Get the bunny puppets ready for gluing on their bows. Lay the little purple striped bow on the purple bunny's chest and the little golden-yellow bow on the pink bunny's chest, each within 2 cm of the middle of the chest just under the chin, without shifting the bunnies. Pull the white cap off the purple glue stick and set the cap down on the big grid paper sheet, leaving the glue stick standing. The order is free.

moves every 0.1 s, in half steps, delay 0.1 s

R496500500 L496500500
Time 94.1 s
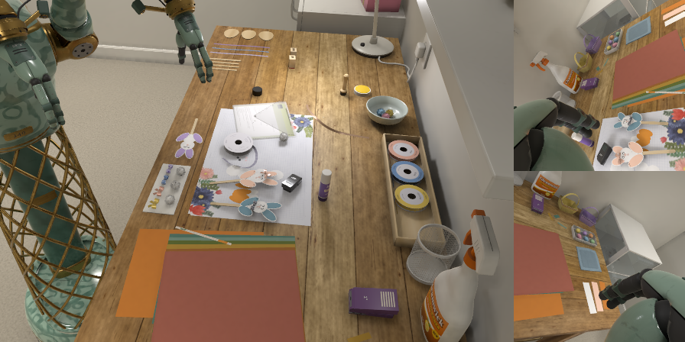C542 R411609411499600500561500420080t513490603i518589604m503590605e348564401 L467625472500600500440500580081t513510603i518411604m503411605e417561460

R496504500 L496502502
R496512502e504514500 L498510501e504514500
R498522501e503528501 L497524499e502528499
R497534499e503538501 L497534499e502538499
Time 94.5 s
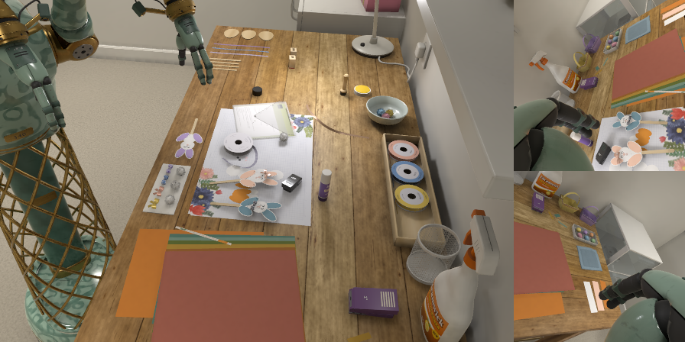C542 R411613411499600500561500420080t513490603i518589604m503590605e348567401 L467629472500600500440500580081t513510603i518411604m503411605e417564460

R496544500e504542498 L496542502e504542500
R496552500e505544497 L496550502e509544500
R498550501e504544498 L498550501e508544498
R498542501e504542500 L497542499e504542498
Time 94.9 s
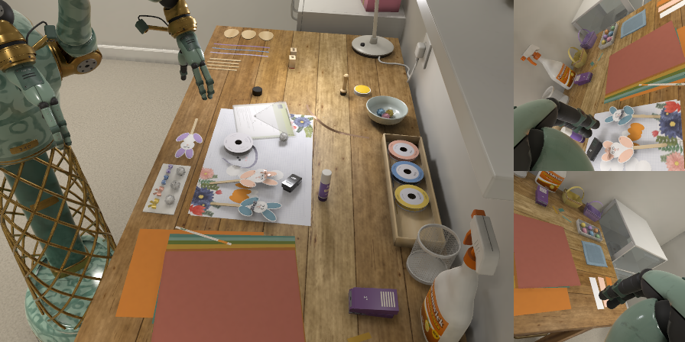C542 R411623411499600500561500420080t513490603i518589604m503590605e348577401 L467639472500600500440500580081t513510603i518411604m503411605e418573460

R496538502e502542499 L496538500e502540499
R496536500e502542499 L496536500e502540499
R496538500e502542499 L496538502e504542498
R496540500e503542501 L498540501e504542498
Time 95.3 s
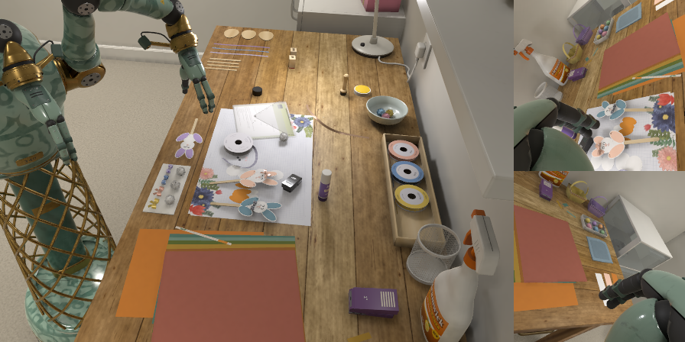C542 R411631411499600500561500420080t513490603i518589604m503590605e348585401 L467648472500600500440500580081t513510603i518411604m503411605e418582460

R498542501e504542500 L497540499e504542498
R498540501e504542500 L497538499e502540499
R498540501e503542501 L498538501e502540499
R496538500e503542501 L496538502e502542499
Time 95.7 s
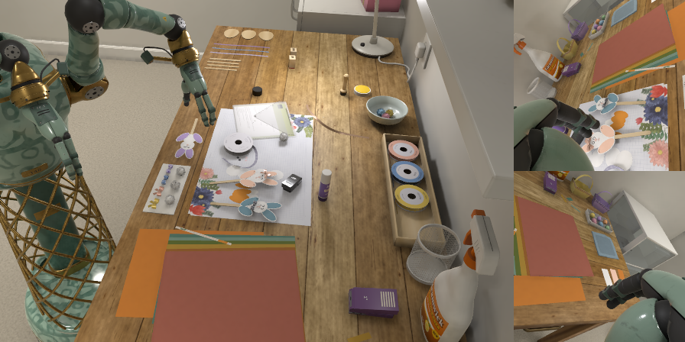C542 R411641411499600500561500420080t513490603i518589604m503590605e348594401 L467657472500600500440500580081t513510603i518411604m503411605e418591461

R496538500e502542499 L496538500e502542499
R497540499e502542499 L497538499e504542498
R498540501e504542500 L498540501e504542498
R496538502e503542501 L498538501e502542499
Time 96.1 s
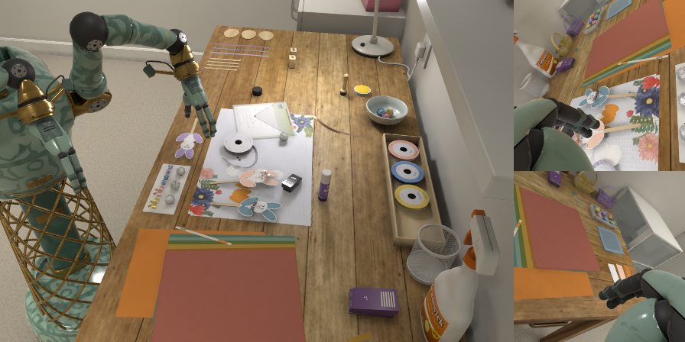C542 R411650411499600500561500420080t513490603i518589604m503590605e348604401 L467667472500600500440500580081t513510603i518411604m503411605e418600460

R496530502e501540502 L496530502e497540499
R497518499e501530502 L496518502e497530499
hold
L497500499
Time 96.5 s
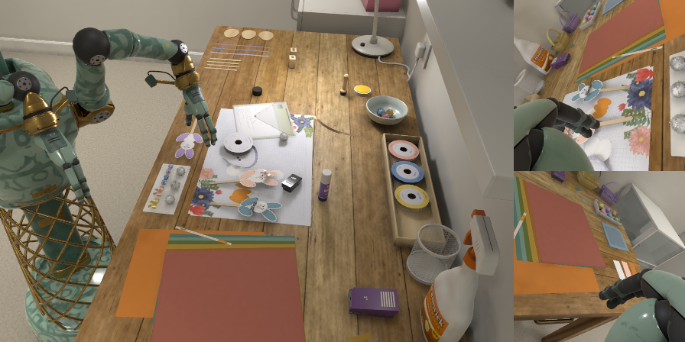C542 R411654411499600500561500420080t513490603i518589604m503590605e348610401 L467670472500600500440500580081t513510603i518411604m503411605e417606460

R496502502
hold
hold
hold
Li499500500m500506500
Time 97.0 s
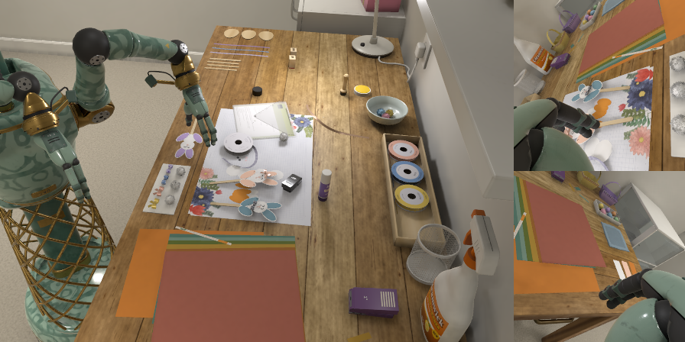C542 R411654411499600500561500420080t513490603i518589604m503590605e348609401 L467670472500600500440500580081t513510603i518411604m503411605e417606460

Li498500500m500528495
Li496500500m501547477
Li496500500m501543464
Lm503523467
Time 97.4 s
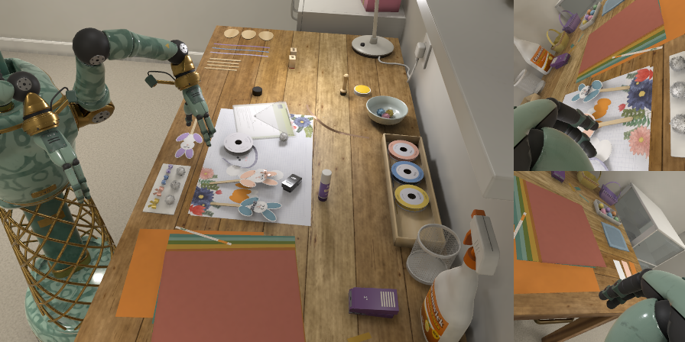C542 R411654411499600500561500420080t513490603i518589604m503590605e348609401 L467670472500600500440500580064t513510603i514411604m504456584e417606460

hold
Lm500502492
Lm500501495
hold
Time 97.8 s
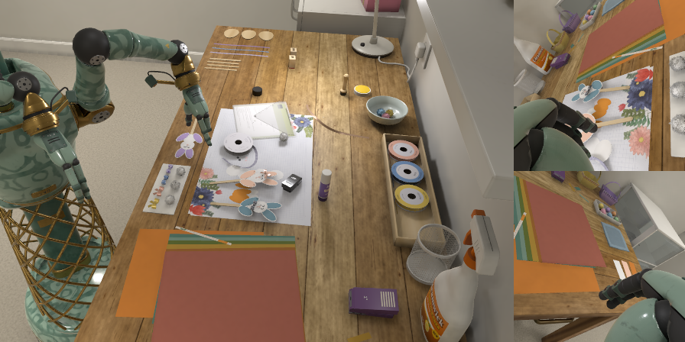C542 R411654411499600500561500420080t513490603i518589604m503590605e348609401 L467670472500600500440500580060t513511603i513412604m505464564e417606460

Ri499500500m500494500
Ri497500500m500472495
Ri496500500m501453477
Ri496500500m502457464
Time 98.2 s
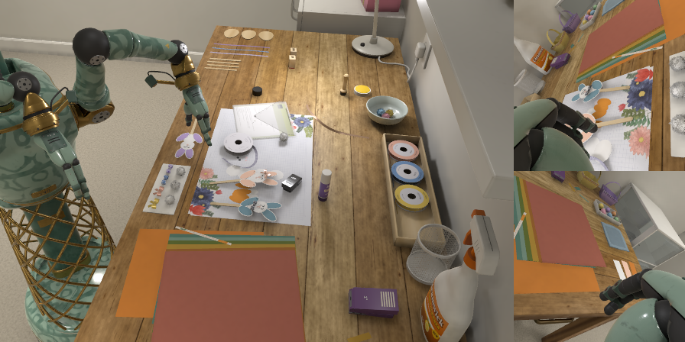C542 R411654411499600500561500420072t513490603i515589604m502560599e348609401 L467670472500600500440500580060t513511603i513412604m505464563e417606460

Rm503477467
Rm501493481
Rm500498492
Rm500499495
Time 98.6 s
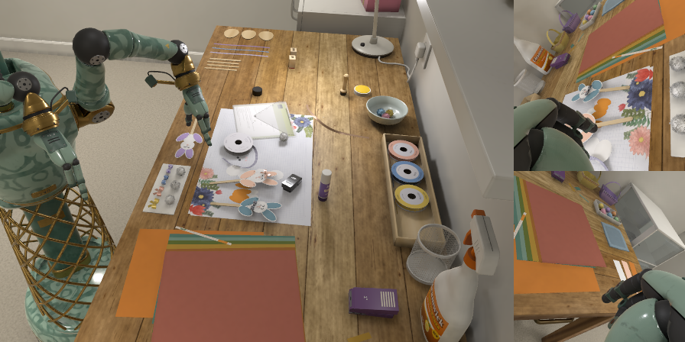C542 R411654411499600500561500420060t513489603i513589604m505537566e348609401 L467670472500600500440500580060t513511603i513412604m505464563e417606460

R500500500t500504501i500492501 L500500500497498499500t500496501i500504501
R508500498503500494500t500512501i500484501 L516500496491488500500t500488501i500512501
R519502497508500489500t500512501i500485501 L536498490482478500500t500488501i500512501
R525502496511498487500t500512500i500488500 L544498488476474501500t500487500i500509499
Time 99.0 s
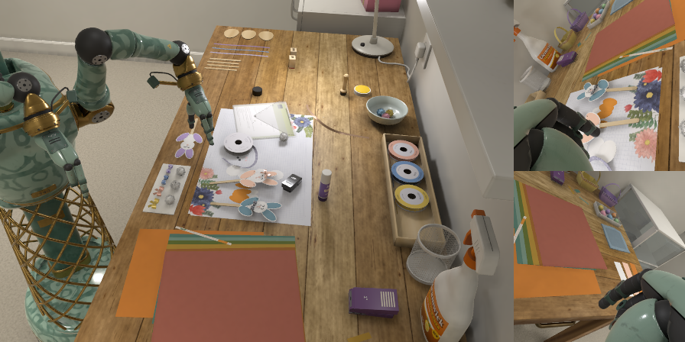C542 R414654410503600503561500420043t513499605i513575605m505536563e348610400 L471670470500600493433505574044t513501605i513424606m505464563e420606462

R528502494512498485500t500511500i500494500 L544498488476472501500t500489500i500508499
R528502494511498483500t500501500i500499500 L544498488476472501500t500486500i500511500m500500499
R528504494512498485500t501514499i501485498m500500499 L543498487476472501500t500497500i500502500m500499500
R529502496514500484500t500502500i500498500m500501500 L543498487476472501500t501487498i501513498m500500499
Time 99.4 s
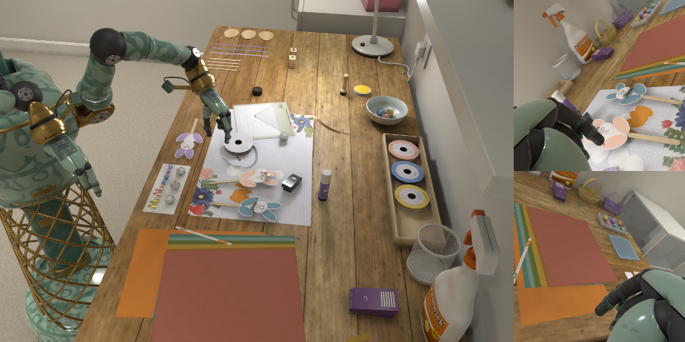C542 R421655410514598512562501421030t513508605i513566605m505536562e349613397 L481670467501597474419516556027t513488605i513434606m505463562e425608464

R529502496514500484500t500503500 L543498487476472501500t500502500i500498500m500500501
R529504496512498485500 L544498488475472500500
R529502496511498483500 L542498489475472500500
R528502494511498483500m500499500 L541498487476472501500
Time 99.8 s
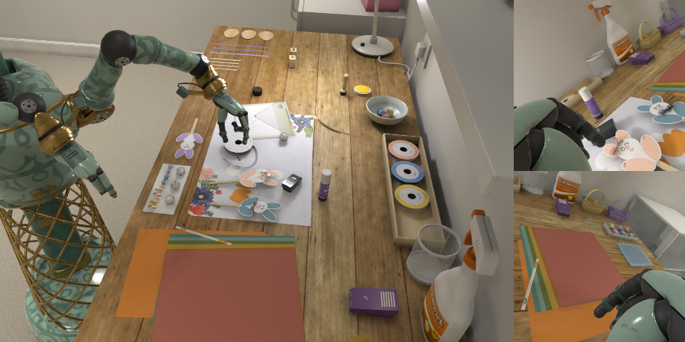C542 R429655409526594522563501422028t513511605i513567605m505537562e351616394 L492669464507590457409523534028t513489605i513432606m505464563e430610466

R528504494512498485500 L543498487478472500500
R528504494514498484500 L543498487478472500500
R529502496513500482500 L541498487476472501500
R529502496511500483500 L541500487476472501500
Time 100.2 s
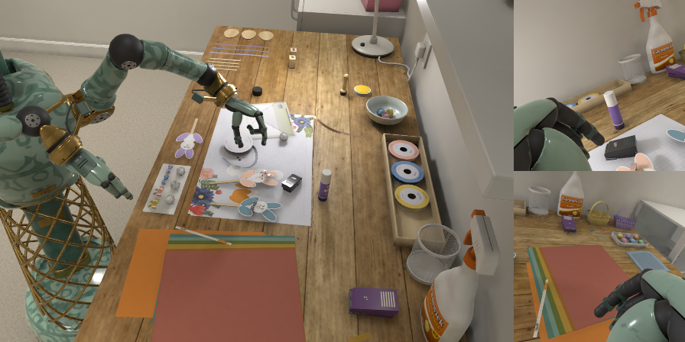C542 R437656408537587532564501423028t513511605i513567605m505536562e353620391 L502669460517581444404525509029t513489605i513432606m505463563e433612466

R529504496512498485500 L541498487475472500500
R529504496512498485500 L543498487476472501500
R529504496512498485500 L543500487476472501500m500500499
R529504496512500485500 L540498486476470501500
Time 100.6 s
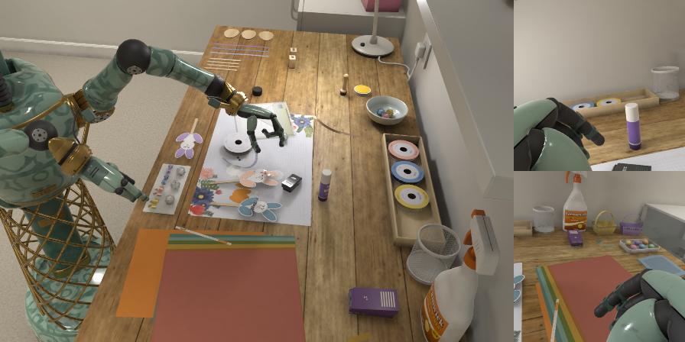C542 R444656407546579541565501424028t513511605i513567605m505536562e355624389 L513669457529570435404523483029t513490605i513432606m505463563e437615465

R529504496511500483500 L540498486478470500500
R529502496513498482500 L540498486478472500500
R528504494514498484500 L540500486476472501500
R529504496512498485500 L537506485476472501500
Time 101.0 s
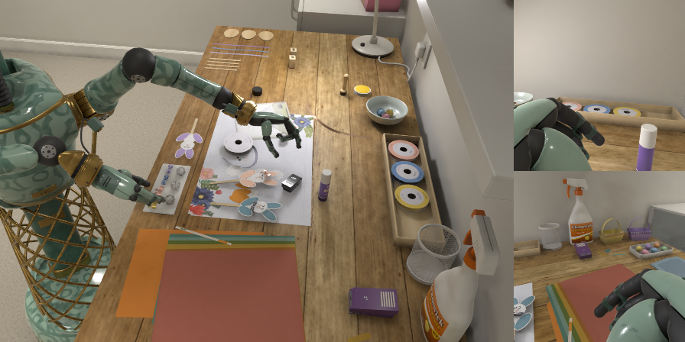C542 R452657406554568549566501425028t513511605i513567605m505536562e358629387 L523668453543559431411517459030t513490605i513432606m505463562e439619463

R529504496512500485500 L532512483476472501500
R528504497512500485500 L528518481476472501500
R525504496510500485500 L524524481478472500500
R519502497510500488500 L518528483479474500500
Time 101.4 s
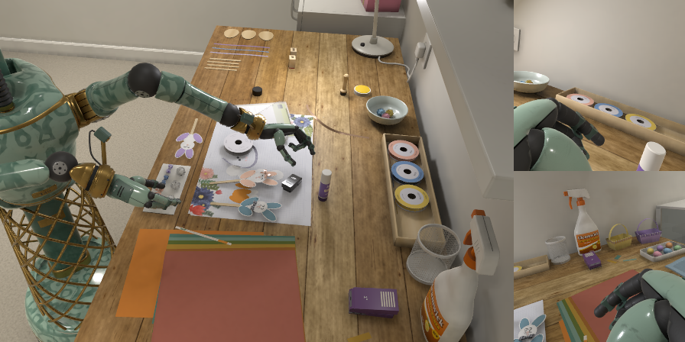C542 R459657405561557555566501425028t513511605i513567605m505536562e362635387 L531672449557547432422506438030t513490605i513432606m505463562e442626456

R512502498506500490500 L510528485482480500500
L503516492488488499500
hold
L496498502500500500500
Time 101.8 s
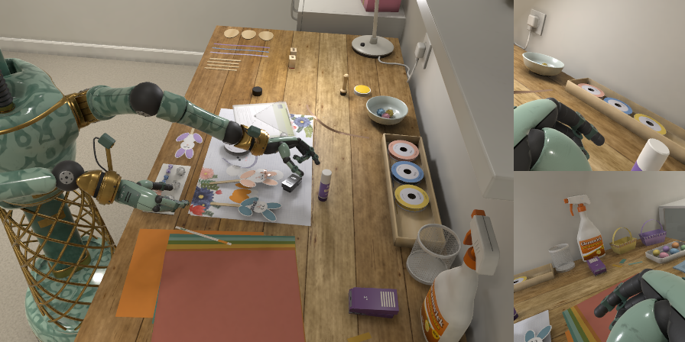C542 R462657405563553556566500425028t513511605i513567605m505536562e363636387 L533676447564540434428500430030t513490605i513432606m505463562e442631452

R495500503
hold
hold
hold
R493500504 L496498500
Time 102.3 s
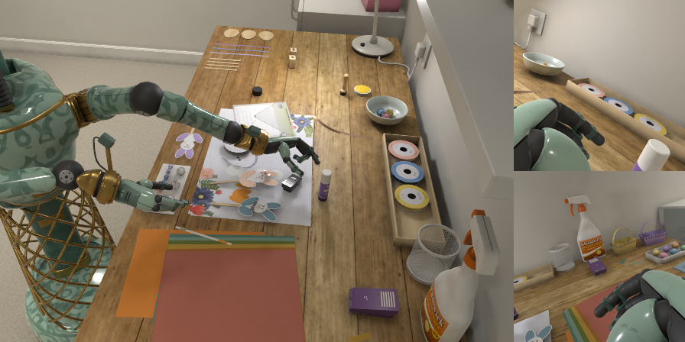C542 R462657405563553556566500425028t513511605i513567605m505536562e363636387 L533676447563541434428500431030t513490605i513432606m505463562e442631452

R491500505 L494496501
hold
hold
hold
L507508487t500495500i500505500
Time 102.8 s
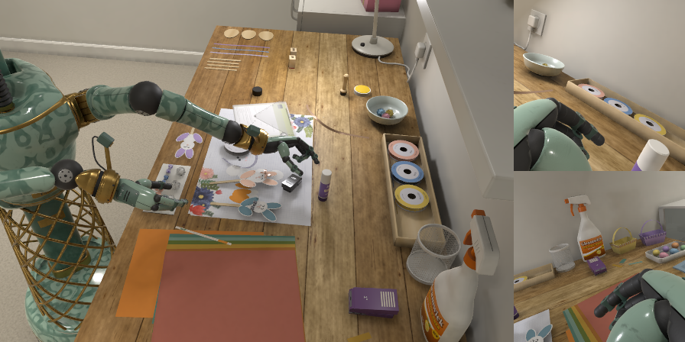C542 R461657405563553556566500425028t513511605i513567605m505536562e363636387 L533676447563541434428500431030t513490605i513432606m505463562e442631452

L518516475
L524518469i500505500
L524516469t500494499i500506499
L521514475t501483496i501516496m500500498
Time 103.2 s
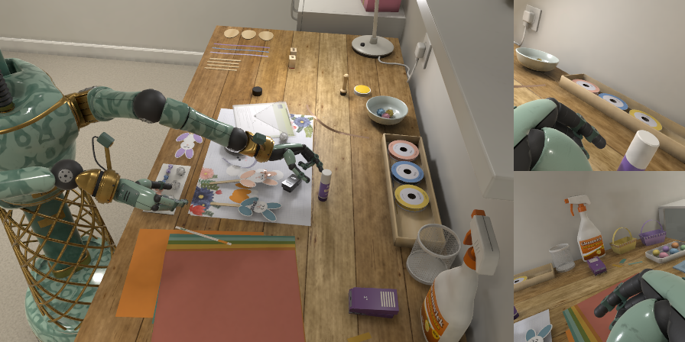C542 R461657405563553556566500425028t513511605i513567605m505536562e363636387 L538679441563541434428500431022t513485605i513437606m505464562e445638451

L515510481t500499500i499500500m500500501
L506504490i499495501m500500501
Lt499508502
hold
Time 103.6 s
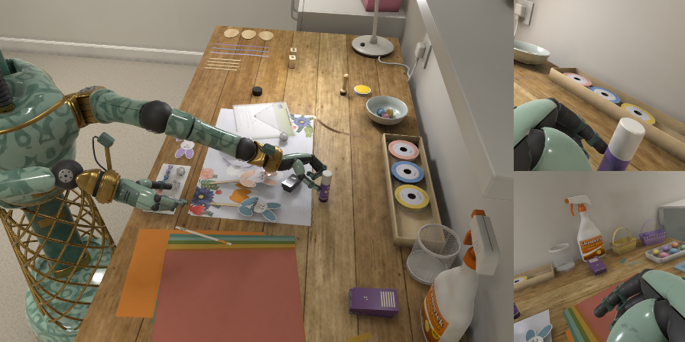C542 R461657405563553556566500425028t513511605i513567605m505536562e363636387 L541682438563541434428500431017t513481604i513439605m505464562e446642451

Lt500502500i500499500
hold
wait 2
L496498497t500494500i500505500
L495498496
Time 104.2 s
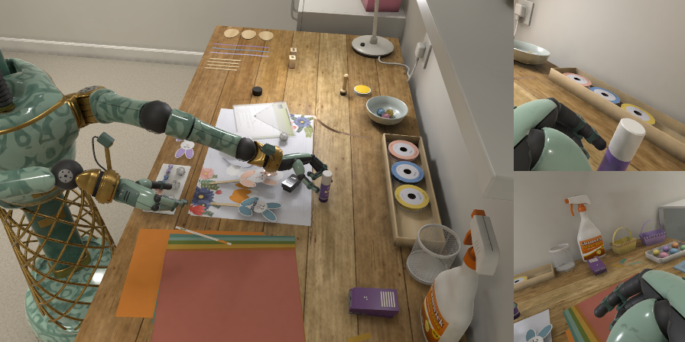C542 R461657405563553556566500425028t513511605i513567605m505536562e363636387 L541681438563541434428500431021t513484605i513438605m505464562e446642451

L496498497i500505500
Lt500495500i500505500
Lt500496500i500505500
Lt500496500i500506500
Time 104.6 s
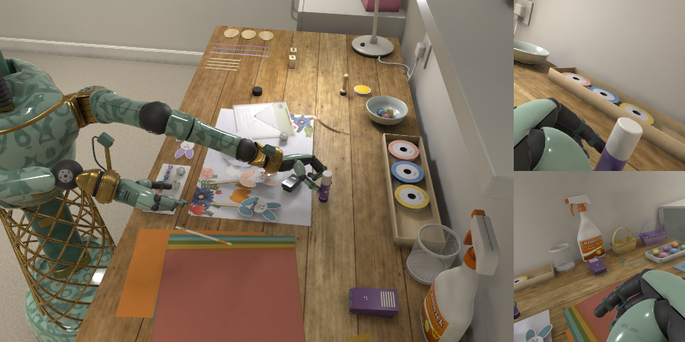C542 R461657405563553556566500425028t513511605i513567605m505536562e363636387 L541681437563541434428500431011t513477605i513444606m505464562e446643450

Lt500499499i500503499
Lt500495498i501506498m500500498
Lt500494498m500500497
L496494500t501493499i501506499
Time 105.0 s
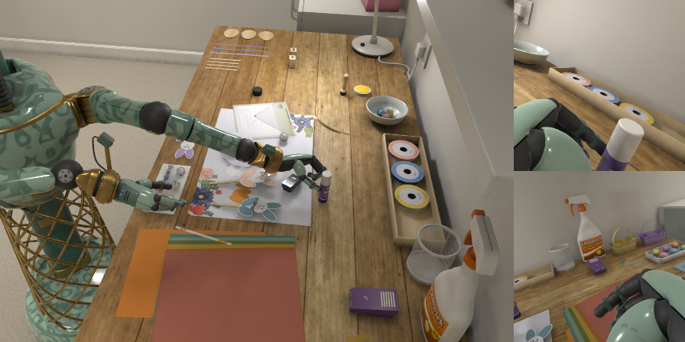C542 R461657405563553556566500425028t513511605i513567605m505536562e363636387 L541682437563541434428500431009t513477604i513446605m505463561e446643450

L494478501m500500497
L491460500
L478446496500504500500m500500497
L460444489500512500500
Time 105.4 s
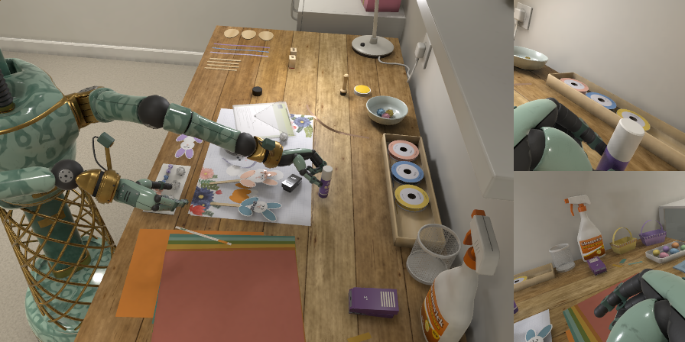C542 R461657405563553556566500425028t513511605i513567605m505536562e363636387 L540674437562541434427500432009t513476605i513446606m505463558e444635451

L437460483500522500500e471444504
L417482476500530500500m500499498e468450503
L406498472500534500500e470456507
L404502472500536500500e472464508
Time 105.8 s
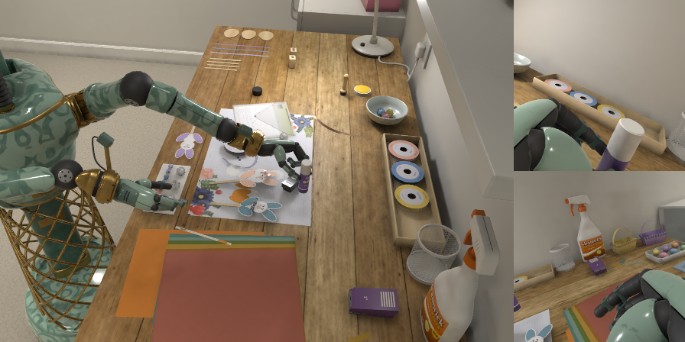C542 R461657405563553556566500425028t513511605i513567605m505536562e363636387 L523669431548541422415500448009t513476605i513446606m505463555e436622453

L403504470500536500500
L404504469500536500500
L404504469498536501500
L403504470498536501500
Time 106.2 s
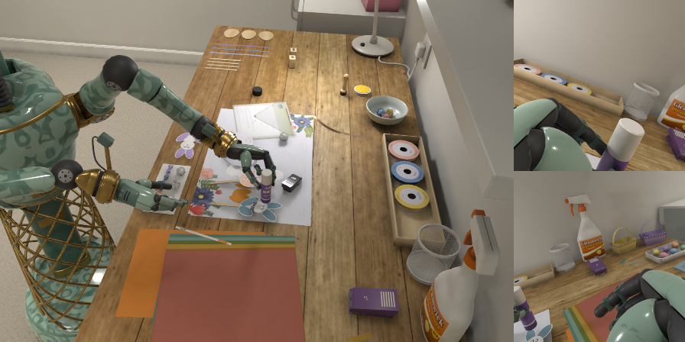C542 R461657405563553556566500425028t513511605i513567605m505536562e363636387 L502670424526541412404500472010t513476605i513446606m505462555e429615454

L403504470500536500500e479486500
L405504471500536500500e479490495
L410504471500534500500
L418504473501530502500
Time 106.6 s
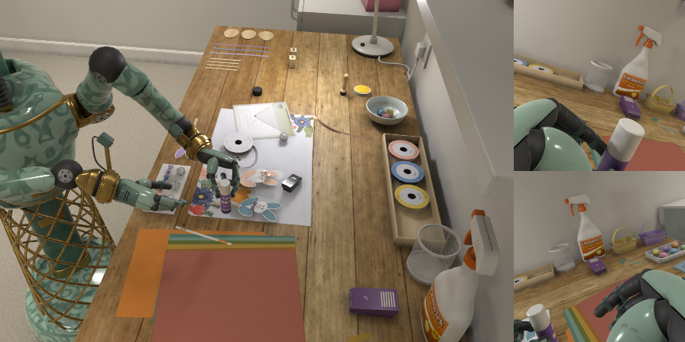C542 R461657405563553556566500425028t513511605i513567605m505536562e363636387 L481670417503541409400501497010t513476605i513446606m505462555e424612454

L435502480501524502500
L455502488500518500500
L476502492
L492500497
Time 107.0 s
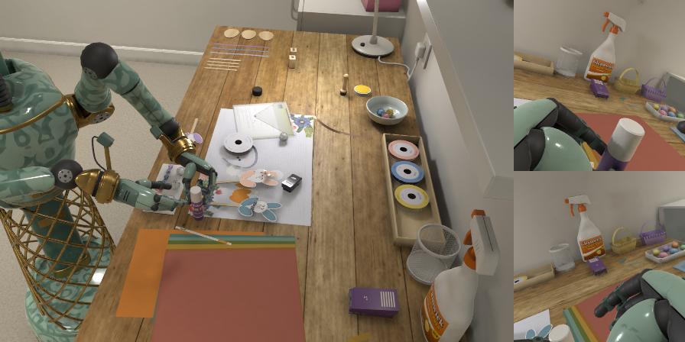C542 R461657405563553556566500425028t513511605i513567605m505536562e363636387 L470671414491541409400500510010t513476605i513446606m505462555e421610455

L498500501500502500500
hold
hold
R507510510502500499500t500503500i500498500
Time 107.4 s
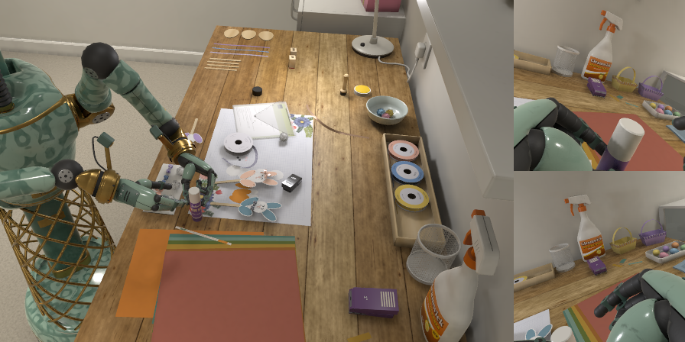C542 R461657405563553556566500425028t513511605i513567605m505536562e363636387 L470671414490541409401500511010t513476605i513446606m505462555e422610455

R520520517t500510499i500490499m500500499
R522522520502500499500t500502500i500498500m500501500
R517518520t500514498i501487498m500500499
R514514518t500497500i500503500m500500501
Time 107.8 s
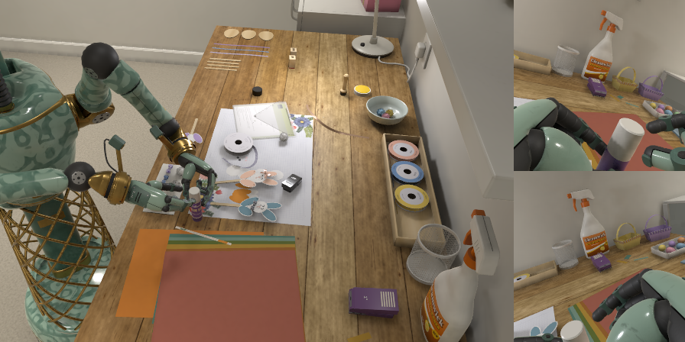C542 R466662409563552557567501425018t513518604i513560605m505537562e368639391 L470671414490541409401500511010t513476605i513446606m505462555e422610455

R510514515 L496498500
R505508509
R497502504
R495500503
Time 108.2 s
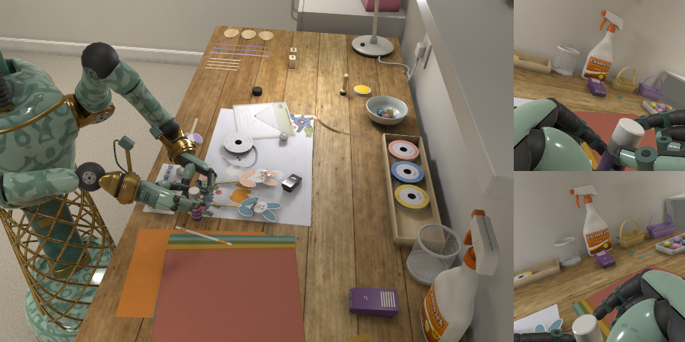C542 R469663411564552557566501425023t513514604i513564605m505536563e370641393 L470671414490541409401500511010t513476605i513446606m505462555e421610455

hold
Rt500505500i500497500
Ri500496500
Rt500505500
Rt500504500i500497500
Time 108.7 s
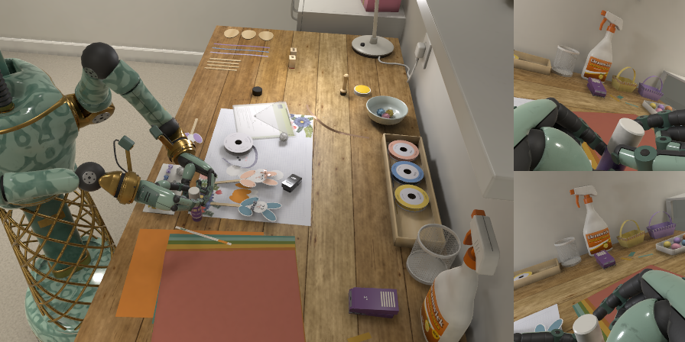C542 R469663411564552557566501425018t513518604i513561605m505536563e370641393 L470671414490541409401500511010t513476605i513446606m505462555e421610455

Rt500504500i500497500
Ri500497500
Rt500504500i500497500
Rt500504500i500497500
Ri500497500
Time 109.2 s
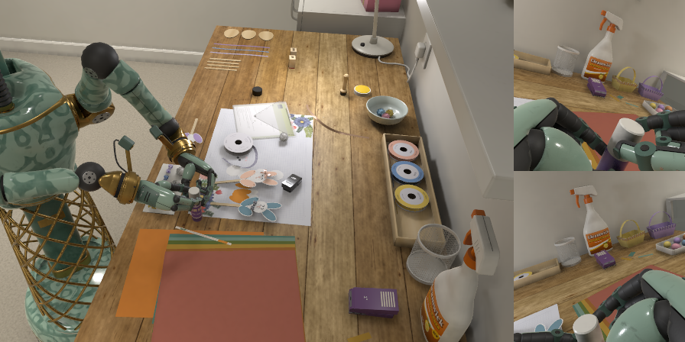C542 R469663411564552557566501425011t513523604i513558605m505536563e370641393 L470671414490541409401500511010t513476605i513446606m505462555e421610455

Rt500499500i500501500
Rt500503499i500497499m500500499
Rt500505499i501495499m500500497
hold
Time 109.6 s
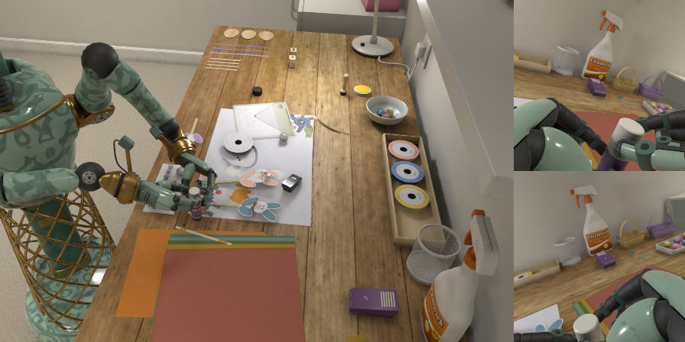C542 R469663411564552557566501425010t513524604i513557605m505536562e370641393 L470671414490541409401500511009t513476605i513446606m505462555e421610455

Rt500505499m500500497
Ri500495499m500500497
Rt500506499
Rm500500497
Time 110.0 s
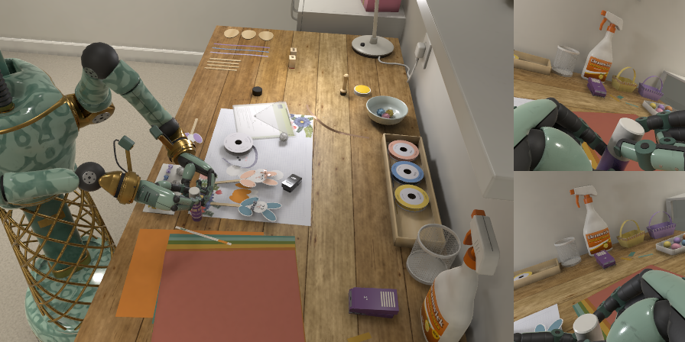C542 R469663411564552557566501425009t513524604i513556605m505537558e370641393 L470671414490541409401500511010t513476605i513446606m505462555e421610455

Rt500508498i501493499 Lt500491498i501509497
Rt501517494i502484495 Lt501483494i503517493
R496498502t503525489i504475490m500501499 Lt503474489i505526488
R496492502t503526489i504475489m500501498 Lt503473488i505526488m500500499
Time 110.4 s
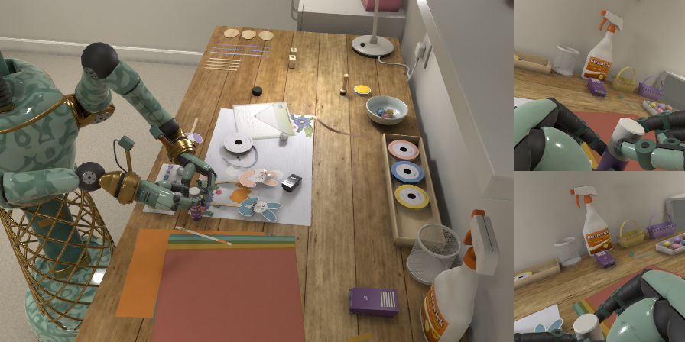C542 R469663411564552557566501425007t513526604i513555605m505537556e370641393 L470671414490541409401500511008t513475604i513447605m505462555e421610455

R494488501t503526489i505474489 Lt502473489i505526488
R494484501m500500498 Lm500500498
R494480501
R494476501 Lt501473488
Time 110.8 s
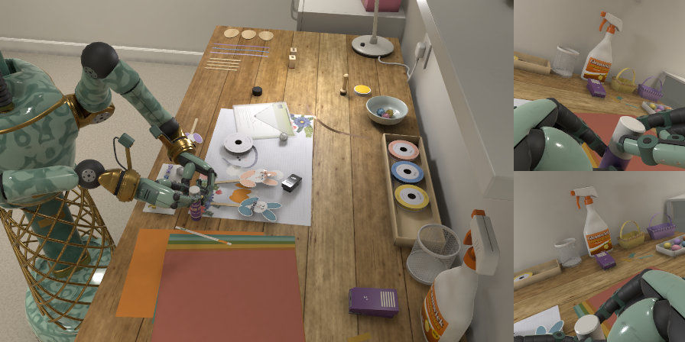C542 R469661411563553557566501425007t511527604i512555605m505537554e370639394 L470670414490540409401500511007t515475605i513448605m505462553e421610455

R494480501 Lt501479491i503517492
R495490503 Lt502487494i502510496
Lt499504503i498492504m500501510
Lt500501503i499495504
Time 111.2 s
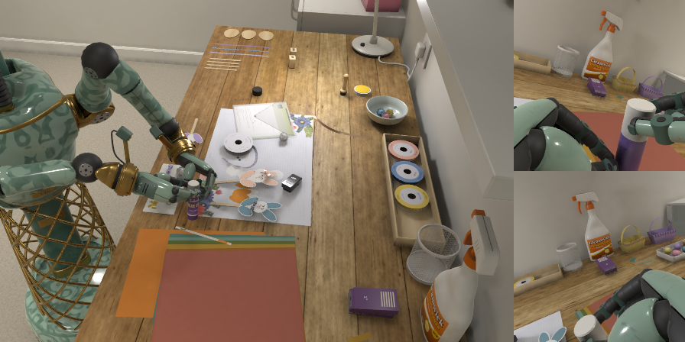C542 R469657411564552557566500425006t510527604i512555605m505537553e370638394 L470671414490541409401500511000t513465602i514458602m505463553e421610455

Lt499500502i499498502
Lt500496501i500503501
Rt507523491i504477491m500501499 Lt500496499i501505499
Rt506518494i503482494 Lt501487495i502512495m500500498
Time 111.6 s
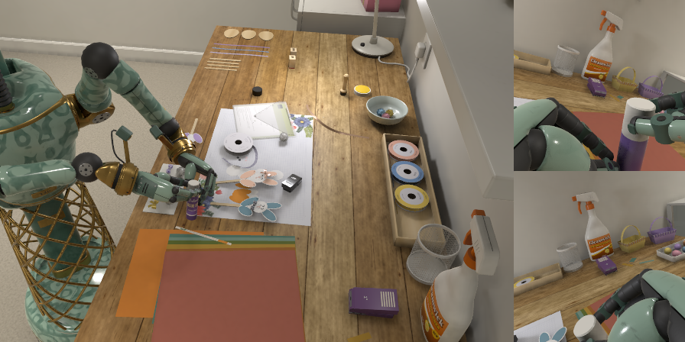C542 R469658411564552557566500425007t510527604i513555605m505537553e370638394 L470671414490541409401500511000t512466605i514454606m505463562e421610455

Rt506514495i502485495 Lt503480491i504519491m500500497
Rt505511497i500489497 Lt502488496i502511496
Rt505506499i500494499 L496498502496500502500t502493497i501506498
Rt504505499i501495499m500499501 L498496505493500504500t502506500i500494501m500500501
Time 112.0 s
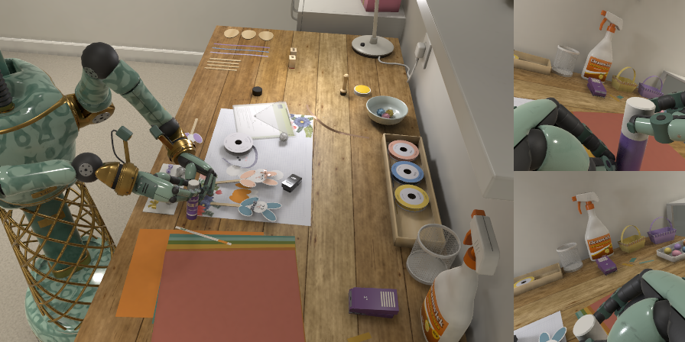C542 R469658411564552557566500425008t513526604i512556605m505538552e370638394 L470671414490540409401500511000t511464604i514456605m505463560e422610455

Rt502505499 L499496507489500506500t501519500i499482500m500500502
Rt500505499m500499502 L498494505488500507500t501522500i499480500m500500503
L497492506486500507500t500519500
L496492505486500507500t500510500m500500501
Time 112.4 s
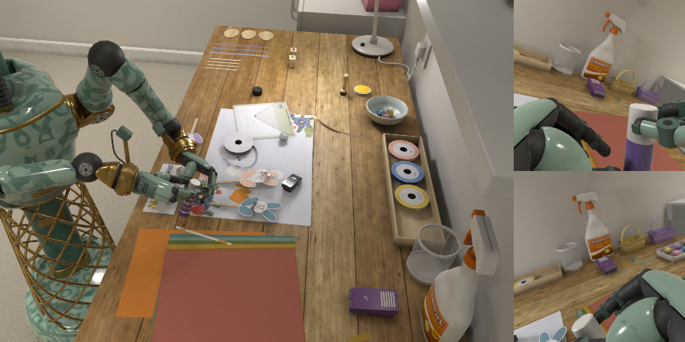C542 R469658411563552557566501425009t515525605i513556605m505537554e370638394 L470670415488532406401496511017t513481604i513440606m505464562e425610458

L497492504486500507500t500503500
L496492502484500508500t500499500
L496492497488500507500
L495492491493500504500i500501500
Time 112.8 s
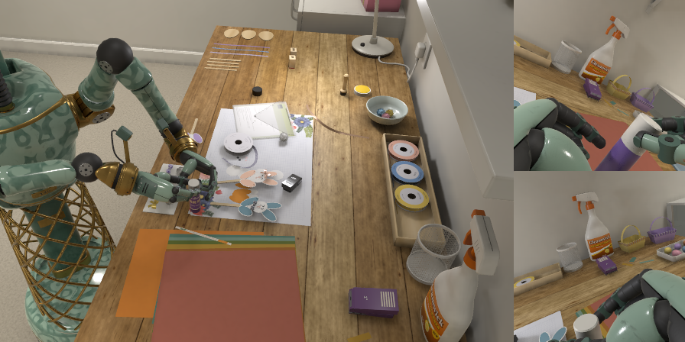C542 R469658411564552557566501425009t514525605i513556605m505537554e370638394 L470668415487520403401491511024t513486604i513436605m505463563e428611461

L494492489
L495494487
L496494484
Rt499506498 L495496487
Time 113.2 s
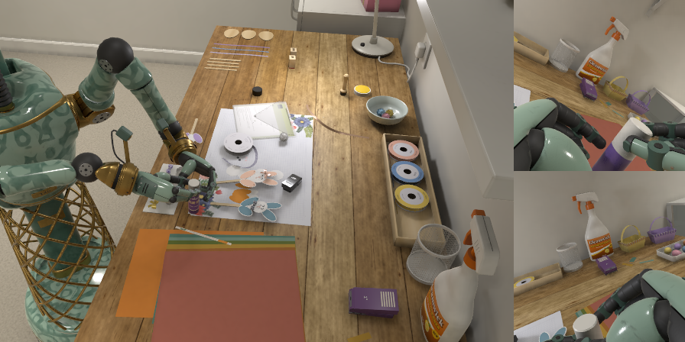C542 R469658411564552557566501425009t514525605i513556605m505537554e370638394 L470666413487518403401491512023t513485604i513436605m505463563e427611460

L495498491
hold
hold
L498498501
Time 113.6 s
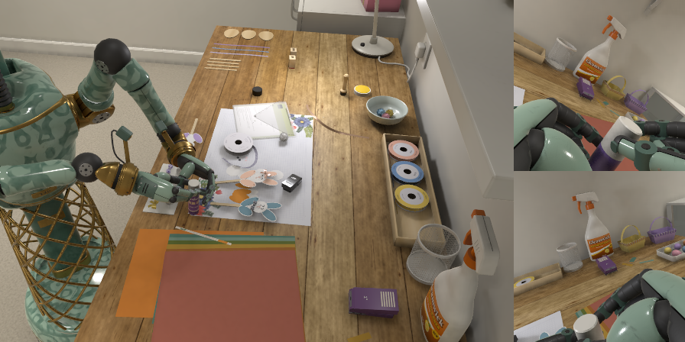C542 R469658411564552557566501425008t513525604i513556605m505537554e370638394 L469666411487518403401491512023t513485604i513436605m505463563e427610459

hold
hold
L496498505512500498500
L496496509526502498500
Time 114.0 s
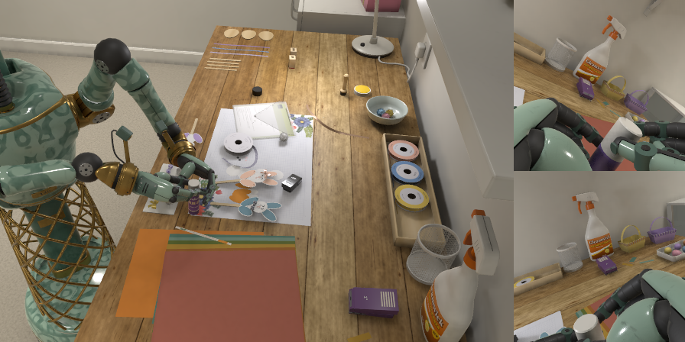C542 R469658411564552557566501425008t513525604i513556605m505537554e370638394 L470666411487520403401490512023t513485604i513436605m505463563e425610459

L496494509529502498500
L497494508528502497500
L498496505517500498500
Le493502490
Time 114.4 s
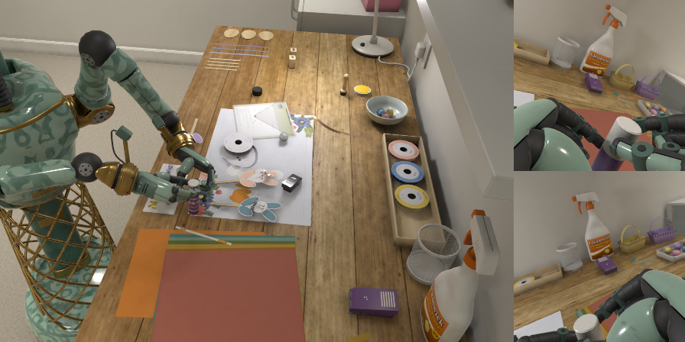C542 R469658411564552557566501425008t513525604i513556605m505537554e370638394 L469665413486540409401490511023t513485604i513436605m505463563e418606461

hold
hold
hold
Lt500496500i500505500
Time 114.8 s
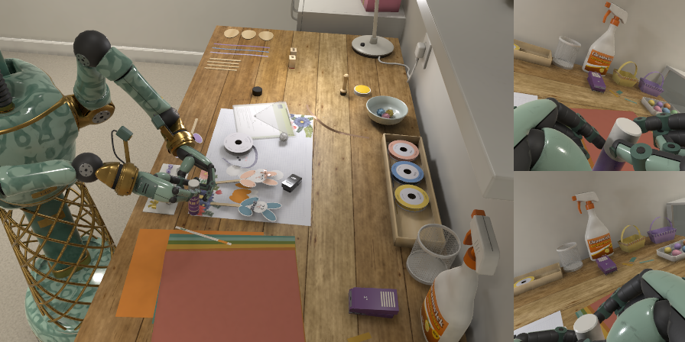C542 R469658411564552557566501425008t513525604i513556605m505537554e370638394 L469665413486540409401490510023t513485604i513436605m505463563e417606460

hold
Lt500496500i500505500
Lt500496500i500505500
Li500505500
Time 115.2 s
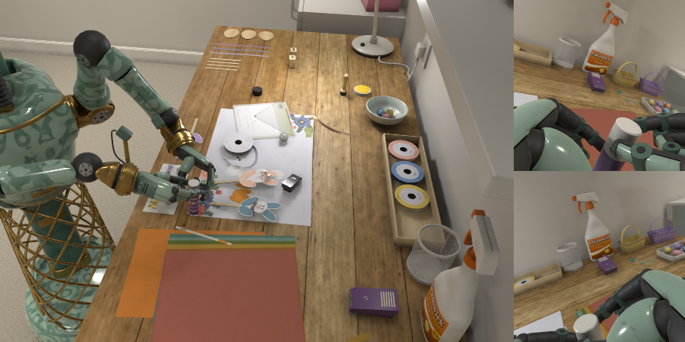C542 R469658411564552557566501425008t513525604i513556605m505537554e370638394 L469665413486540409401490510016t513481604i513442606m505463563e417606460

Lt500497500i500506500
Lt500496500i500506500
Lt500496500i500502499
Lt500499500i500504499
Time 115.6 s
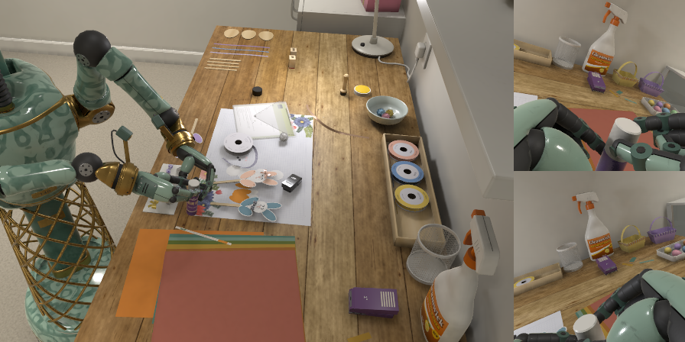C542 R469658411564552557566501425008t513525604i513556605m505537554e370638394 L469665413486540409401490510011t513478605i513446606m505463563e417606460

Lt500495499i501508498m500500498
Lm500500497
Lt500493499i501508498
Lm500500497
hold
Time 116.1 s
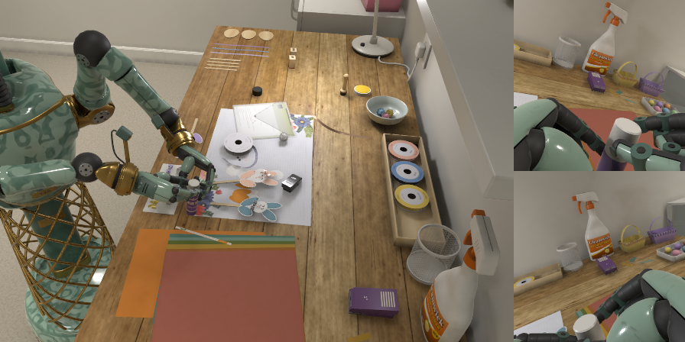C542 R469658411564552557566501425008t513525604i513556605m505537554e370638394 L469665413486540409401490510010t513478605i513447606m505463559e417606460

Lm500500497
Rt500508498i501491497m500500501 Lt501491497i502510497
Rt502517495i503482494 Lt501482494i503519493m500500498
R496498502t503526489i505474488 Lt502473489i505528487m500500498
R496492502t503528488i505473488m500501499 Lt503472488i506529485m500500498
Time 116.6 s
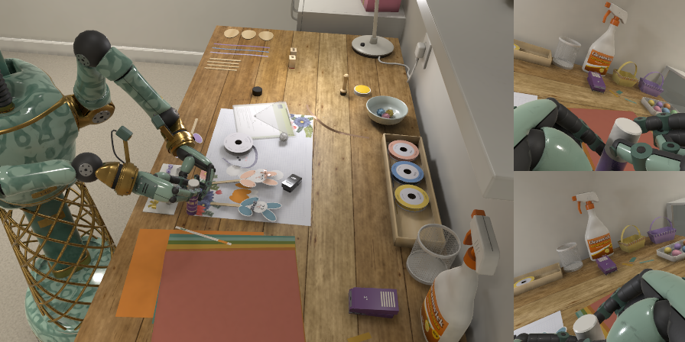C542 R469657411563552557566501425007t513526604i513555605m505537555e370638394 L469665413486540409401490510009t513477604i513448605m506463556e417606460

R496488502 Lt503471488i506529485m500500498
R496482502m500501498 L496500502502500499500m500500498
R496478502 Lm500499498
R496476502
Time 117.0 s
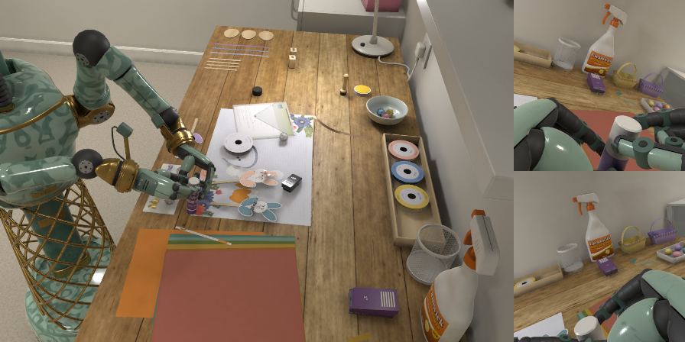C542 R469655411563553557566501425007t510526604i513554605m505538553e371638395 L470665413487540409401490510009t516477604i513449605m506463554e417606460

R496478500
R496482500t508528488 L496508500
hold
hold
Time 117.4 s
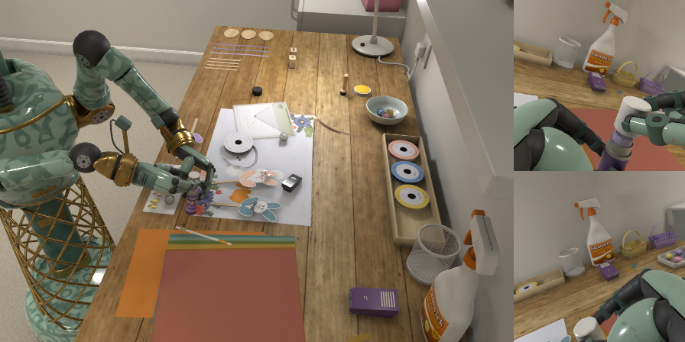C542 R469652411564552557566501425007t512526604i513554605m505538553e371637396 L469666413486540410401490510009t515477604i513449605m506462553e417606459

hold
R496496500t504525490i504477490 Lt499474490i505526488
R496492502t503520493i503482493 Lt498479493i504521492
Rt503516495i502485495 Lt498483495i503517494
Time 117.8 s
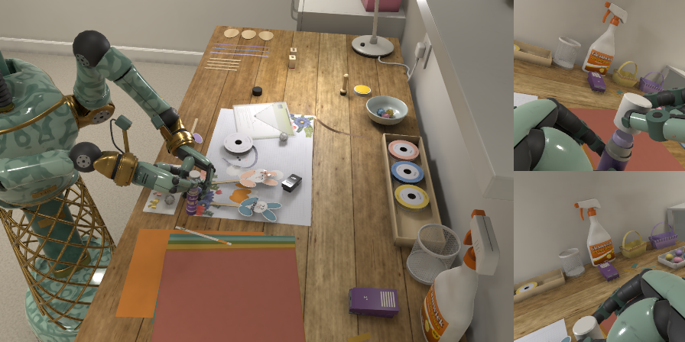C542 R470651411563552557567501425007t513526604i515554605m505538553e371637396 L469666413486540410401490510009t512477604i513448606m506462553e417606459

Rt503513496i500488496 Lt500486496i503515495
Rt502511497i501490497 Lt501488497i502514496
Rt501510497i500492497 Lt502490497i502512496
Rt501508498i501493498 L501500502t502491498i501510497
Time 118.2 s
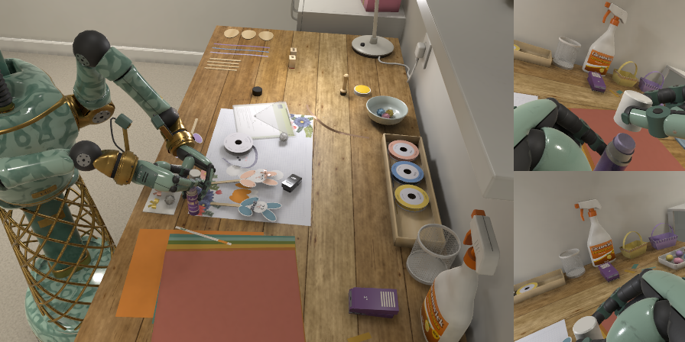C542 R470651411564552557566501425008t514525605i513555605m505538553e371637396 L469665413486540410401490510010t511478604i513448606m506462553e417606459

L521500509500492500500t502491498
Rt500507498 L543500518500484500500t502492498i501508497
R496506505i500493499 L563502525500476500500
R494512510499498498500t500506499i500494499m500500501 L579504530502470499500i501508498m500500501
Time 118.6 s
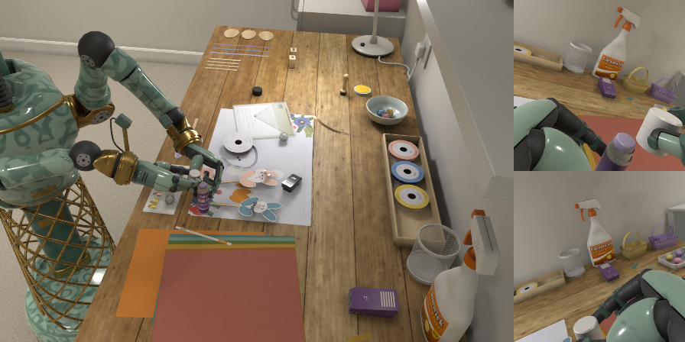C542 R470651412564552557566501425009t513525604i513556605m505538553e371637396 L479666416496540409401489500011t512479604i513448605m506462553e421608460

R494522514499494498500 L587504533502466499500
R493532522499492498500m500499501 L587504533500466500500t501492499i501508498e535524484
R493542526497492499500 L587502533500466500500e535528484
R493548533497490499500t501506498 L589502532502466499500e536530488
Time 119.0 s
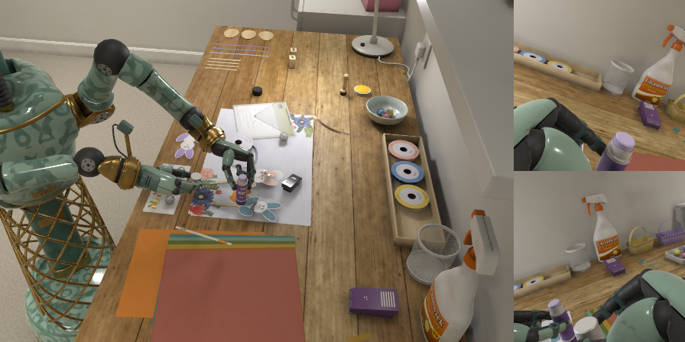C542 R469658416561552559570499429009t513525605i512556605m506537554e371639395 L500667424518541411404489475011t512479605i513448606m506462554e428612458

R493554538497488499500m500500501 L589502532502466499500e538534487
R493556538497488499500 L589502532500464500500m500500501
R493556538499488498500 L589502532500464500500
R492556536499488498500 L587504531502466499500
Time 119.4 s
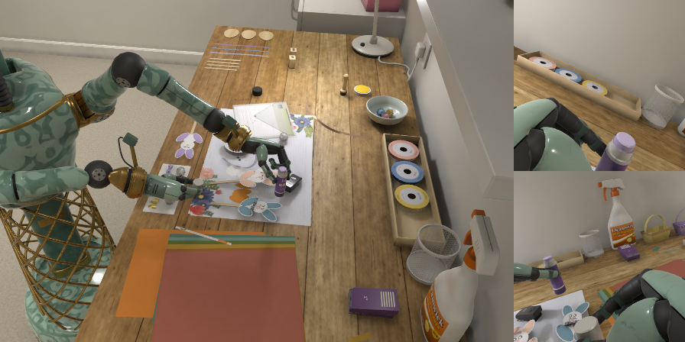C542 R469672425555552565577497436009t514525604i512556605m506537554e373644395 L524668432543542420415489449011t512479605i513448606m506462554e437619457

R491552530497490499500 L587504531502466499500
R492544523497492499500 L580506528502468499500
R493540517499494498500 L559520521500476500500
R492536511 L534532514500484500500
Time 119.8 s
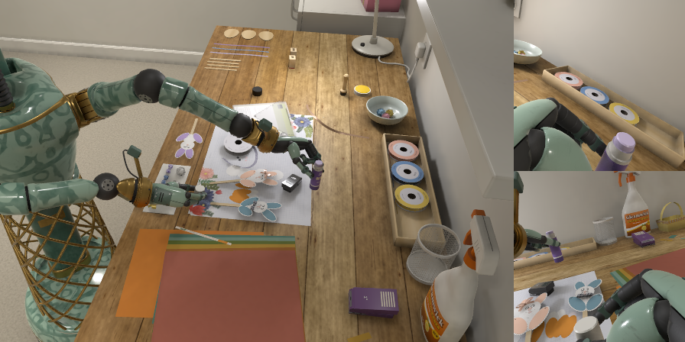C542 R469681429553553567580496440009t514525604i512556605m506537555e374652396 L539671437556543430426489434011t512479605i513448606m506462555e445630458

R492528506 L515536508
R492520502 L502534504
R492512502t499505499 L496520502499498498500t502492498i501507498
hold
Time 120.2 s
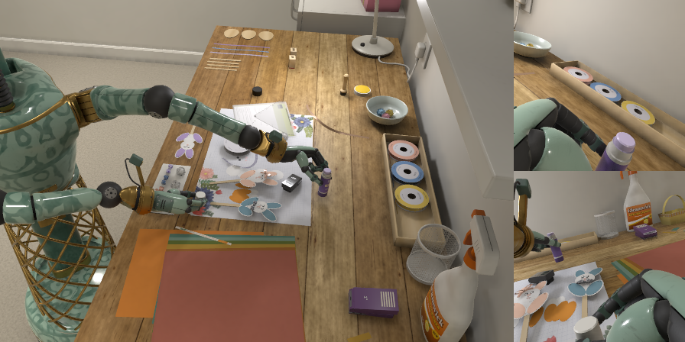C542 R468685430552553567580495441009t513525604i512556605m506537555e374656395 L542678438559543432428489431011t512478605i513448606m506462555e448637456

hold
hold
hold
hold
L494500501
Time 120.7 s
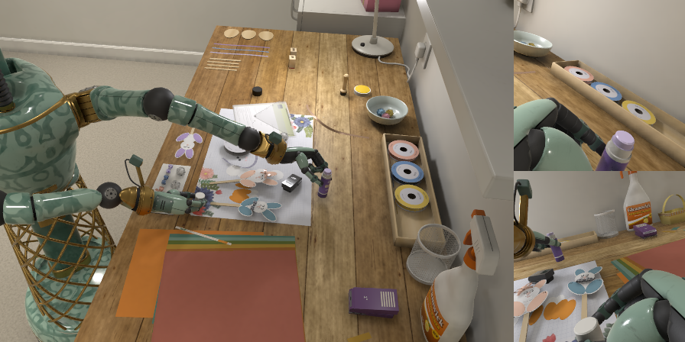C542 R468685430552553567580496441009t512525605i512556605m506537555e375656395 L542678438560543432429489431011t513478604i513447606m506462555e448637456

hold
Rt501506499
L494498501
hold
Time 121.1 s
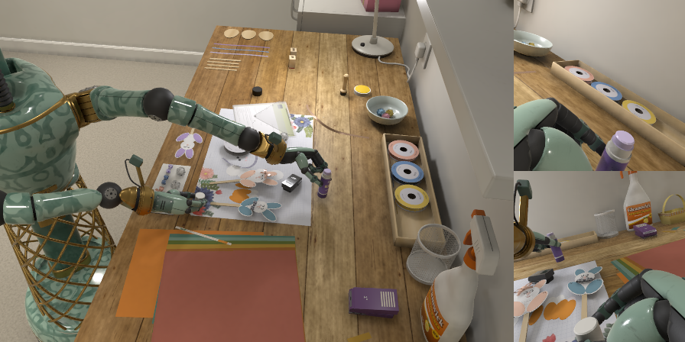C542 R468685430552553567580495441009t512525605i512556605m506537555e375656395 L542678438560543432429489431011t513478604i513447606m506462555e447637455

hold
R495508503 L494508501506500494500
R495514503 L494516501511500490500
R494516501 L493516499509500491500
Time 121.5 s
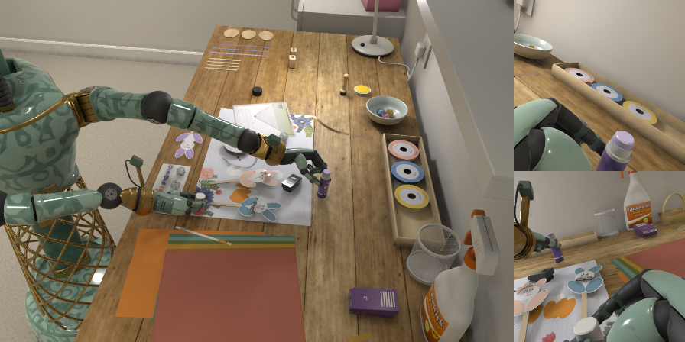C542 R468687430552553567580495441009t512525605i512556605m506537555e375657396 L542680439561543434428495430011t513478604i513447606m506462555e447640452

R494512501 L493512499503500494500
R494506501
hold
hold
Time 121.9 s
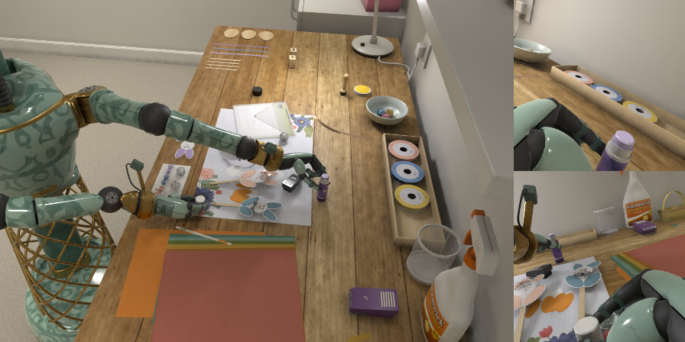C542 R468688429552553567580495441009t513525605i513555605m506537555e375659396 L541682438562543434428498430011t513478604i513447606m506462555e446643450

hold
hold
hold
hold
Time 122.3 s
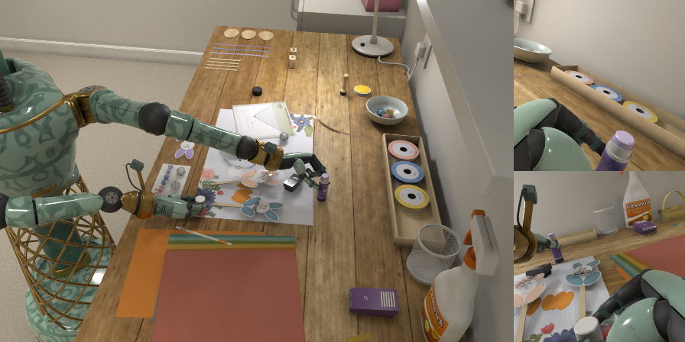C542 R468688429552553567580495441009t513525605i513555605m506537555e375659396 L541682438562543435428498430011t513478604i513447606m506462555e446643450

hold
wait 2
Rt501504499i501496499 Lt501495499i501505499
Rt500501500i500499500 Lt500499500i500501500
Rt500499500i500501500 Lt500501500i500499500
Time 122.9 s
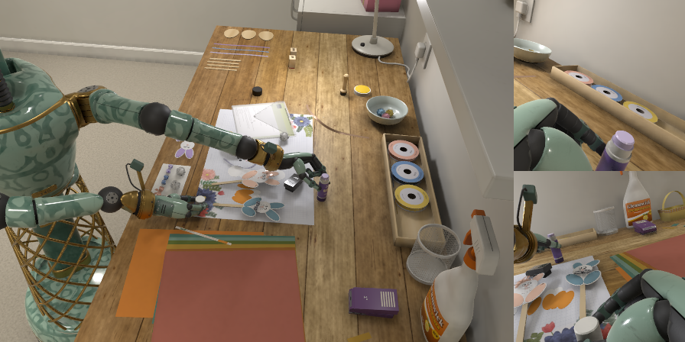C542 R468688429552553567580495441009t513524605i513555605m506537555e375659396 L541682438562543435428498430011t513478605i513447606m506462555e446643450

Rt500498500i500503500 Lt500503500i500498500
Rt500497500i500504500 Lt500504500i500497500
Rt500493500i500505500m500500501 Lt500505500i500493500m500500501
Rt500492500i500505500m500499504 Lt500506500i500490499m500500502
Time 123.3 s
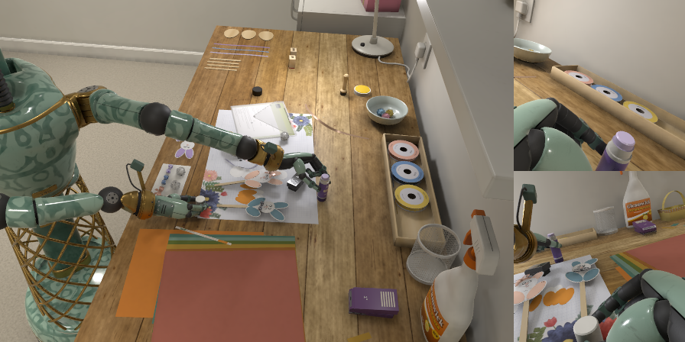C542 R468689429552553567580496441014t513521605i513559605m506537555e375659396 L541682438562543435428498430016t513482605i513444606m506462555e446643450

Rm500500505 Lt500503500i500493499m500502504
Rt500497499m500500505 L496500502m500501506
Rm500500504
R493496499 L493496504m500500503
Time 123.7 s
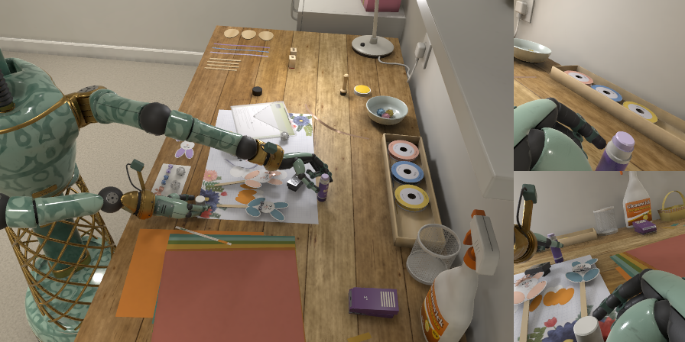C542 R468689429552553567580495441022t513515604i513563605m506537561e375659396 L542682438562543435428498430023t513486605i513436605m506464561e446643450

R483484489 L485488510
R473470478 L478480518e491484496
R467462468 L472472524m500500501e486476496
R461462464500502500500 L468468526503502501500
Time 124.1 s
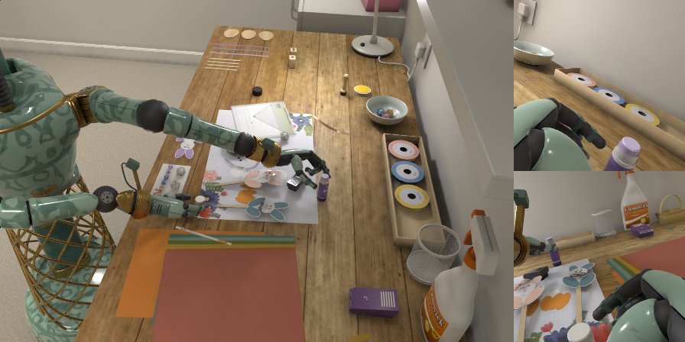C542 R465684426552553567580495441022t513515604i513563605m506537562e371654390 L539679441562543435428498430023t513486605i513436605m506464562e443638449

R451464458500508500500 L467468524504504500500
R441466452500512500500e448490453 L466470518509508500500
R433466445500516500500 L465470511514514501500
R428466441500518500500 L466470509519518501500
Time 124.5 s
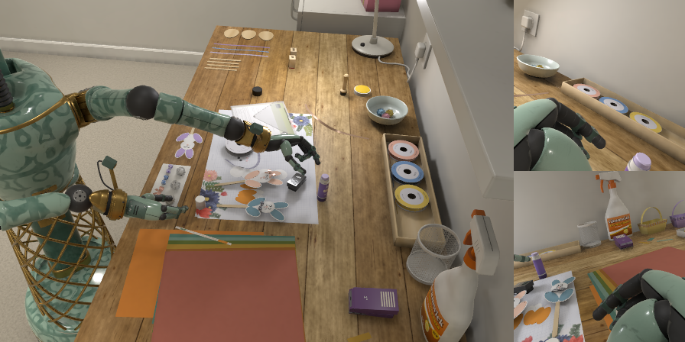C542 R455676415557553563576495435022t513515604i513563605m506537562e358650379 L532672446559547434425501434023t513486605i513436605m506464562e439628450

R425466440500520500500 L465470507519520501500
R428468441500518500500 L464470505519520501500
R432468443498518501500e430480478 L466470504519520501500
R439472449501516502500e438486485 L468472503518520500500
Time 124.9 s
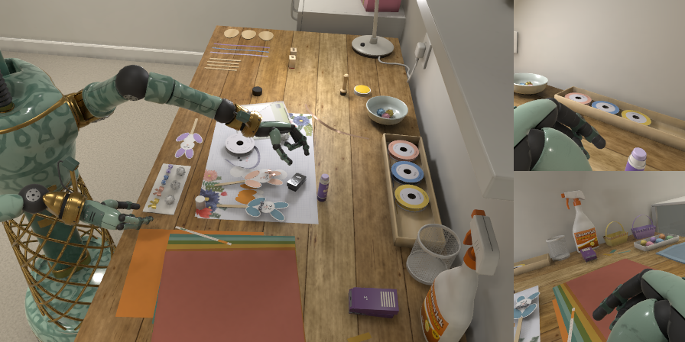C542 R437667399567553552564495423022t513515604i513563605m506537562e342645372 L523665447547558434415510449023t513486605i513436605m506464562e435619455

R453480462501512502500 L472476503516516501500
R470488477500508500500 L479482502512512501500
R485494490
L496498500
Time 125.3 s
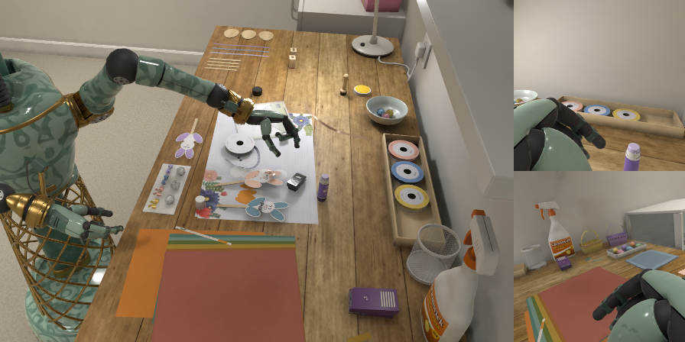C542 R431664393570553548559496419022t513515604i513563605m506537562e334644371 L519661447541564435411514458023t513486605i513436605m506464562e432615458

hold
hold
hold
hold
R498498501
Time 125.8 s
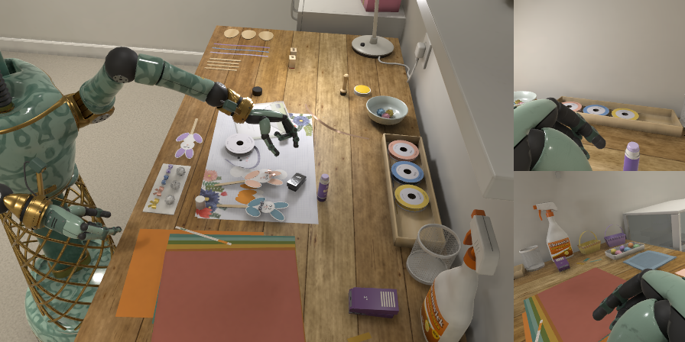C542 R431664393570553548559496420022t513515604i513563605m506537562e334644371 L519661447541564435411514458023t513486605i513436605m506464562e432614458

hold
hold
R497500499
R497498499 L496496502e503504492
R498490501e504492500 L496488502e503496492
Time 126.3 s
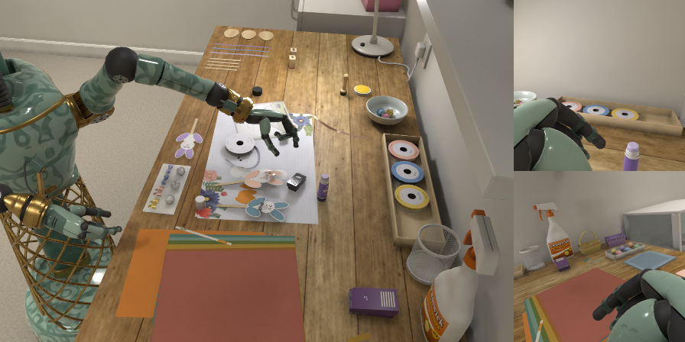C542 R431664393570553548559496420022t513515604i513563605m506537562e334643371 L519661447541564435411514458023t513486605i513436605m506464562e432615458

R496480502e504482500 L497480499e504484495
R496472502e503472501 L498470501e504474498
R496464502e503464501 L496462502e504468498
R498454501e503458501 L496454502e501462502
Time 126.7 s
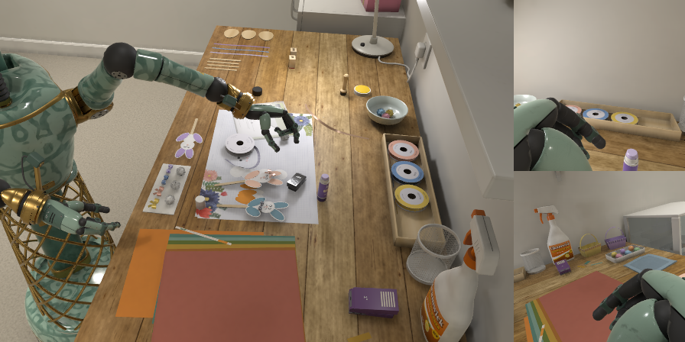C542 R431659393570553548559496420022t513515604i513563605m506537562e334637371 L519656447541564435411514458023t513486605i513436605m506464562e432608457

R497450499e503456501 L496450502e500458504
R496454500e503458501 L498452501e502460504
R496458502e503460501 L497458499e504464498
R498462501e504462500 L496460500e504464498
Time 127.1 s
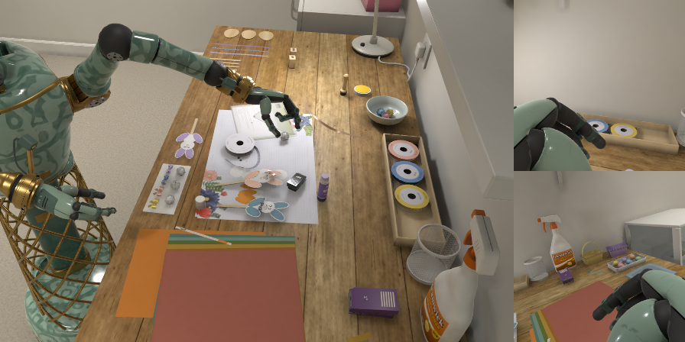C542 R431648393570553548559495420022t513515604i513563605m506537562e334627371 L519646447541564435410514458023t513486605i513436605m506464562e431599458

R497460499e504462500 L496460500e504464498
R496462500e503464501 L498462501e505466497
R496462502e503462501 L496460502e504464498
R496462502e504462500 L496460502e504464498
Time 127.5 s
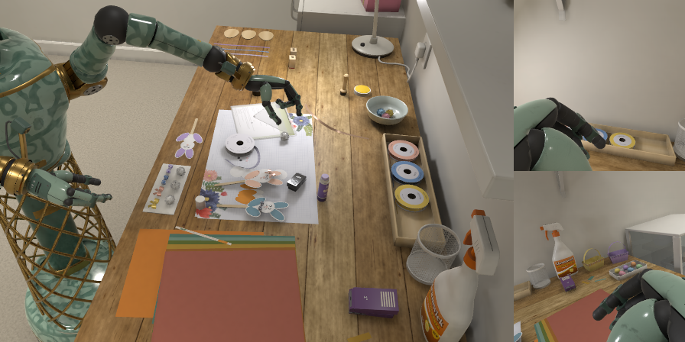C542 R431639393570553548559496419022t513515604i513563605m506537562e334618371 L519637447541564435411514458023t513486605i513436605m506464562e431590458

R496458502e504462500 L496458500e504464498
R498460501e504462500 L497460499e504464498
R498460501e504460500 L497458499e504464498
R496462500e503462501 L496460502e505464497
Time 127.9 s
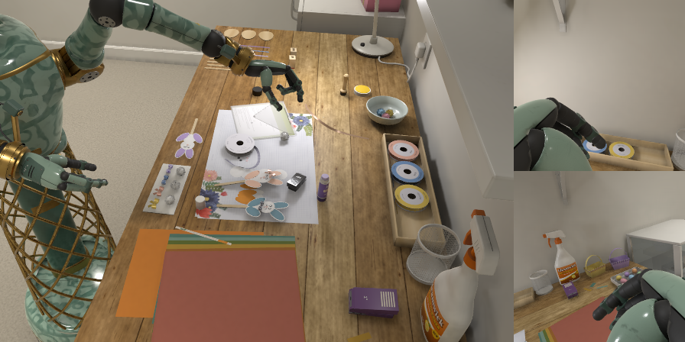C542 R431630393570553548559496420022t513515604i513563605m506537562e334609371 L519628447541564435411514458023t513486605i513436605m506464562e431581458

R496460500e502462499 L496460502e504464498
R496462502e504464500 L496462500e505466497
R496462502e504462500 L496460500e504466498
R496460502e504462500 L496460502e504466498
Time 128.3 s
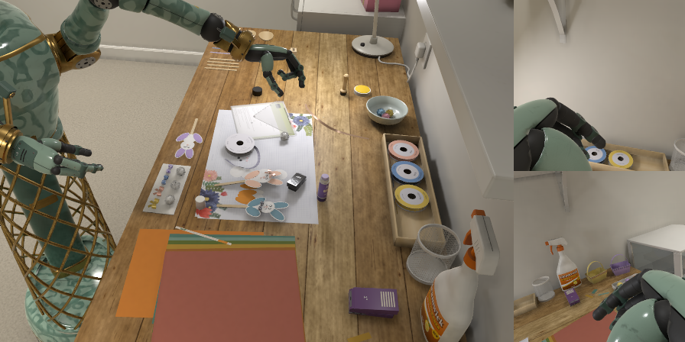C542 R431622393570553548559496420022t513515604i513563605m506537562e334601371 L519619447541564435411514458023t513486605i513436605m506464562e431572458

R496460502e504462500 L496460502e504466498
R498464501e504464500 L496462500e505466497
R497464499e504464500 L496462500e505466497
R496460500e503462501 L496460500e505464497
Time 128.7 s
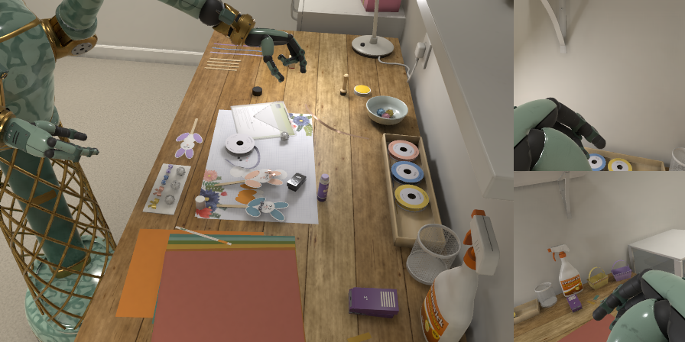C542 R431613393570553548559496420022t513515604i513563605m506537562e334592371 L519610447541564435411514458023t513486605i513436605m506464562e431563458

R496458502e503460501 L496456502e504462498
R496460502e504462500 L496458502e505464497
R496466502e504466498 L496466502e508468494
R496476502e504474498 L497476499e509476491
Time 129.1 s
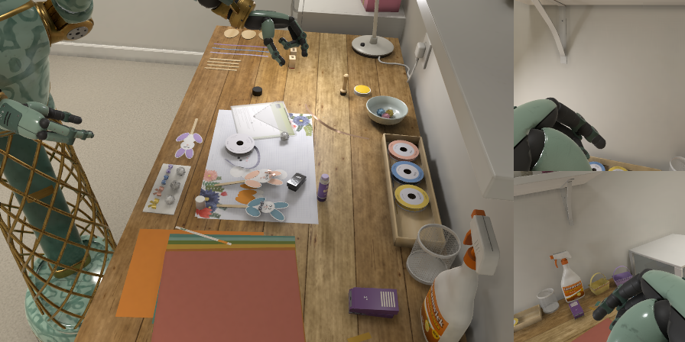C542 R431604393570553548559496420022t513515604i513563605m506537562e334583371 L519602447541564435411514458023t513486605i513436605m506464562e431555458

R496486500 L497486499e506488494
L496494500e504498498
hold
hold
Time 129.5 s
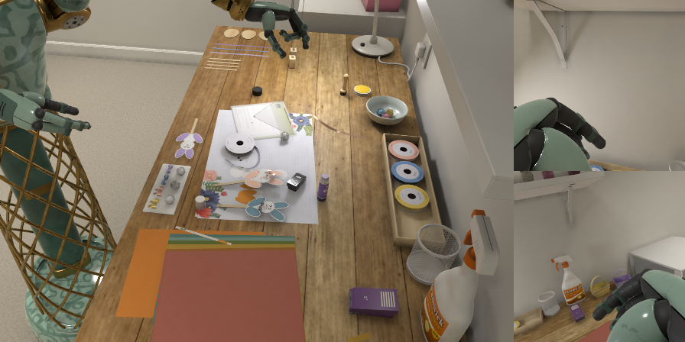C542 R431602393570553548559496420022t513515604i513563605m506537562e334581371 L519599447541564435410514458023t513486605i513436605m506464562e432552457

L482518496509508500500
L466542491517514502500
L454558486522520502500
L448568482526524502500
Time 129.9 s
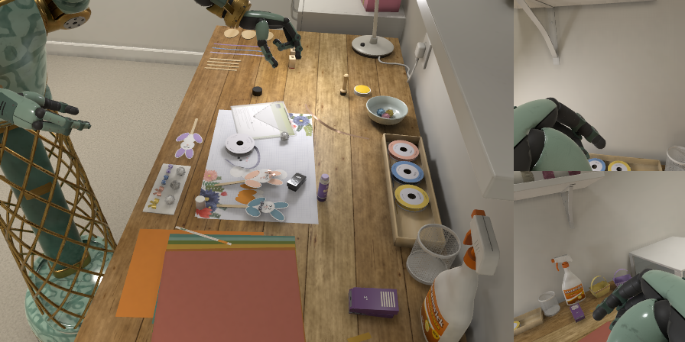C542 R431601393570553548559496420022t513515604i513563605m506537562e334581371 L512610445533573440406518471023t513486605i513436605m506464562e431555453

L445574482527524504500e498536458
L445574482527526504500e498540458
L446574483527526504500e496540462
L446576483527524504500e494542463
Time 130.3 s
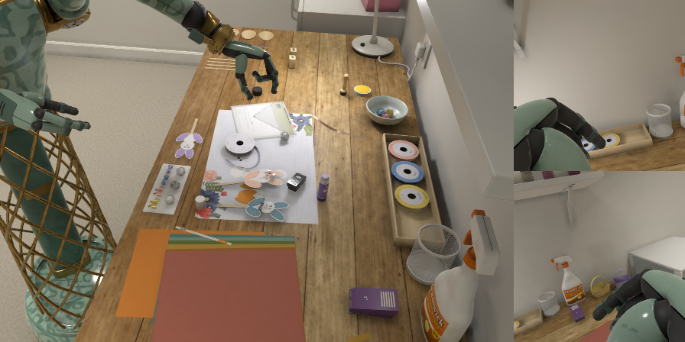C542 R431602393570553548559496420022t513515604i513563605m506537562e334581371 L501625441521584450402519490023t513486605i513436605m506464562e430563444

L445576482528524506500e491548462
L445574482528526506500
L445574482527526504500
L444574480527524504500e489536479
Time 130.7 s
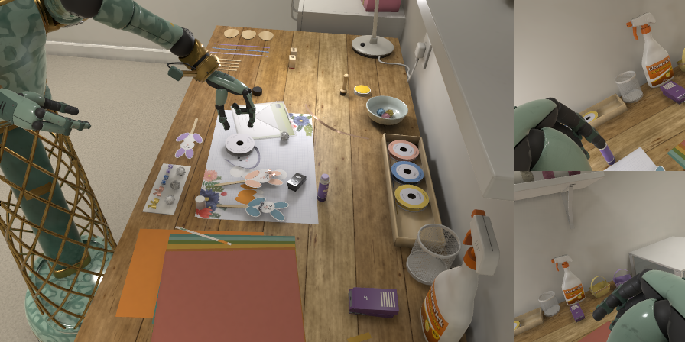C542 R431601393570553548559496420022t513515604i513563605m506537562e334581371 L490642437510593466402516513023t513486605i513436605m506464562e426573436

L445576482529524503500e493522488
L445576482529526503500e498520492
L445574482527526504500e498522492
L447574481525524505500e497528490
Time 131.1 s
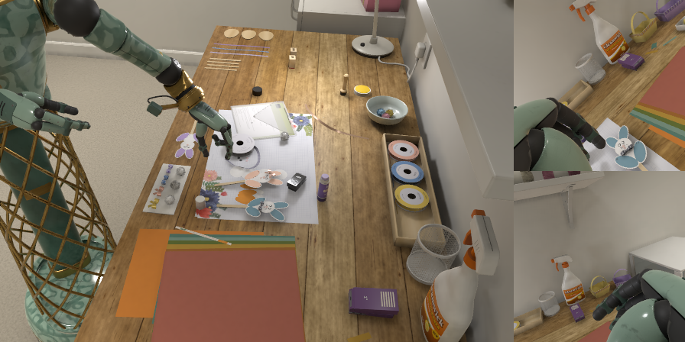C542 R431601393570553548559496420022t513515604i513563605m506537562e334581371 L478660433503599485406508534023t513486605i513436605m506464562e425578433

L452574482524522503500e500534491
L461570487522520502500e500536491
L476558492e507536496
L488542499503502501500e518528504
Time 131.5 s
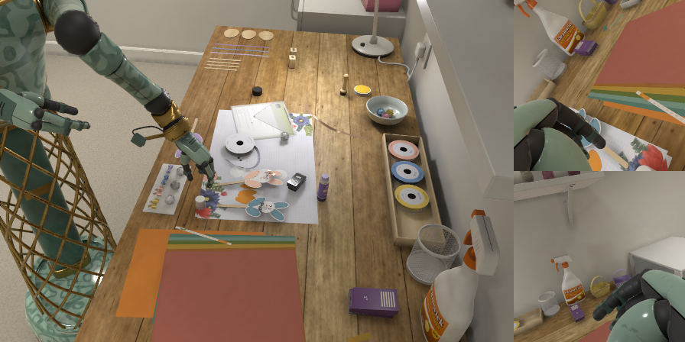C542 R431601393570553548559496420022t513515604i513563605m506537562e334581371 L469675430500600500412500547023t513486605i513436605m506464562e425586431

L496522502e514516504
hold
hold
hold
hold
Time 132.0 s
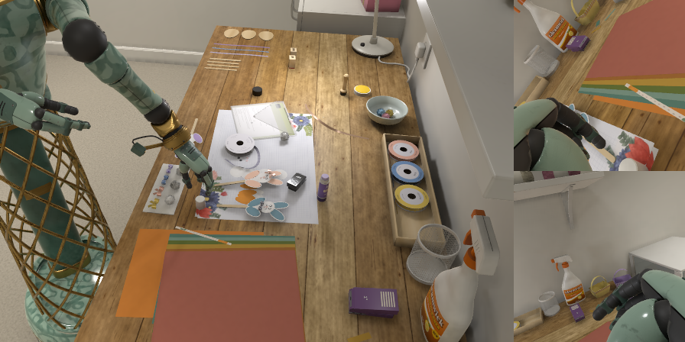C542 R431601393570553548559496420022t513515604i513563605m506537562e334581371 L469678431500600500412500547023t513486605i513436605m506464562e426588431

hold
hold
L501500502
hold
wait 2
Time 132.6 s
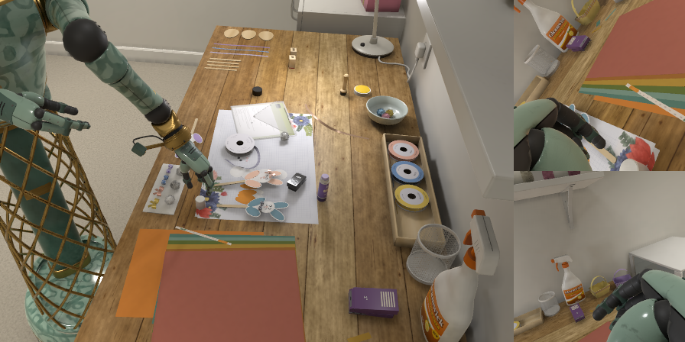C542 R431601393570553548559496420022t513515604i513563605m506537562e334581371 L470678431500600500412500547023t513486605i513436605m506464562e426588432

L498516501
L498532501
L498532501
R499500503 L498526501
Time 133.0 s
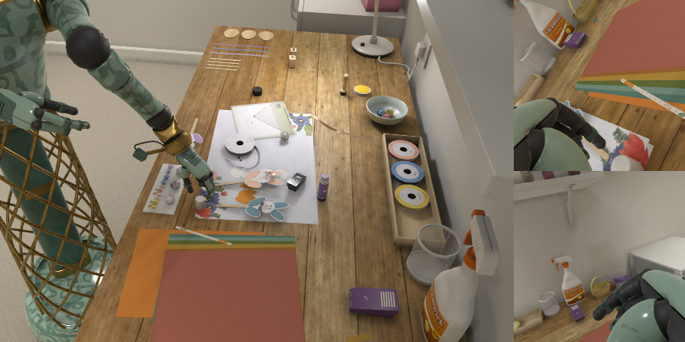C542 R431601393570553548559496420022t513515604i513563605m506537562e334581371 L470683430500600500412500547023t513486605i513436605m506464562e427593432

L498524501
L496520502
L496512502
hold
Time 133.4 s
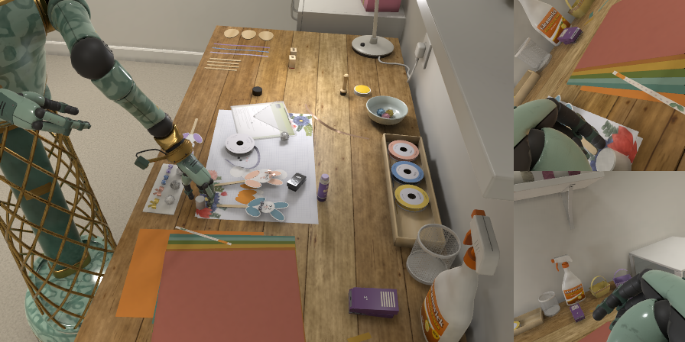C542 R431601393570553548559496420022t513515604i513563605m506537562e334581371 L469688430500600500412500547023t513486605i513436605m506464562e427597432

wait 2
Lt500494500i500505500
hold
Li500505500
Lt500495500i500505500
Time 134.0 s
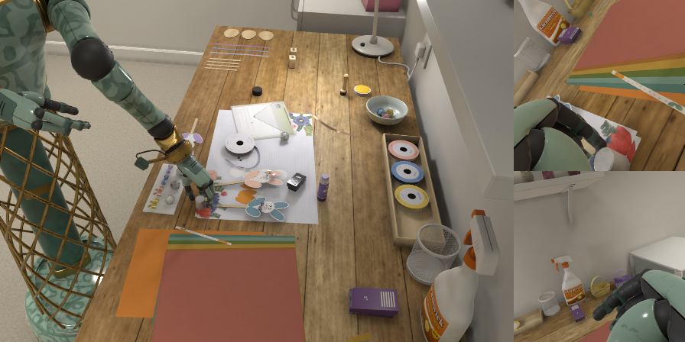C542 R431601393570553548559496420022t513515604i513563605m506537562e334581371 L469688430500600500412500547016t513480605i513441605m506464562e427597432

Lt500495500i500505500
Lt500495500i500505500
Lt500495500i500505500
Lt500497499i500504499m500500499
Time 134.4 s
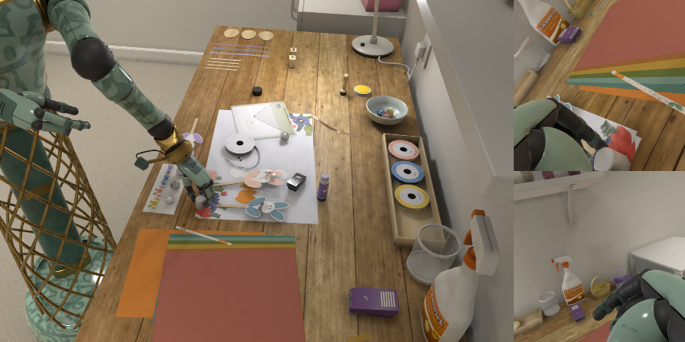C542 R431601393570553548559496420022t513515604i513563605m506537562e334581371 L469688430500600500412500547010t513477605i513444606m506464562e427597432

Lt500494498i501506498m500500497
hold
L499494503t500491498i501508498m500500497
L500484504t500492498m500500497
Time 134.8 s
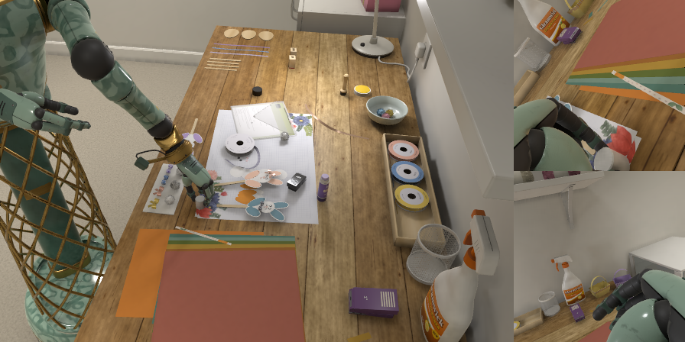C542 R431601393570553548559496420022t513515604i513563605m506537562e334581371 L469688430500600500412500547009t513476604i513445605m506464560e427596432

L509480509
L524486519
L534492530m500500498
L538496534
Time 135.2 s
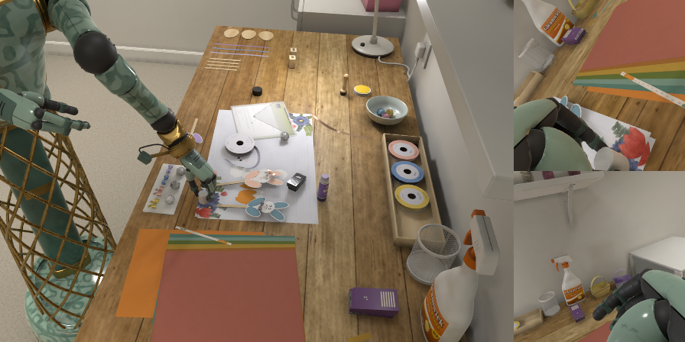C542 R431601393570553548559496420022t513515604i513563605m506537562e334581371 L473684433500600500412500547009t513476604i513445605m506464557e432594435

L534502530
L522508520
L509512509
L500514504
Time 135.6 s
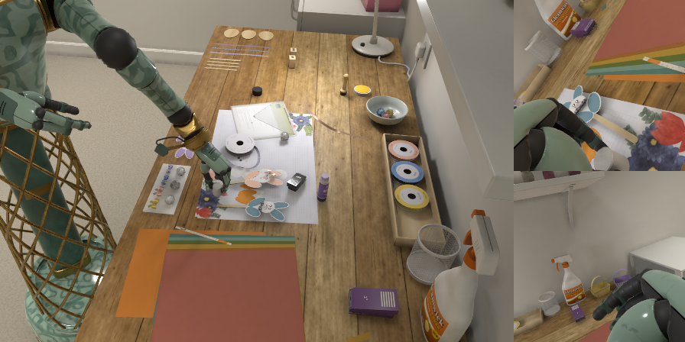C542 R431601393570553548559496420022t513515604i513563605m506537562e334581371 L480686439500600500412500547009t513476604i513445605m506464556e437596438

L496510502
hold
L497500499
hold
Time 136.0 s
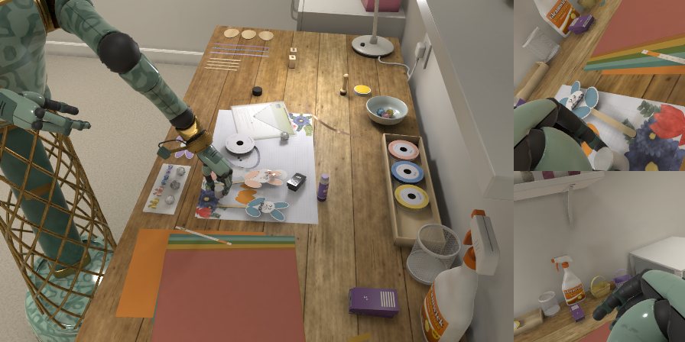C542 R431601393570553548559496420022t513515604i513563605m506537562e334581371 L480688439500600500412500547009t513476604i513445605m506464556e437597439

hold
Lt500496499i501504499
Lt500499500i500501500
Lt500501500i500498500
Lt500503500i500497500
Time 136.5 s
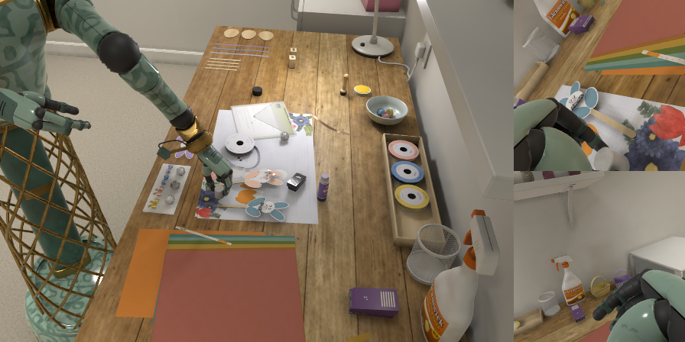C542 R431601393570553548559496420022t513515604i513563605m506537562e334581371 L480688439500600500412500547011t513477605i513444606m506464556e437597439

L496500502t500504500i500496500
Lt500507500i500494500m500500502
Lm500500504
Lm500500505
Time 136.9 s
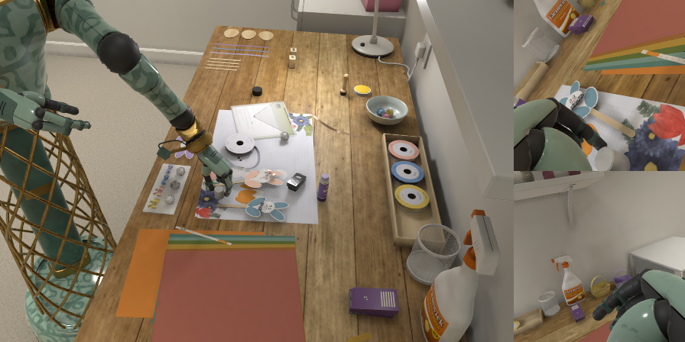C542 R431601393570553548559496420022t513515604i513563605m506537562e334581371 L480688439500600500412500547020t513483605i513438606m506464559e437597439

hold
Lm499500503
L498502501
L498510501498500496500
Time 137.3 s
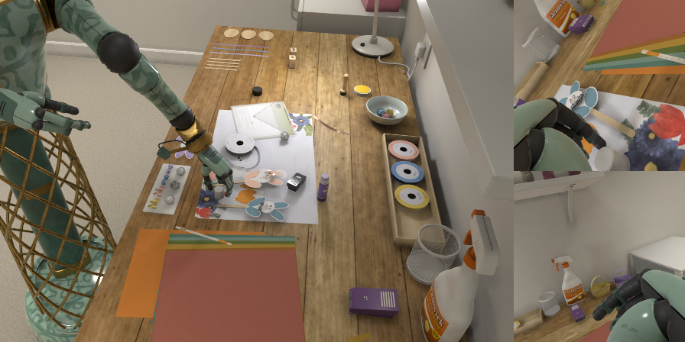C542 R431601393570553548559496420022t513515604i513563605m506537562e334581371 L480688439500600500412500547021t512484605i513437606m505464562e437598439

L496512502497500495500
L496510500
L496506500
L493504504500502500500
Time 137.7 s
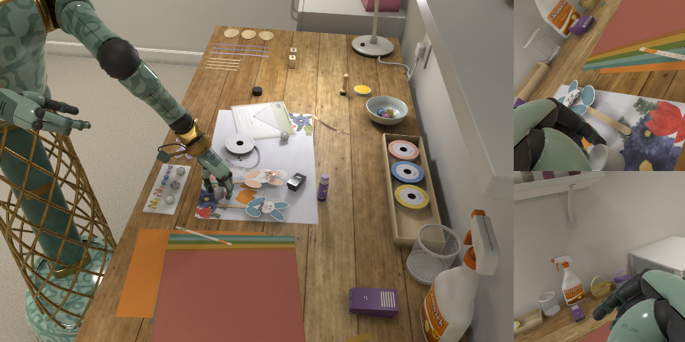C542 R431601393570553548559496420022t513515604i513563605m506537562e334581371 L480690439502600499412503547021t512484604i513437606m505464562e437600438

L491502505
L489502506500504500500
L487502505
L484502508500504500500t501503500
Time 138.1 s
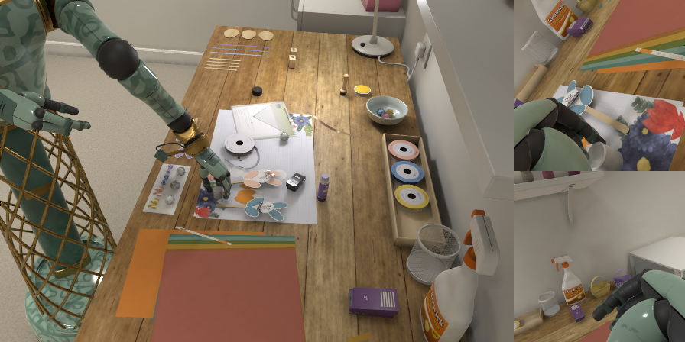C542 R431601393570553548559496420022t513515604i513563605m506537562e334581371 L478690439502600499413503549019t512482604i513437606m505464562e436600438

L486502507500504500500e494510497
L489502506500504500500t501504501
Lt501504501
L495502503t501505501
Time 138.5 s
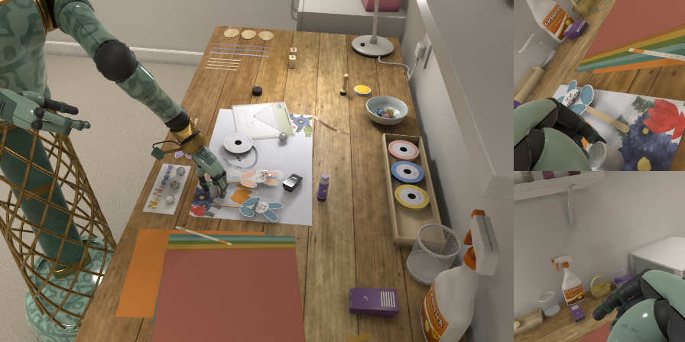C542 R431601393570553548559496420022t513515604i513563605m506537562e334581371 L477690440502600499414503551020t513483604i513437606m505464562e436601438

hold
hold
Lt501505500
L496500502
L496490502
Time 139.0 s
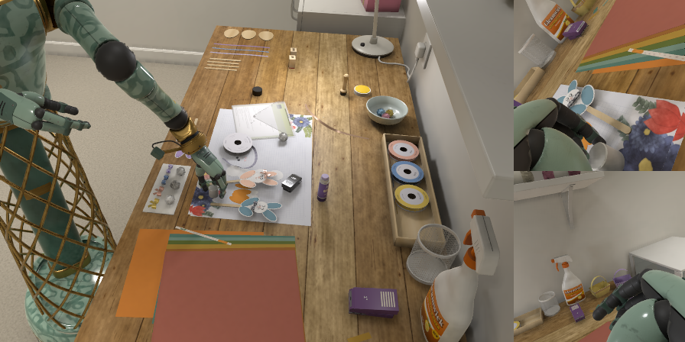C542 R431601393570553548559496420022t513515604i513563605m506537562e334581371 L476690440502600499414503551022t513485604i513437606m505464562e435601437

L498476501
L496466502t500499500
L494462501t499497500
L483460498
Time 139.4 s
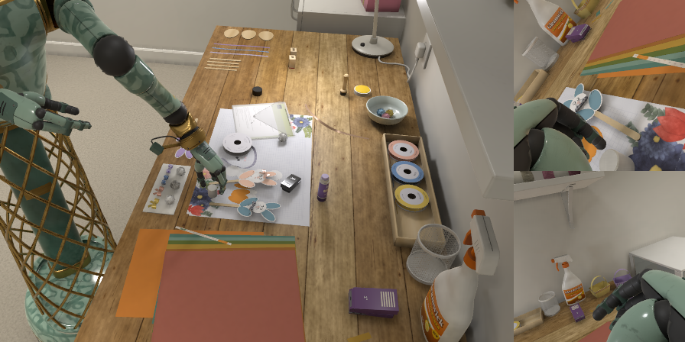C542 R431601393570553548559496420022t513515604i513563605m506537562e334581371 L476683440502600499414503551024t513487605i513437606m505464562e435595437

L474462493
L471470493
L475480495
L486490499
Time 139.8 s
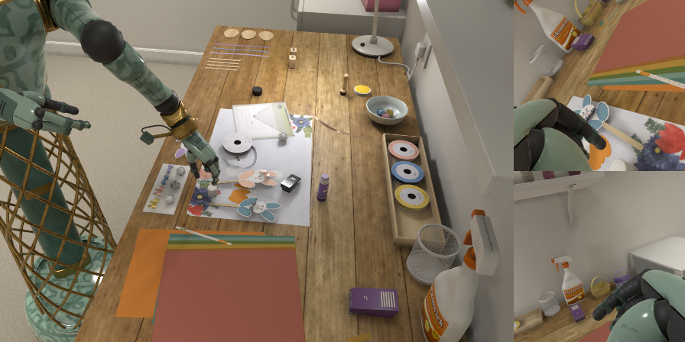C542 R431601393570553548559496420022t513515604i513563605m506537562e334581371 L471677439502600499414503551022t513485605i513437606m505464562e431588434

L496496500
hold
hold
hold
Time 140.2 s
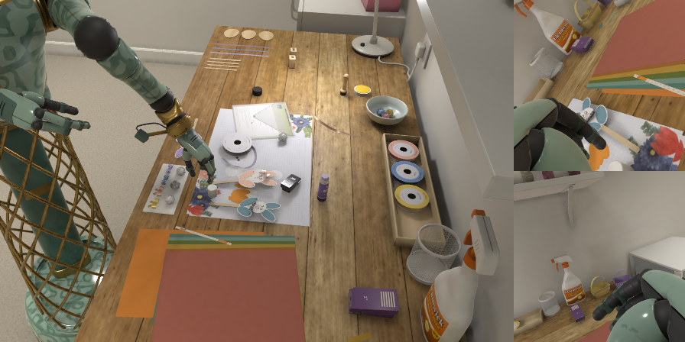C542 R431601393570553548559496420022t513515604i513563605m506537562e334581371 L470676438502600499414503551022t513485605i513437606m505464562e431588434

L496500502t500502501i500496501
Lt500510501i500488501
Lt500519500i500480499
Lt500522498i500479497
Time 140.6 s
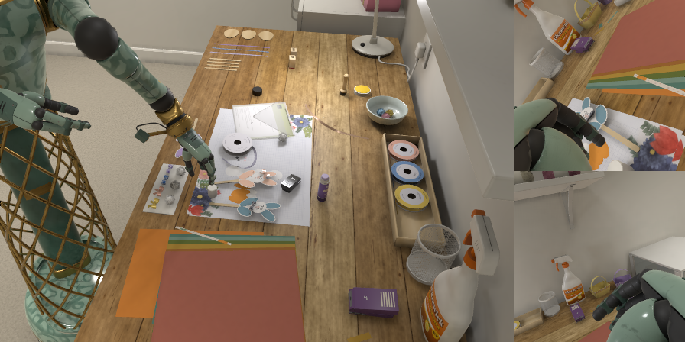C542 R431601393570553548559496420022t513515604i513563605m506537562e334581371 L470676438502600499414503551037t513494606i513425606m505464562e430588434

hold
Lt500509498
hold
hold
hold
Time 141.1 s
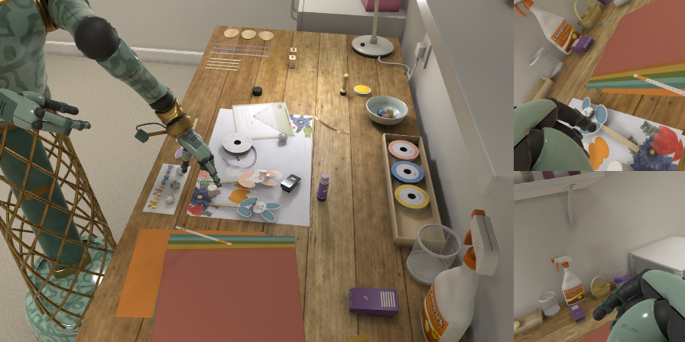C542 R431601393570553548559496420022t513515604i513563605m506537562e334581371 L470676438502600499414503551061t513511603i513411604m505464562e430588434

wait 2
L490500498t500495501i500507500
L480500497t500490499i500516493
L475500495500502500500t500488495i500517488
L469502494t500487488i500512488e494490497
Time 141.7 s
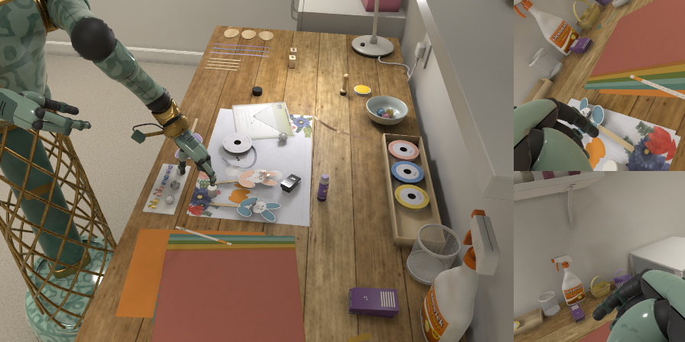C542 R431601393570553548559496420022t513515604i513563605m506537562e334581371 L466677437502600499415503552040t513499601i513429595m505464562e428588433

L464502492501504502500t500489488i501509494e498488501
L461502491t500489491i501510498e495486498
L459502490501504502500t501489496i502512500e492490497
L456502489t501490499i501505500e492492497
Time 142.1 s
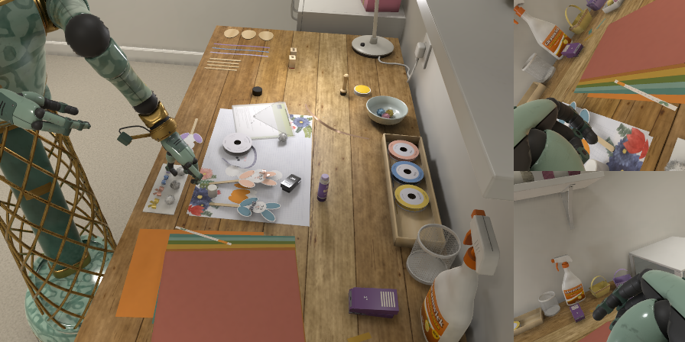C542 R431601393570553548559496420022t513515604i513563605m506537562e334581371 L459677435501600500416501554022t513487591i514440592m505464562e427585432

L456502489500504500500t501489500i500505500e491490496
L454502490i500503500e491492496
L456502489501502502500t500499500i500504499e496494500
L459504490499504503500t501494496i503514494m500500498e497496499
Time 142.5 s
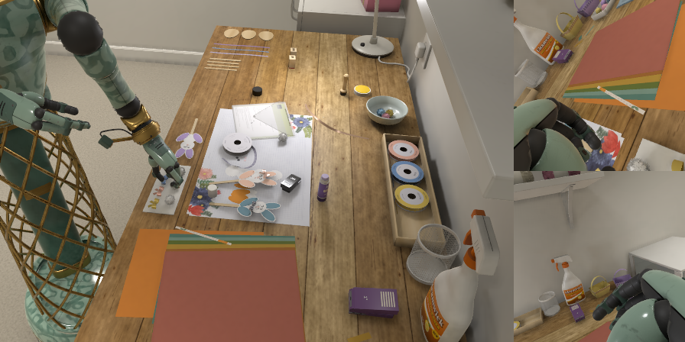C542 R431601393570553548559496420022t513515604i513563605m506537562e334581371 L449677433501600500417501556010t514477591i514445592m505464562e425584431

L464508492499504503500t500499500i500501500m501500500e500504500
L472514494t500497499i500503499e504508500
L483518498t500501501i498494502m500500501e510514502
L491518500i499496501e514518504
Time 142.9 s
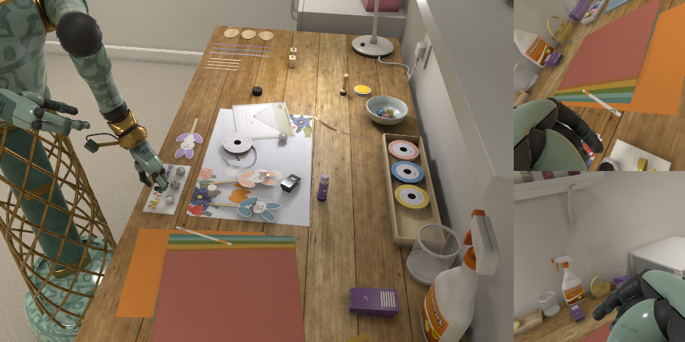C542 R431601393570553548559496420022t513515604i513563605m506537562e334581371 L443680431500600500418500557005t514474590i515449590m506464562e425586431

L496516500e514512504
L498512501e514510506
hold
hold
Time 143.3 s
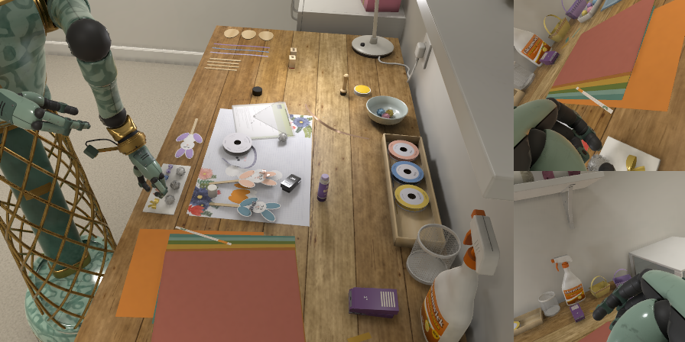C542 R431601393570553548559496420022t513515604i513563605m506537562e334581371 L443683431500600500418500557008t514475590i515446591m505464562e428588432

hold
L499516503500504500500
L497530504500508500500
L497532504
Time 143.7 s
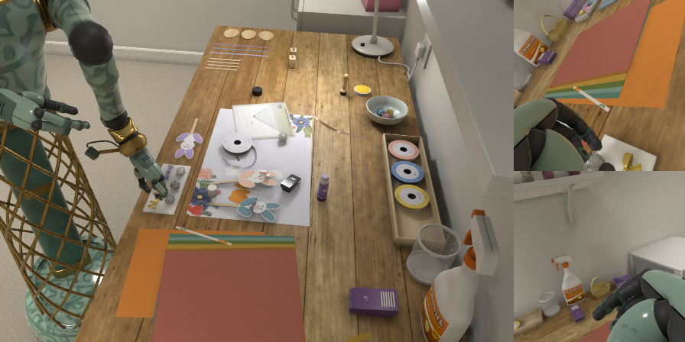C542 R431601393570553548559496420022t513515604i513563605m506537562e334581371 L443686431500600500420500560008t514475590i515446591m505464562e429592432

L499528503
L499524503
L498520501
L498512501
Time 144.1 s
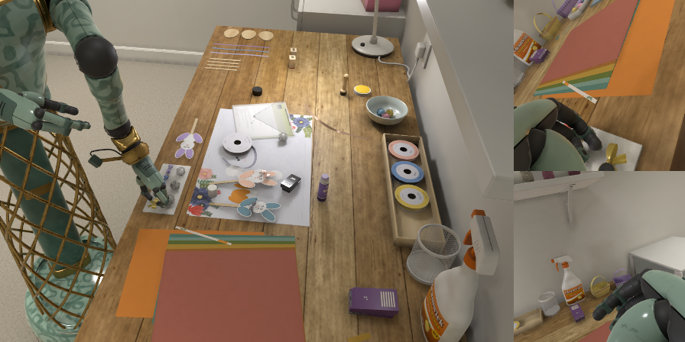C542 R431601393570553548559496420022t513515604i513563605m506537562e334581371 L443692431500600500420500560008t514475590i515446591m505464562e429597433

hold
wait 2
Lt500495500i500504500
hold
Li500505500
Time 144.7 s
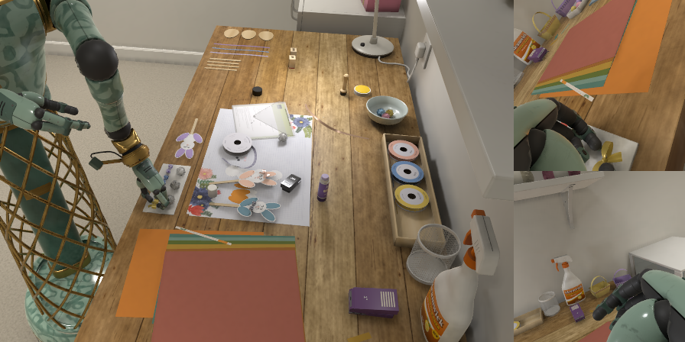C542 R431601393570553548559496420022t513515604i513563605m506537562e334581371 L443692431500600500420500560003t514472590i515448591m505464562e429598433

Li500505500
hold
Lt500503500i500501500
Lt500500499i500502498m500500499
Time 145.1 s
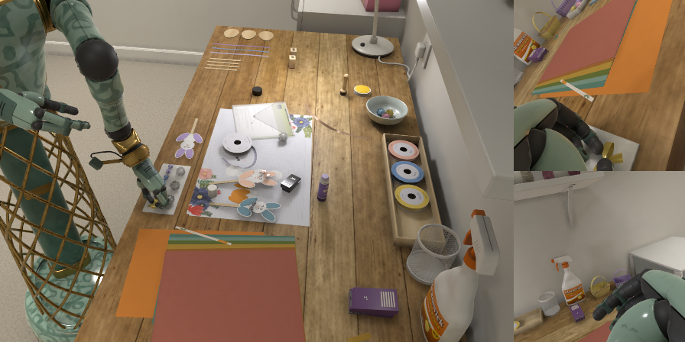C542 R431601393570553548559496420022t513515604i513563605m506537562e334581371 L443692431500600500420500560001t515471590i515451592m505464562e429598433

Lt501499499m500500497
Lt501497499i501504499
Lt500498499i500503499m500500497
Lm500500497
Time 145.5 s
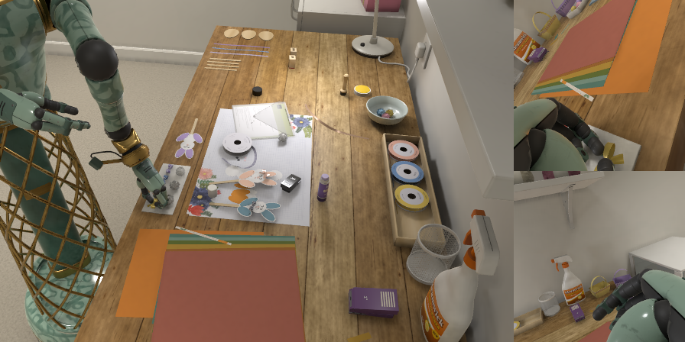C542 R431601393570553548559496420022t513515604i513563605m506537562e334581371 L443692431500600500420500560001t515471590i515452591m505464558e429598433

Lt499497499
hold
Lm500499499
hold
hold
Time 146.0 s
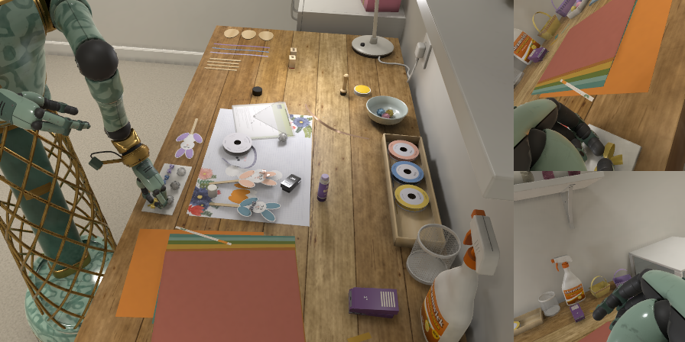C542 R431601393570553548559496420022t513515604i513563605m506537562e334581371 L443692431500600500420500560001t515471590i515452591m505463556e429598433

L499498503t500498500i500502500
hold
L498498501t500498499m500500501
L498498501i501503499
hold
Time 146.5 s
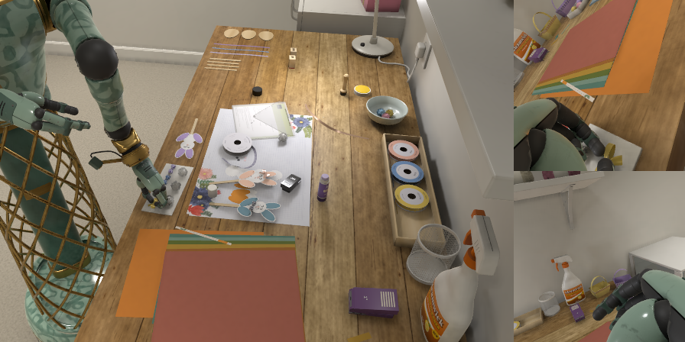C542 R431601393570553548559496420022t513515604i513563605m506537562e334581371 L443692431500600500420500560000t515471590i515453592m505463557e429597433

hold
hold
L499498503
L499494503
L498492501
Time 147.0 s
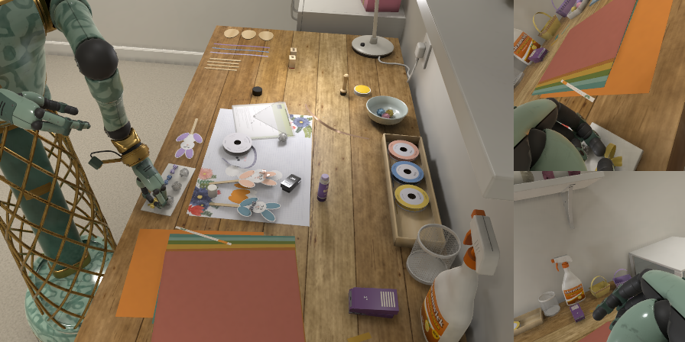C542 R431601393570553548559496420022t513515604i513563605m506537562e334581371 L443692431500600500420500560000t515471590i516453592m505463557e429597433

L500494500
L500494500t500498500
L499494503
Lt500497501i500503500m500501505
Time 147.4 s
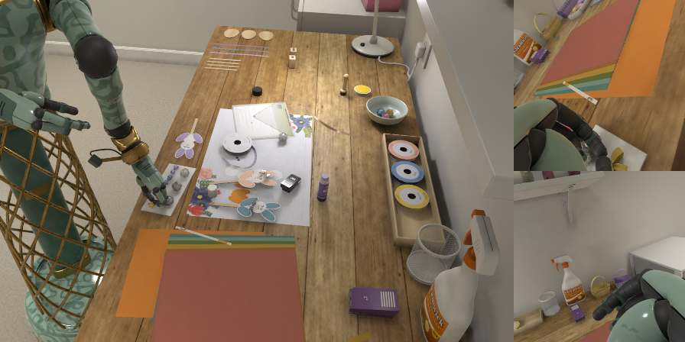C542 R431601393570553548559496420022t513515604i513563605m506537562e334581371 L443690431500600500420500560000t515469589i516455591m505463557e429595433

Lt500496501
Lm500500504
Lt499500500i499500500
Lt500499499i500502499
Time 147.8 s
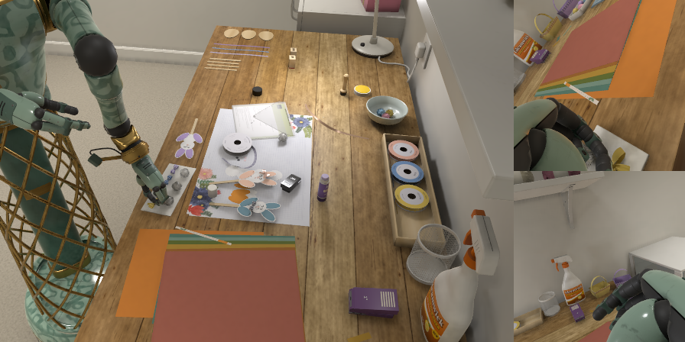C542 R431601393570553548559496420022t513515604i513563605m506537562e334581371 L443690431500600500420500560000t514467591i516456592m505464562e429595433

Lt500502499i500499499
Lt500505500i499493500
Lt500508500i499490500
Lt500507500i499491500
hold
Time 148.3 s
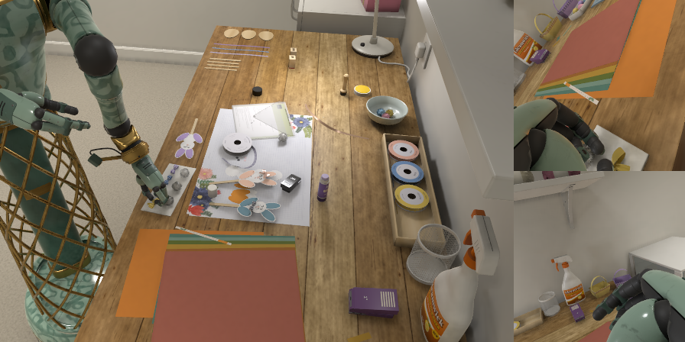C542 R431601393570553548559496420022t513515604i513563605m506537562e334581371 L443690431500600500420500560005t514473590i515448591m505463562e429595433

hold
hold
L498500501
L496504502500506500500
L497510504500510500500
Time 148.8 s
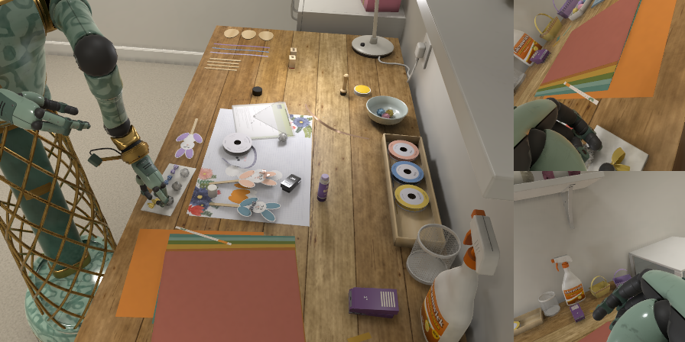C542 R431601393570553548559496420022t513515604i513563605m506537562e334581371 L443690431500600500421500562008t514475590i515446591m505463562e429596433

L499512503
L499510503
hold
hold
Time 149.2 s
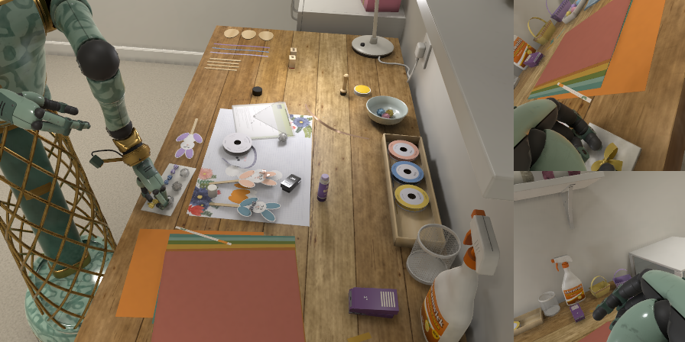C542 R431601393570553548559496420022t513515604i513563605m506537562e334581371 L443692431500600500423500563008t514475590i515446591m505463562e429598433

L498500501
hold
hold
hold
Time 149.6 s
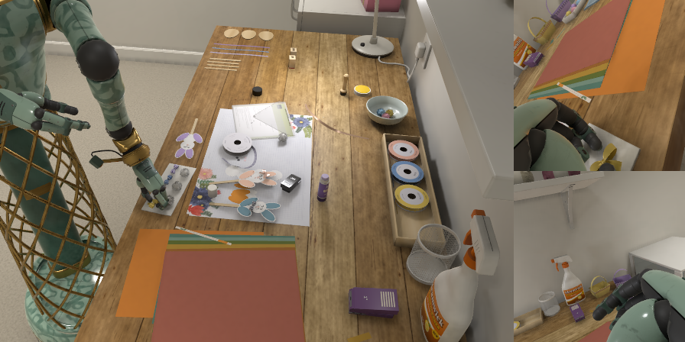C542 R431601393570553548559496420022t513515604i513563605m506537562e334581371 L442692431500600500423500563008t514475590i515446591m505463562e429598433

L499500503500502500500
L499498503503502496500
L499496503506502494500
L498496501506502494500
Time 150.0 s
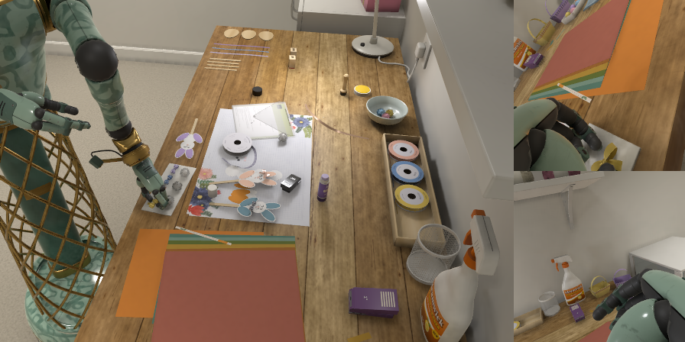C542 R431601393570553548559496420022t513515604i513563605m506537562e334581371 L443692431502600502424500564008t514475590i515446591m505463562e428597432

L498498501506502494500e496496497
L499502503
L499504503e513502507
Le510502506
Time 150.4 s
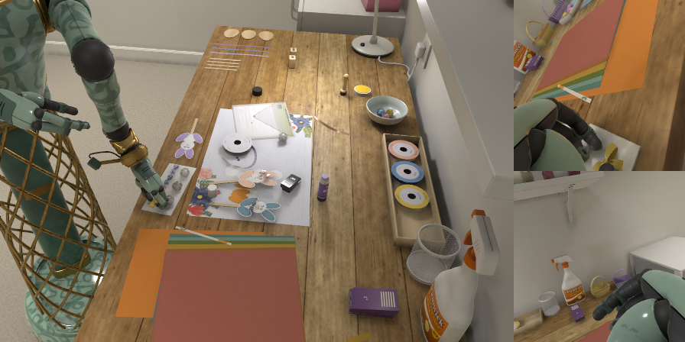C542 R431601393570553548559496420022t513515604i513563605m506537562e334581371 L443692431504600505424500565008t514475590i515446591m505463562e428597432

hold
hold
hold
Lt500496500i500504500
Lt500495500
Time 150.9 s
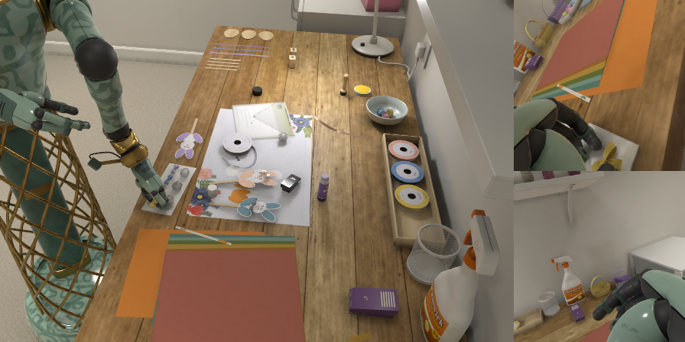C542 R431601393570553548559496420022t513515604i513563605m506537562e334581371 L443692431504600505424500565007t514475590i515446591m505463562e429597433

Li500504500
Li500505500
hold
Lt500498500i500505500
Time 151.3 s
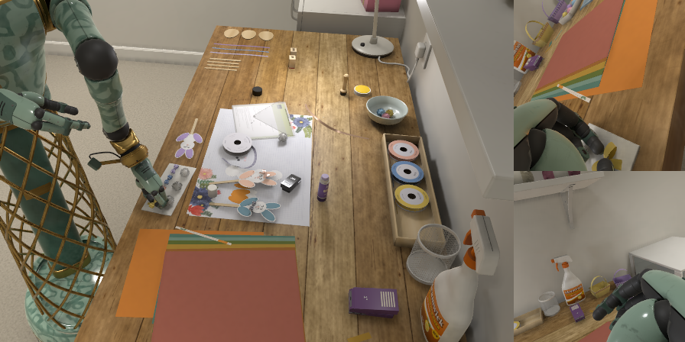C542 R431601393570553548559496420022t513515604i513563605m506537562e334581371 L443692431504600505424500565000t515470590i515452592m505463562e429597433

Lt500497500i501505500
Lt500497500i501505500
Lt500500499i500501499
Lt500498498i500502498m500500498
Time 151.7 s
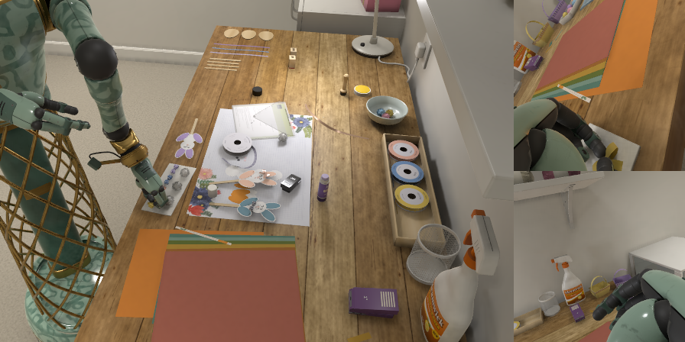C542 R431601393570553548559496420022t513515604i513563605m506537562e334581371 L443692431504600505424500565000t515470591i516455592m505463562e429597433

Lm500500497
Lt501496498i501503498
Lm500500497
hold
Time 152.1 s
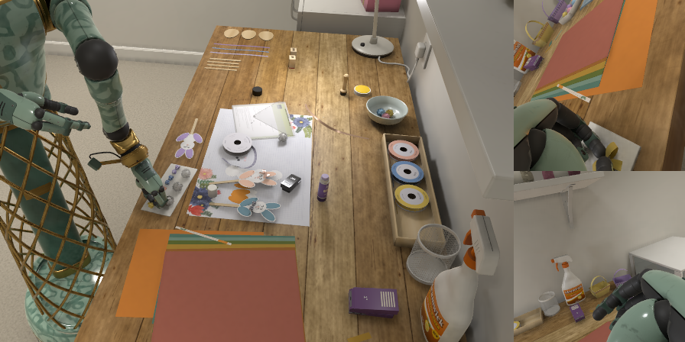C542 R431601393570553548559496420022t513515604i513563605m506537562e334581371 L443692431504600505424500565000t515469590i516455591m505463558e429597433

Li500503499m500500497
hold
Lm500500497
L499498503t500498499i500502499m500500499
hold
Lm500500501
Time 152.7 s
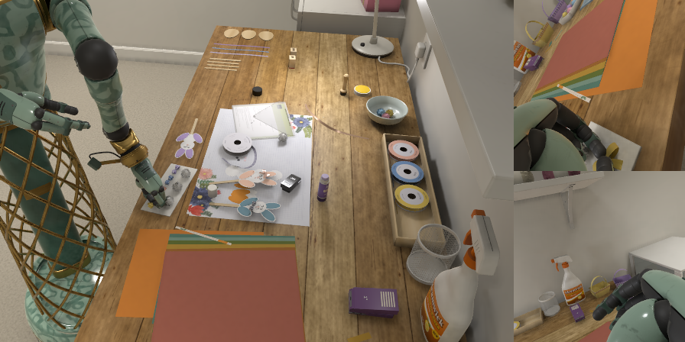C542 R431601393570553548559496420022t513515604i513563605m506537562e334581371 L443692431504600505424500565000t515469590i516456591m505463555e429597433

L498498501
L498496501
L499494503
L499492503
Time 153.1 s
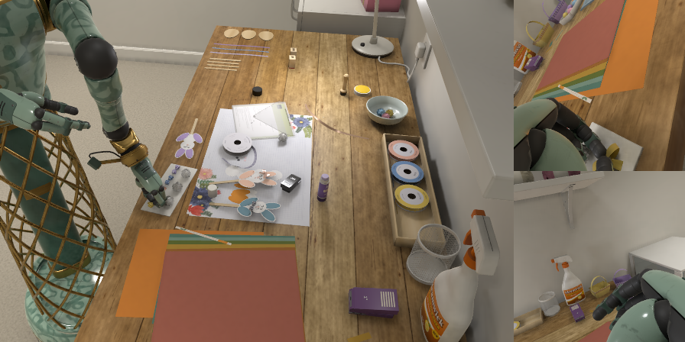C542 R431601393570553548559496420022t513515604i513563605m506537562e334581371 L443692431504600505424500565000t515469590i516456591m505463556e429596433

L498492501
L498492501
hold
hold
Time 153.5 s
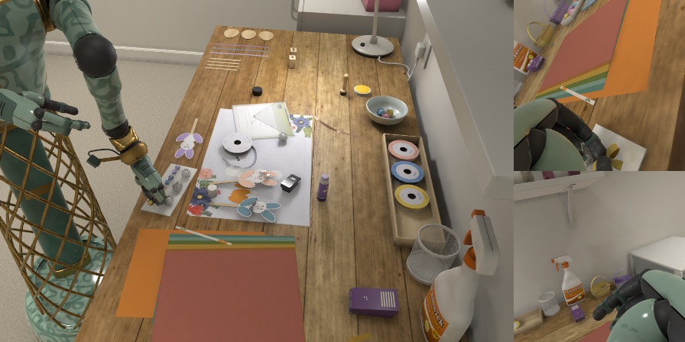C542 R431601393570553548559496420022t513515604i513563605m506537562e334581371 L443690431504600505424500565000t515469590i516456591m505463556e429595432

hold
hold
L499482503
L501464502
L512460505499496498500
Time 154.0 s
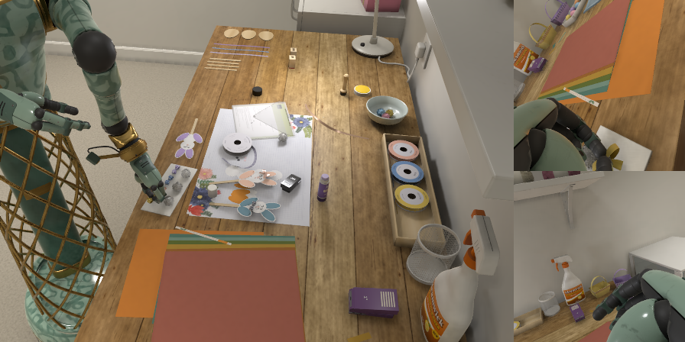C542 R431601393570553548559496420022t513515604i513563605m506537562e334581371 L443686431504600505424500565000t515469590i516456591m505463556e429591432

L529464512499488498500
L554478521498478496500
L576492528495472496500
L587498531495468496500
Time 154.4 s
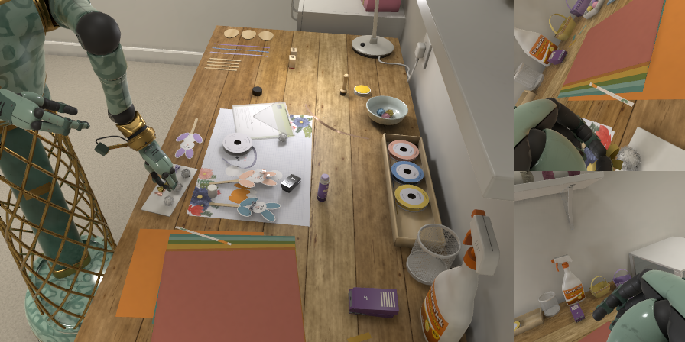C542 R431601393570553549559496420022t513515604i513563605m506537562e334581371 L454681435506600504415503553000t515469590i516456591m505463556e434586437

L589500532495468496500
L589500532494468494500
L587498531494466494500
L586498529495466496500t500497499i500503499
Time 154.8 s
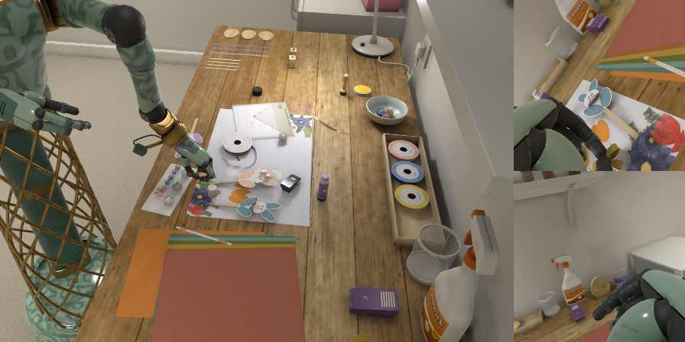C542 R431601393570553548559496420022t513515604i513563605m506537562e334581371 L475681442508600502405507530000t515469590i516456591m505463556e443586444

L586498529495468496500
L584498530494468494500t500496498i501504498m500500499
L576498528496470493500
L559498521497478495500
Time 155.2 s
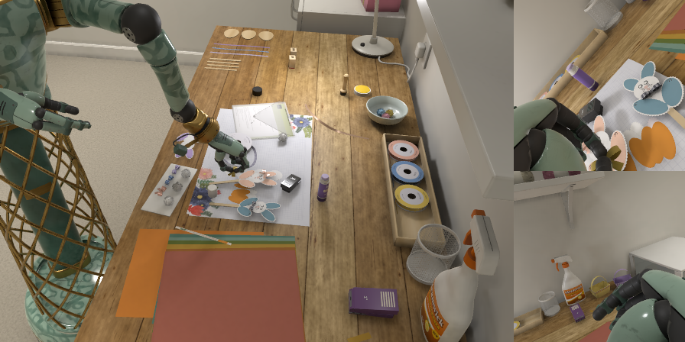C542 R431601393570553548559496420022t513515604i513563605m506537562e334581371 L494681449511599501401511506000t514469590i516456592m505463555e448589450

L539496513498484496500t501496499m500499499
L518496509t501497499
Lt501498500i500502499m500500501
hold
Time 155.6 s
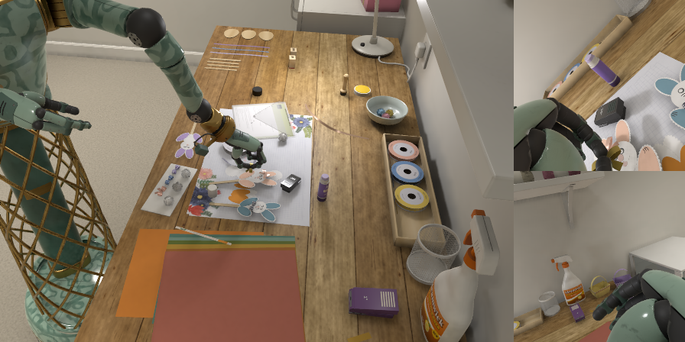C542 R431601393570553548559496420022t513515604i513563605m506537562e334581371 L500681450512599501401512498000t515469591i516456592m505463555e448591451

Lm500501502
Lt500498499
L498500501
L496506500
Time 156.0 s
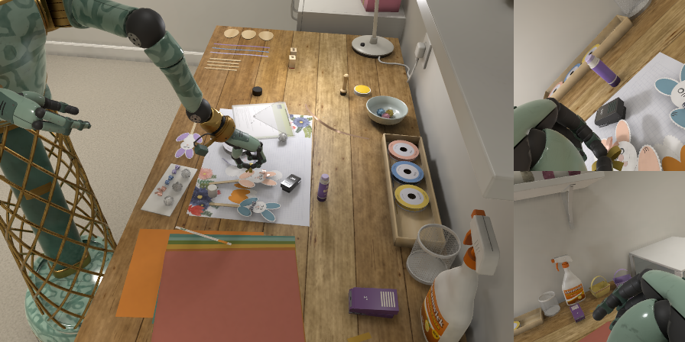C542 R431601393570553548559496420022t513515604i513563605m506537562e334581371 L500681450512599501401512499000t515468591i516456592m505463556e448591451

L493518499
L493524499
L494520501
L494516501
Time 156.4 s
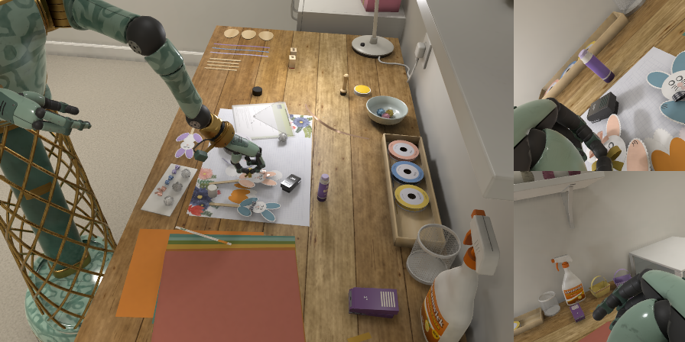C542 R431601393570553548559496420022t513515604i513563605m506537562e334581371 L499685450512599501401512499000t515468591i516456592m505463557e448595450

L496516502
L498510501
hold
hold
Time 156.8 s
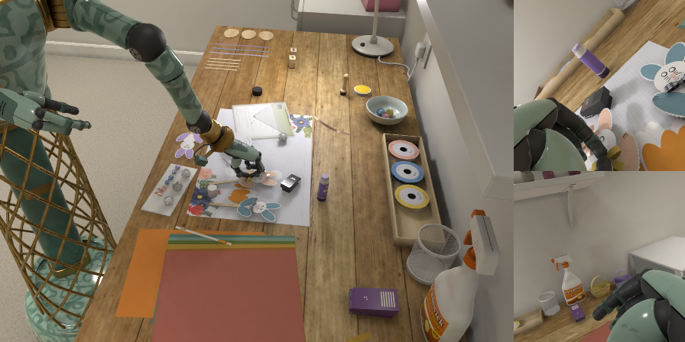C542 R431601393570553548559496420022t513515604i513563605m506537562e334581371 L499688450512599501401512499000t515468591i516456592m505463557e448598450

L496498502
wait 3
Lt500499500i500501500
Lt500501500i500499500
Lt500503500i500498500
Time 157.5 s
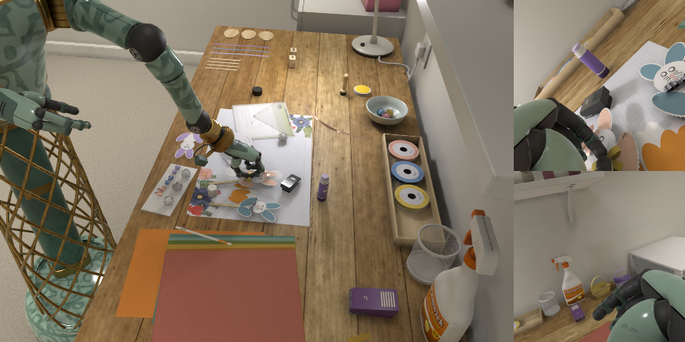C542 R431601393570553548559496420022t513515604i513563605m506537562e334581371 L499688450512599501401512499000t514469591i516456592m505463557e448598450

Lt500504500i500496500
Lt500508501i499490500m500500502
Lt500505500m500500504
Lm500500504
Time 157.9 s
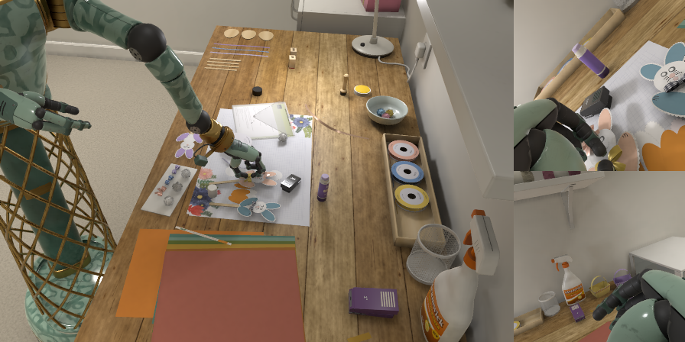C542 R431601393570553548559496420022t513515604i513563605m506537562e334581371 L499688450512599501401512499005t514474591i515449592m505463558e448598450

Lm500500503
Lm500500502
hold
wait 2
L496492502
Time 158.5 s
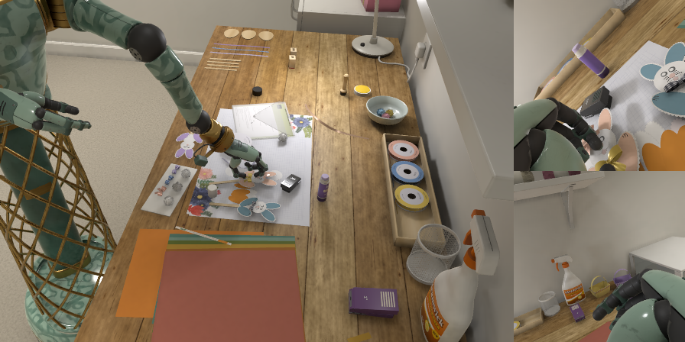C542 R431601393570553548559496420022t513515604i513563605m506537562e334581371 L499688450512599501401512499009t514476591i515445592m505464562e448598450

L496484502
L496474502
L495466503
L480464506
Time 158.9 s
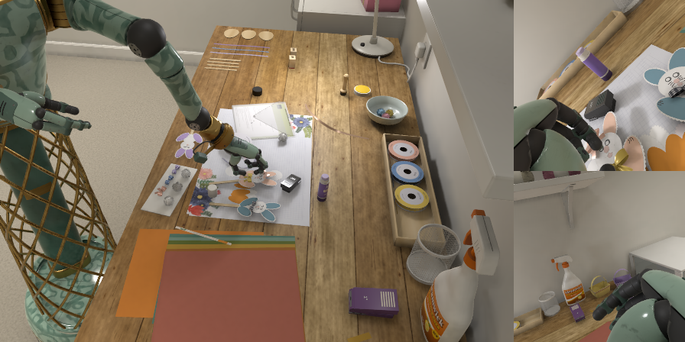C542 R431601393570553548559496420022t513515604i513563605m506537562e334581371 L499683450512599500401512499009t514476591i515445592m505464562e448593450

L460470510499502503500
L436486516500504504500
L418502521501506506500
L410508523501506506500
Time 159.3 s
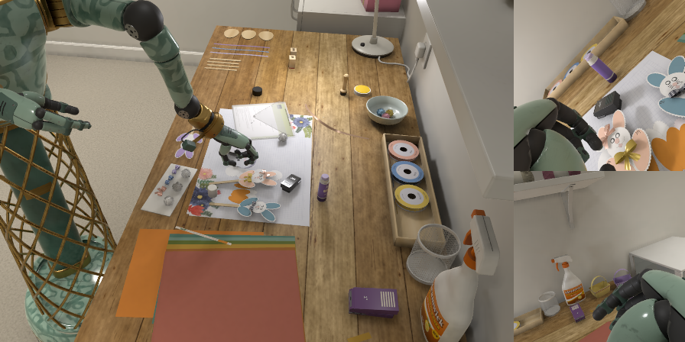C542 R431601393570553548559496420022t513515604i513563605m506537562e334581371 L488679453510600500400510501009t514476591i515445592m505464562e447586450

L408510523499506507500
L406510523500506509500
L408510523502504508500
L415508522501504506500
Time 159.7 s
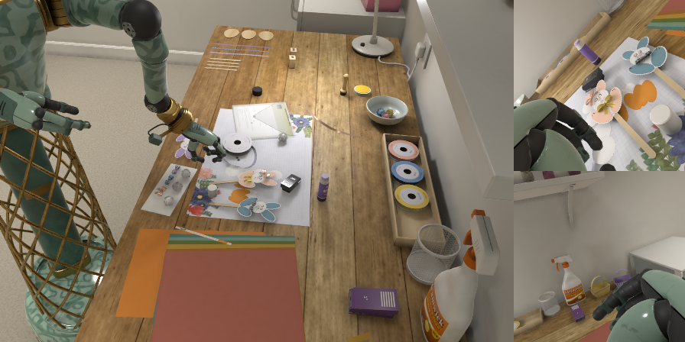C542 R431601393570553548559496420022t513515604i513563605m506537562e334581371 L468681457505600500400505505009t514476591i515445592m505464562e447588449

L422508519499506507500
L438506515
L458504511500502504500
L479502507
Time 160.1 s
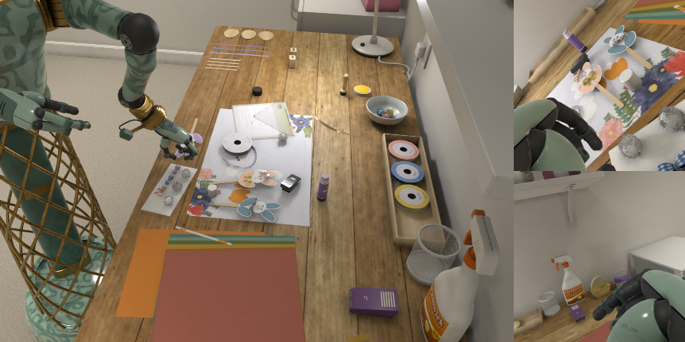C542 R431601393570553548559496420022t513515604i513563605m506537562e334581371 L453683461501600500400501508009t514476591i515445592m505464562e446593447

hold
hold
hold
L497516499
L496532500500498500500
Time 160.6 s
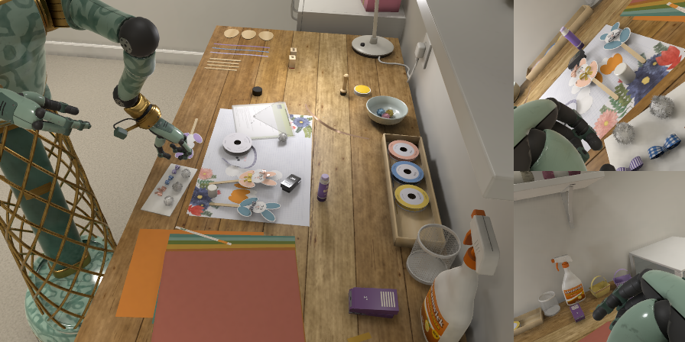C542 R431601393570553548559496420022t513515604i513563605m506537562e334581371 L451683461500600500400500509009t514476591i515445592m505464562e446595447

L496532502
L498526501
L498524501
L498522501
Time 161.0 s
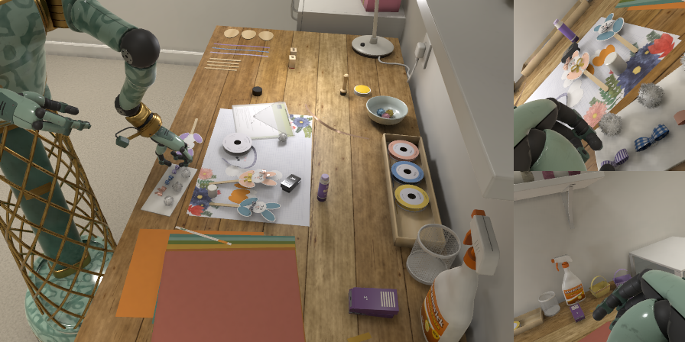C542 R431601393570553548559496420022t513515604i513563605m506537562e334581371 L451690461500600500400500508009t514476591i515445592m505464562e445601447

L496512502
hold
hold
hold
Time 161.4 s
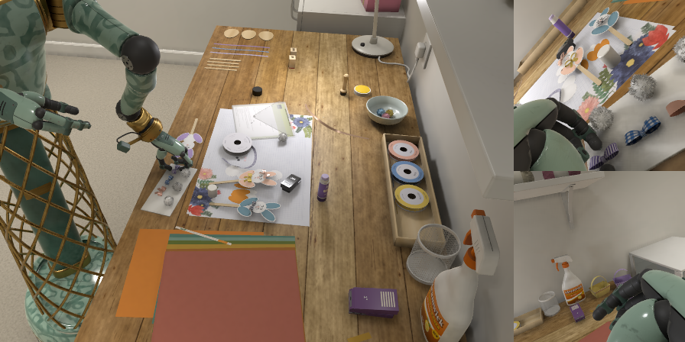C542 R431601393570553548559496420022t513515604i513563605m506537562e334581371 L451693461500600500400500508009t514476591i515445592m505464562e445603447

Lt500495500i500505500
hold
Li500505500
Li501506500
Li501506500
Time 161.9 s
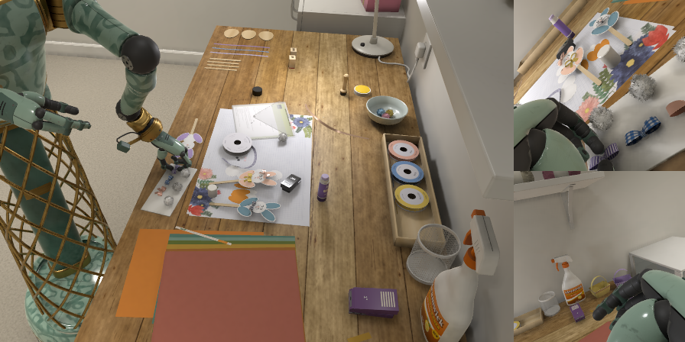C542 R431601393570553548559496420022t513515604i513563605m506537562e334581371 L451693461500600500400500508001t514471591i515451592m505464562e445603447

Lt500498500i501506500
Lt500497500i500504499
Lt500500499i500501499
Lt501498498i501503498m500500499
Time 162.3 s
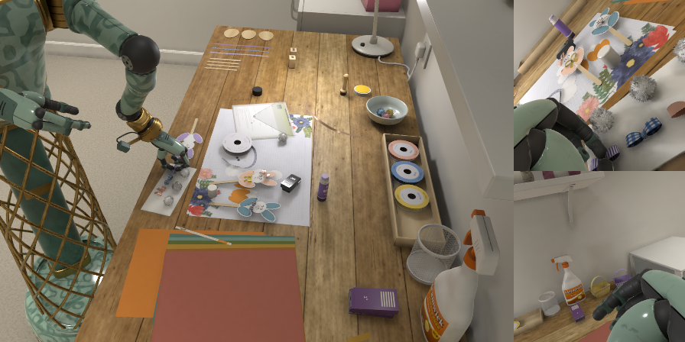C542 R431601393570553548559496420022t513515604i513563605m506537562e334581371 L451693461500600500400500508000t514470591i516456592m505464562e445603447

Lt501497497i501504497m500500497
Lt500497499i500503499
Lt500498500m500500497
hold
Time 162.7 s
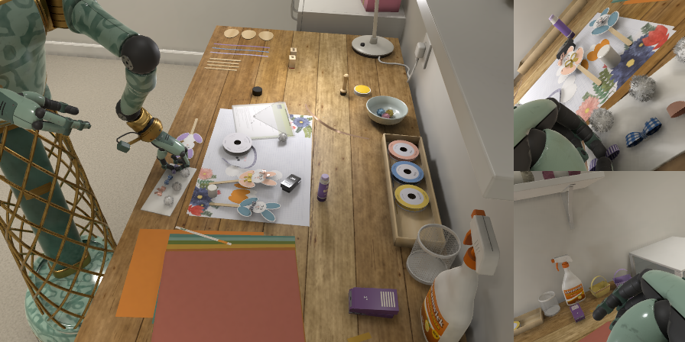C542 R431601393570553548559496420022t513515604i513563605m506537562e334581371 L451693461500600500400500508000t514470590i516456592m506463559e445603447

Lm500500498
hold
hold
L498498501
L498494501
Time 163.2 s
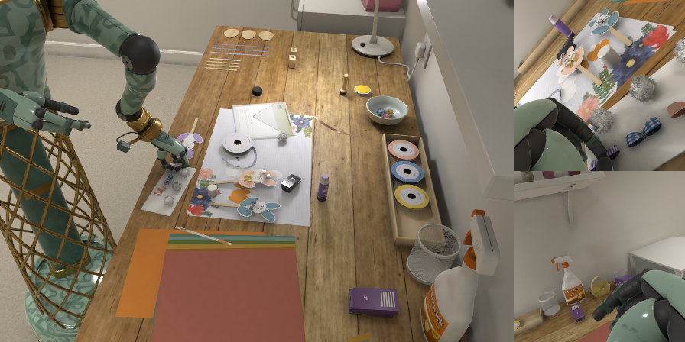C542 R431601393570553548559496420022t513515604i513563605m506537562e334581371 L451692461500600500400500508000t514470590i516457592m506463557e445603447

L498490501t501497499i501503498
L498486501
L498482501
L498474501
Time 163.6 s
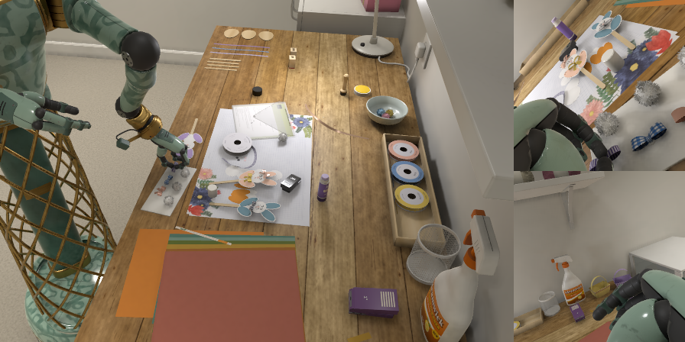C542 R431601393570553548559496420022t513515604i513563605m506537562e334581371 L451689461500600500400500508000t515469590i516457592m506463557e445600447

L497464504m500500499
L497466508500492500500
L500478513500480500500t500497498
L501488520502472499500i500504498
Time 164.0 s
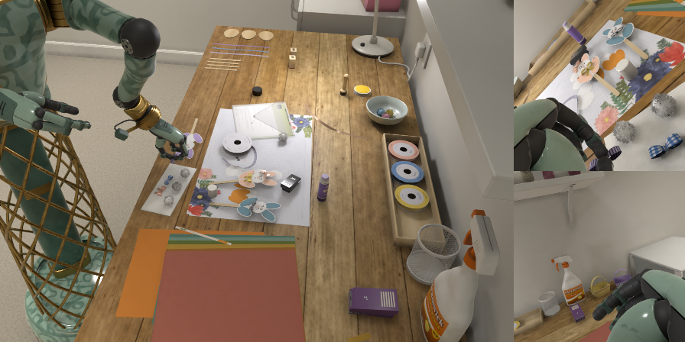C542 R431601393570553548559496420022t513515604i513563605m506537562e334581371 L451683463499600500400499501000t515469590i516457592m506463556e446593448

L501496524502466499500
L501500524500464500500m500499499
L502500526499464498500
L503500528499464498500i501503499
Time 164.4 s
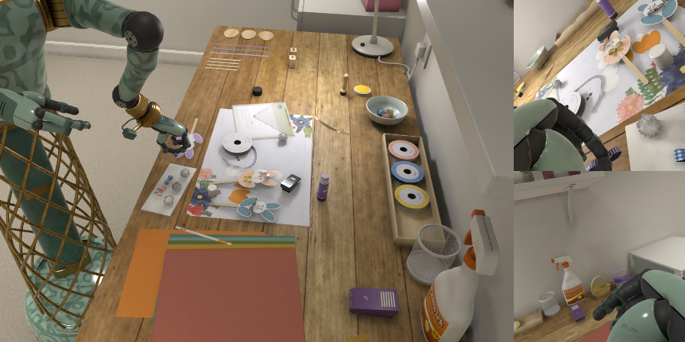C542 R431601393570553548559496420022t513515604i513563605m506537562e334581371 L452682468500600500403500474000t514470590i516457592m506463555e448592450

L502500526500464500500t501497499i501502499m500500501
L501502527500462500500
L501502527500462500500
L502500526500464500500m500500501
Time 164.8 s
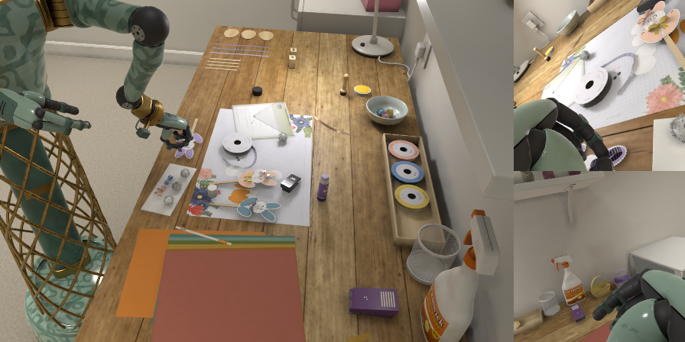C542 R431601393570553548559496420022t513515604i513563605m506537562e334581371 L453683474500600500415500447000t515470590i517457592m506463556e450591454

L502500526502464499500
L502500529502464499500
L501500527500464500500
L502500526500464500500
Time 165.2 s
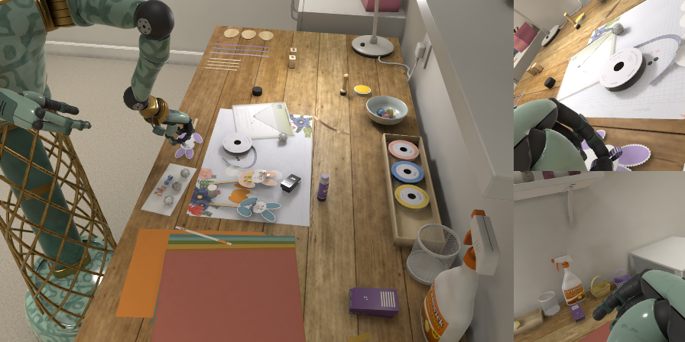C542 R431601393570553548559496420022t513515604i513563605m506537562e334581371 L454683480500600500433500426000t515469590i517457592m506463557e452589458

L502500526500464500500
L501500527500464500500
L502500529500464500500
L502500529500464500500
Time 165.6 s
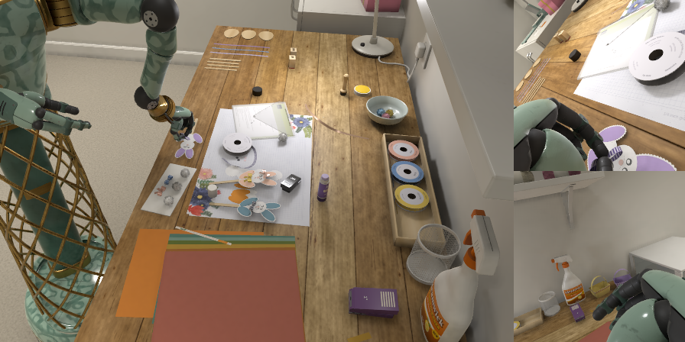C542 R431601393570553548559496420022t513515604i513563605m506537562e334581371 L455683485500600500456500410000t515469590i517457592m506463557e454588463

L501500527500462500500
L502500526500464500500i500503498
L501500524502466499500
L499500519502474499500
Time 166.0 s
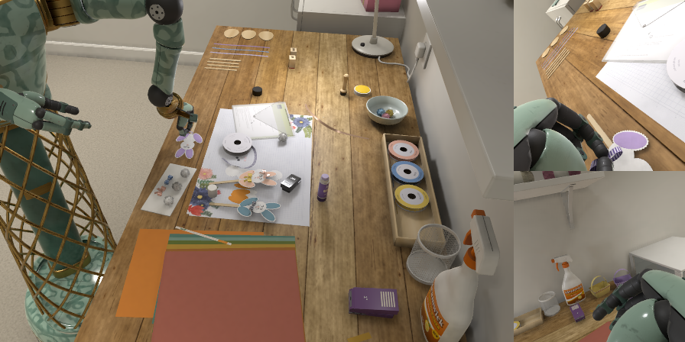C542 R431601393570553548559496420022t513515604i513563605m506537562e334581371 L456683491500600500485500401000t515470590i516457592m506463557e456587467

L498500510500488500500
Lm500500499
hold
hold
hold
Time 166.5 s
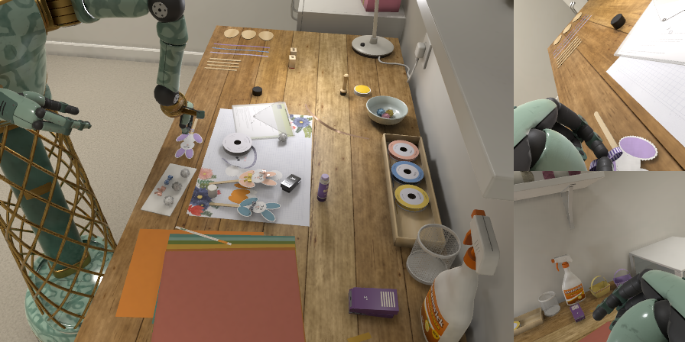C542 R431601393570553548559496420022t513515604i513563605m506537562e334581371 L456684492500600500488500401000t515470590i516457592m506463556e456586469

Lt500496499
L495500503
Lt501496498
hold
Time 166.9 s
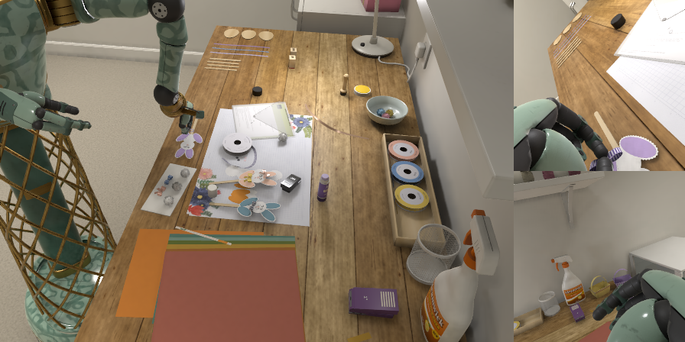C542 R431601393570553548559496420022t513515604i513563605m506537562e334581371 L456684492500600500488500401000t514469591i516457592m506463556e456587469

Li500504497m500500499
hold
L496500502500498500500
L496512502500492500500
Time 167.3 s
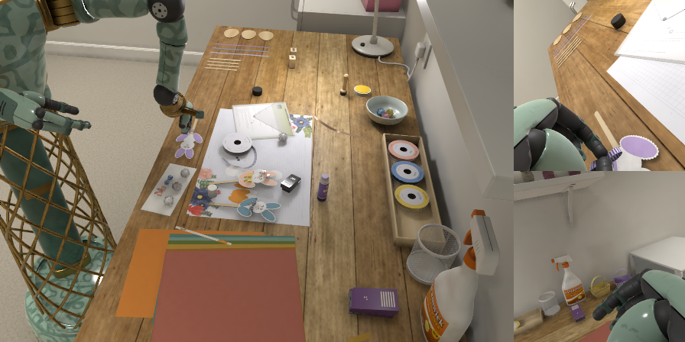C542 R431601393570553548559496420022t513515604i513563605m506537562e334581371 L456684492500600500489500401000t515469591i516457592m506463555e456587469

L496526500500488500500m500500499
L494530501500488500500
L495526503500490500500i501504498
L496522502
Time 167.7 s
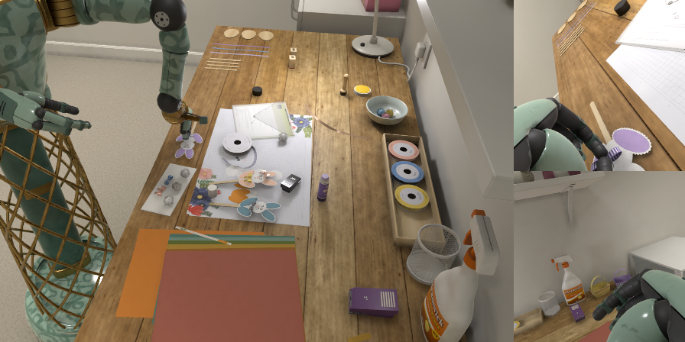C542 R431601393570553548559496420022t513515604i513563605m506537562e334581371 L456690492499600500498500400000t515469591i516457592m506463554e456593469

L496516502
L496508500499500498500
hold
L498500501t500497499i500502499m500500501
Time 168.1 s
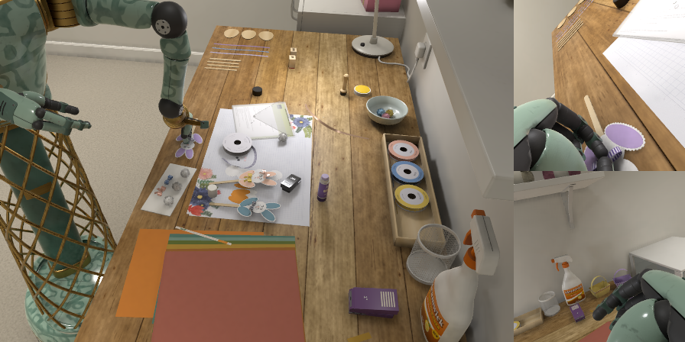C542 R431601393570553548559496420022t513515604i513563605m506537562e334581371 L455692492500600500498500400000t515469591i516457592m506463554e456595469

Lm500500502
hold
Lm500500502
hold
Lt500499499i500501499
Lt501500500i500501500m500500499
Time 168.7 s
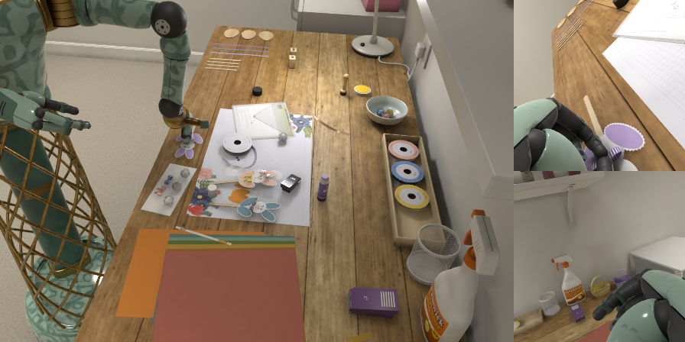C542 R431601393570553548559496420022t513515604i513563605m506537562e334581371 L456692492500600500498500400000t515469591i516457592m506463557e456595469

Lt500502500i500499500
Lt500503500i500497500
Lt500504500i500495500
Lt500508500i499489500m500500502
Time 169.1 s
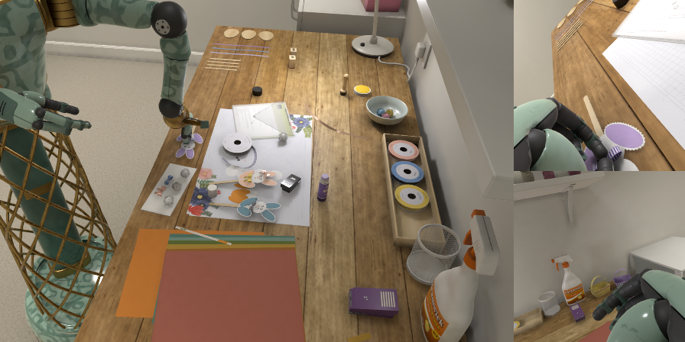C542 R431601393570553548559496420022t513515604i513563605m506537562e334581371 L456692492500600500498500400000t515472591i516455592m506463556e456595469

Lt499510501i498487500m500500504
Lt499506501m500500505
Lt500502500
Lt500500499m499500503
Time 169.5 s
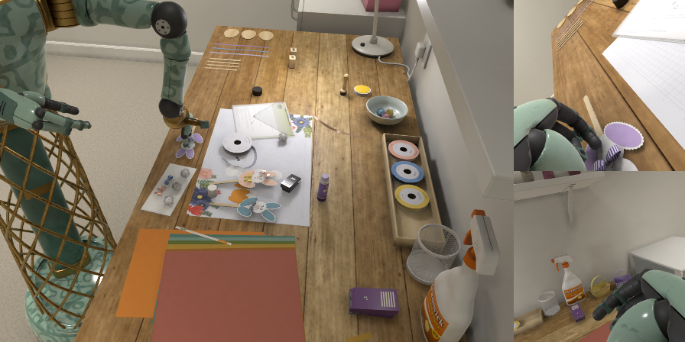C542 R431601393570553548559496420022t513515604i513563605m506537562e334581371 L456692492500600500498500400015t514480591i514442592m506463561e456595469

L496498502
L496496502
L496494500
L496490500
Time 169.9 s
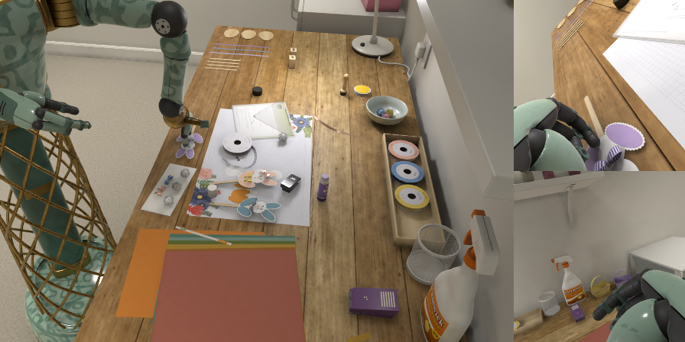C542 R431601393570553548559496420022t513515604i513563605m506537562e334581371 L456692492500600500498500400015t514480590i514441592m505463562e456594469

L496480502
L497468499
L496456493
L492448481
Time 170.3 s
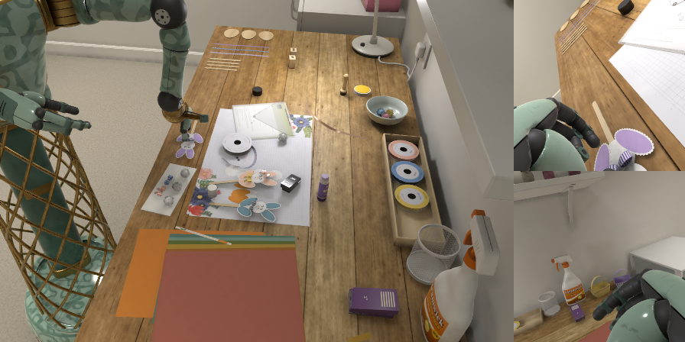C542 R431601393570553548559496420022t513515604i513563605m506537562e334581371 L456685491500600500498500400015t514480590i514441592m505463562e456588470

L492440468
L490436455
L490442455
L491458466
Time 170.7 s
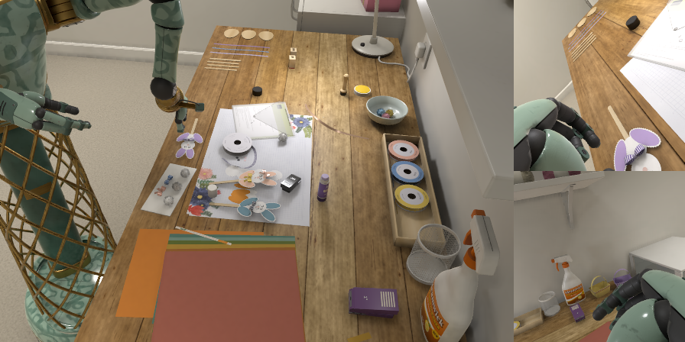C542 R431601393570553548559496420022t513515604i513563605m506537562e334581371 L454672483500600500498500400015t514480590i514441592m505463562e453575469

L493474479
hold
hold
hold
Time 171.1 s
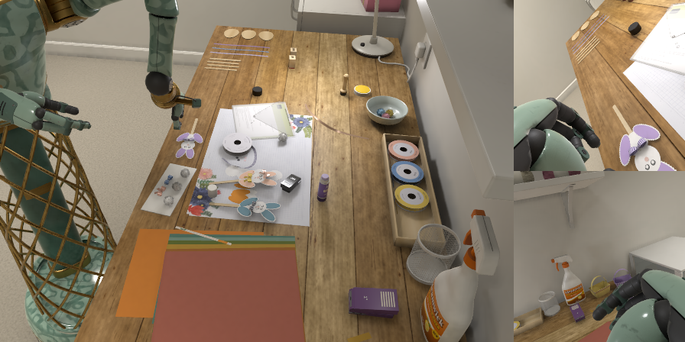C542 R431601393570553548559496420022t513515604i513563605m506537562e334581371 L454668480500600500498500400015t514480590i514441592m505463562e452572469

hold
hold
hold
hold
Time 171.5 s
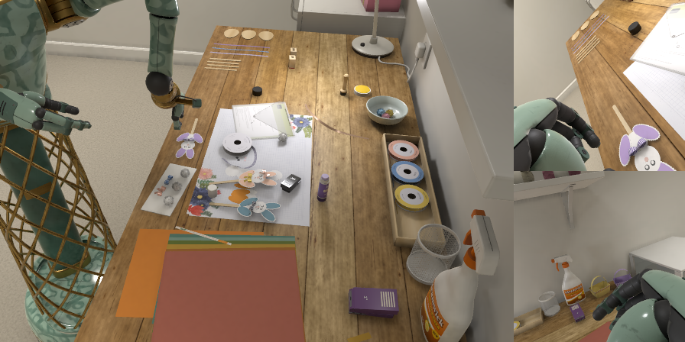C542 R431601393570553548559496420022t513515604i513563605m506537562e334581371 L454668480500600500498500400015t514480590i514441592m505463562e452572469

hold
hold
hold
hold
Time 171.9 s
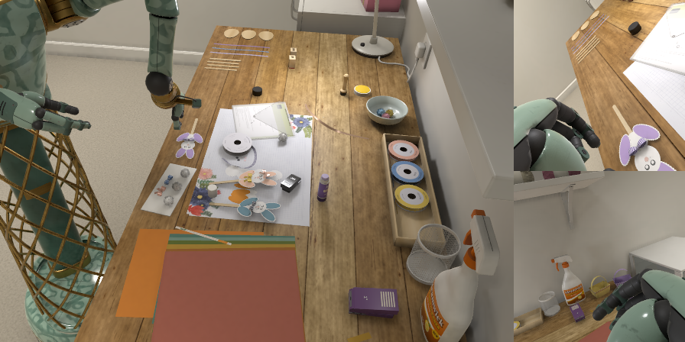C542 R431601393570553548559496420022t513515604i513563605m506537562e334581371 L454668480500600500498500400015t514480590i514441592m505463562e452573469

done
